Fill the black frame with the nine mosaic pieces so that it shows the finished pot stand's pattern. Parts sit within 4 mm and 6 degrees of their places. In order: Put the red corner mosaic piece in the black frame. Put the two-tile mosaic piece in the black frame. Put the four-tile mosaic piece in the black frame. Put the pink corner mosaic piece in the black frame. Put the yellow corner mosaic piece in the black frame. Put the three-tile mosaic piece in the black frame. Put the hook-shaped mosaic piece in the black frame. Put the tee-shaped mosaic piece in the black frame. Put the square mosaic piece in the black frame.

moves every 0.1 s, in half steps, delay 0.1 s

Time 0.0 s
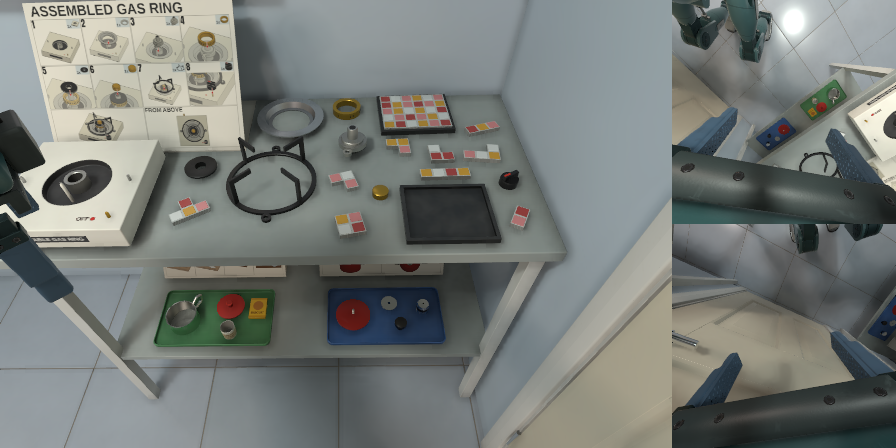C548 R566575205500600500438500579110e542534136 L432575311500600499439501580110e359535302

hold
B501502498
B504507493
B507515487
B511522481
B514528476
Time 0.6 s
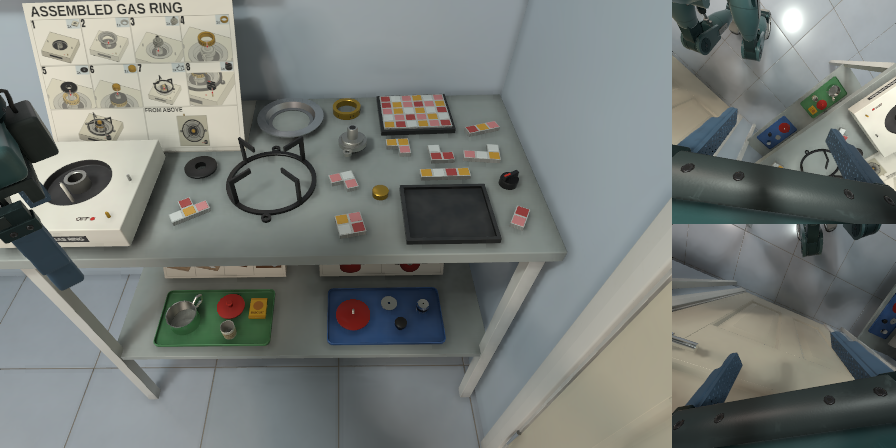C548 R565575206500600500440500580110e540534138 L434575316500600500442501581110e360535307

B516531471
B517533469
B517534469
B516533471
B514528474
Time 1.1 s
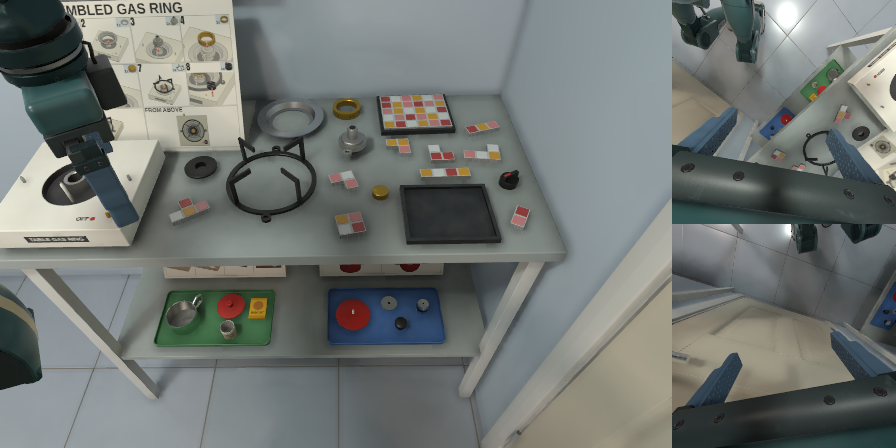C548 R561575212500600500449500586110e529534146 L443575335500600499451501587110e368535332

B512523478
B509517484
B505511491
B502505495
B502504492
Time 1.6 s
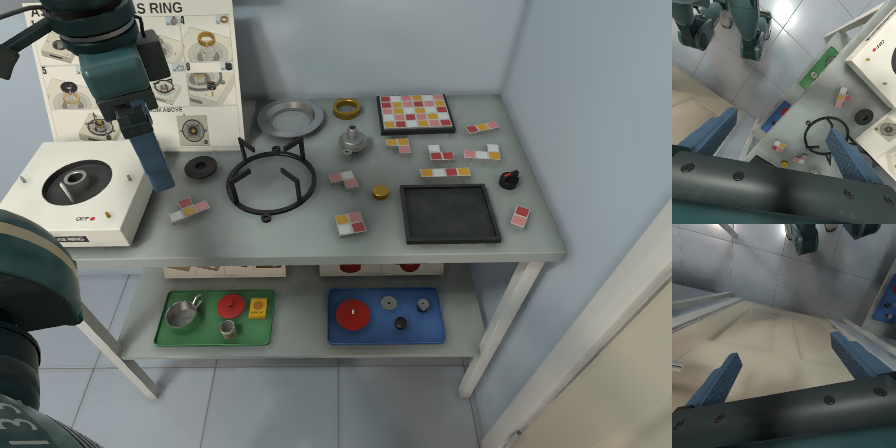C548 R559575215500600500455500589110e522534152 L448575345500600499456501590110e375535350

B505509483
B509516472
B513522461
B516526452
B518530445
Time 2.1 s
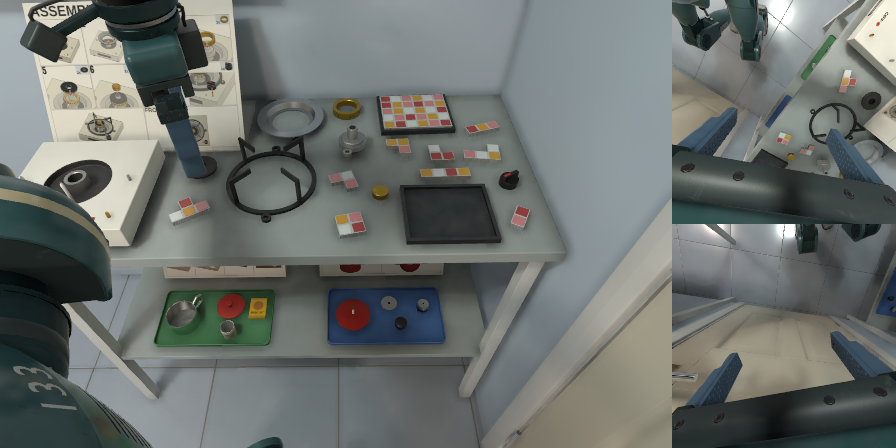C548 R557574211500600500463500593110e515534152 L458575351500600499465501594110e384535361

B520533440
B522535436
B522535434
B522535434
B521534436
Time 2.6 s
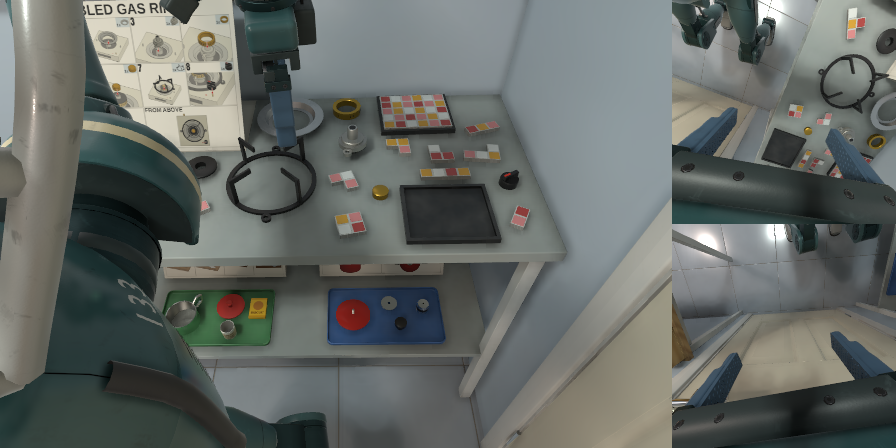C548 R551575206500600500483500599110e497534156 L483575363500600499484501599110e414535389

B520532440
B518529446
B516526453
B512521462
B509515472
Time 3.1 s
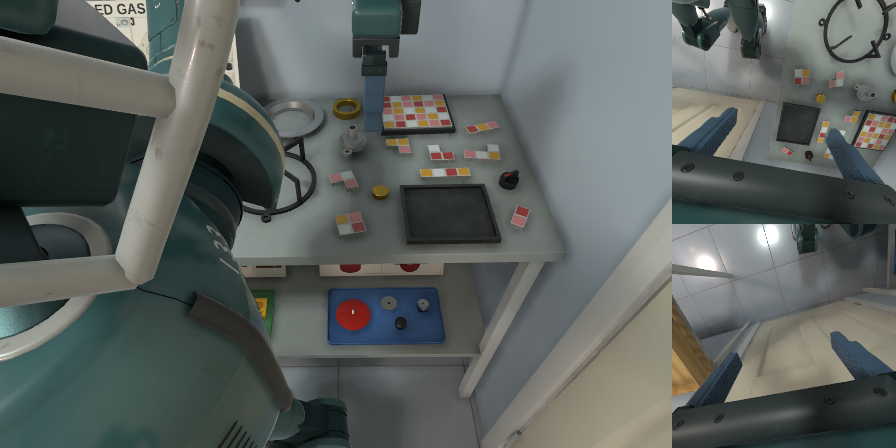C548 R543575201500600500504500600110e480534164 L510575369500600499505501600110e448535409

B506510482
B503504492
hold
hold
hold
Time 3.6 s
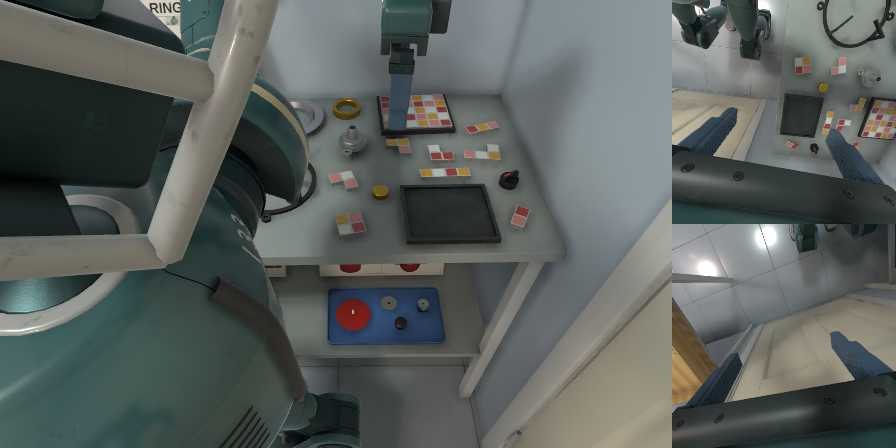C548 R541575200500600500510500600110e476534167 L517575369500600499511501599110e458535413

hold
L505492508500494500500
L509486517500486500460
L525488542500464500460
L539496570500442500460
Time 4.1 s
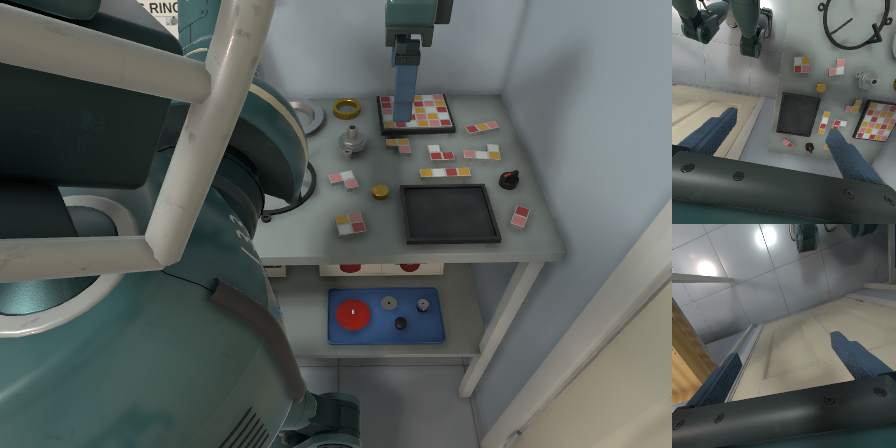C548 R541575200500600500510500600110e476534167 L518574371500600499507501600110e458535413

L550500589500428500460
L554500597502420500500
L557500601502416500500
L555504601502418500500
L554522597502420498500
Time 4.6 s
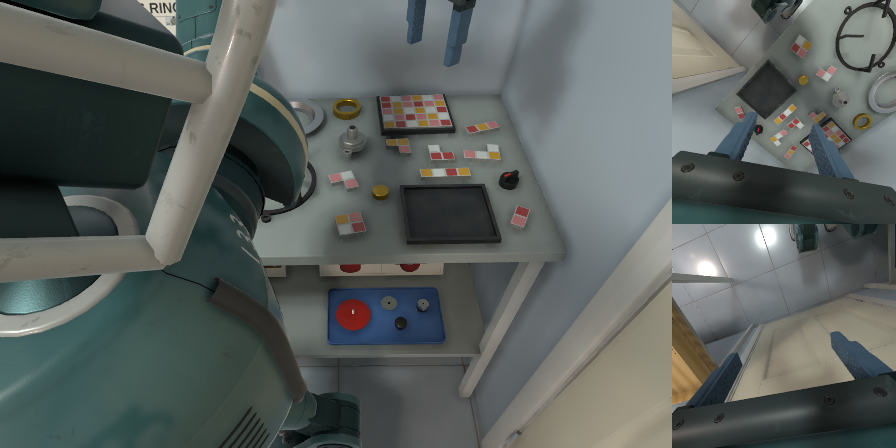C548 R541575200500600500510500600110e476534167 L531573393499600499446500584065e459530410

L552542591502424498500e538490496
L545564579502434498500e538500504
L538578568502444500500e539512510
L534592556502454500500e537524516
L529602548502460498500e535530518
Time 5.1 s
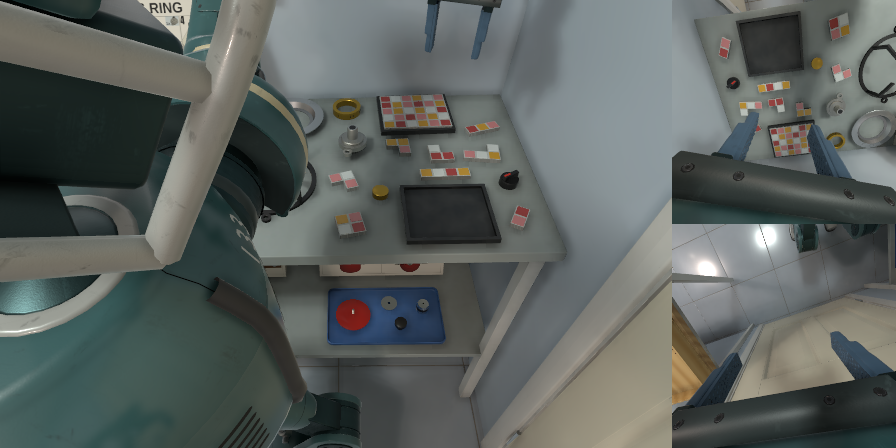C548 R541575200500600500510500600110e476534167 L545588416499600499405500531061e469529410

L523608539500468498500
L520608533500474498500
L518612527502478500500
L513612521502482500500
L509612515500486498500e527548516
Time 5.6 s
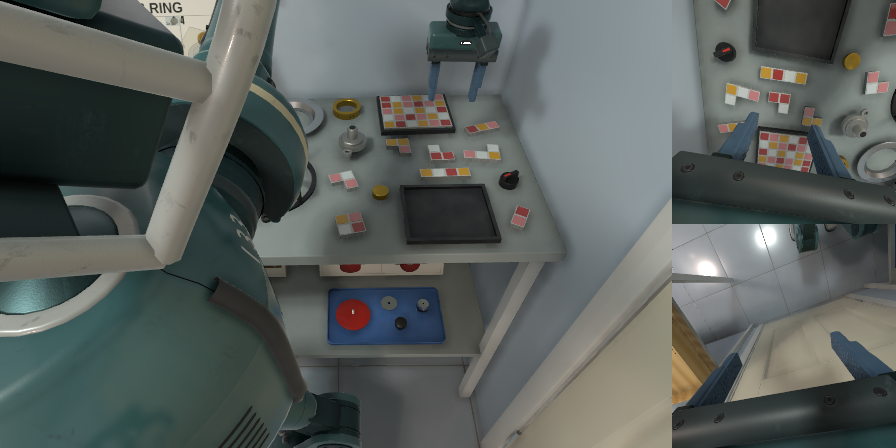C548 R541575200500600500510500600110e476534167 L550613425500600500400500507061e478539416

L507608512500490498500
L505596508
L504580504500498500500
L502558502
L500538500
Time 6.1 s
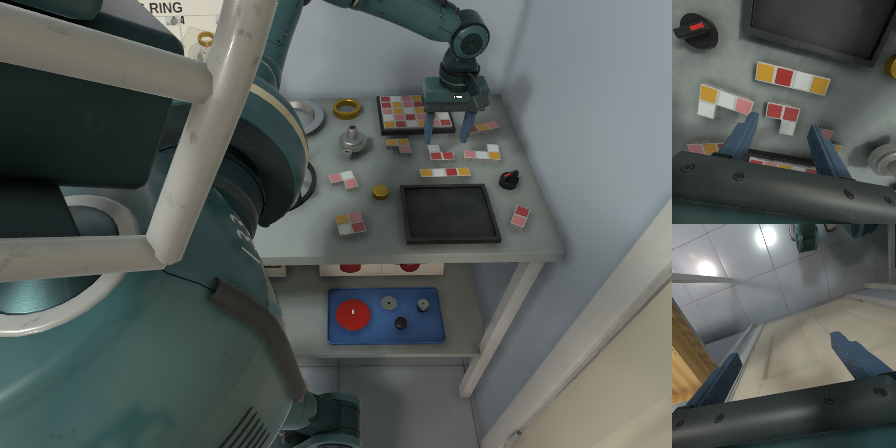C548 R541575200500600500510500600110e476534167 L552639428500600499400500498061e484553420

L500516500502498498500
L500504500
L500500500500500500500
hold
hold
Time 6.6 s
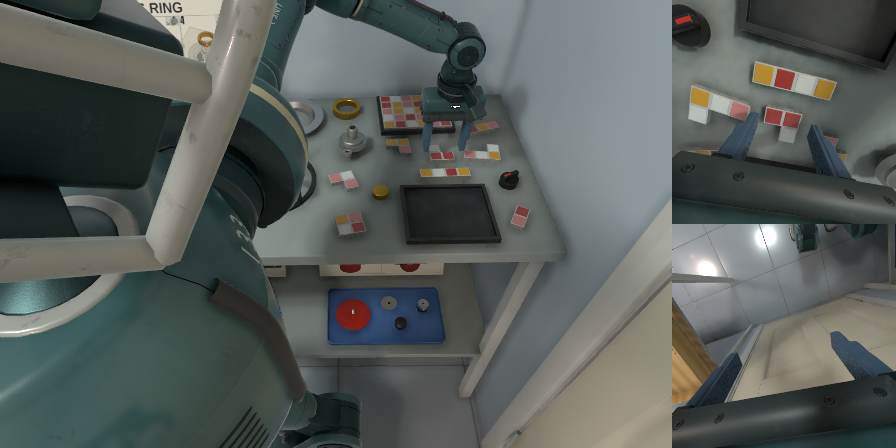C548 R541575200500600500510500600110e476534167 L552644428500600500400500497061e484557420

L502508500
L502516500
L502524500
L502524500
L500520500
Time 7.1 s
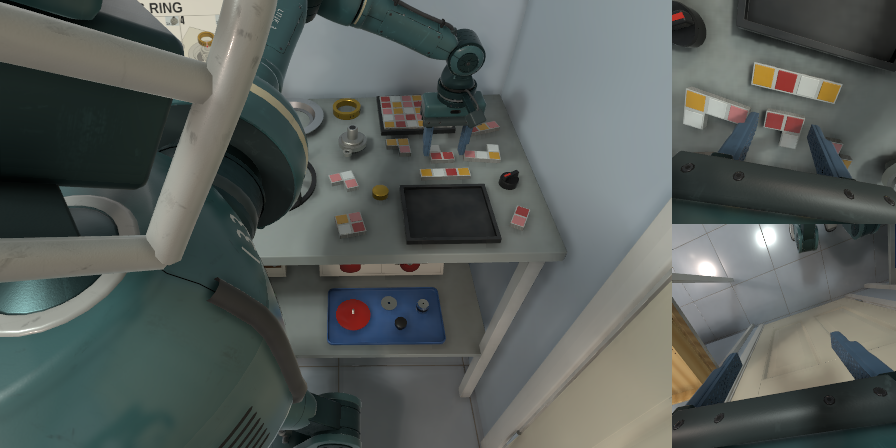C548 R541575200500600500510500600110e476534167 L552648428500600500400500498061e484560421

L500510500
L500504500
hold
hold
L500500500500500500481
hold
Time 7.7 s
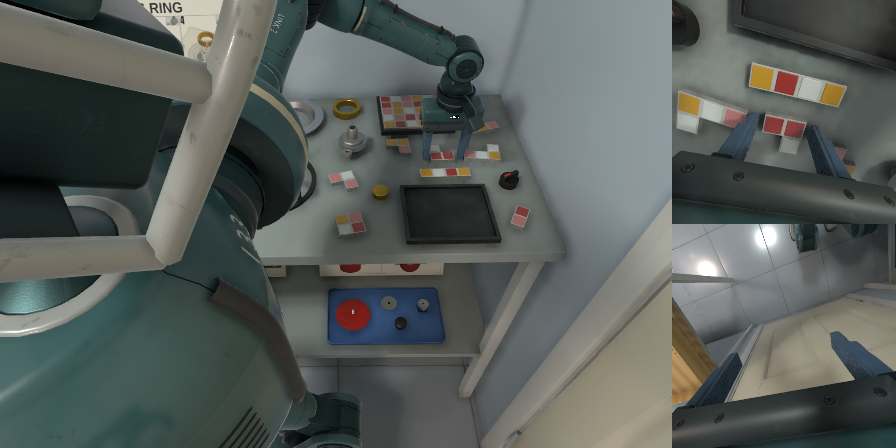C548 R541575200500600500510500600110e476534167 L552650428500600500400500497061e484563421

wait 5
L500500500500500500490
hold
hold
hold
hold
L500484500
L498468496500504500500
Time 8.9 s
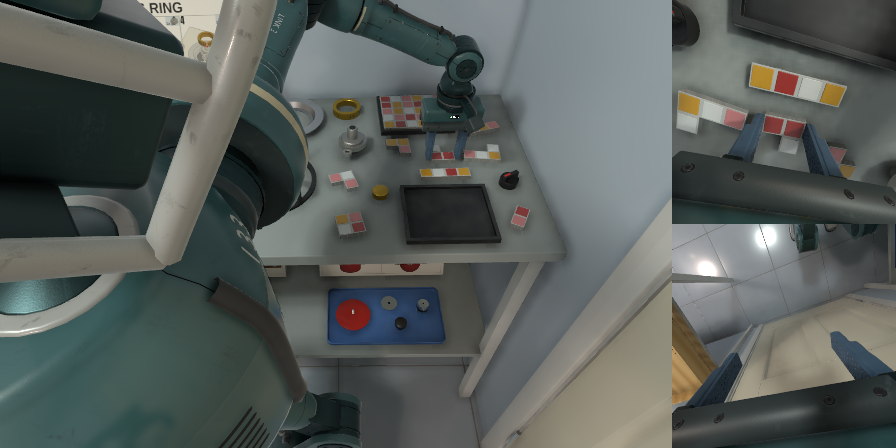C548 R541575200500600500510500600110e476534167 L552650428500600500400500497049e484563421

L489454479500530500500
L475456462500558500500
L467470448500580500500e481438487
L462488440500590502500e481454489
L460498438500594502500e481468491
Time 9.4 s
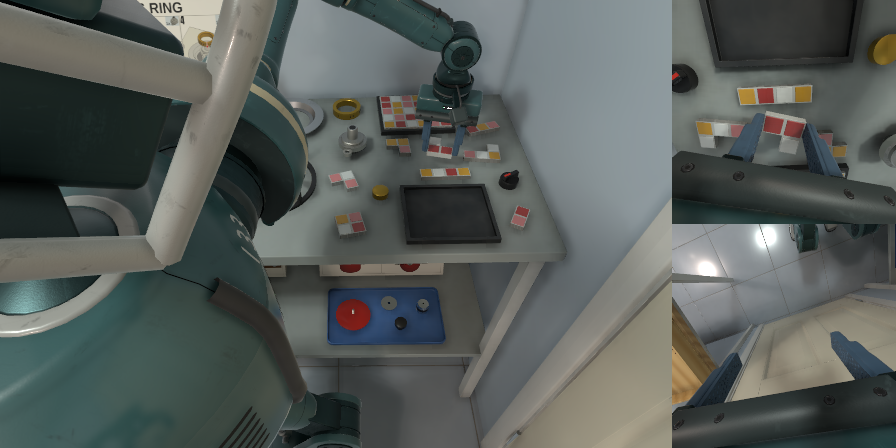C548 R541575200500600500510500600110e476534167 L549641422501600500403501526049e481549419

L460502438500596502500e482474493
L462500436498596502500e484478493
L464500438498592502500
L466506446500582502500
L471510456500568502500
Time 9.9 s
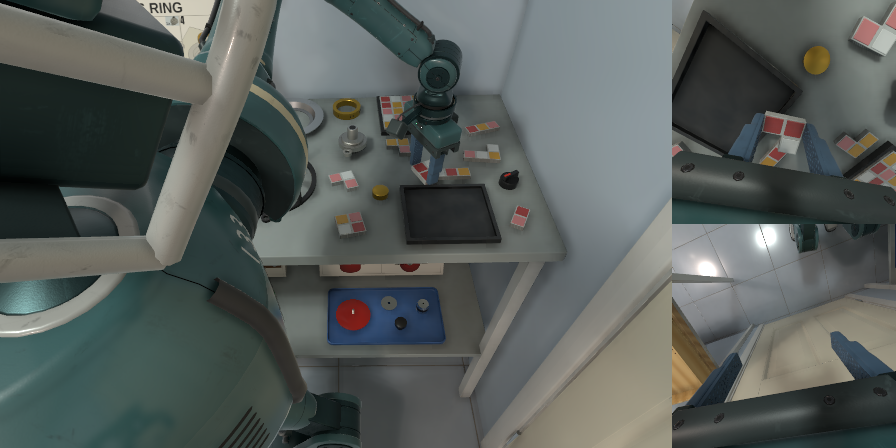C548 R541575200499600500510500600110e476534167 L537641404500600500464500593049e477542417

L480518471500546502500
L491522485500524500500
L498516494
hold
hold
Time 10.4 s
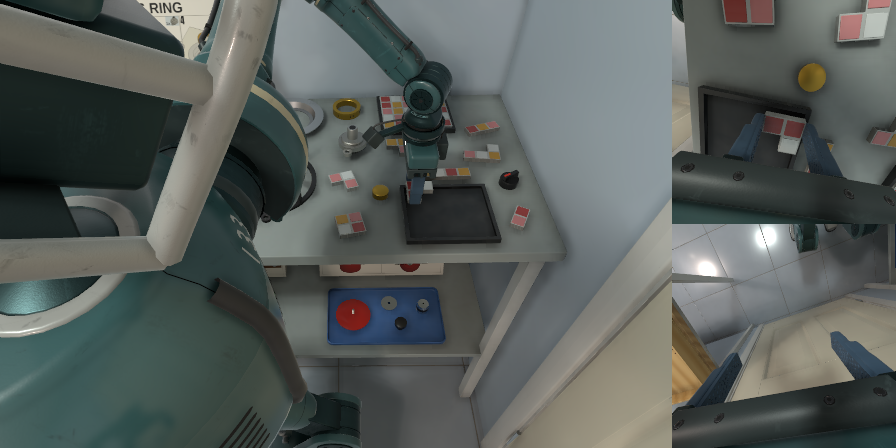C548 R541575200500600500510500600110e476534167 L533645398500600500500500600049e477543417

hold
L500498500
L498500498
L498504498
L500508500
L500510500
L500510500
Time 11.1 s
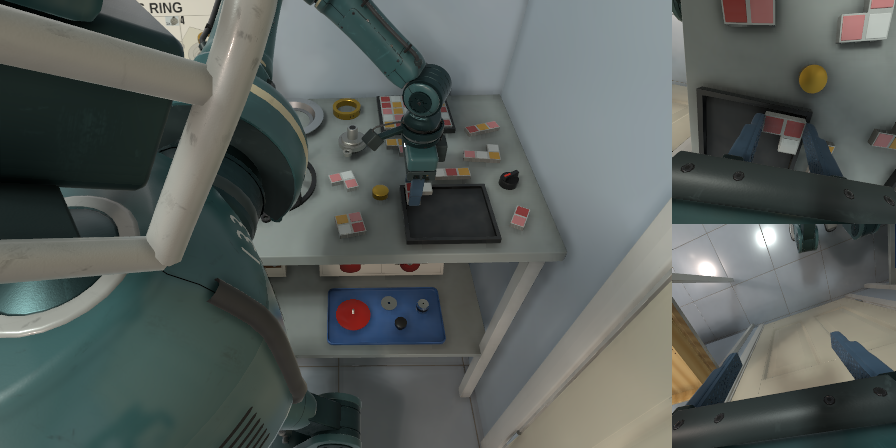C548 R541575200500600500510500600110e476534167 L532646397500600500500500600049e477544418

L498508502
L496506504
L498506502
L500506500
hold
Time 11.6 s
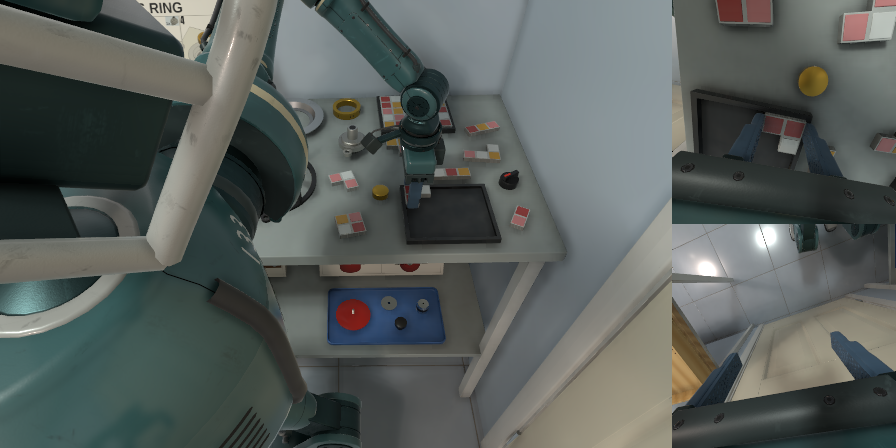C548 R541575200500600500510500600110e476534167 L532648398500600500500500600049e477545418

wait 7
L498500500500500500510
L498500500500500500506
hold
hold
L502492500
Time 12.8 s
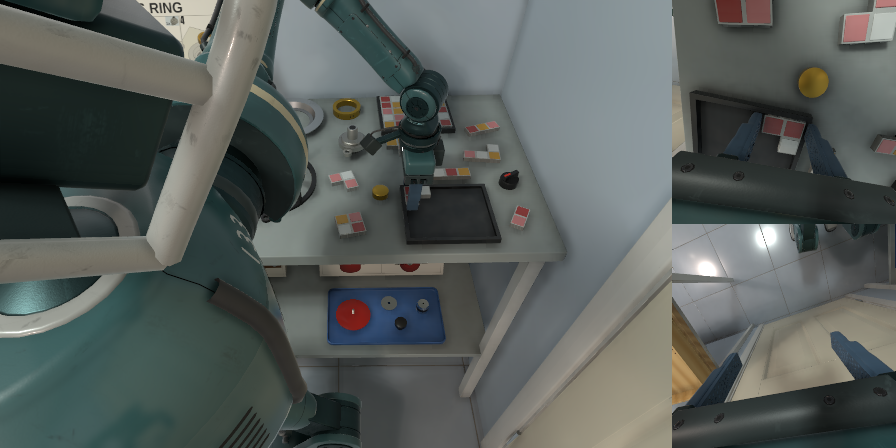C548 R541575200500600500510500600110e476534167 L532648398500600500500500600055e477545418

L504478500
L524470494500506498500
L563480484500518496500
L587492476500526496507
L577500479500522498500
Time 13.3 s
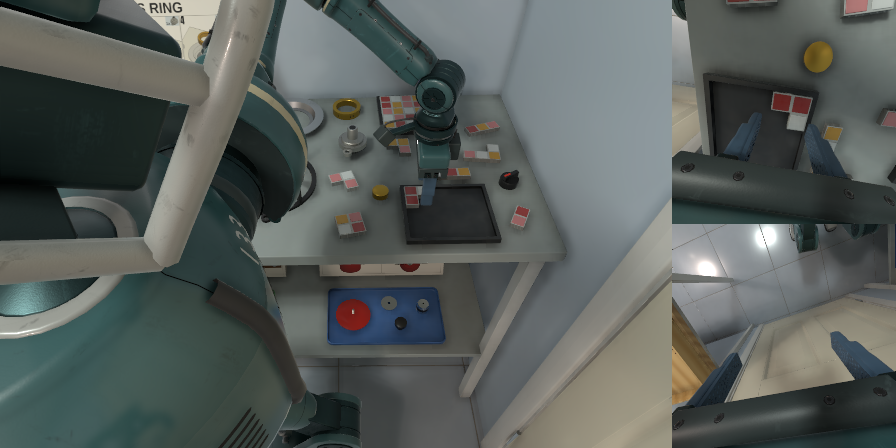C548 R541575200500600500510500600110e476534167 L538643396502600500506500600055e478547419

L561500484500518496500
L555500488500516496500
L557502488500516496500e517668491
L571504485498518496500e546646469
L591500476500526494500
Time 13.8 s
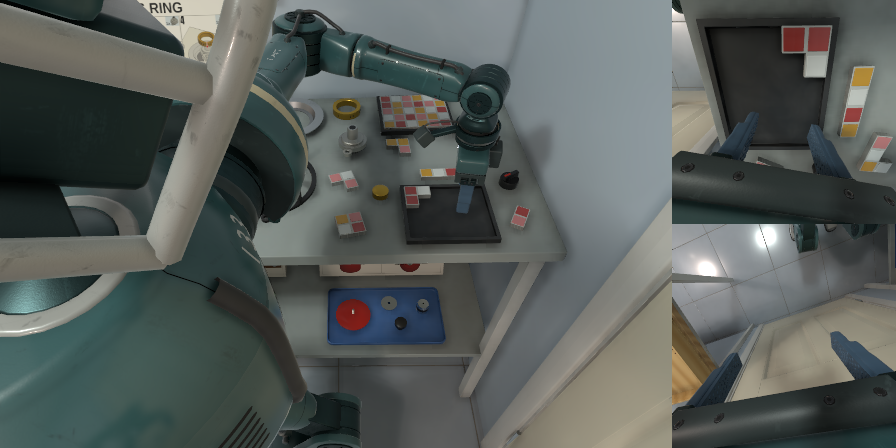C548 R541575200500600500510500600110e476534167 L555643392504600498523500597062e483583421

L596502472500528496500
L593500474500528496500
L573502479498522496500
L545506487500514496500
L522508495
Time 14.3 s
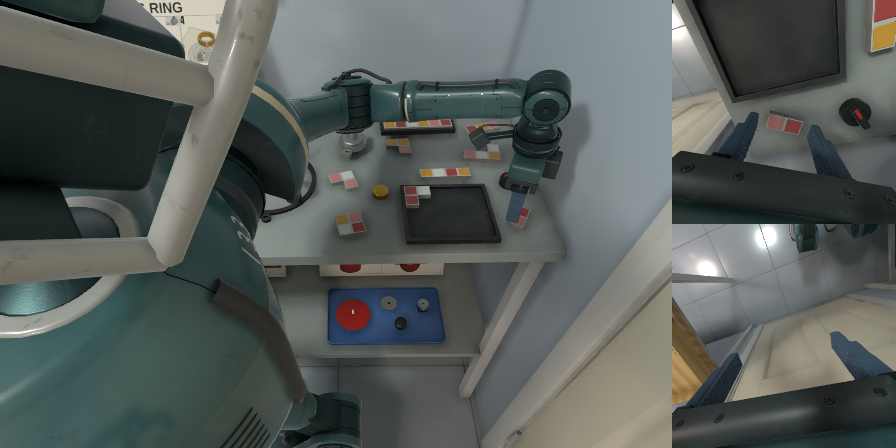C548 R541575200500600500510500600110e476534167 L579643385507600495546501589062e503603409

L508504499500502498500
hold
hold
L500502500
L500506500
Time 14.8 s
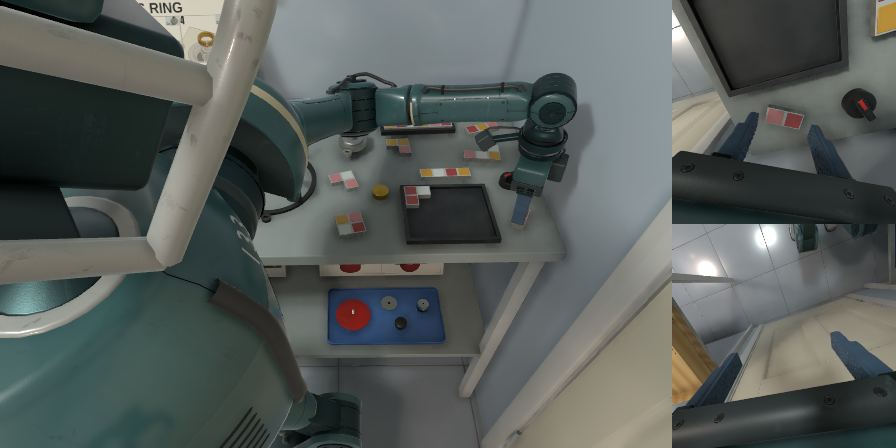C548 R541575200500600500510500600110e476534167 L581644385508600495548500588062e505604407

L500512500
L500520500
L500524500
L500520500
L500512500
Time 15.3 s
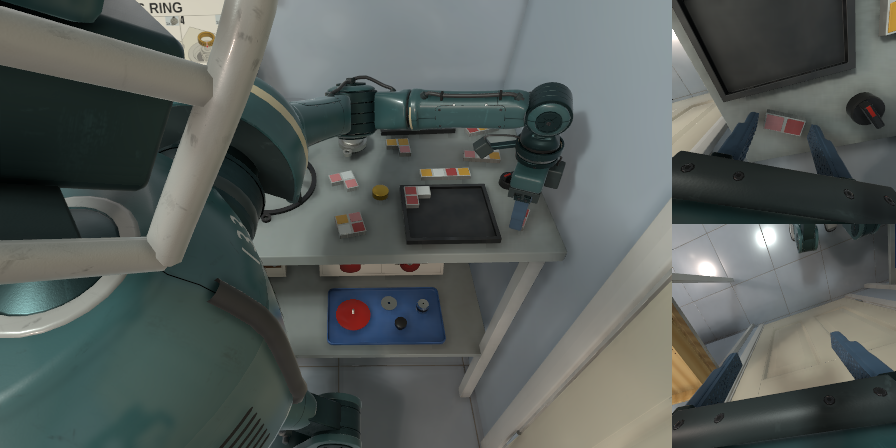C548 R541575200500600500510500600110e476534167 L581649385508600495547500588062e504605407

hold
hold
L500500500500502500480
hold
hold
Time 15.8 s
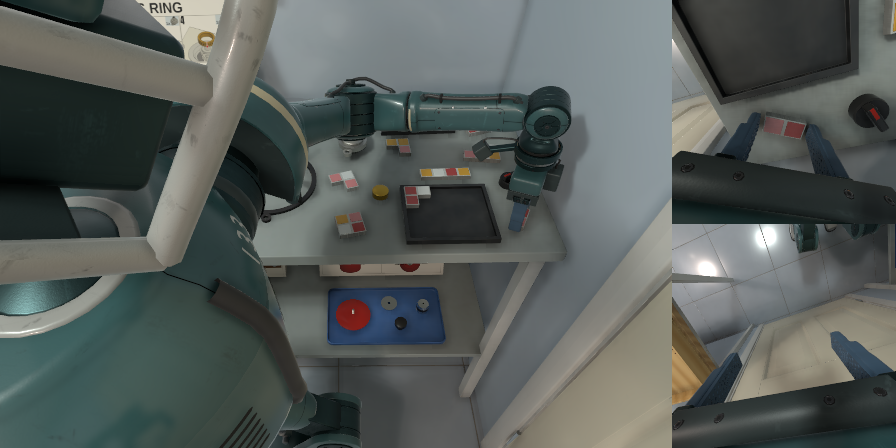C548 R541575200500600500510500600110e476534167 L581650385508600495548500588053e504605407

hold
hold
hold
L500486500500500500490
L498472498500502500500
L488458493500522500500
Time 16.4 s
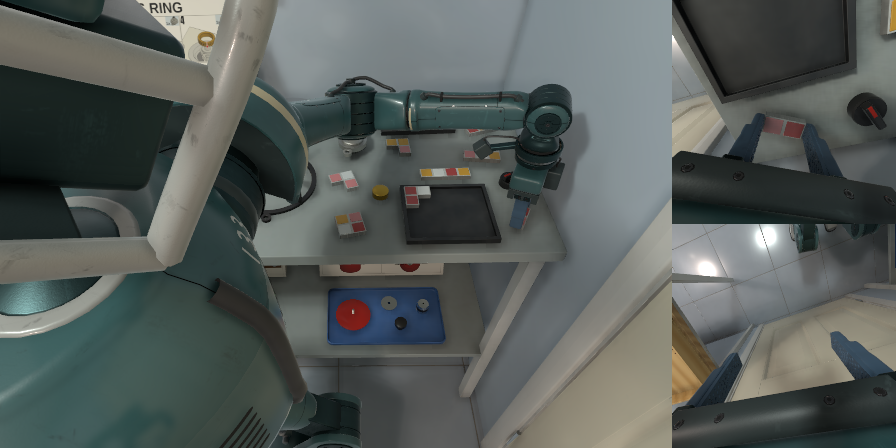C548 R541575200500600500510500600110e476534167 L581648385508600495548500588048e504605407

L471454486500546500500
L457466481500568500500
L448484475500580502500
L444496476500584502500
L446502475500582502500
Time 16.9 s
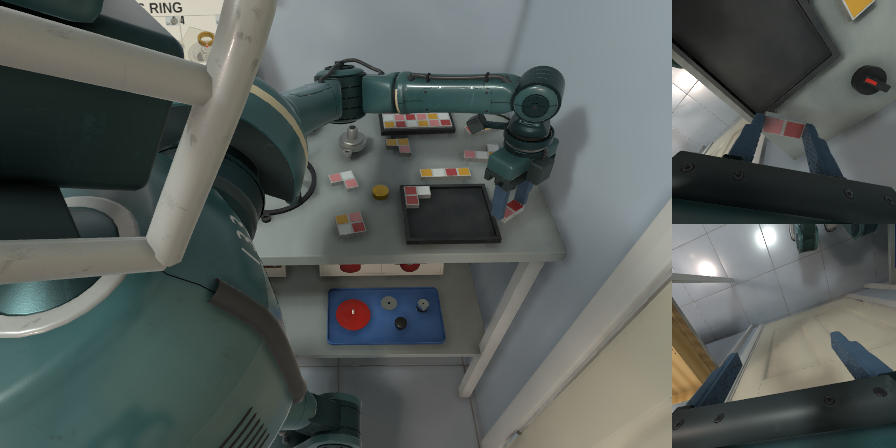C548 R541575200500600500510500600110e476534167 L571640380505600492586499551048e500600412

L453508479498572500500
L463512482498558502500
L477516491500538502500
L488520495500520500500
hold
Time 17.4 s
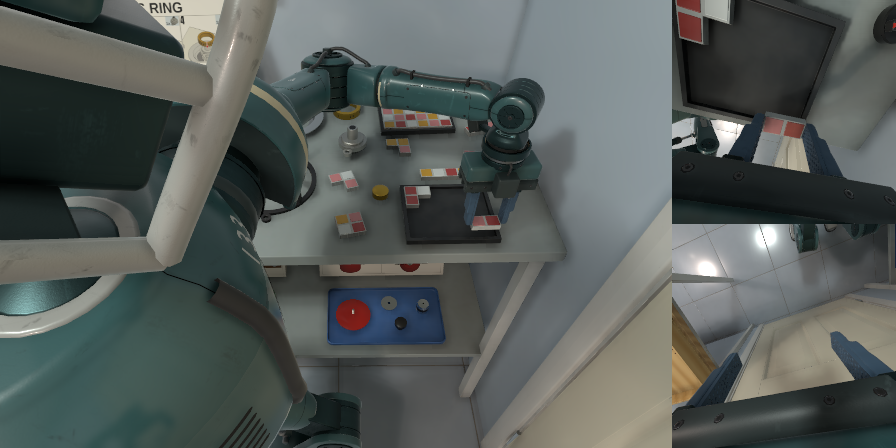C548 R541575200500600500510500600110e476534167 L561643376500600490600500502048e494596415

hold
hold
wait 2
L502504496
L501506492500502500500
L499506492
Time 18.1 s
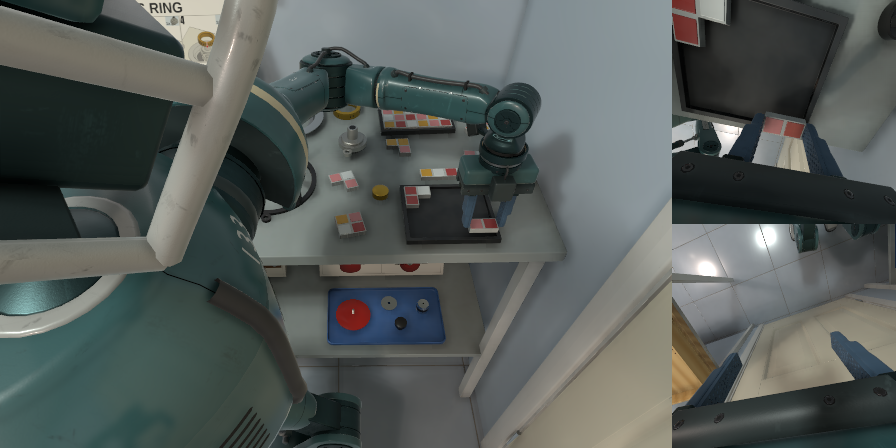C548 R541575200500600500510500600110e476534167 L561644376500599490600500501048e494596415

L500506496
L500510498
L500512500
L500510498
L500500500
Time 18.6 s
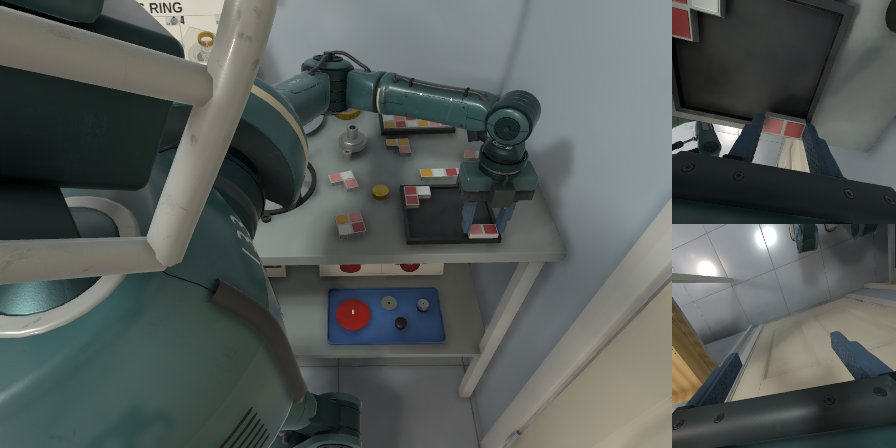C548 R541575200500600500510500600110e476534167 L561646375501599490600499500048e494598415

L498502500
hold
hold
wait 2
L498496502
L498492502
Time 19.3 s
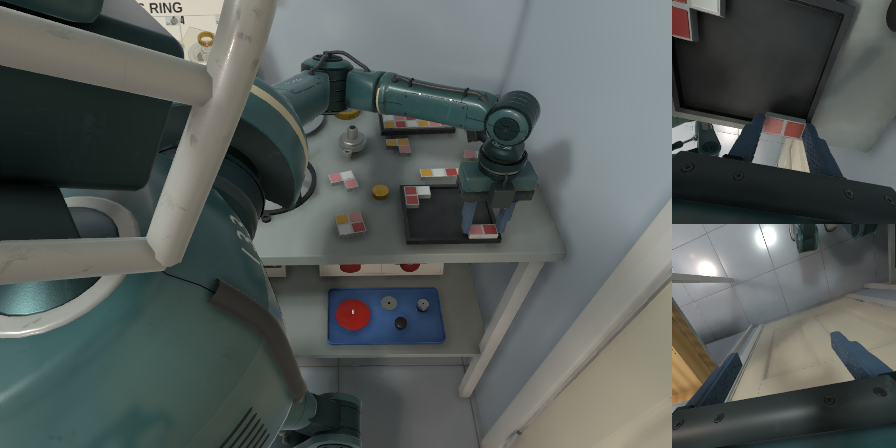C548 R541575200500600500510500600110e476534167 L561646375501599490600499500048e494597415

hold
hold
hold
hold
L500496504
L503494508500502500500
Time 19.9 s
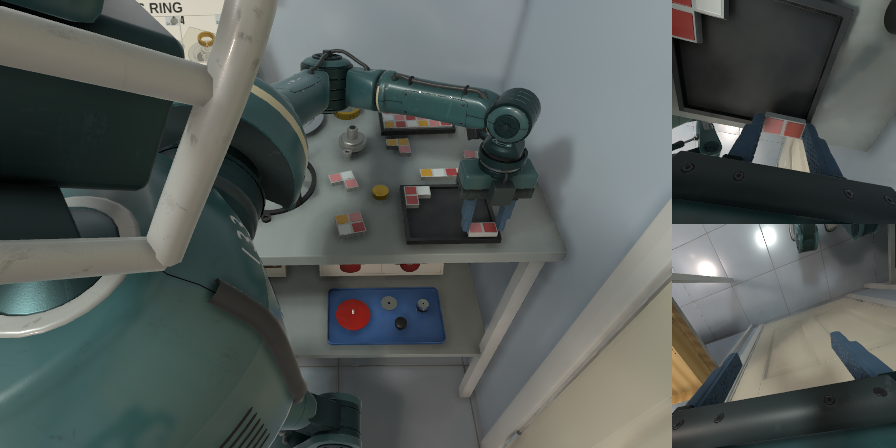C548 R541575200500600500510500600110e476534167 L560645375500599490600500500048e494597415

L503500508
L500506504
L500510500
L500510500
L500510498
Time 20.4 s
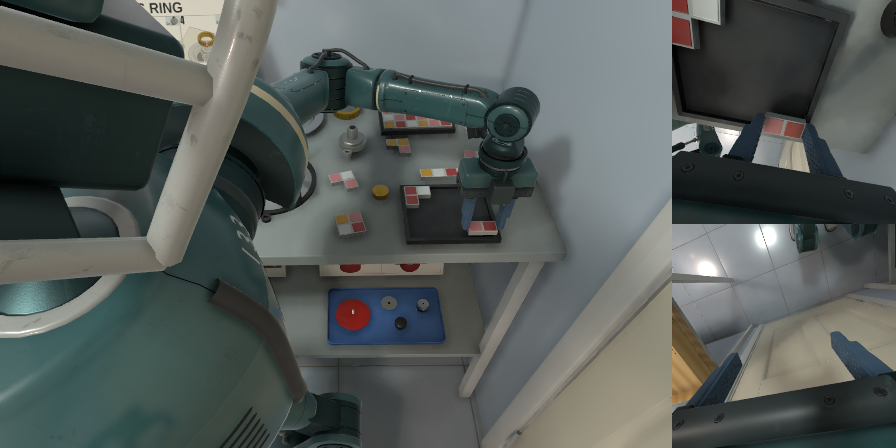C548 R541575200500600500510500600110e476534167 L561646376500599490600500499048e493597415

L502508498
L504506498
L502506498
hold
hold
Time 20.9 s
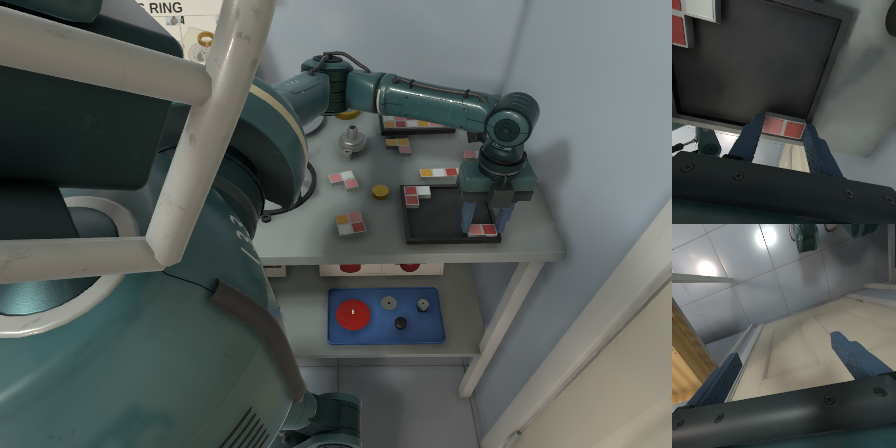C548 R541575200500600500510500600110e476534167 L561648376500600490600500499048e494598415

hold
L502502498500500500510
L502502498500500500506
hold
hold
L498494500
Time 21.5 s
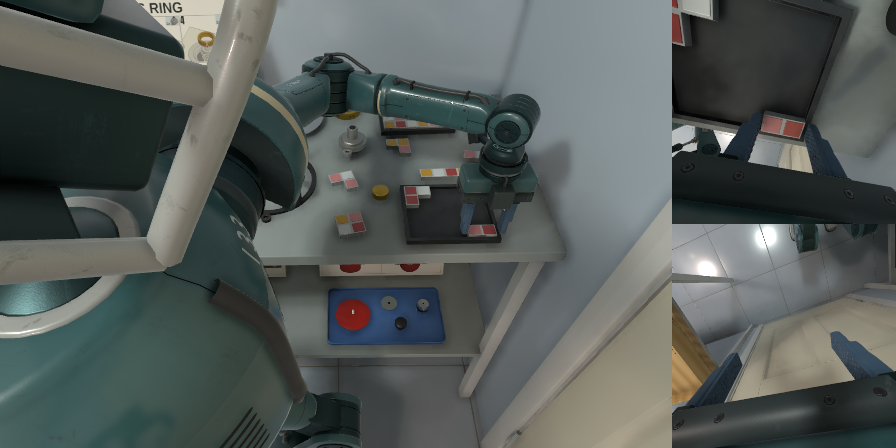C548 R541575200500600500510500600110e476534167 L561648376500600490600500499054e494598415

L498482500
L497472510500488500500
L492478537502458500500
L488488561504430500482
L483496573506414502500
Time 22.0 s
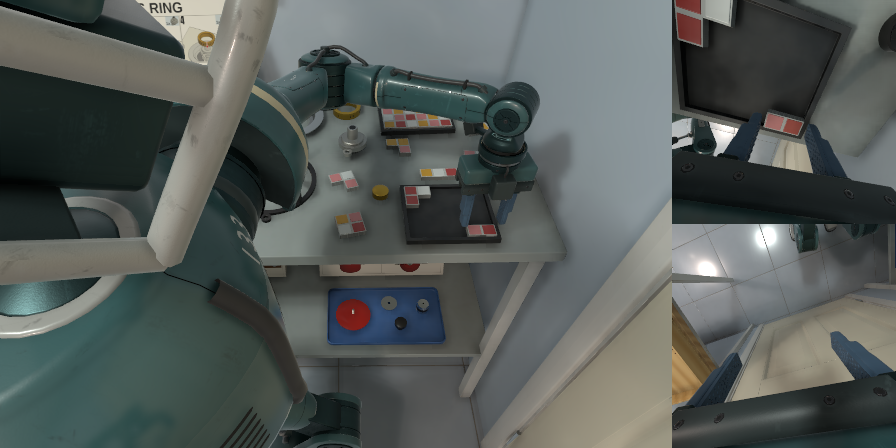C548 R541575200500600500510500600110e476534167 L561644377501600491600500506054e492595417

L481498579506408502500
L479498582504408502500
L479498582504408502500
L479498578504408504500
L481500573502412504500
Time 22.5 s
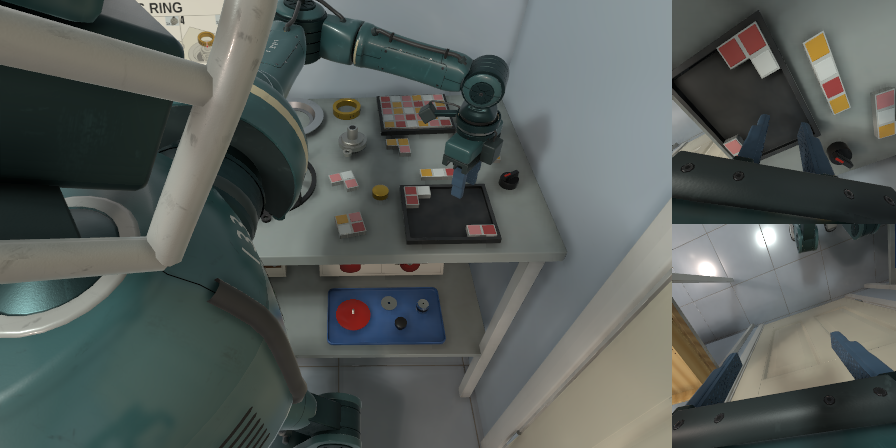C548 R541575200500600500510500600110e476534167 L556643399504600498559500580036e483575422

L482500565500424504500
L485502551500442504500
L492506531500464502500
L495508516500480500500
hold
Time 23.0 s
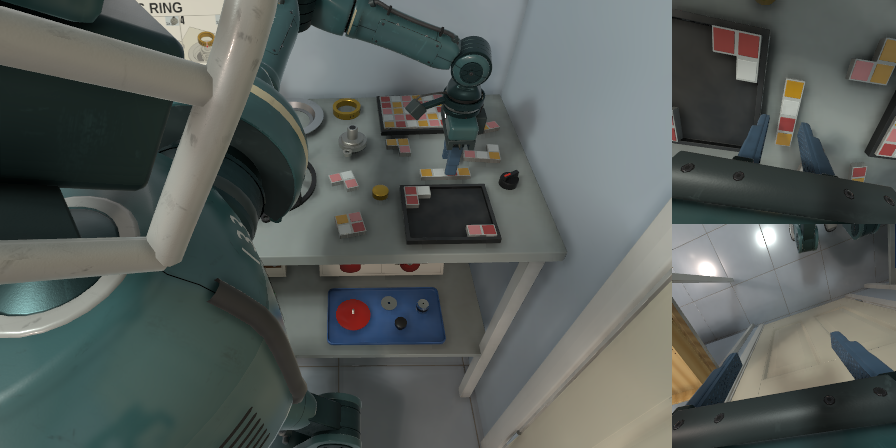C548 R541575200500600500510500600110e476534167 L552644414500600500503500600036e481564422

hold
hold
L500506498
L498514498
L498522500
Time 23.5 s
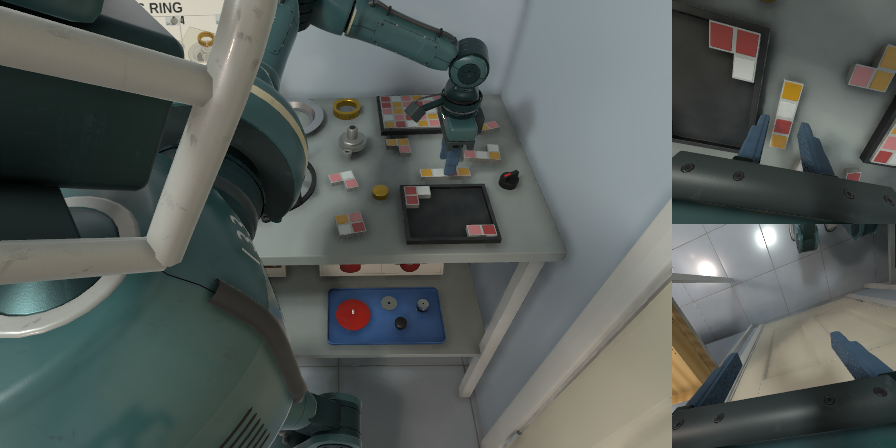C548 R541575200500600500510500600110e476534167 L552645415501600500499500600036e481564422

L500526500
L500520500
L500512500
hold
hold
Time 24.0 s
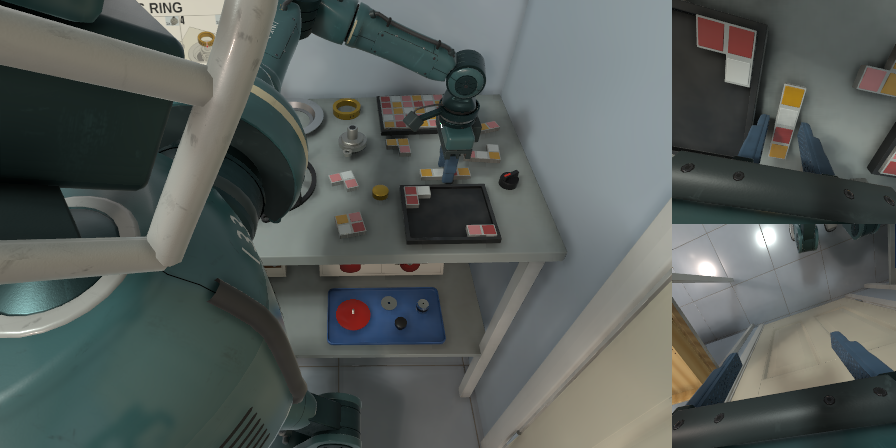C548 R541575200500600500510500600110e476534167 L551650415501600500499500600036e481567422

hold
L500500500500500502481
hold
L500500500500500500500
hold
hold
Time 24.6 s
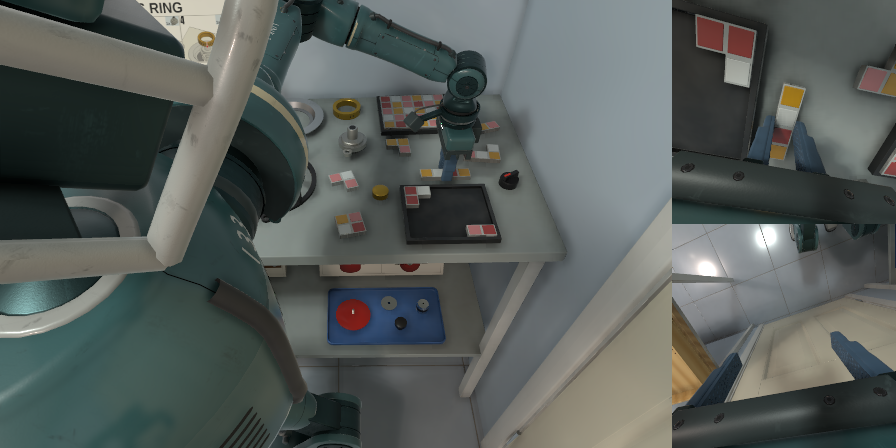C548 R541575200500600500510500600110e476534167 L551650415500600500499500600024e481568422

hold
L500500500500500500490
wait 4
L500482500
L500464498500506500500
L497454486500534500500
L494456470500564500500
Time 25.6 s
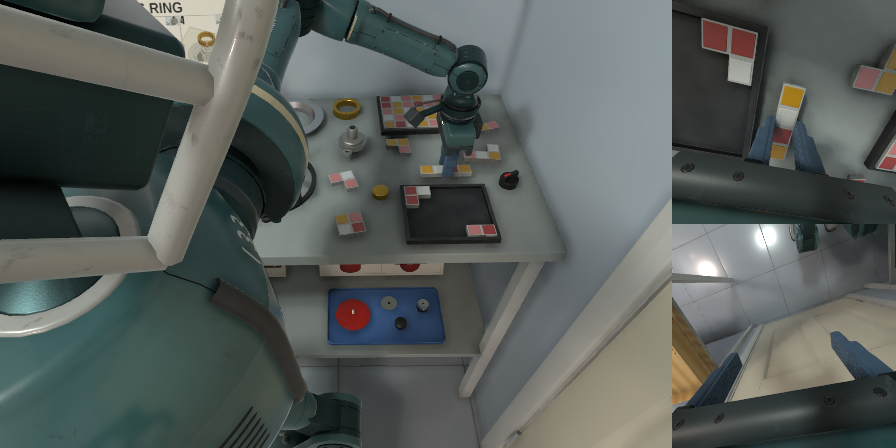C548 R541575200500600500510500600110e476534167 L551647415500600500501500600023e481565422

L492470462500586500500
L489484459500594502500
L491496456500598502500
L491498456500600502500
L491500456500598502500
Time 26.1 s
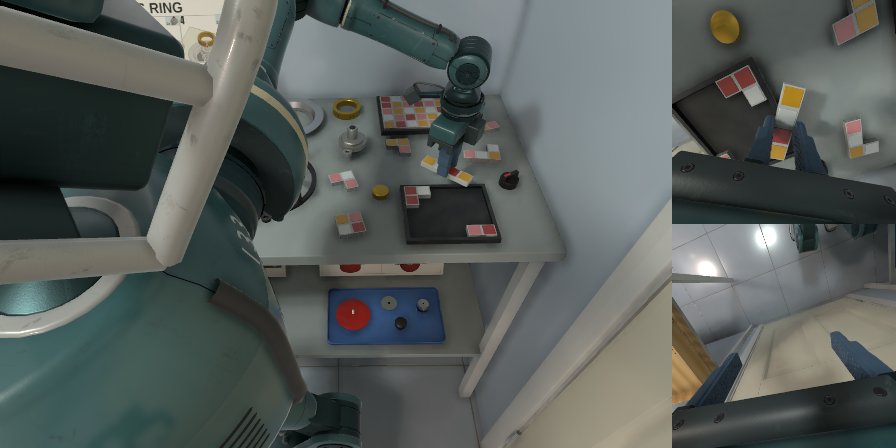C548 R541575200500600500510500600110e476534167 L549640405500600500568500573023e480560422

L491500458500598500500
L489500457498598500500
L489500459500598502500
L491500456500598502500
L491502456500600502500
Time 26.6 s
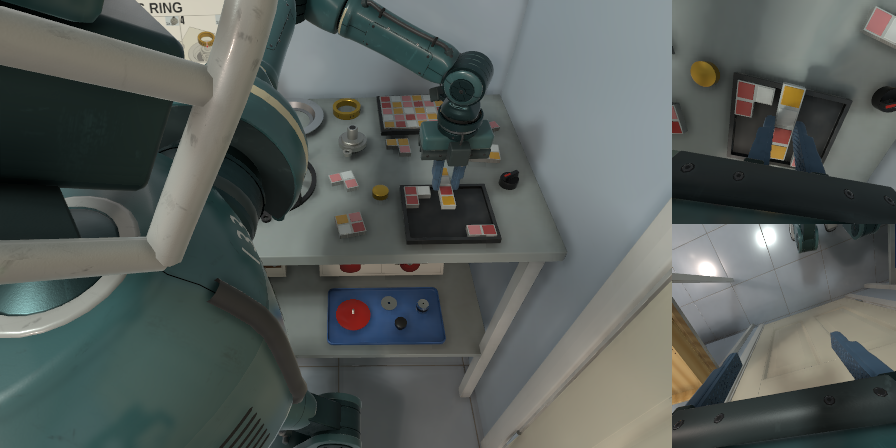C548 R541575200500600500510500600110e476534167 L546640395500600500600500501023e480562422

L489500457500600502500
L491500456498598500500
L491502456498598500500
L491504458500596500500
L492506462500588502500
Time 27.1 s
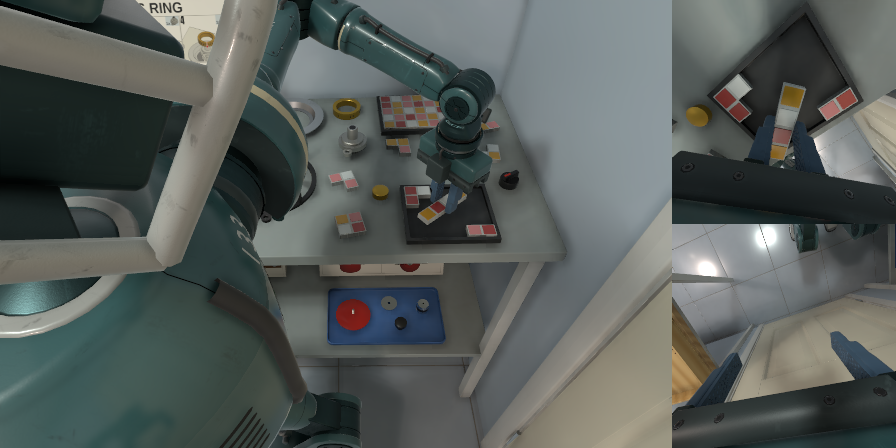C548 R541575200500600500510500600110e476534167 L544640383500600500555499417023e481568422

L492510468500574502500
L495516480500550500500
L497520488500528500500
hold
L500504498
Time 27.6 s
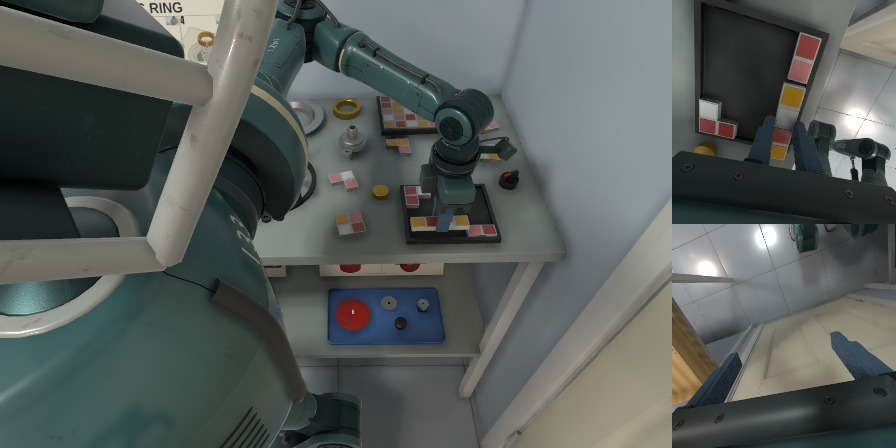C548 R541575200500600500510500600110e476534167 L542643376500600500501500400023e483578422

L500500500500500500500
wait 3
L500504502
L502508502
L502510502
L500510500
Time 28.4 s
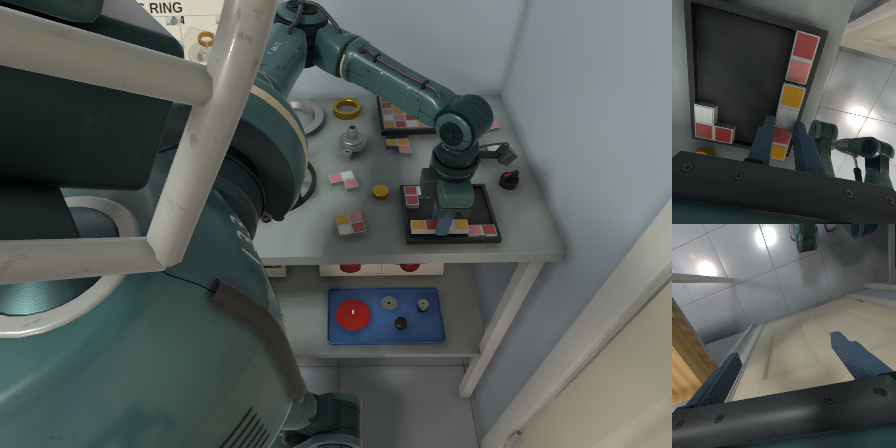C548 R541575200500600500510500600110e476534167 L542645376500600500500500400023e483579422

L498510500
L498510500
L500510498
L500508496
L500506498
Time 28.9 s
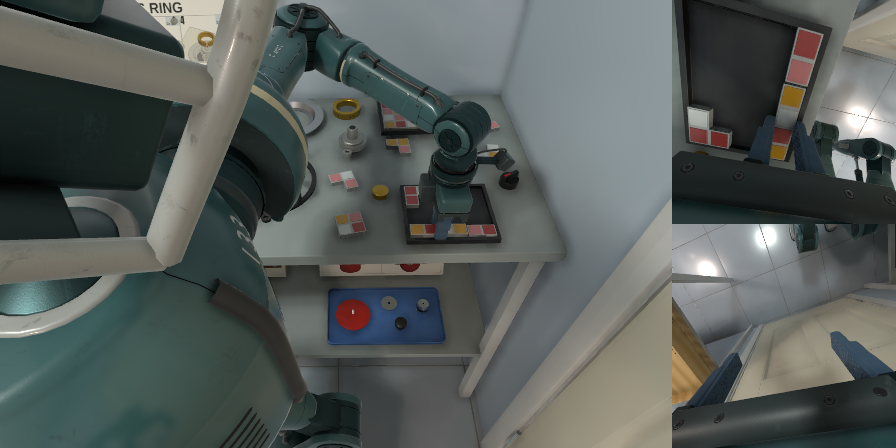C548 R541575200500600500510500600110e476534167 L542647376500600500500500400023e483581422

L500504500
hold
hold
L500500500500500500500
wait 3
L500500500500500500510
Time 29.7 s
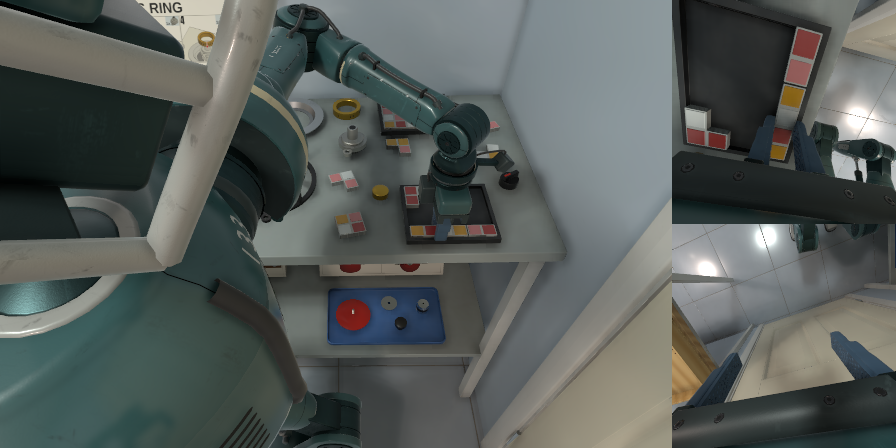C548 R541575200500600500510500600110e476534167 L542648376500600500500500400023e483581422

L500500500500500500506
hold
hold
L500496500
L500484500
L492476507500490500500
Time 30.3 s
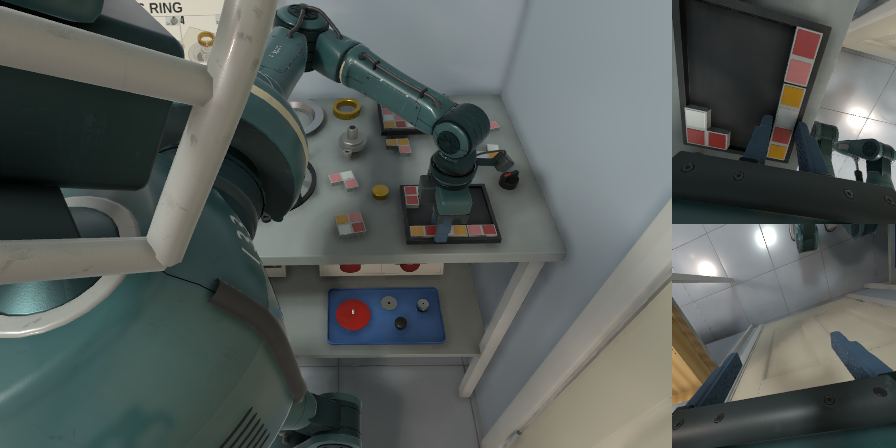C548 R541575200500600500510500600110e476534167 L542648376500600500500500400029e483581422

L471478524500462500500
L453486541500434500507
L439492550500418500500
L435498554500410500500
L436498556500408498500
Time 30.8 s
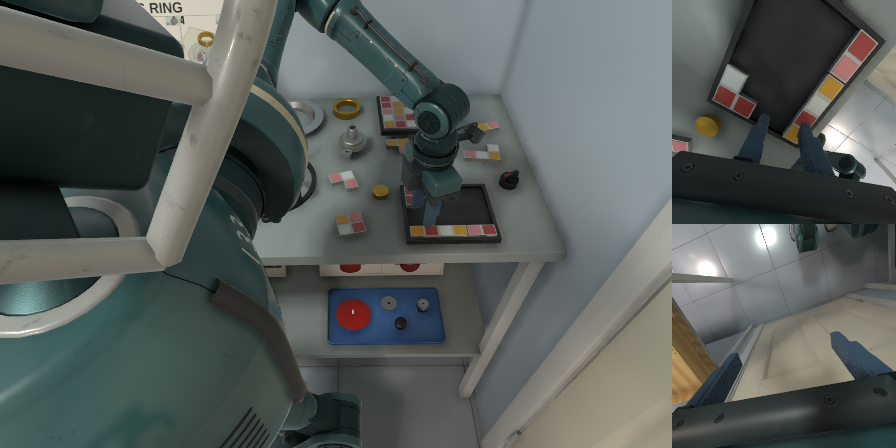C548 R541575200500600500510500600110e476534167 L533644383500600500540500408036e479552420

L436498556500410498500
L434498556500410500500
L435500554498410500500
L435500554500410500500
L439500552500418500500
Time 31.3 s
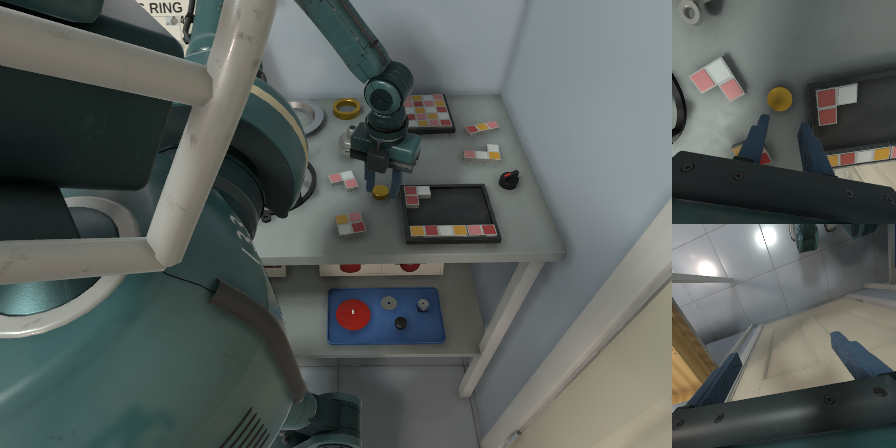C548 R541575200500600500510500600110e476534167 L517644398501600499595499468036e468532412

L447500544500428500500
L460502535500444500500
L475506522500466502500
L487508511500482502500
L494506504
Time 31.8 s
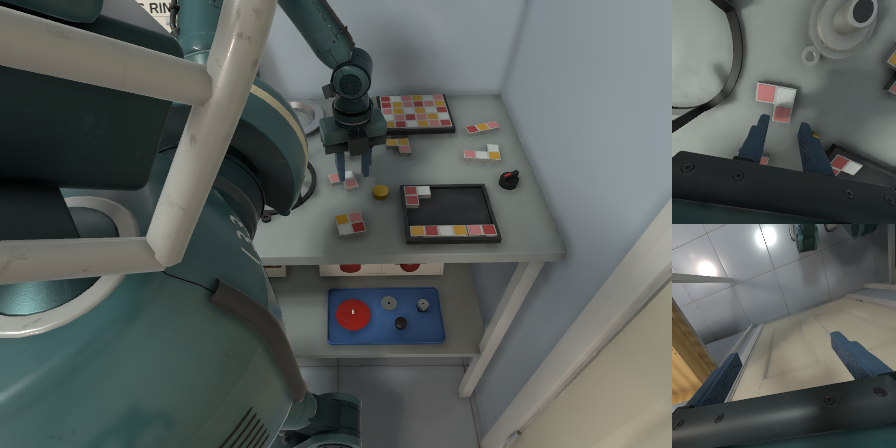C548 R541575200500600500510500600110e476534167 L505644408501600500597500526036e462526408

hold
hold
L500506498
L502512498
L502520498
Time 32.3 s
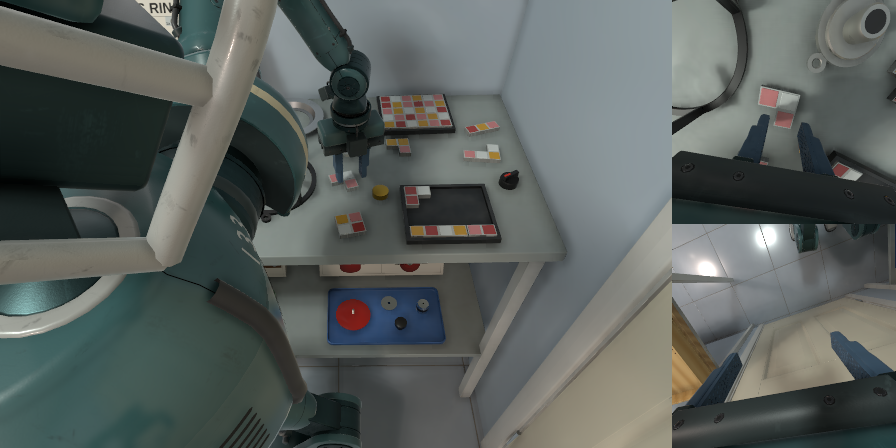C548 R541575200500600500510500600110e476534167 L504646408500600500596500529036e463527408

L500522500
L500518500
L500512500
hold
hold
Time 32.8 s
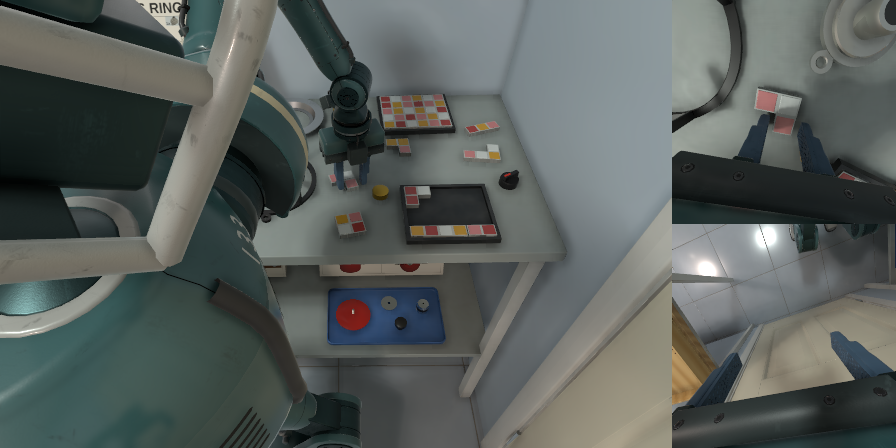C548 R541575200500600500510500600110e476534167 L504650408500600500596500529036e466530411

hold
L500500500500500500480
hold
hold
hold
hold
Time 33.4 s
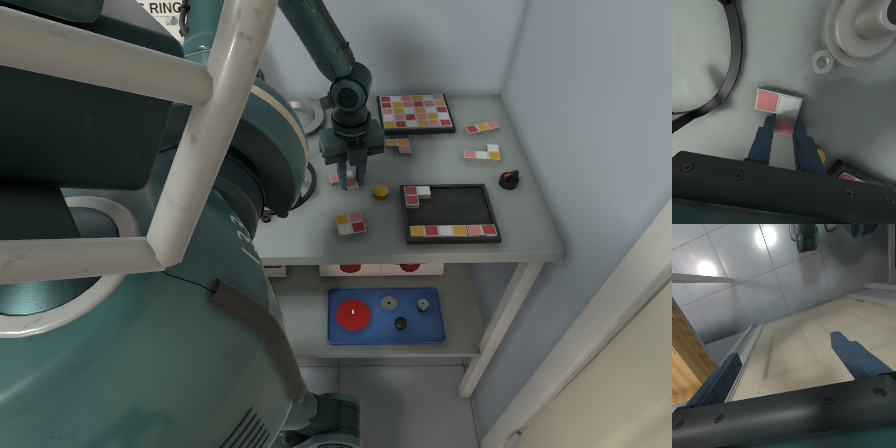C548 R541575200500600500510500600110e476534167 L504650408500600500596500529023e466530411

hold
hold
L500500500500500500490
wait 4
L500482500
L502464498500494500500
L513456491500464500500e492468476
L525458484500432500500e509470477
L531472480500412500500e525476482
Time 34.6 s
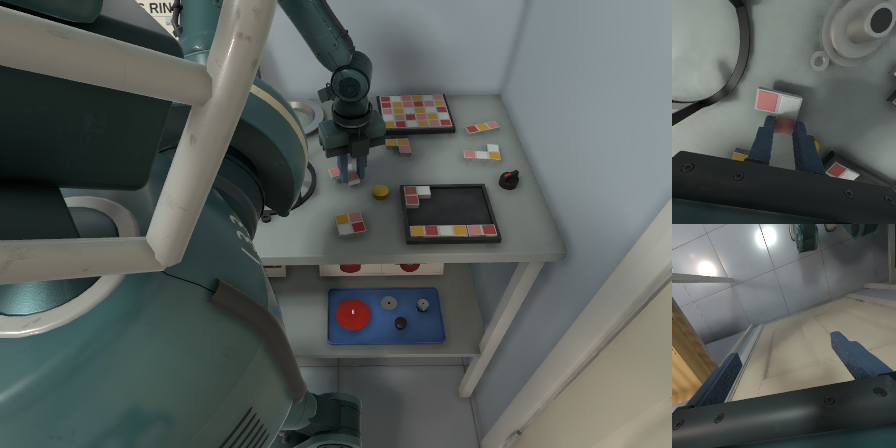C548 R541575200500600500510500600110e476534167 L505644407500600500592500538023e464526408

L535484478500404498500e537482488
L537496478500400498500
L537498478500398498500
L536500476500398498500e557486482
L536500476500398498500e547494487
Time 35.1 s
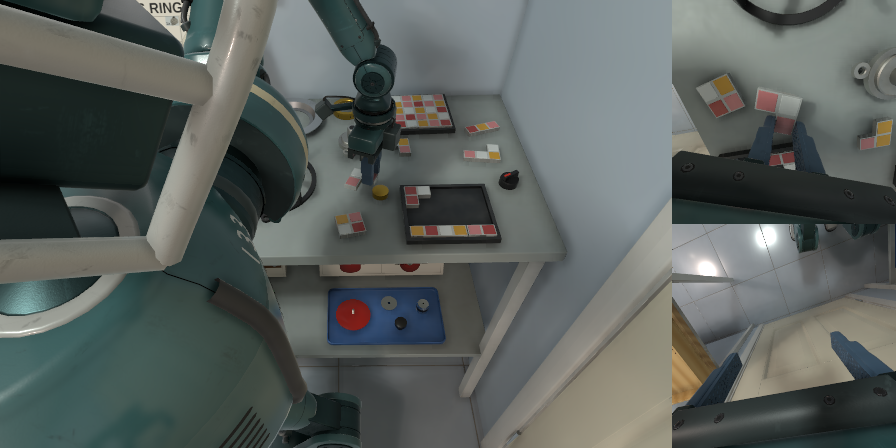C548 R541575200500600500510500600110e476534167 L514640402500600500531500595023e474521404

L536500476500398498500e532504498
L535500478500400498500e526506500
L535500478500400498500e526508502
L536502476500398498500e522512505
L536502476500398498500e526510500
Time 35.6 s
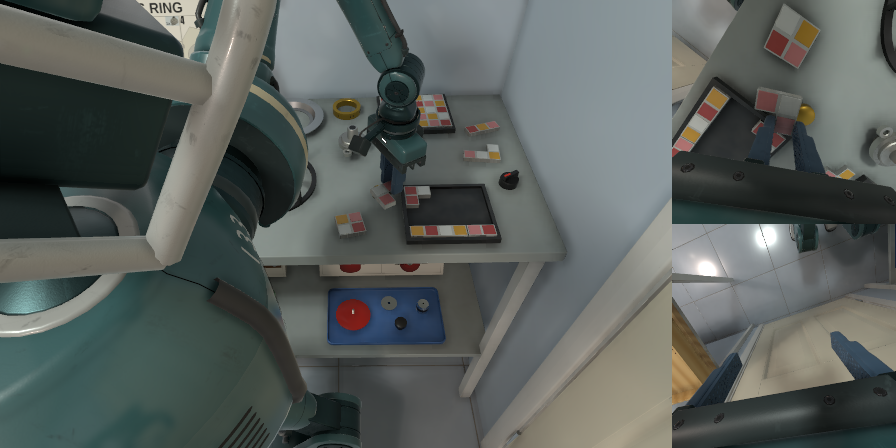C548 R541574200500600500510500600110e476534167 L522640396500600500452500587023e484521402

L533502478500402498500e526512502
L531506480500410498500e530508498
L527510482498424498500e530510498
L519516489498448498500e524514502
L510518493500470498500e515518509
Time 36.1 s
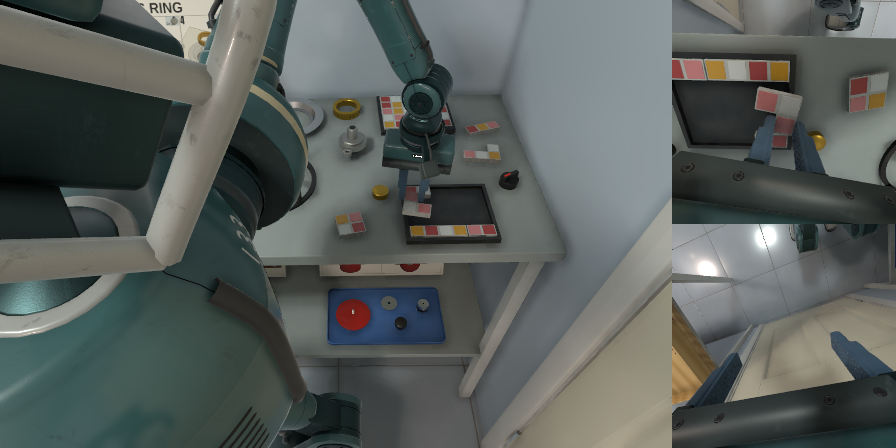C548 R541575200500600500510500600110e476534167 L531641390500600500401500514023e492524402

L504514498e508514505
L500506498500496500500e502506502
hold
L500498500
hold
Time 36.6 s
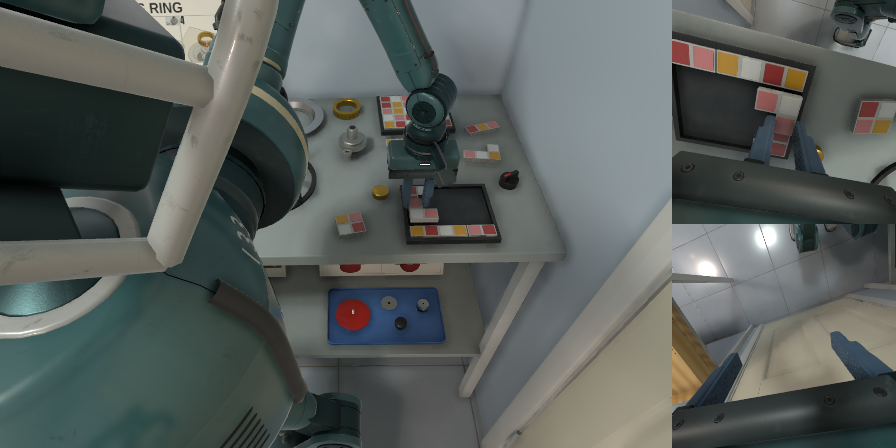C548 R541575200500600500510500600110e476534167 L533644389500600500400500500023e494526403

L500502500
L500506498
L500508498
L500510500
L500510500
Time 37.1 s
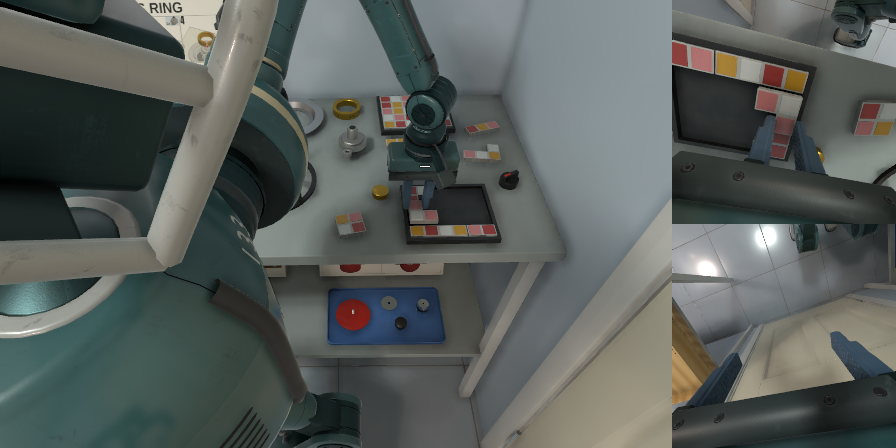C548 R541575200500600500510500600110e476534167 L533645389500600500400500500023e494527403

L500510500
L498508498
L498508498
L498506498
L500506500
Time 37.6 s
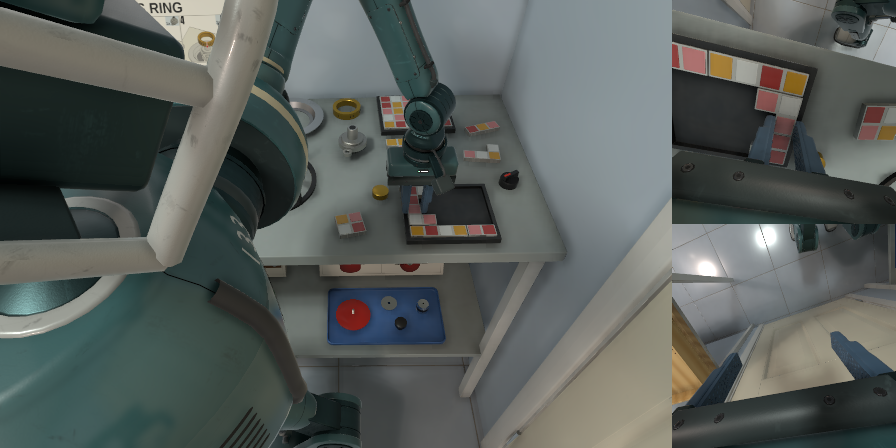C548 R541575200500600500510500600110e476534167 L532648389500600500400500500023e496528403

hold
L500500500
hold
hold
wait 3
L500500500500500500510
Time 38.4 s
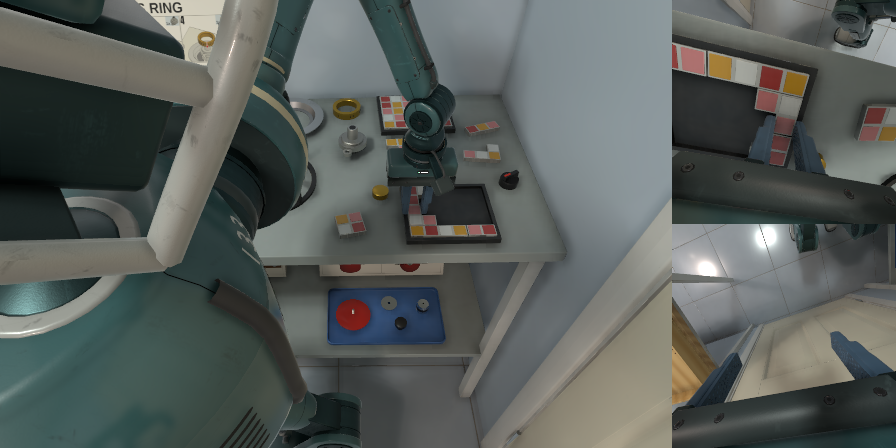C548 R541575200500600500510500600110e476534167 L532648389500600500400500500023e497528403

L500500500500500500506
hold
L500490500
L500476502500502500500
L499472512500524500500
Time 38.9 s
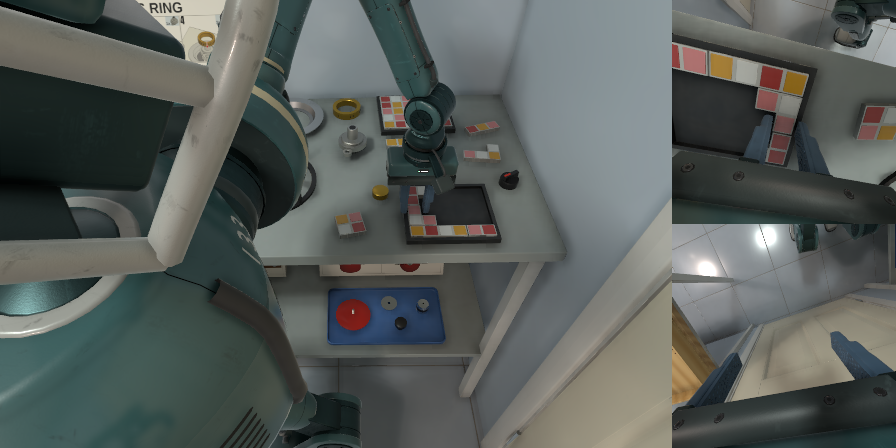C548 R541575200500600500510500600110e476534167 L532647389500600500400500500029e496528403

L498482528500554502507
L499492542500578502500
L499498548500592502500e460524529
L499500548500596500500e466524524
L499500548500598502500e467524522
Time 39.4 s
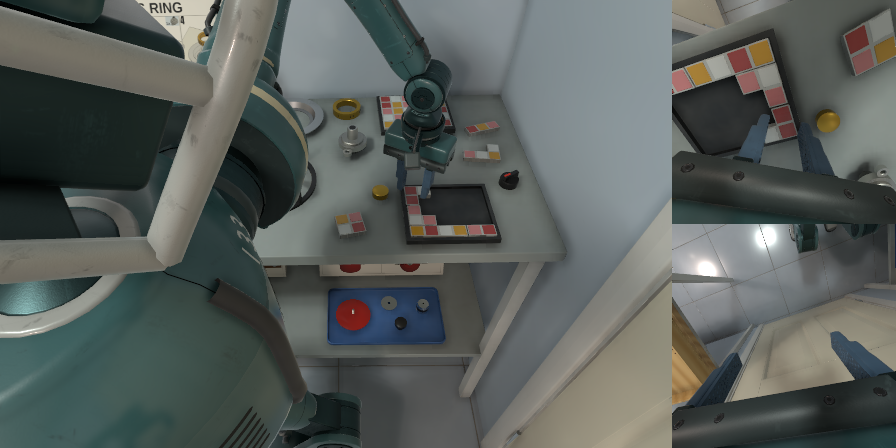C548 R541575200500600500510500600110e476534167 L532643397500600500418500557036e486530409

L499500550502598502500e469524520
L499500550502598502500e471522518
L499500550500598500500e473522516
L499500550500598502500e477520514
L499500550500598502500
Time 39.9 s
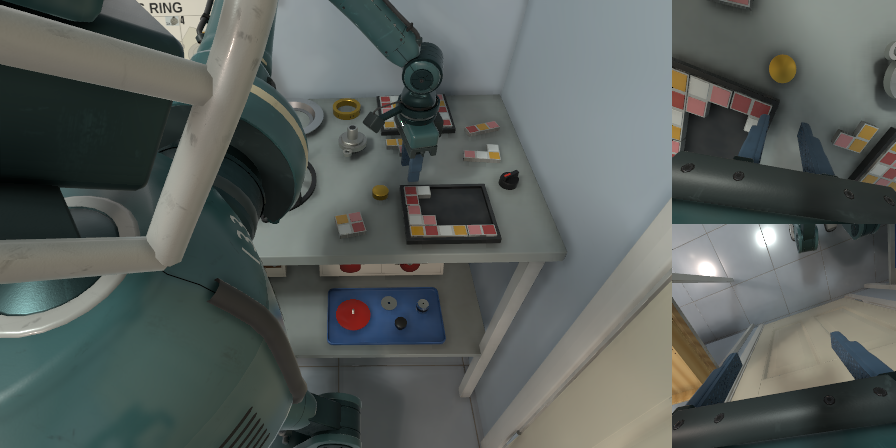C548 R541575200500600500510500600110e476534167 L532643409500600500483500599036e477537414

L499500548500596502500
L497500548500596502500
L497500548502598500500
L499500548502598500500
L499500548500596502500
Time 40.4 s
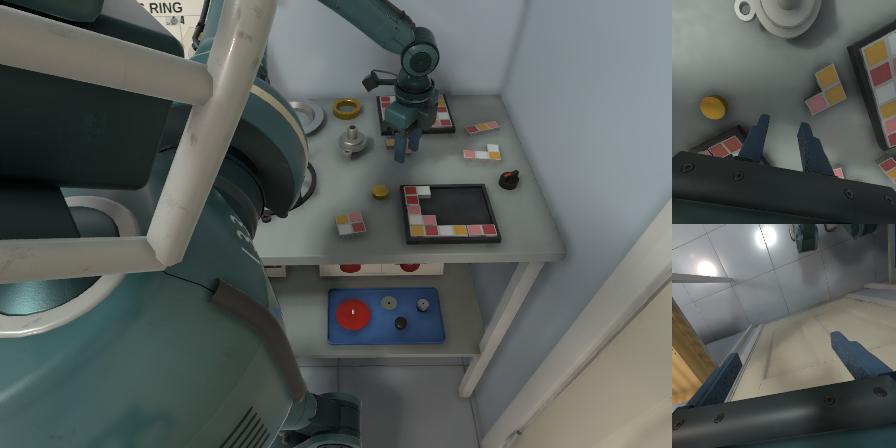C548 R541575200500600500510500600110e476534167 L532643423501600500572500570036e472542417

L499500544500588502500
L499500540500578500500
L500502528500558500500
L499508518500536500500
L501508508502518500500
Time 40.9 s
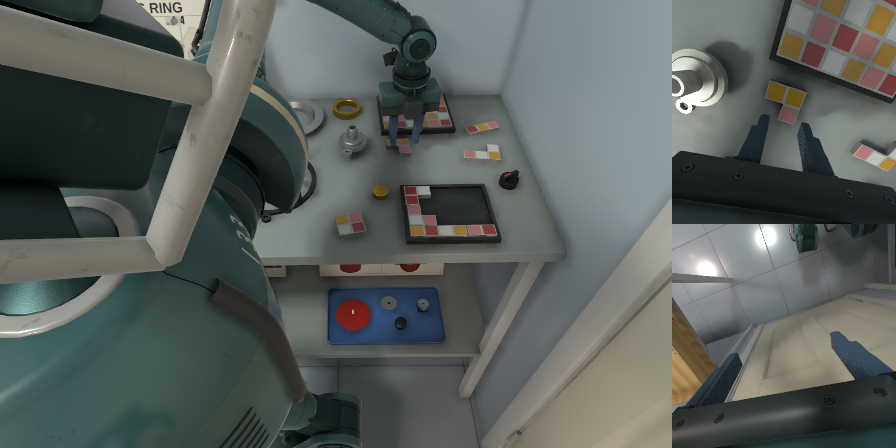C548 R541575200500600500510500600110e476534167 L532644433500600499599500513036e470548419

hold
L500500500
hold
hold
L504506500
L508514499
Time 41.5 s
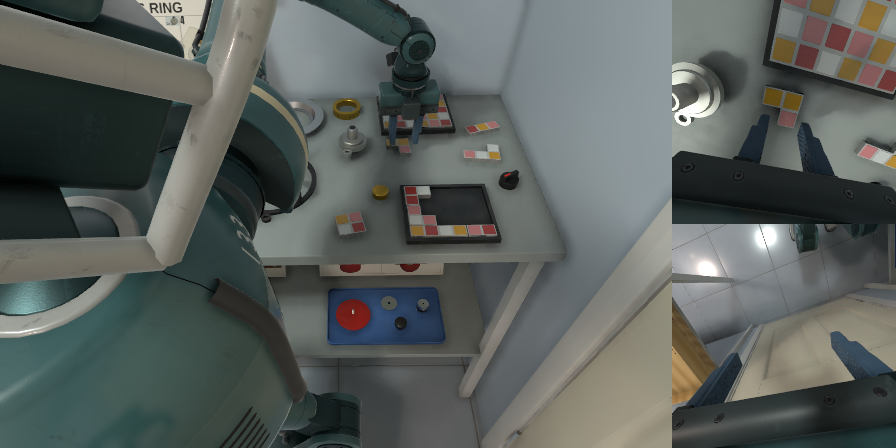C548 R541575200500600500510500600110e476534167 L532645434500600500600500505036e470548420

L508520501
L504524502
L500522500500502500500
L500516500
L500506500500500500500
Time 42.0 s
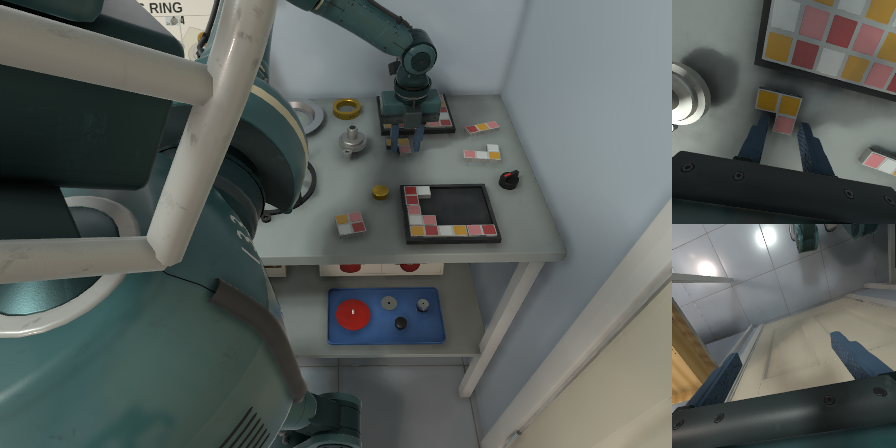C548 R541575200500600500510500600110e476534167 L533650434500600500600500504036e472552421

L500502500
hold
L500500500500500500481
hold
hold
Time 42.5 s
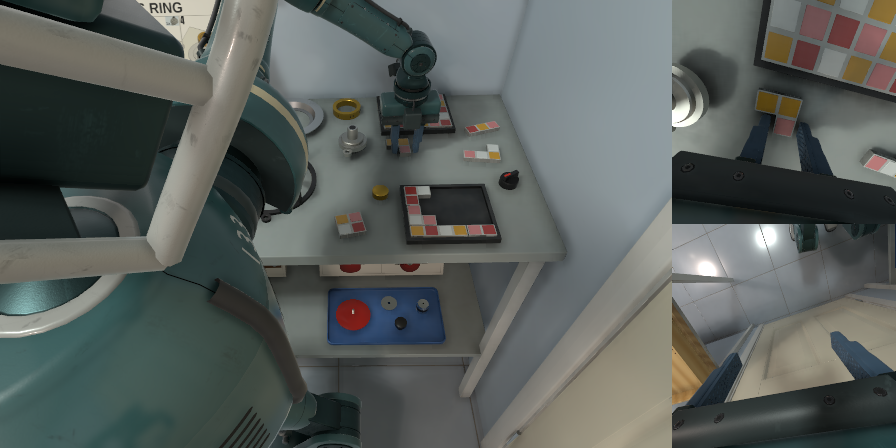C548 R541575200500600500510500600110e476534167 L533650434500600500600500504029e472552421

hold
hold
hold
L500484500500500500490
L502468496500496500500
L509452477500474500500e495468490
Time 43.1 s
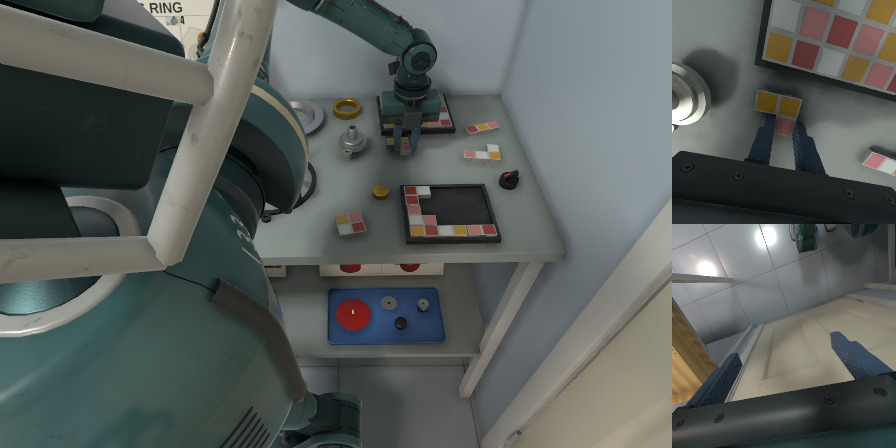C548 R541575200500600500510500600110e476534167 L533650434500600500600500504023e472552421

L515450455500448500500
L522466432500426500500
L525488422500414498500
L527500418500406498500
L527500416498406498500
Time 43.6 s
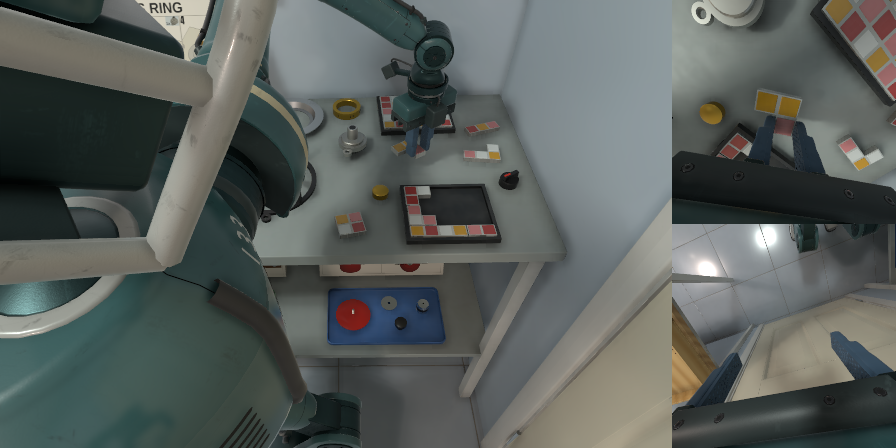C548 R541575200500600500510500600110e476534167 L538640419500600501581499558023e473546419

L527500416498406498500
L527502418500408498500e530524504
L523506428500418500500
L518512441498430500500
L512518463498454498500
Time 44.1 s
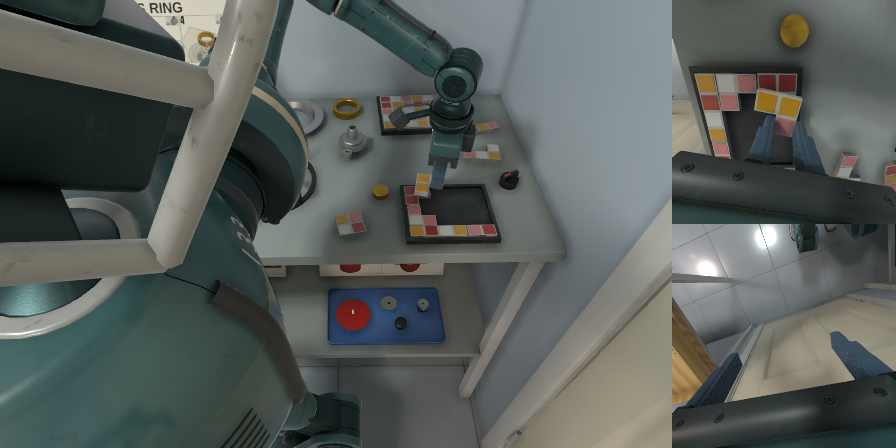C548 R541575200500600500510500600110e476534167 L544641400500600501521499598023e480551420

L507522482500476498500
L504514494
L502504498500498500500
L500500500
hold
hold
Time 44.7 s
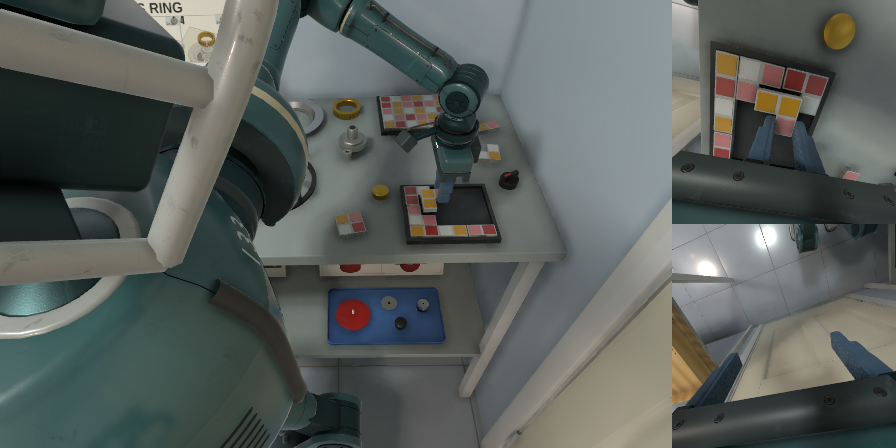C548 R541575200500600500510500600110e476534167 L545644395500600500499500600023e482558421

L498502500
L498506500500502500500
L500508500
L500510500
L500510500
L500510500
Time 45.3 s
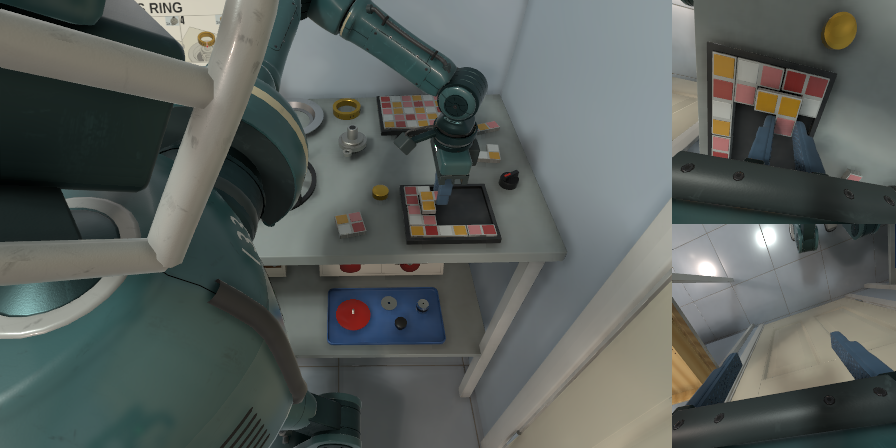C548 R541575200500600500510500600110e476534167 L545646395500600500500500600023e482559421

L500508500
L498508500
L498508500
L498506500
hold
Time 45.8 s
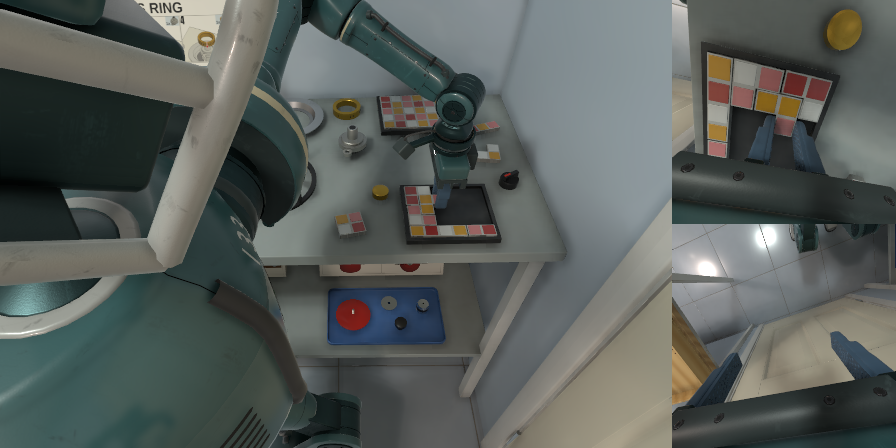C548 R541575200500600500510500600110e476534167 L545648395500600500500500600023e482561421

hold
L500502500500500500510
L500502500500500500506
hold
hold
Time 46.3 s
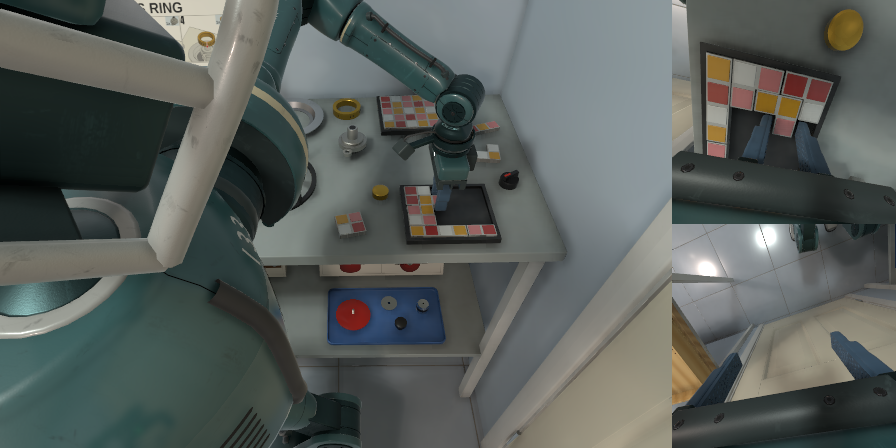C548 R541575200500600500510500600110e476534167 L545649395500600500500500600029e482561421

L500492500
L500478500
L509472515500498500500
L523478545500494498500
L537488574500490496507
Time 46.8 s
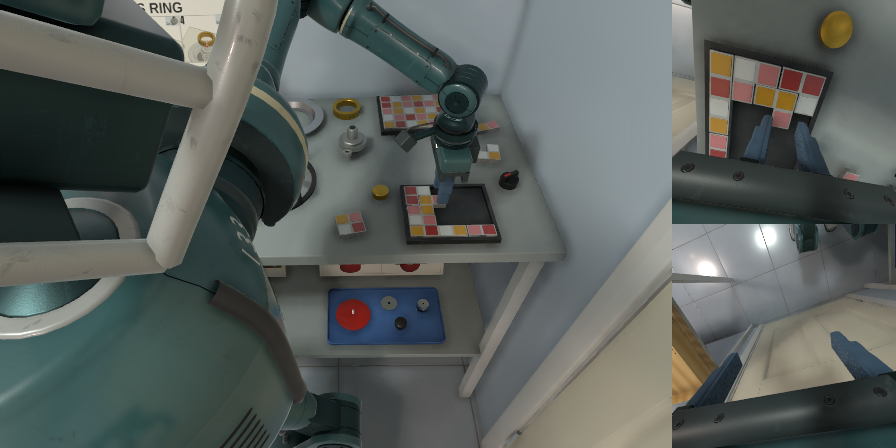C548 R541575200500600500510500600110e476534167 L545645396500600500500500600029e482559421

L544494589502488496500
L550498595502486494500
L550500597502486494500
L547500599502484496500
L545502601502484496500
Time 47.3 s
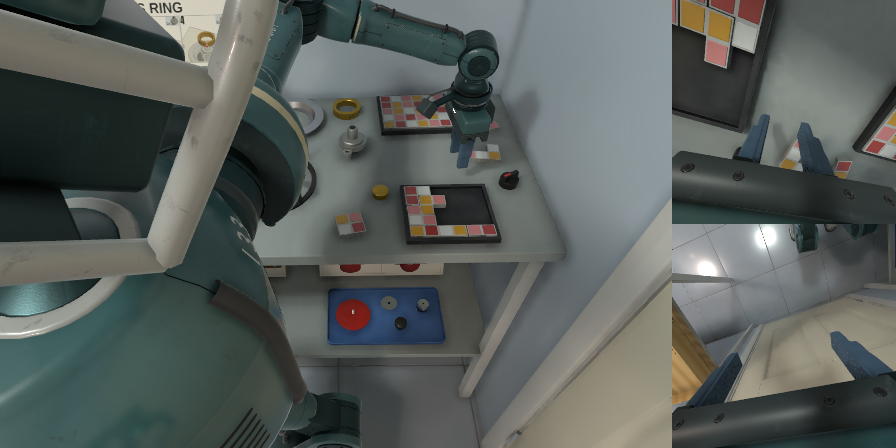C548 R541575200500600500510500600110e476534167 L559643421505600500487500599036e482569422

L546504597502484496500
L548502593504486496500
L544502585504486496500
L539500576504488496500
L528502554504492498500
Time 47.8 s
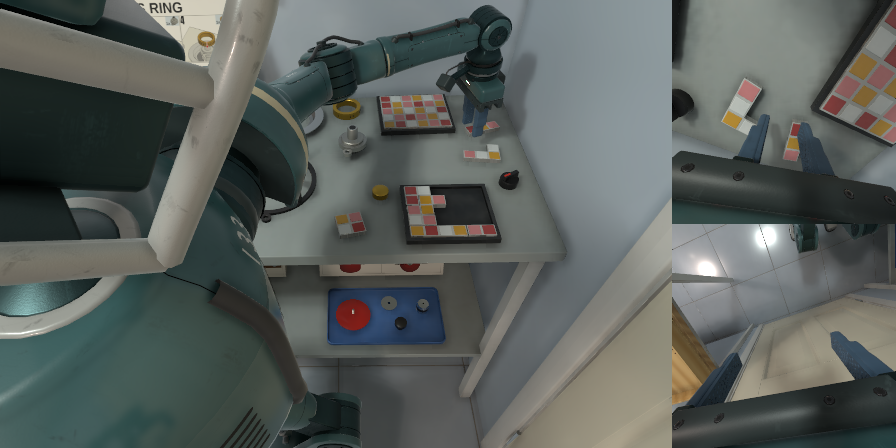C548 R541575200500600500510500600110e476534167 L570644445508600501474501597036e495593416

L518504533
L509506517502498498500
hold
hold
hold
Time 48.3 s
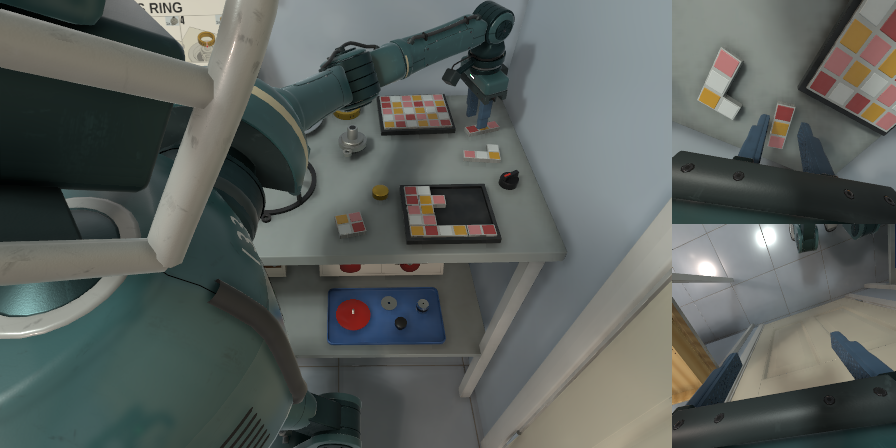C548 R541575200500600500510500600110e476534167 L574645451510599502472500596036e503594412

L508506501
L512512501
L510520497
L502522500
L500520500
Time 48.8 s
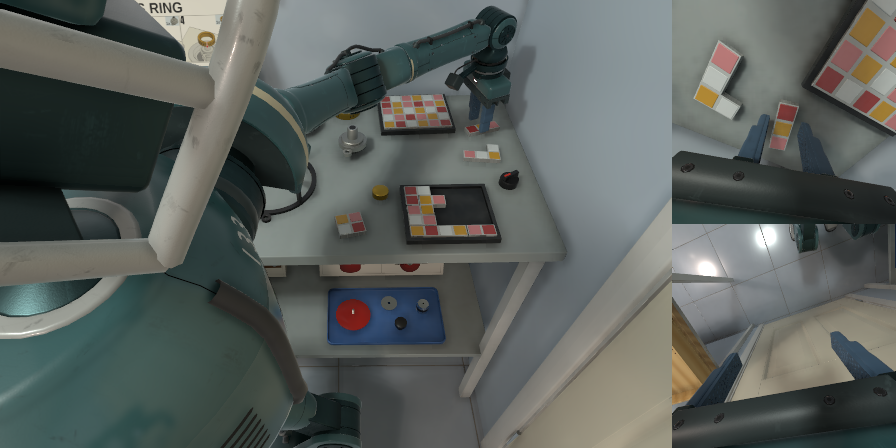C548 R541575200500600500510500600110e476534167 L576647451510599503472500596036e506594411

L500512500
hold
hold
L500500500500500500481
hold
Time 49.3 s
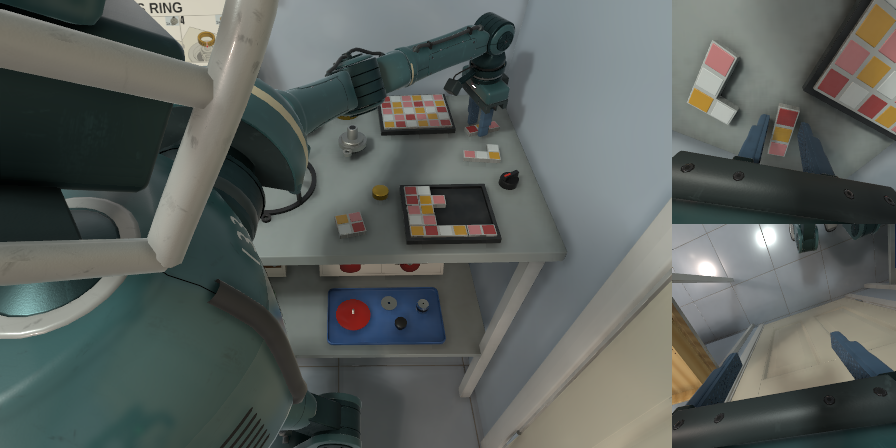C548 R541575200500600500510500600110e476534167 L576650451510599503472500596036e506595410

hold
hold
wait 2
L500486500500500500490
L500470496500498500500
L497452478500486500500
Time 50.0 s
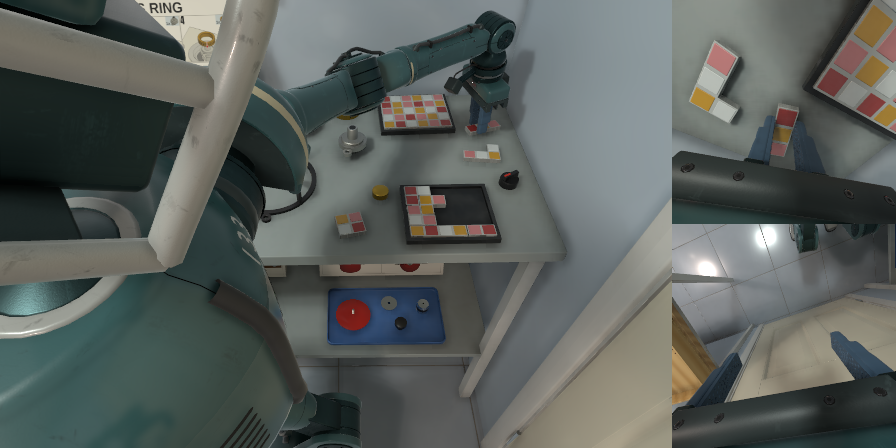C548 R541575200500600500510500600110e476534167 L576649451510599503472500596023e506595410

L493450452500470500500
L487466423500452500500e448496525
L482486401500440500500
L479498391500434500500
L479500389498432500500
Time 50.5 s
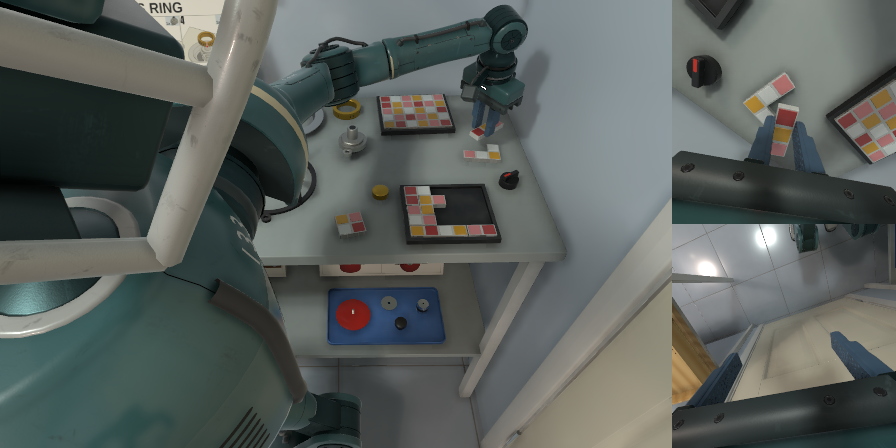C548 R541575200500600500510500600110e476534167 L572640433508599507438499579023e495594416

L479502389498432500500
L479502389498432500500
L479502391498432498500
L479502395500434498500e509514491
L482506407500442500500e514500495
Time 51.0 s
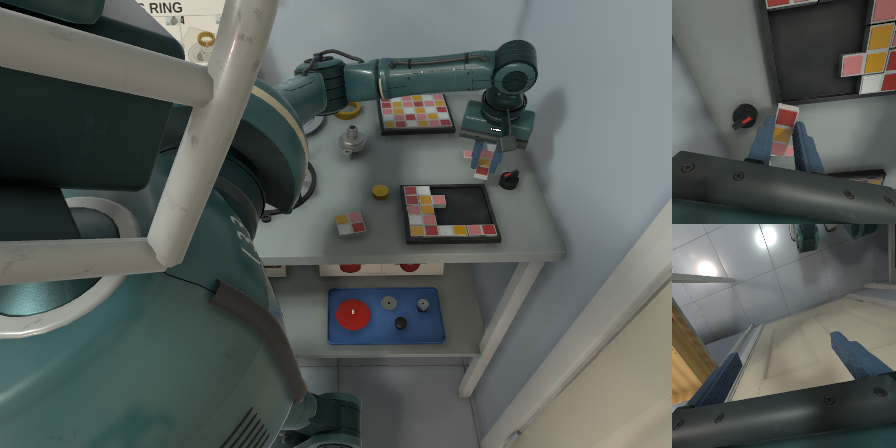C548 R541575200500600500510500600110e476534167 L567640408503599510406500535023e492598415

L487510427498454500500e514502495
L491518454498470500500
L494522476498486500500
L497516492
hold
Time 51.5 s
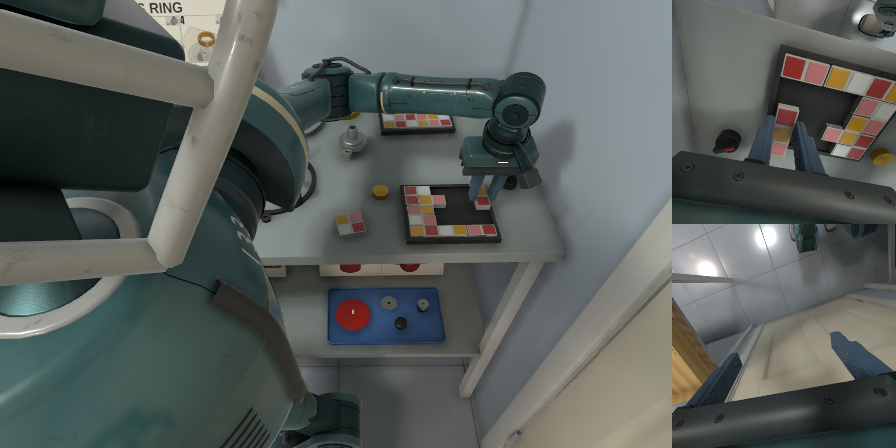C548 R541575200500600500510500600110e476534167 L563643391499600509400499500023e494600414

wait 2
L502502500
L504504498
L506506498
L504508500
L500510500
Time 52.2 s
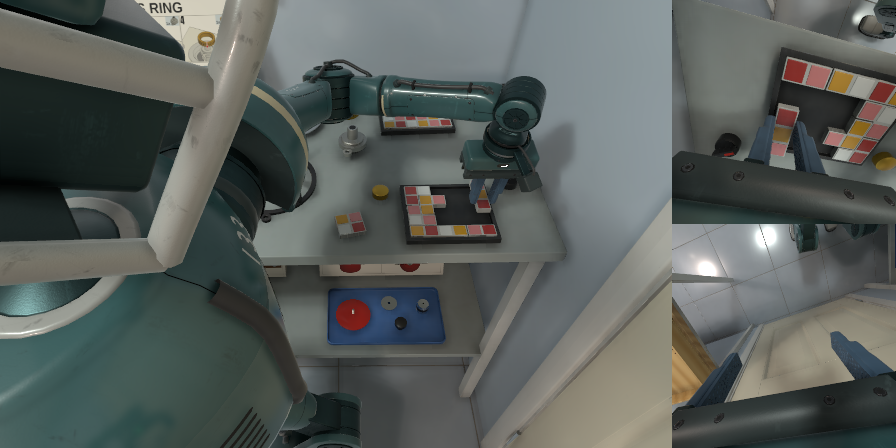C548 R541575200500600500510500600110e476534167 L564644391499600509400499500023e495601413

L500510500
L502508502
L502508504
L502508502
L502506500
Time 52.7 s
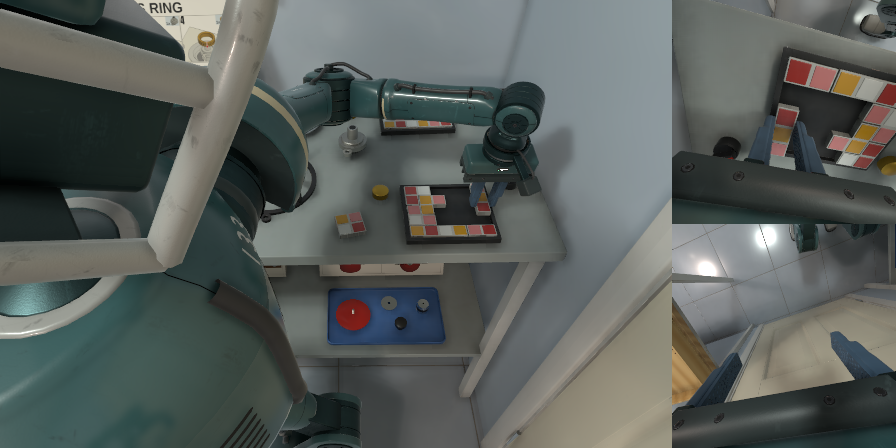C548 R541575200500600500510500600110e476534167 L564647392500600509400500500023e495602413

L502504500
hold
hold
L500502500500500500510
L500502500500500500506
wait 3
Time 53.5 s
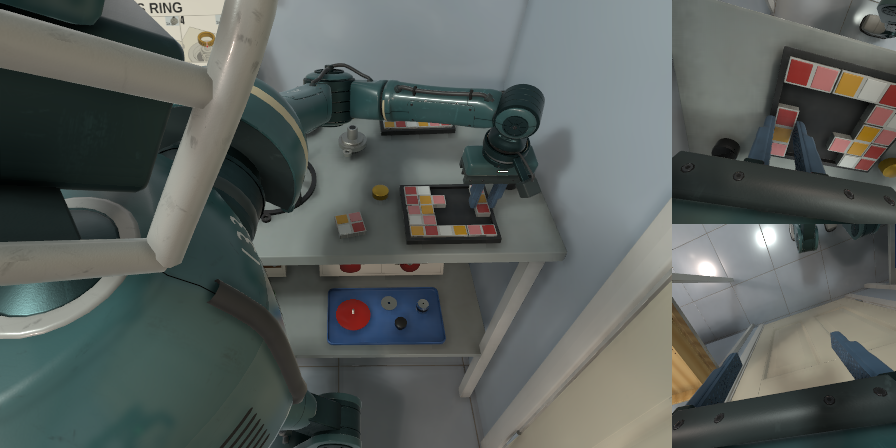C548 R541575200500600500510500600110e476534167 L564648392499600509400499500026e495602413

hold
L500490502
L502474502
L507462516500518500500
L517460539498550500500
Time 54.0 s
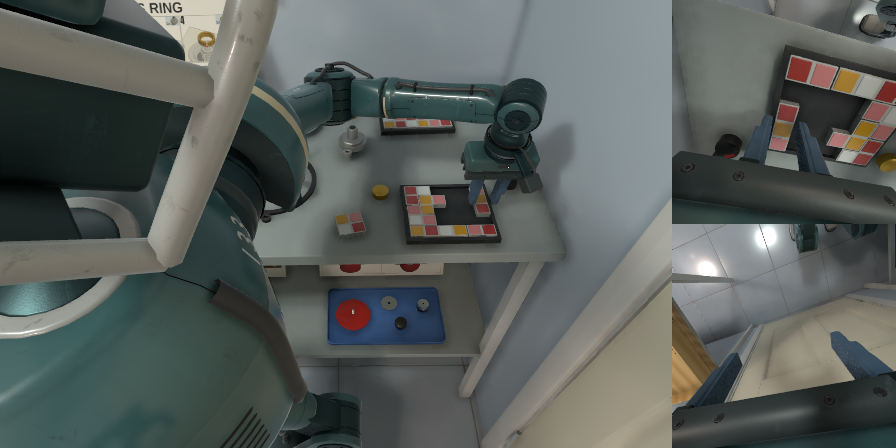C548 R541575200500600500510500600110e476534167 L565645392499600509400499501029e495602413

L524468563496578500532
L529484572494592502500
L529496578494598504500
L529500580494600504500
L529500578496600504500
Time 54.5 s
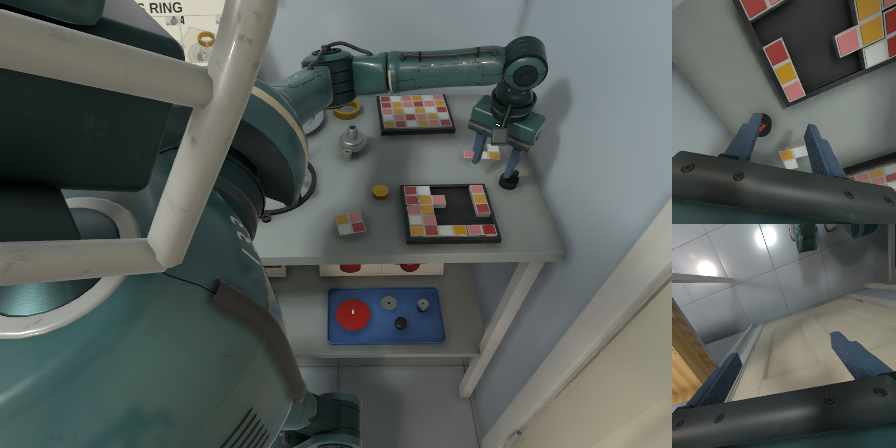C548 R541575200500600500510500600110e476534167 L572639409503600504428500569058e495595415

L529502578498600504500
L525506575498594506500
L522512565498584506500
L517518547500562504500
L510524527502536502500
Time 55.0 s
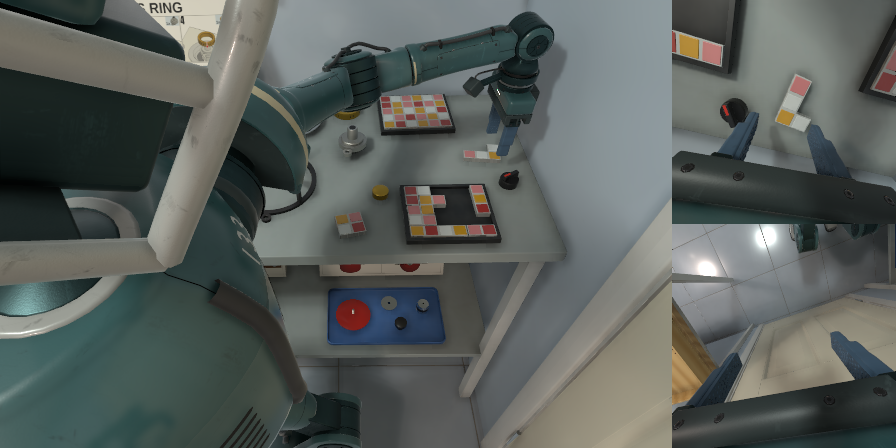C548 R541575200500600500510500600110e476534167 L579641428501600499501501600061e504594412

L503522512502516500500
L502512504
hold
hold
hold
L502508498
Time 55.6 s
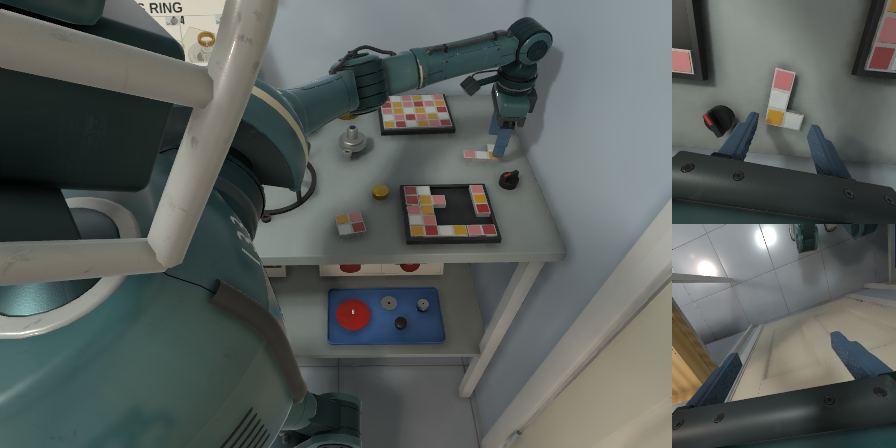C548 R541575200500600500510500600110e476534167 L579644430500600499512501599061e507594410

L502516498500502500500
L502522498
L500524500
L498520500
L500512502
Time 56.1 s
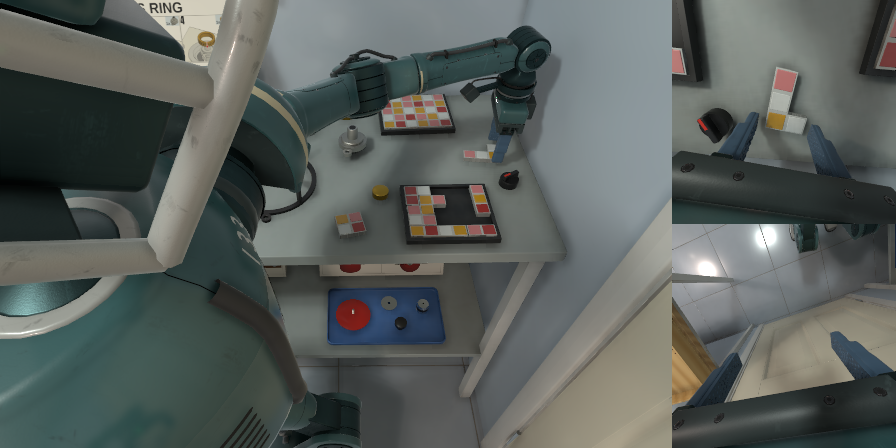C548 R541575200500600500510500600110e476534167 L580648430500600499513501599061e507596409

hold
hold
L500500498
L500500498500500500481
hold
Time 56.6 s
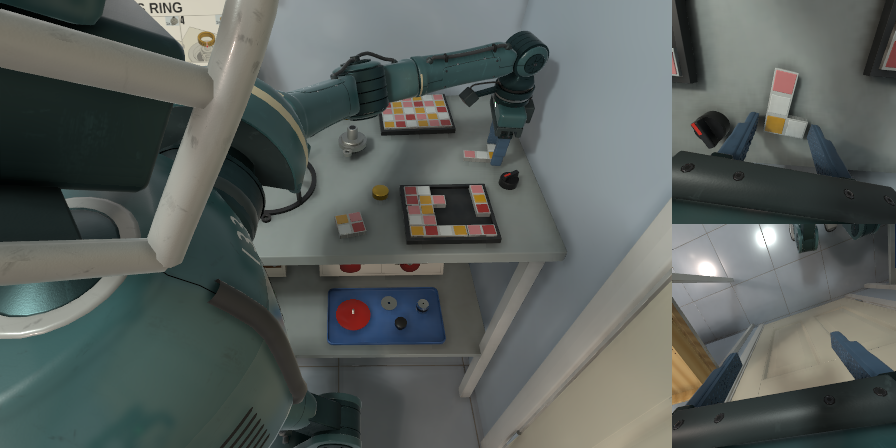C548 R541575200500600500510500600110e476534167 L580650430500600499513501599061e507596409

hold
hold
hold
hold
L500500500500500500490
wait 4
L500484500
L498468496500504500500
L490452477500520500500
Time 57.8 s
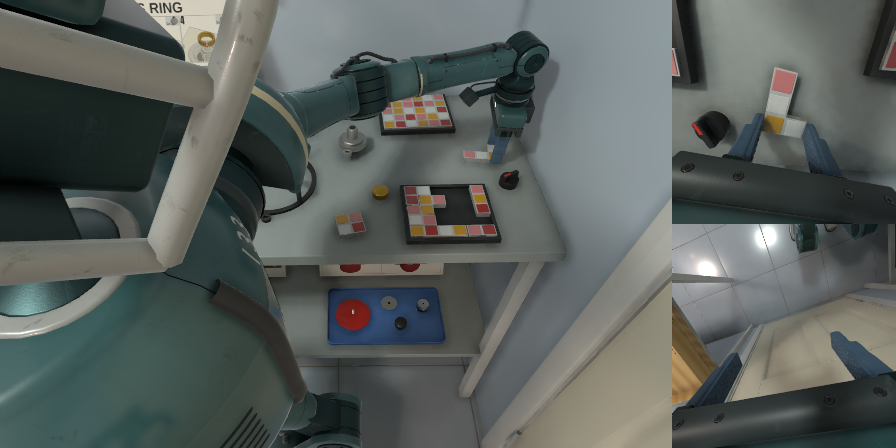C548 R541575200500600500510500600110e476534167 L580649430500600499513501599049e507596409

L481450449500542500500
L471466422500566502500
L464488402500584502500
L461500392500592502500e463484520
L461502390498592502500e469482516
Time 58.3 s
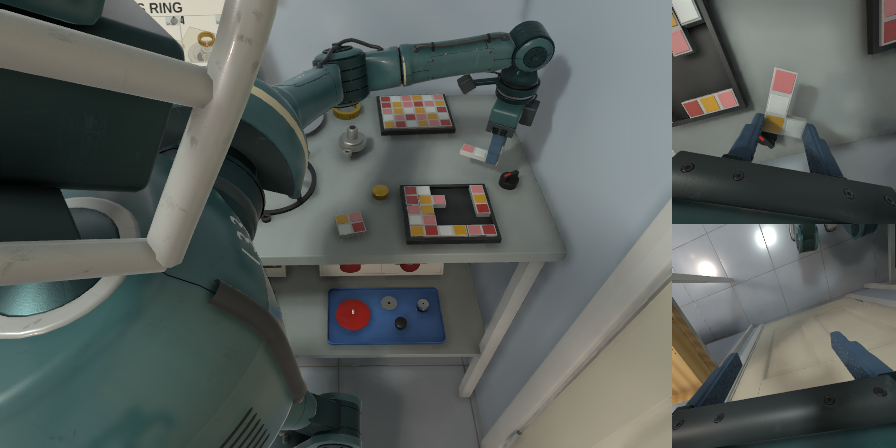C548 R541575200500600500510500600110e476534167 L574640415500600501554499584049e499593415

L461502392498590502500
L461502394498588502500
L466506408498578502500
L471512426498564502500
L483518453498540500500
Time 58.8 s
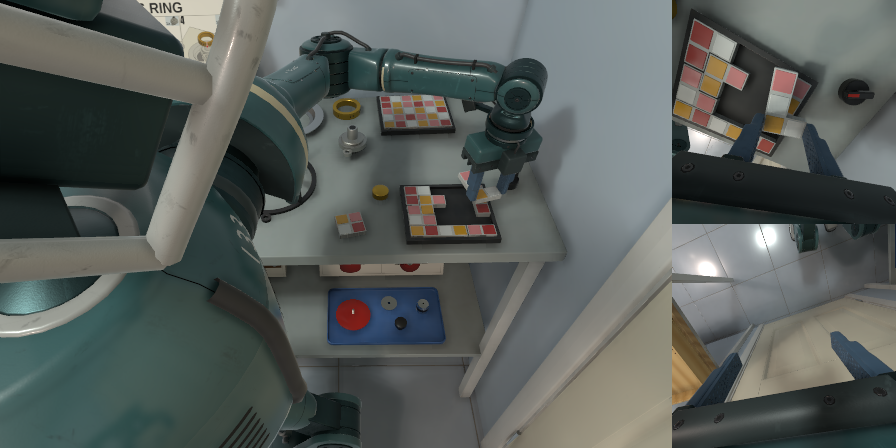C548 R541575200500600500510500600110e476534167 L564640388500600501598500520049e494591417

L490522477500520500500
L497516492
L500506498500502500500
hold
hold
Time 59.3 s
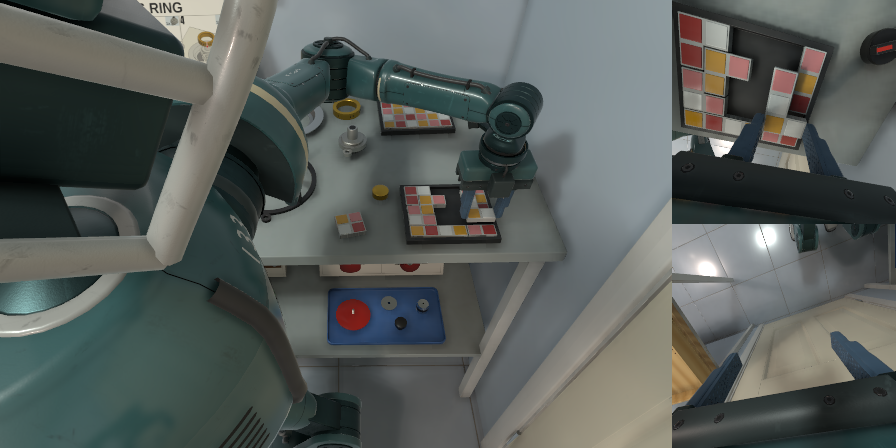C548 R541575200500600500510500600110e476534167 L561644382500600500600500501049e494592416

L500500500
L500504502
L498506502
L498508502
L500510500
L500510500
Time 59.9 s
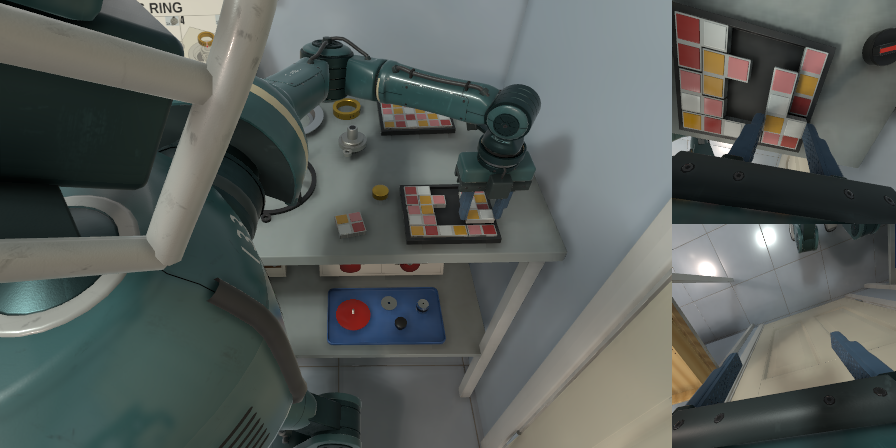C548 R541575200500600500510500600110e476534167 L561645382500600500600500501049e494592417

L500510500
L502508498
L502506496
L502504498
L500504500
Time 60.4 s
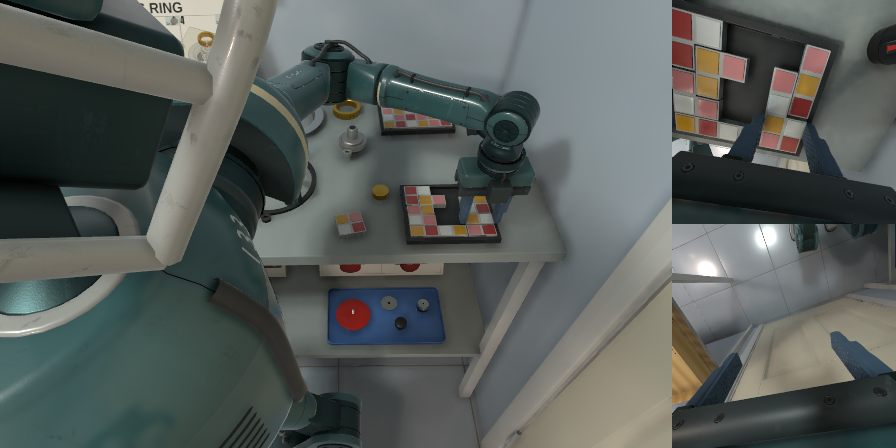C548 R541575200500600500510500600110e476534167 L561648382500600500600500501049e494593416

hold
hold
hold
L500500500500500500510
L500500500500500500506
hold
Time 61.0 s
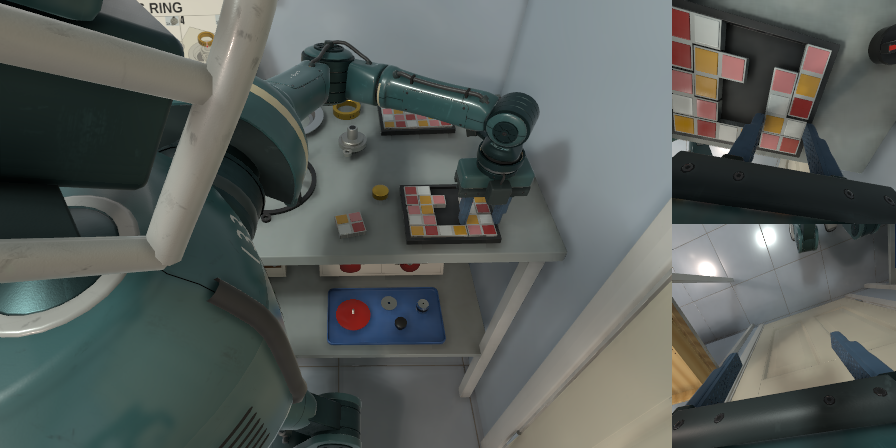C548 R541575200500600500510500600110e476534167 L561648382500600500600500501053e494593416

hold
L500492500
L500480500
L500458500
L500438500
L502428500500500500525
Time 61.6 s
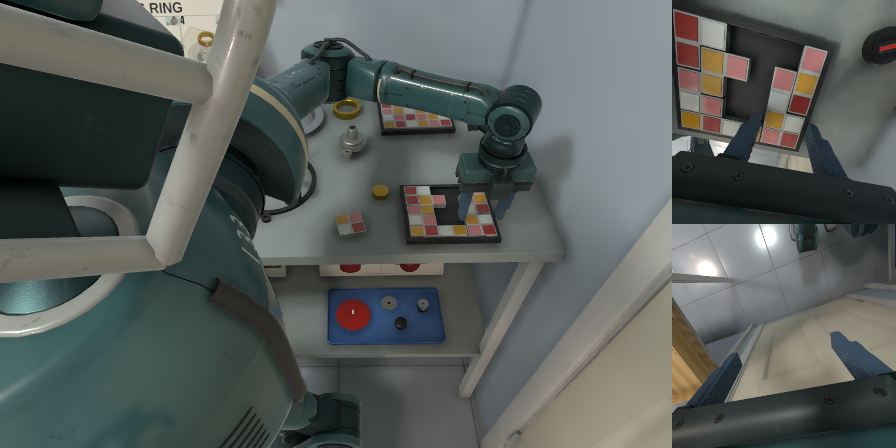C548 R541575200500600500510500600110e476534167 L561644382500600500600500501055e494592417

L500430498
L500446500
L500464500
L500482500
hold
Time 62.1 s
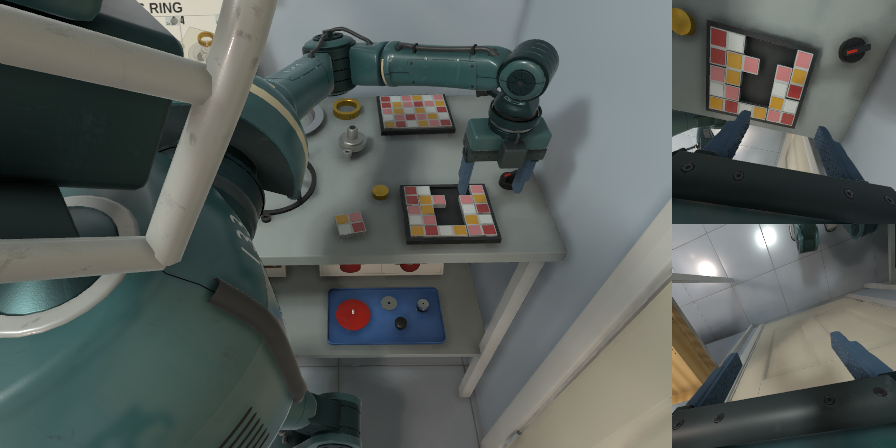C548 R541575200500600500510500600110e476534167 L561628382500600500600500501080e496589417

L500498500
hold
hold
B499498502
B495492507
B490484514
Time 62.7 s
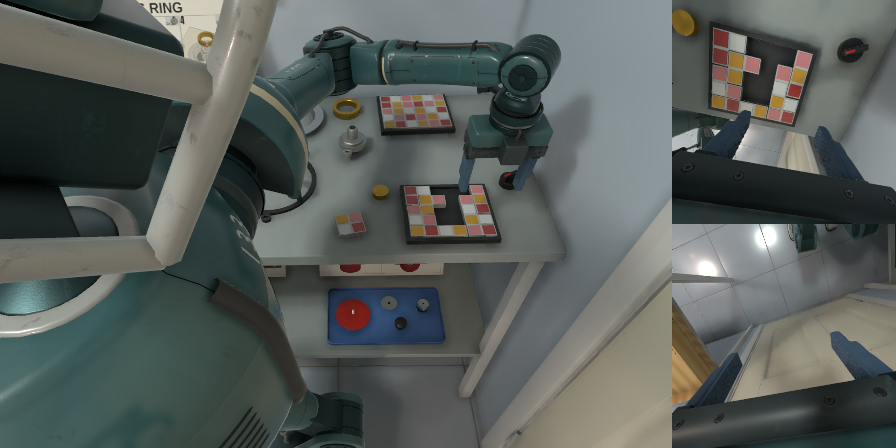C548 R541575200500600500510500600110e476534167 L561627382500600500600500501080e496589416

B485476521
B483470526
B482468528
B482469527
B484473523
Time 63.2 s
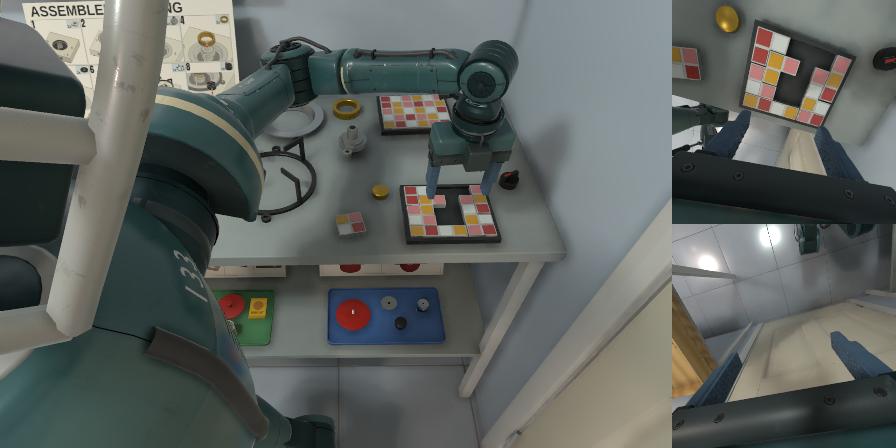C548 R540575195500600500502500600110e477534157 L545627378500600500600500508080e478589408

B487479518
B493488511
hold
hold
hold
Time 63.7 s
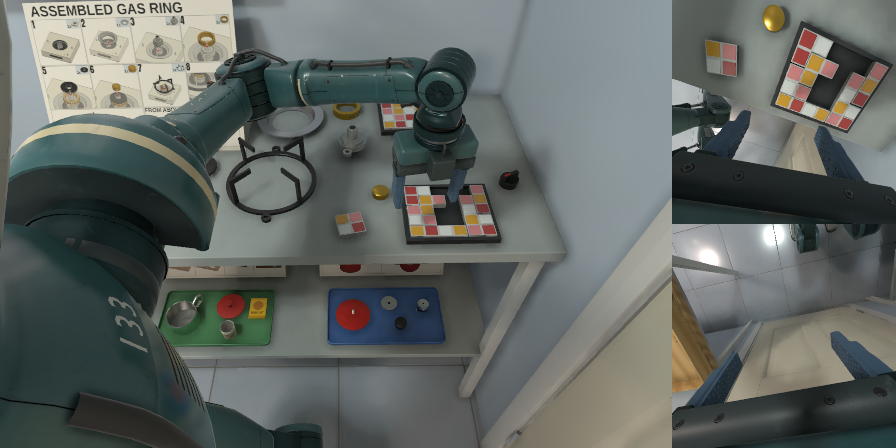C548 R538575191500600500496500600110e478534150 L533627374500600500599500514080e465589400

hold
hold
hold
hold
B500501507
B500503522
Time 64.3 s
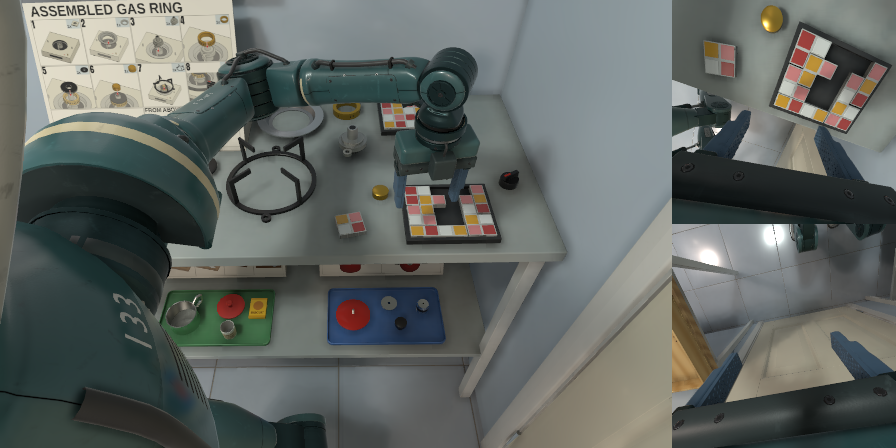C548 R538575192500600500496500600110e478534151 L534627375500600500599500514080e465589400

B499505540
B498507554
B498509564
B498509567
B498509565
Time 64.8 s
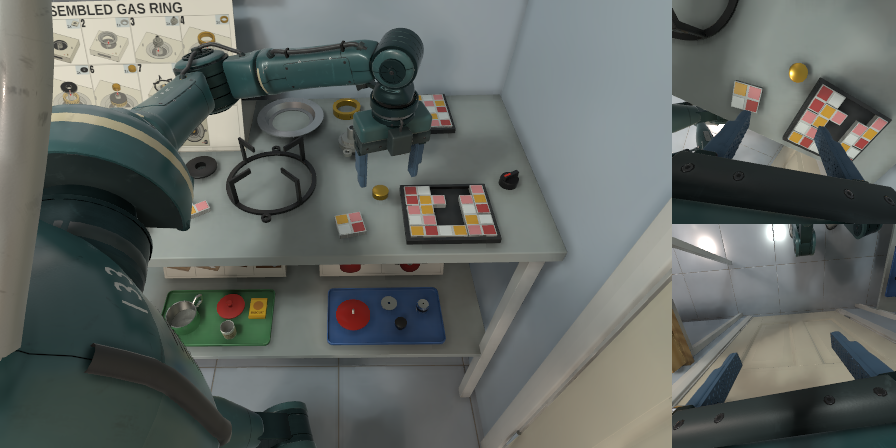C548 R548575211500600500481500598110e495534161 L516627391500600500596500529080e444589406

B498507557
B499506545
B499503528
hold
hold
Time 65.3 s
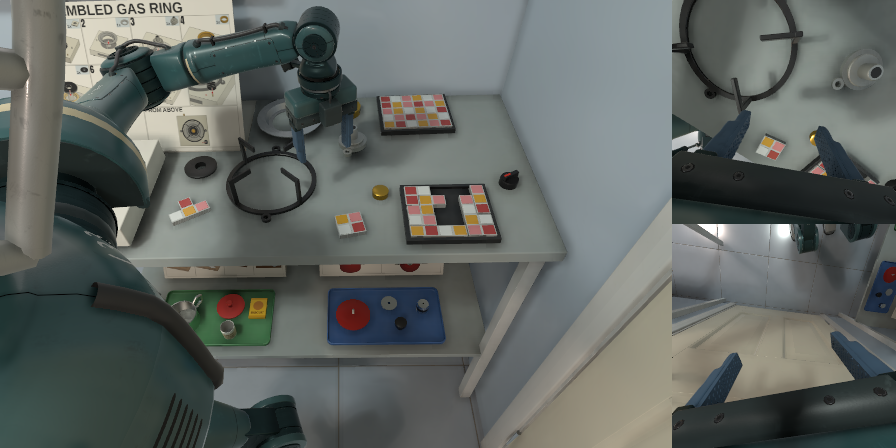C548 R556574236500600499463500593110e513534177 L491627407500600500589500546080e418589409

hold
hold
hold
hold
L492492499500506500500
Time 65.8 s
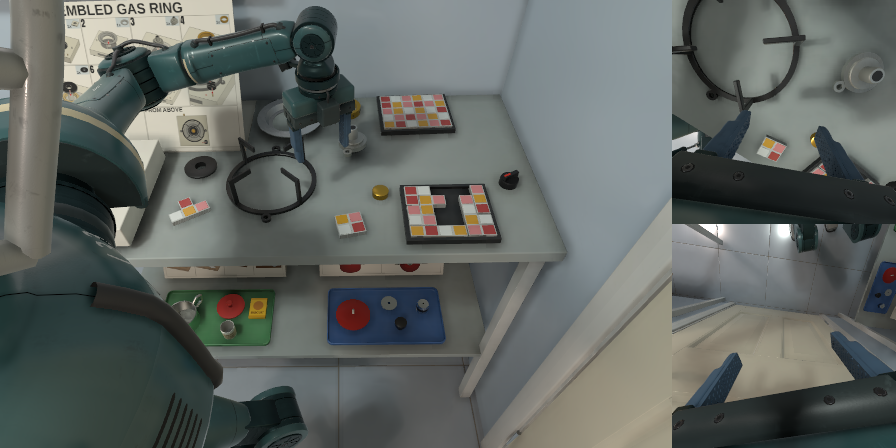C548 R556575236500600500463500593110e513534177 L491627407500600500589500546080e418589408

L476486496500516500482
L443488492500536500500
L413494484500558500500
L396498479500570500500e388340469
L390498477498572502500
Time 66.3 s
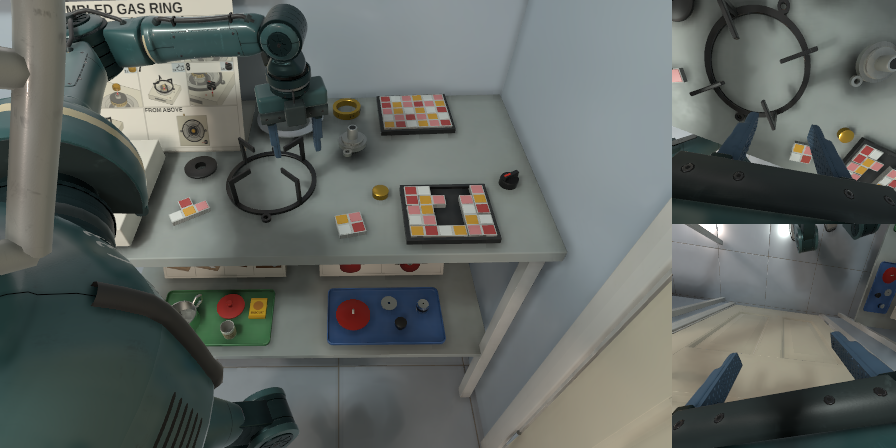C548 R556575236500600500463500593110e513534177 L477625405500600501599500516062e405576408

L386498479498574502500
L380500480498578500500
L378500478498578500500
L378506478498578502500
L386524477498576502500
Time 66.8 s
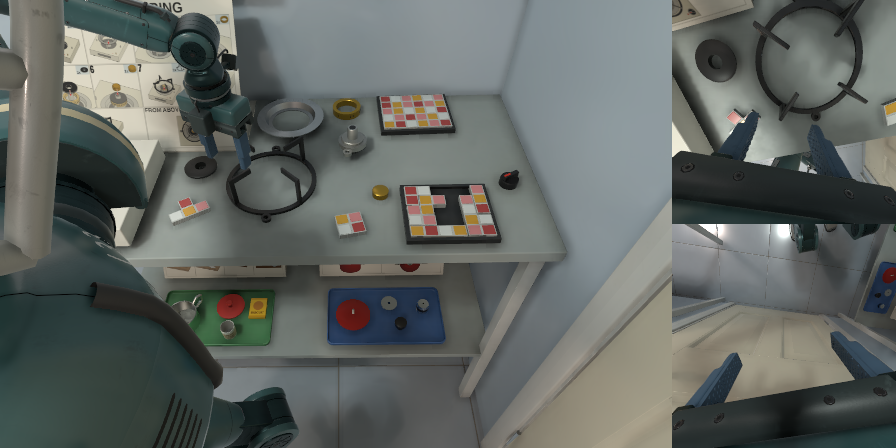C548 R556575236500600500463500593110e513534177 L447626399500600500587500450062e381541389

L392544479498572502500
L417560483500556502500
L443568490500538502500
L470560496500522502500
L486544499
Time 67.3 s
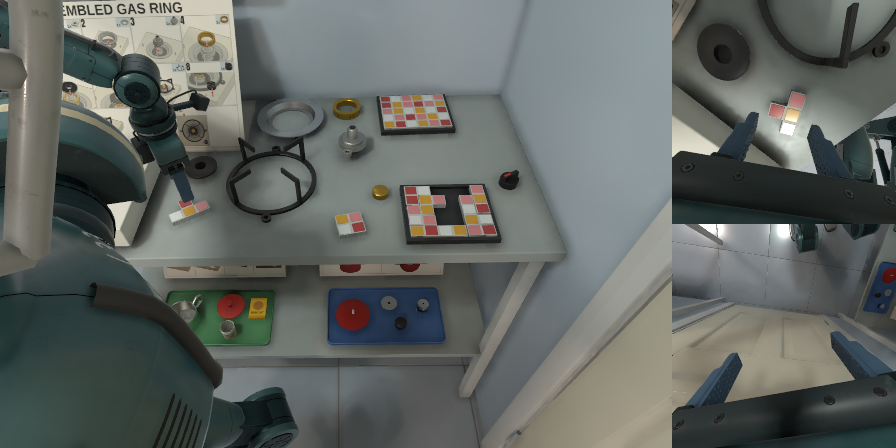C548 R556575236500600500463500593110e513534177 L425639395500600500552500414062e371535374

L496522498500502500500
L500508500
hold
hold
L504510498
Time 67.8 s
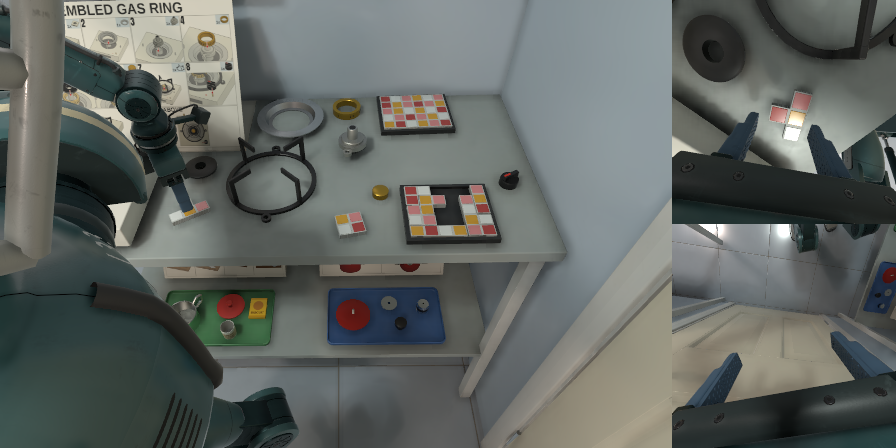C548 R556575236500600500463500593110e513534177 L424644395500600500550500413062e372537377

L510520495500498500500
L508526495
L502526498
L500518500
L500510500
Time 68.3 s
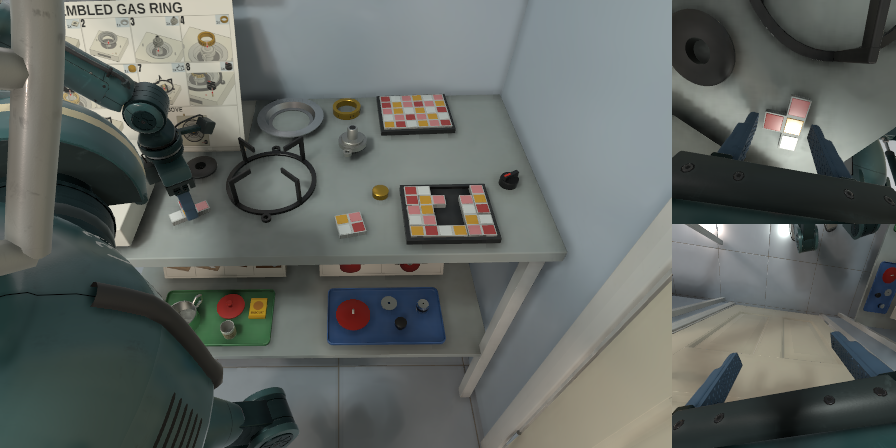C548 R556575236500600500463500593110e513534177 L426649394500600500551500414062e374540381

L500504500
hold
hold
L500500500500500500480
hold
hold
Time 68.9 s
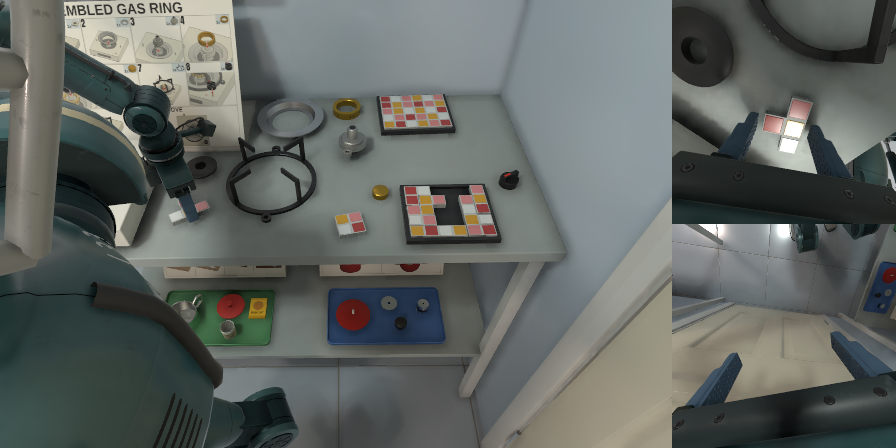C548 R556575236500600500463500593110e513534177 L426650394500600500551500414059e375540382

hold
hold
hold
hold
L500500500500500500490
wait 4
L500482500
L500462500
L502430500
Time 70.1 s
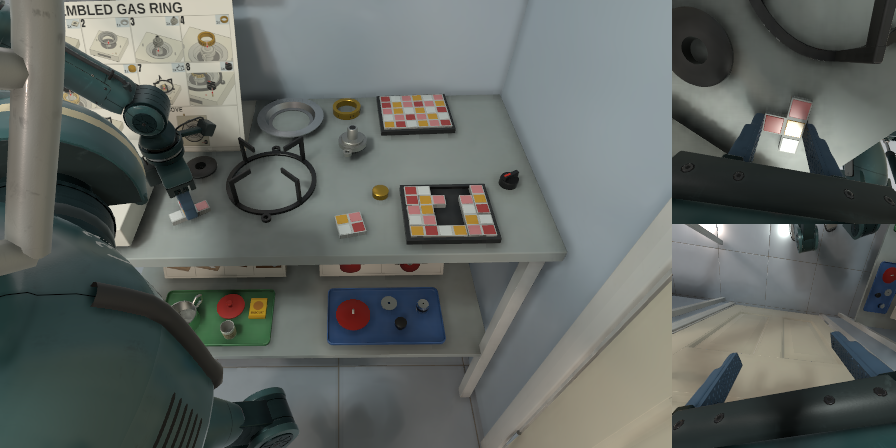C548 R556575236500600500463500593110e513534177 L426649394500600500551500414049e374539382

L508406501
L527396508e477484453
L547400513e471532488
L574420521e490558539
L596442528e531552580
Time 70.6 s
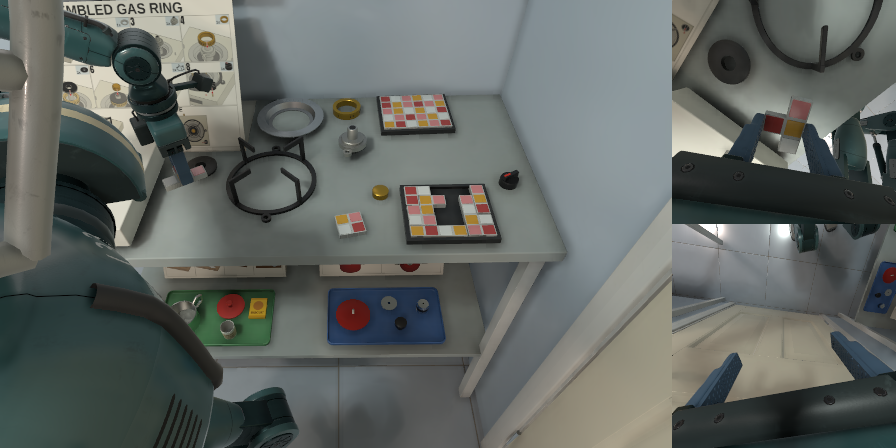C548 R556575236500600500463500593110e513534177 L431626396500600500550500414049e369536371

L612470529e565546604
L620492524500494500500e583556609
L615502519500476498500e587570599
L609502513500452498500
L605500507502426498500
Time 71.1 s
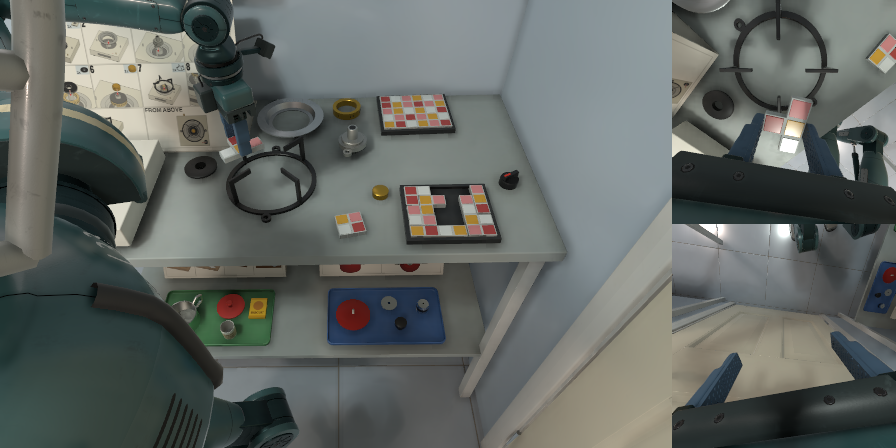C548 R556575236500600500463500593110e513534177 L458618402499600500556500417049e384551395

L602502503502410498500
L604502503500402498500
L608502501500398500500e632628528
L614502497500398500500e637588511
L618500494502400500500e627532504
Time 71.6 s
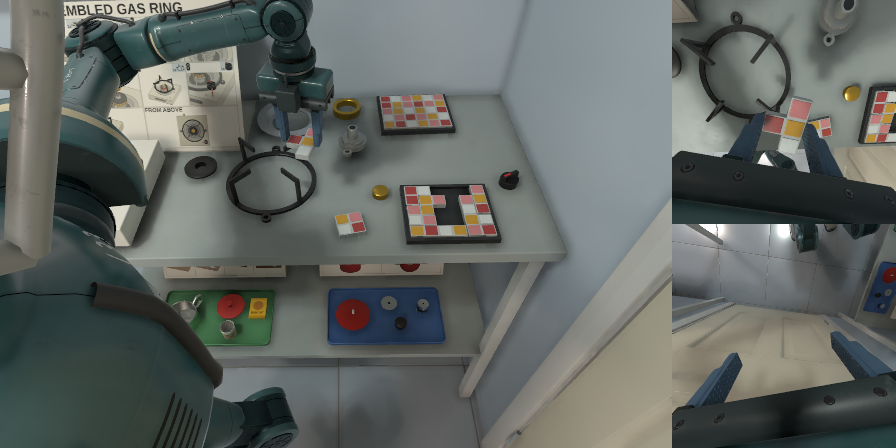C548 R556575236500600500463500593110e513534177 L485618403500600499598500482049e413582409

L620502494502402500500e616496498
L622502494502404498500e614484491
L622508494502408498500e611490481
L620518494502410498500
L616530492502414498500
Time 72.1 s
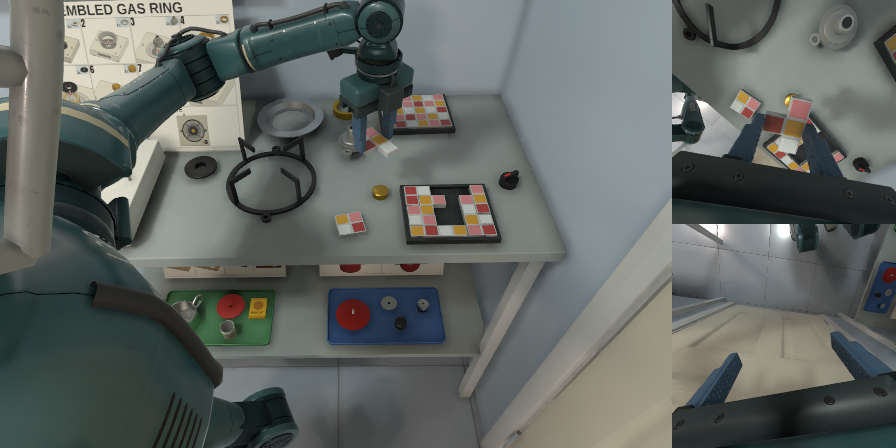C548 R556574236500600500463500593110e513534177 L517618401499600499577501564049e445585407

L614542491502418498500
L606556493502424498500
L594568494502432498500
L570578497502448498500
L546576499502468498500
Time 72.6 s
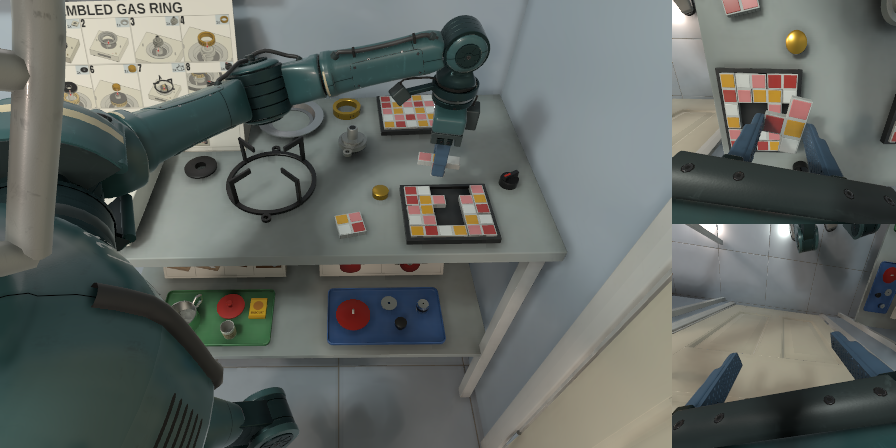C548 R556575236500600500463500593110e513534177 L545630398499600499516501599049e472588394

L522562503502484498500
L510542503502492498500
L502522504
hold
hold
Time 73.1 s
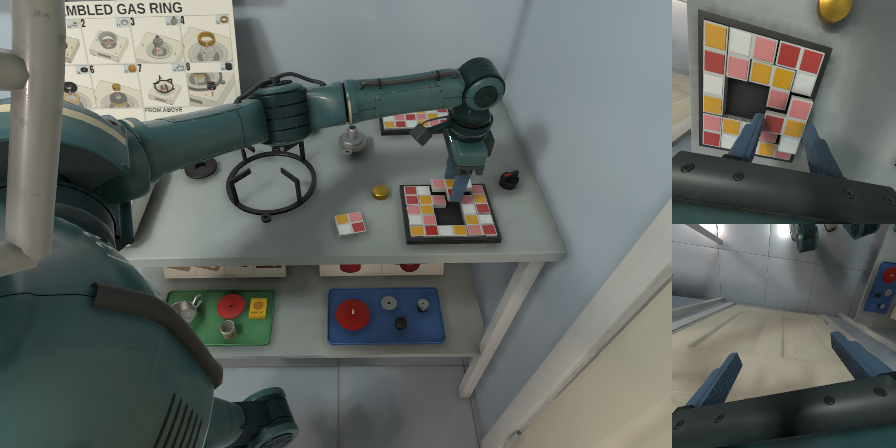C548 R556575236500600500463500593110e513534177 L552644398500600500499500600049e478592387

hold
L500500500
L502500498500502500500
L502504498500504500500
L502506498
L500510500
L500510500
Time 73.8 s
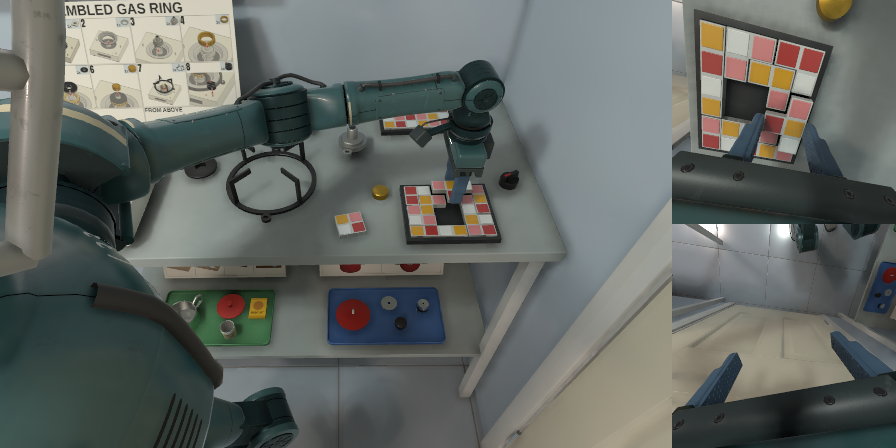C548 R556575236500600500463500593110e513534177 L552645398500600500501500600049e478592387

L500510500
L500508500
L500508502
L500506502
L500504502
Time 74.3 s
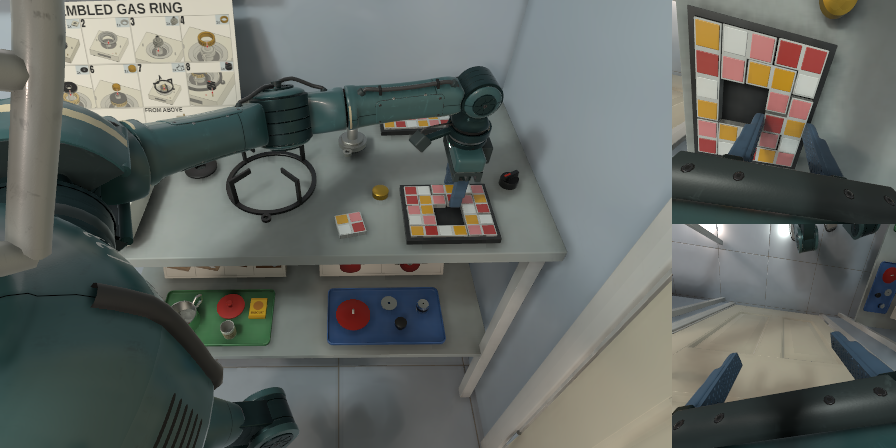C548 R556575236500600500463500593110e513534177 L552647398500600500501500600049e478593386

hold
hold
L498502502500500500510
L498502502500500500506
L500502500
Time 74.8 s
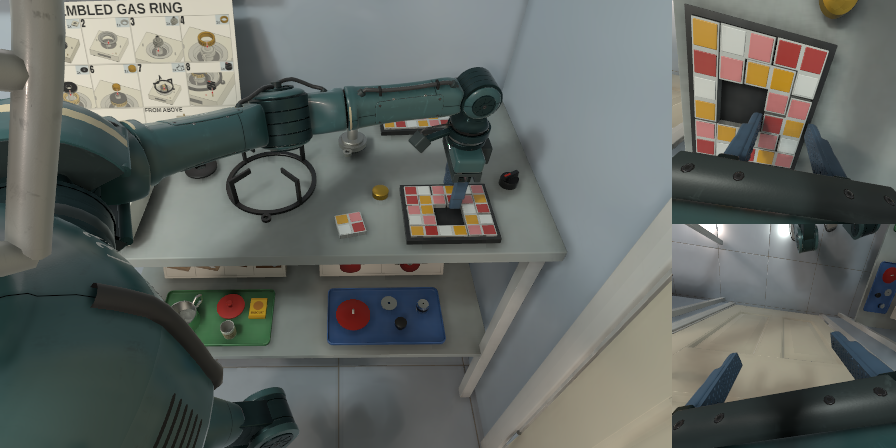C548 R556575236500600500463500593110e513534177 L552648398500600500500500600054e478593386

hold
L502492498
L500480500
L484474495500498500500
L453480485500494500500e445506544
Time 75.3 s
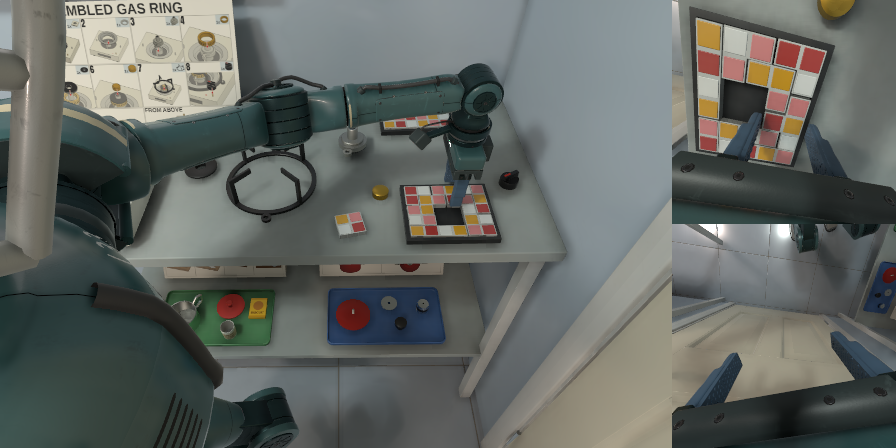C548 R556575236500600500463500593110e513534177 L552645398500600500500500600055e478593387

L424488475502490500507
L406496470500488500500
L398500467500488500500
L396500467498488500500
L398500467498488500500
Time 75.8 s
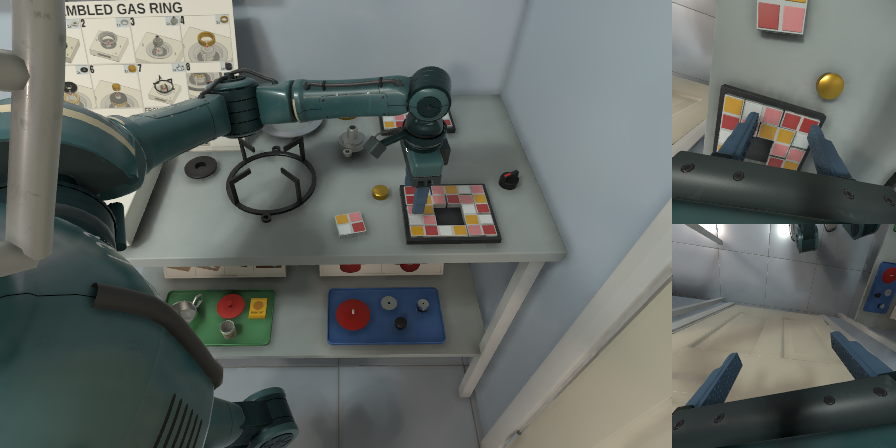C548 R556575236500600500463500593110e513534177 L530643391501600501491499600062e458597399

L400500466498486500500
L408502470500488502500
L420502473500490502500
L443504480498492502500
L465506488
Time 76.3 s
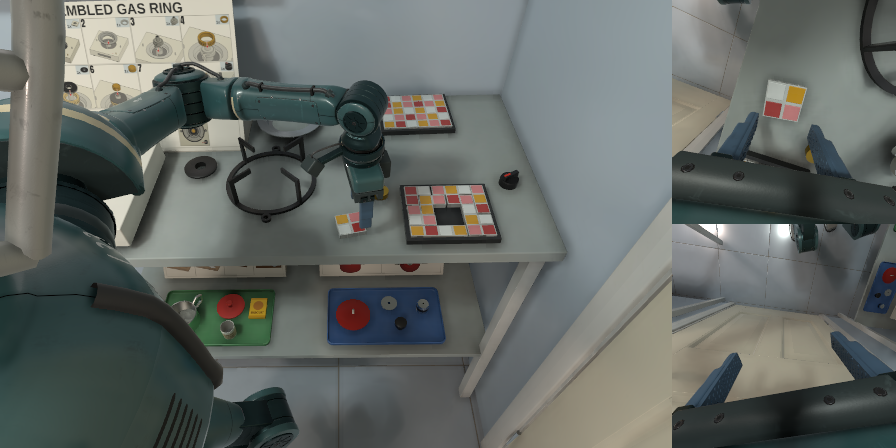C548 R556575236500600500463500593110e513534177 L507643384501600501481499598062e436596406

L484508495
hold
L500502500500500500500
L500500500
hold
L500502498
L500508496
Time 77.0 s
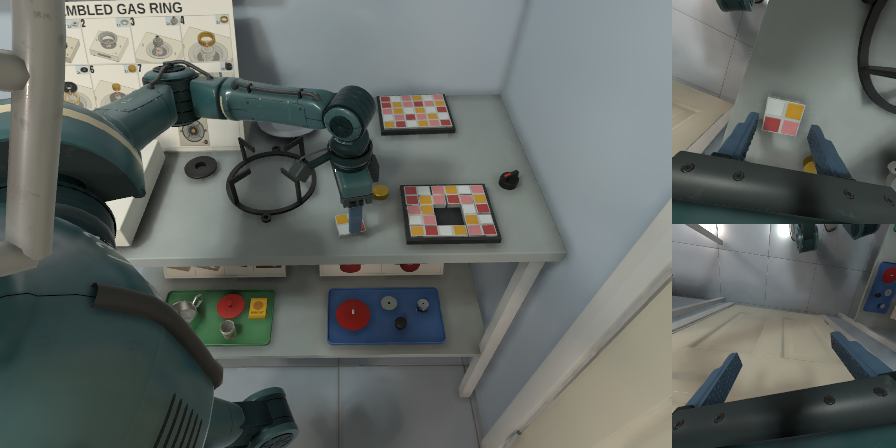C548 R556575236500600500463500593110e513534177 L503644383500600500480500598062e432596407

L498516496
L498522498e498498500
L500522500
L500514502500498500500
L500508500
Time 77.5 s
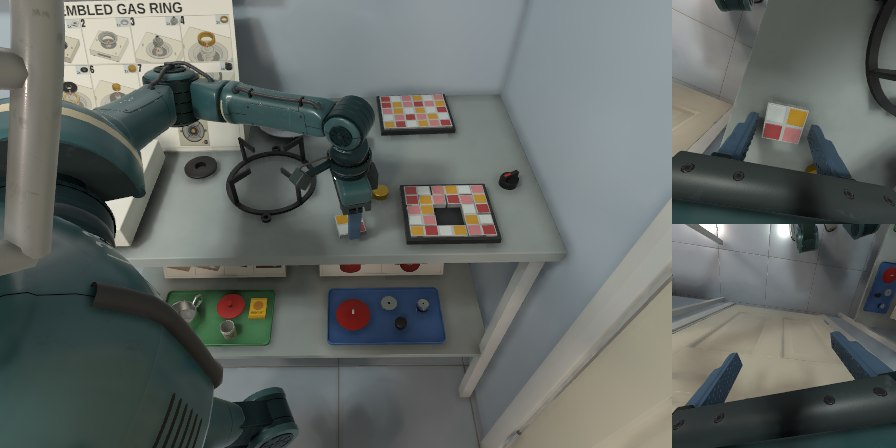C548 R556574236500600500463500593110e513534177 L503648382500600500480500598062e432596407

hold
hold
L500500500500500500480
hold
hold
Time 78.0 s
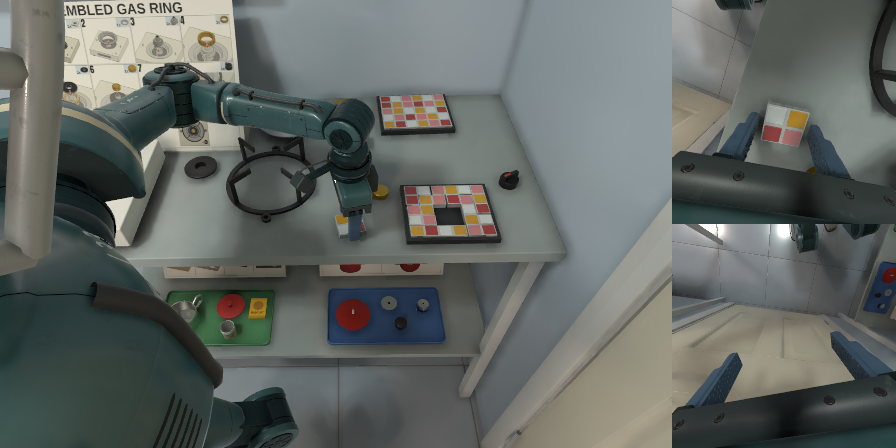C548 R556575236500600500463500593110e513534177 L503649382500600500479500598060e432596407

hold
hold
hold
hold
L500500500500500500490
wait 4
L500486500
L504470500500504500500
L522454501500524500500
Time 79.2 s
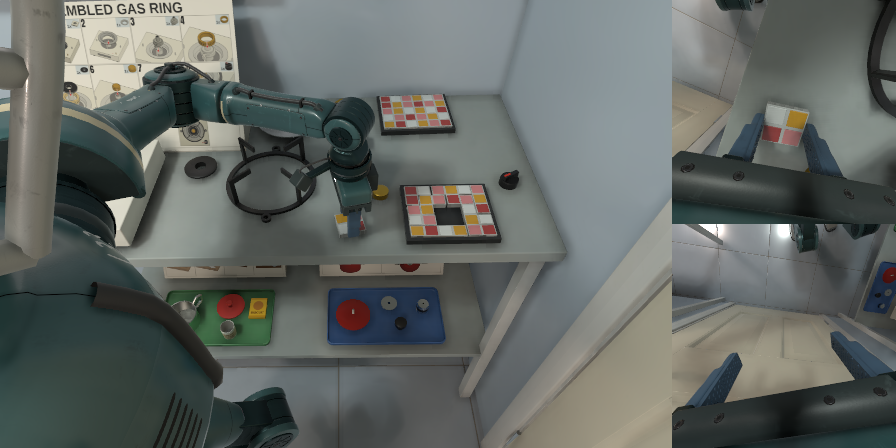C548 R556575236500600500463500593110e513534177 L503648382500600500479500598049e432596407

L542450501500548500500
L564466504500570500500
L576486505500584502500
L581498507500590502500
L581498507500590500500
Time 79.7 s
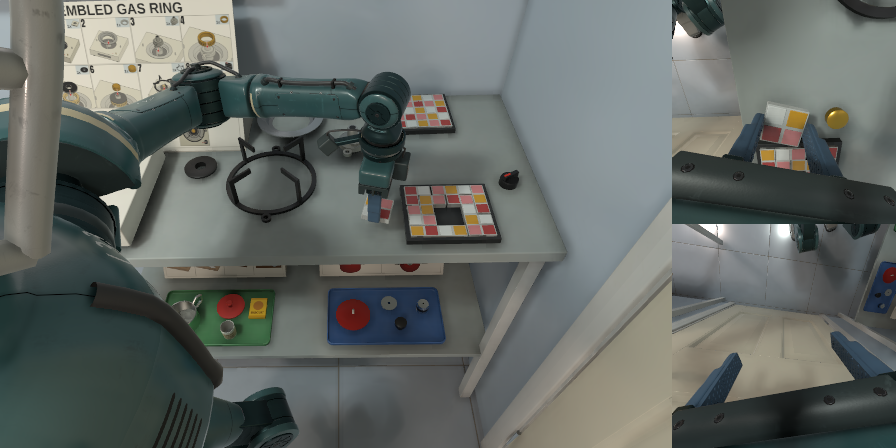C548 R556575236500600500463500593110e513534177 L518639383500600500534500594049e444596405

L579500507500590498500
L581500507500590498500
L581500507500592500500
L578500505500588500500
L569506506502576498500
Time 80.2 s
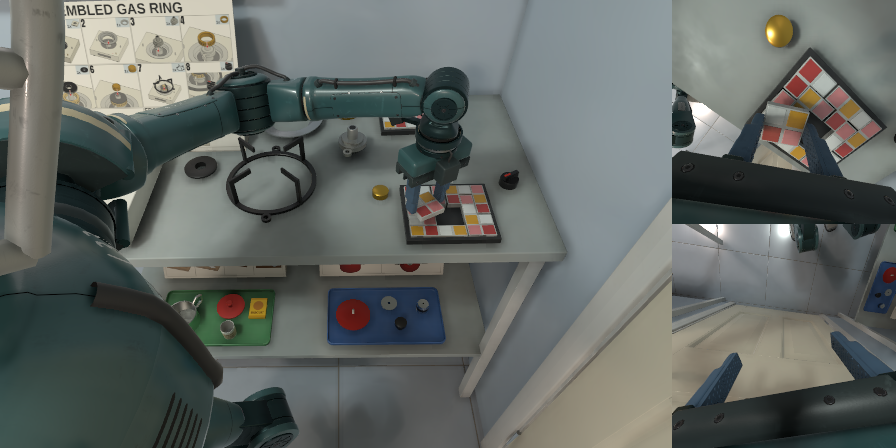C548 R556575236500600500463500593110e513534177 L538639384499600499592501539049e463594398

L556512504502564498500
L536518504500542498500
L516520503500520500500
L504514502
hold
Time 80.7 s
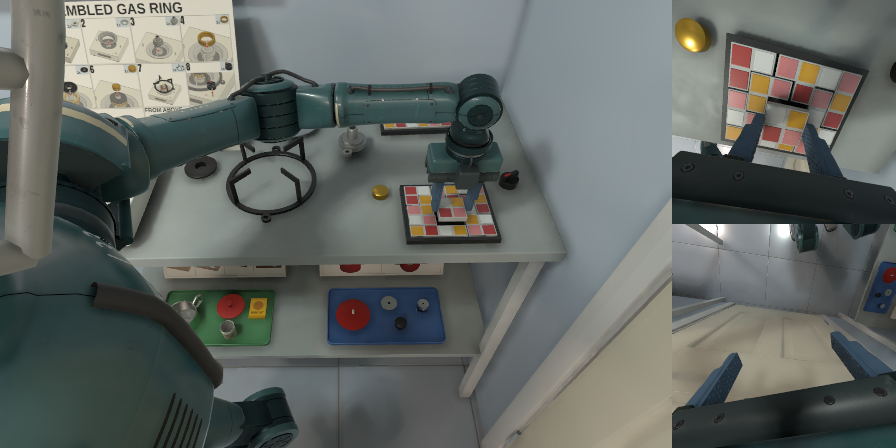C548 R556575236500600500463500593110e513534177 L549643385500600500600500500049e474592391

hold
L500500500
L500500500500502500500
L500504500
L500506500500500500500
L500510502
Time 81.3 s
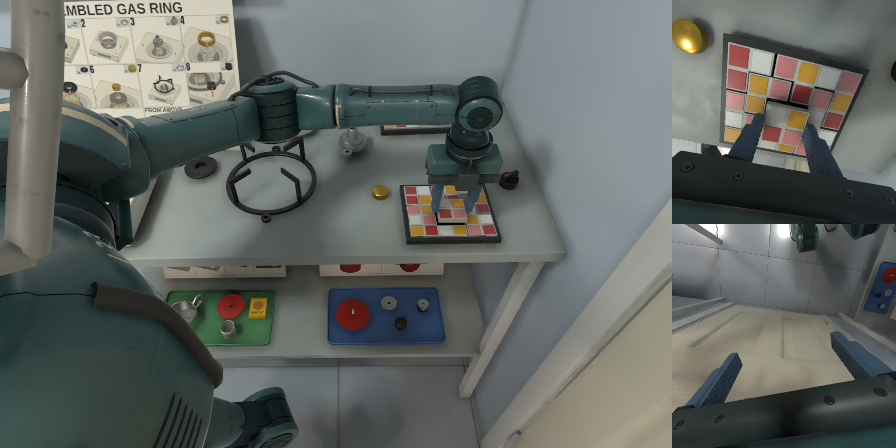C548 R556575236500600500463500593110e513534177 L549644385500600500600500499049e474593390

L500510500
L500510500
L500510500
L500508500
L500504500
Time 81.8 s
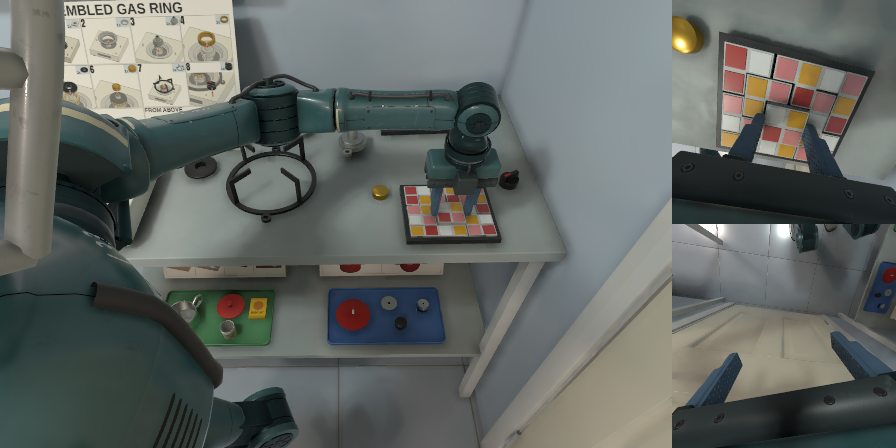C548 R556575236500600500463500593110e513534177 L549646385500600500600500499049e474594390

hold
L500500500
hold
hold
L500500500500500500510
L500500500500500500506
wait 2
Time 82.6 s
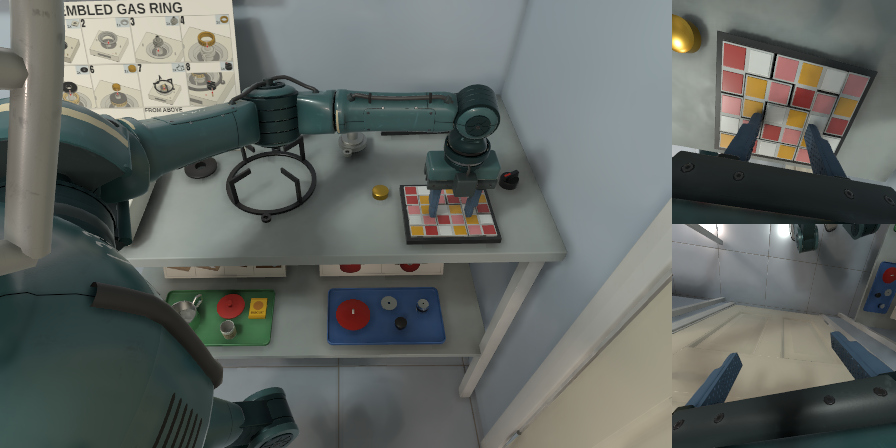C548 R556575236500600500463500593110e513534177 L549647385500600500600500499055e474594390

L500494500
L500480500e498484506
L500458500
L498434500
L496418500500500500526
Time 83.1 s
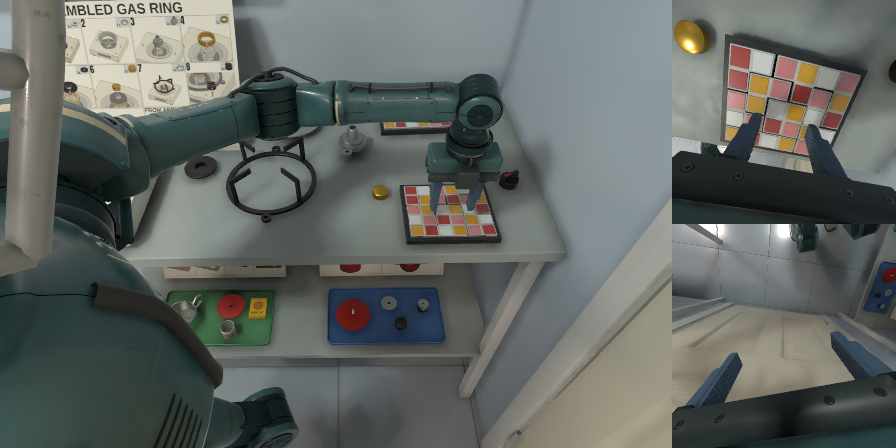C548 R556575236500600500463500593110e513534177 L549641385500600500600500499055e474591391

L494408500
L486414501
L476434502
L472460504
L474484504
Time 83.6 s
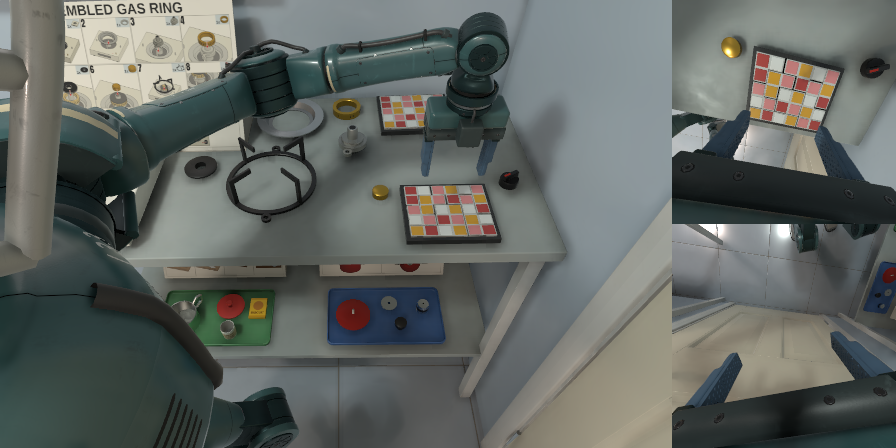C548 R556575236500600500463500593110e513534177 L545620385500600500600500499081e473583394

L482496501
hold
hold
hold
hold
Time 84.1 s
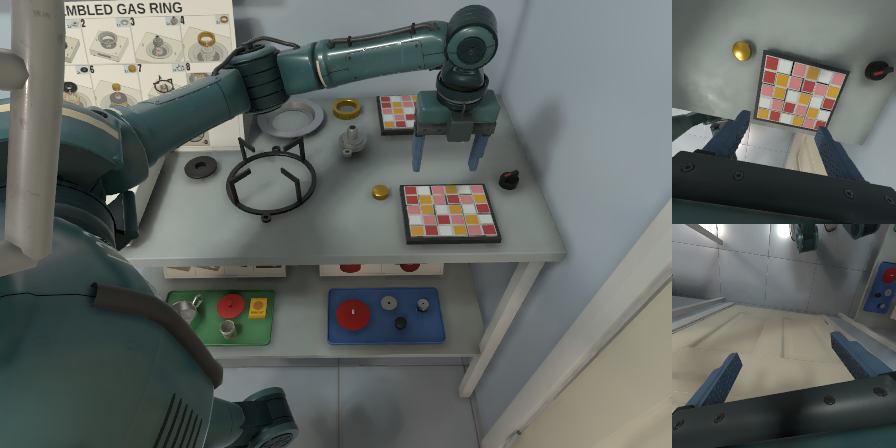C548 R556575236500600500463500593110e513534177 L542619386500600500600500499081e470583396

hold
hold
hold
hold
hold
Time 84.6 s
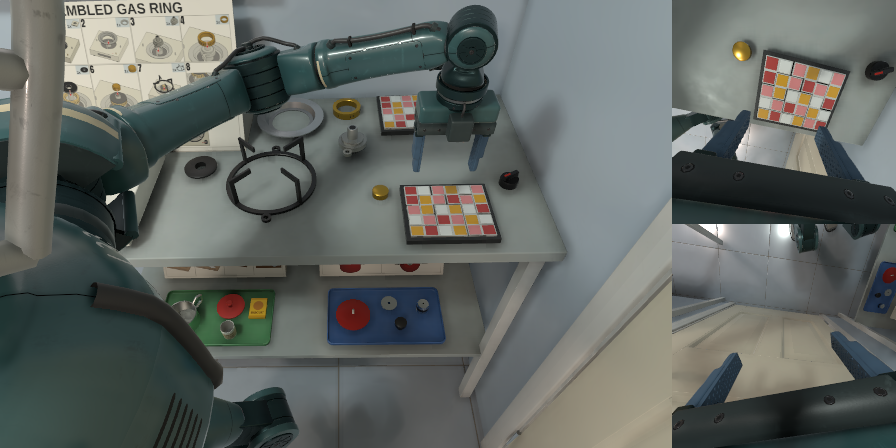C548 R556575236500600500463500593110e513534177 L542619386500600500600500499081e470583396

done
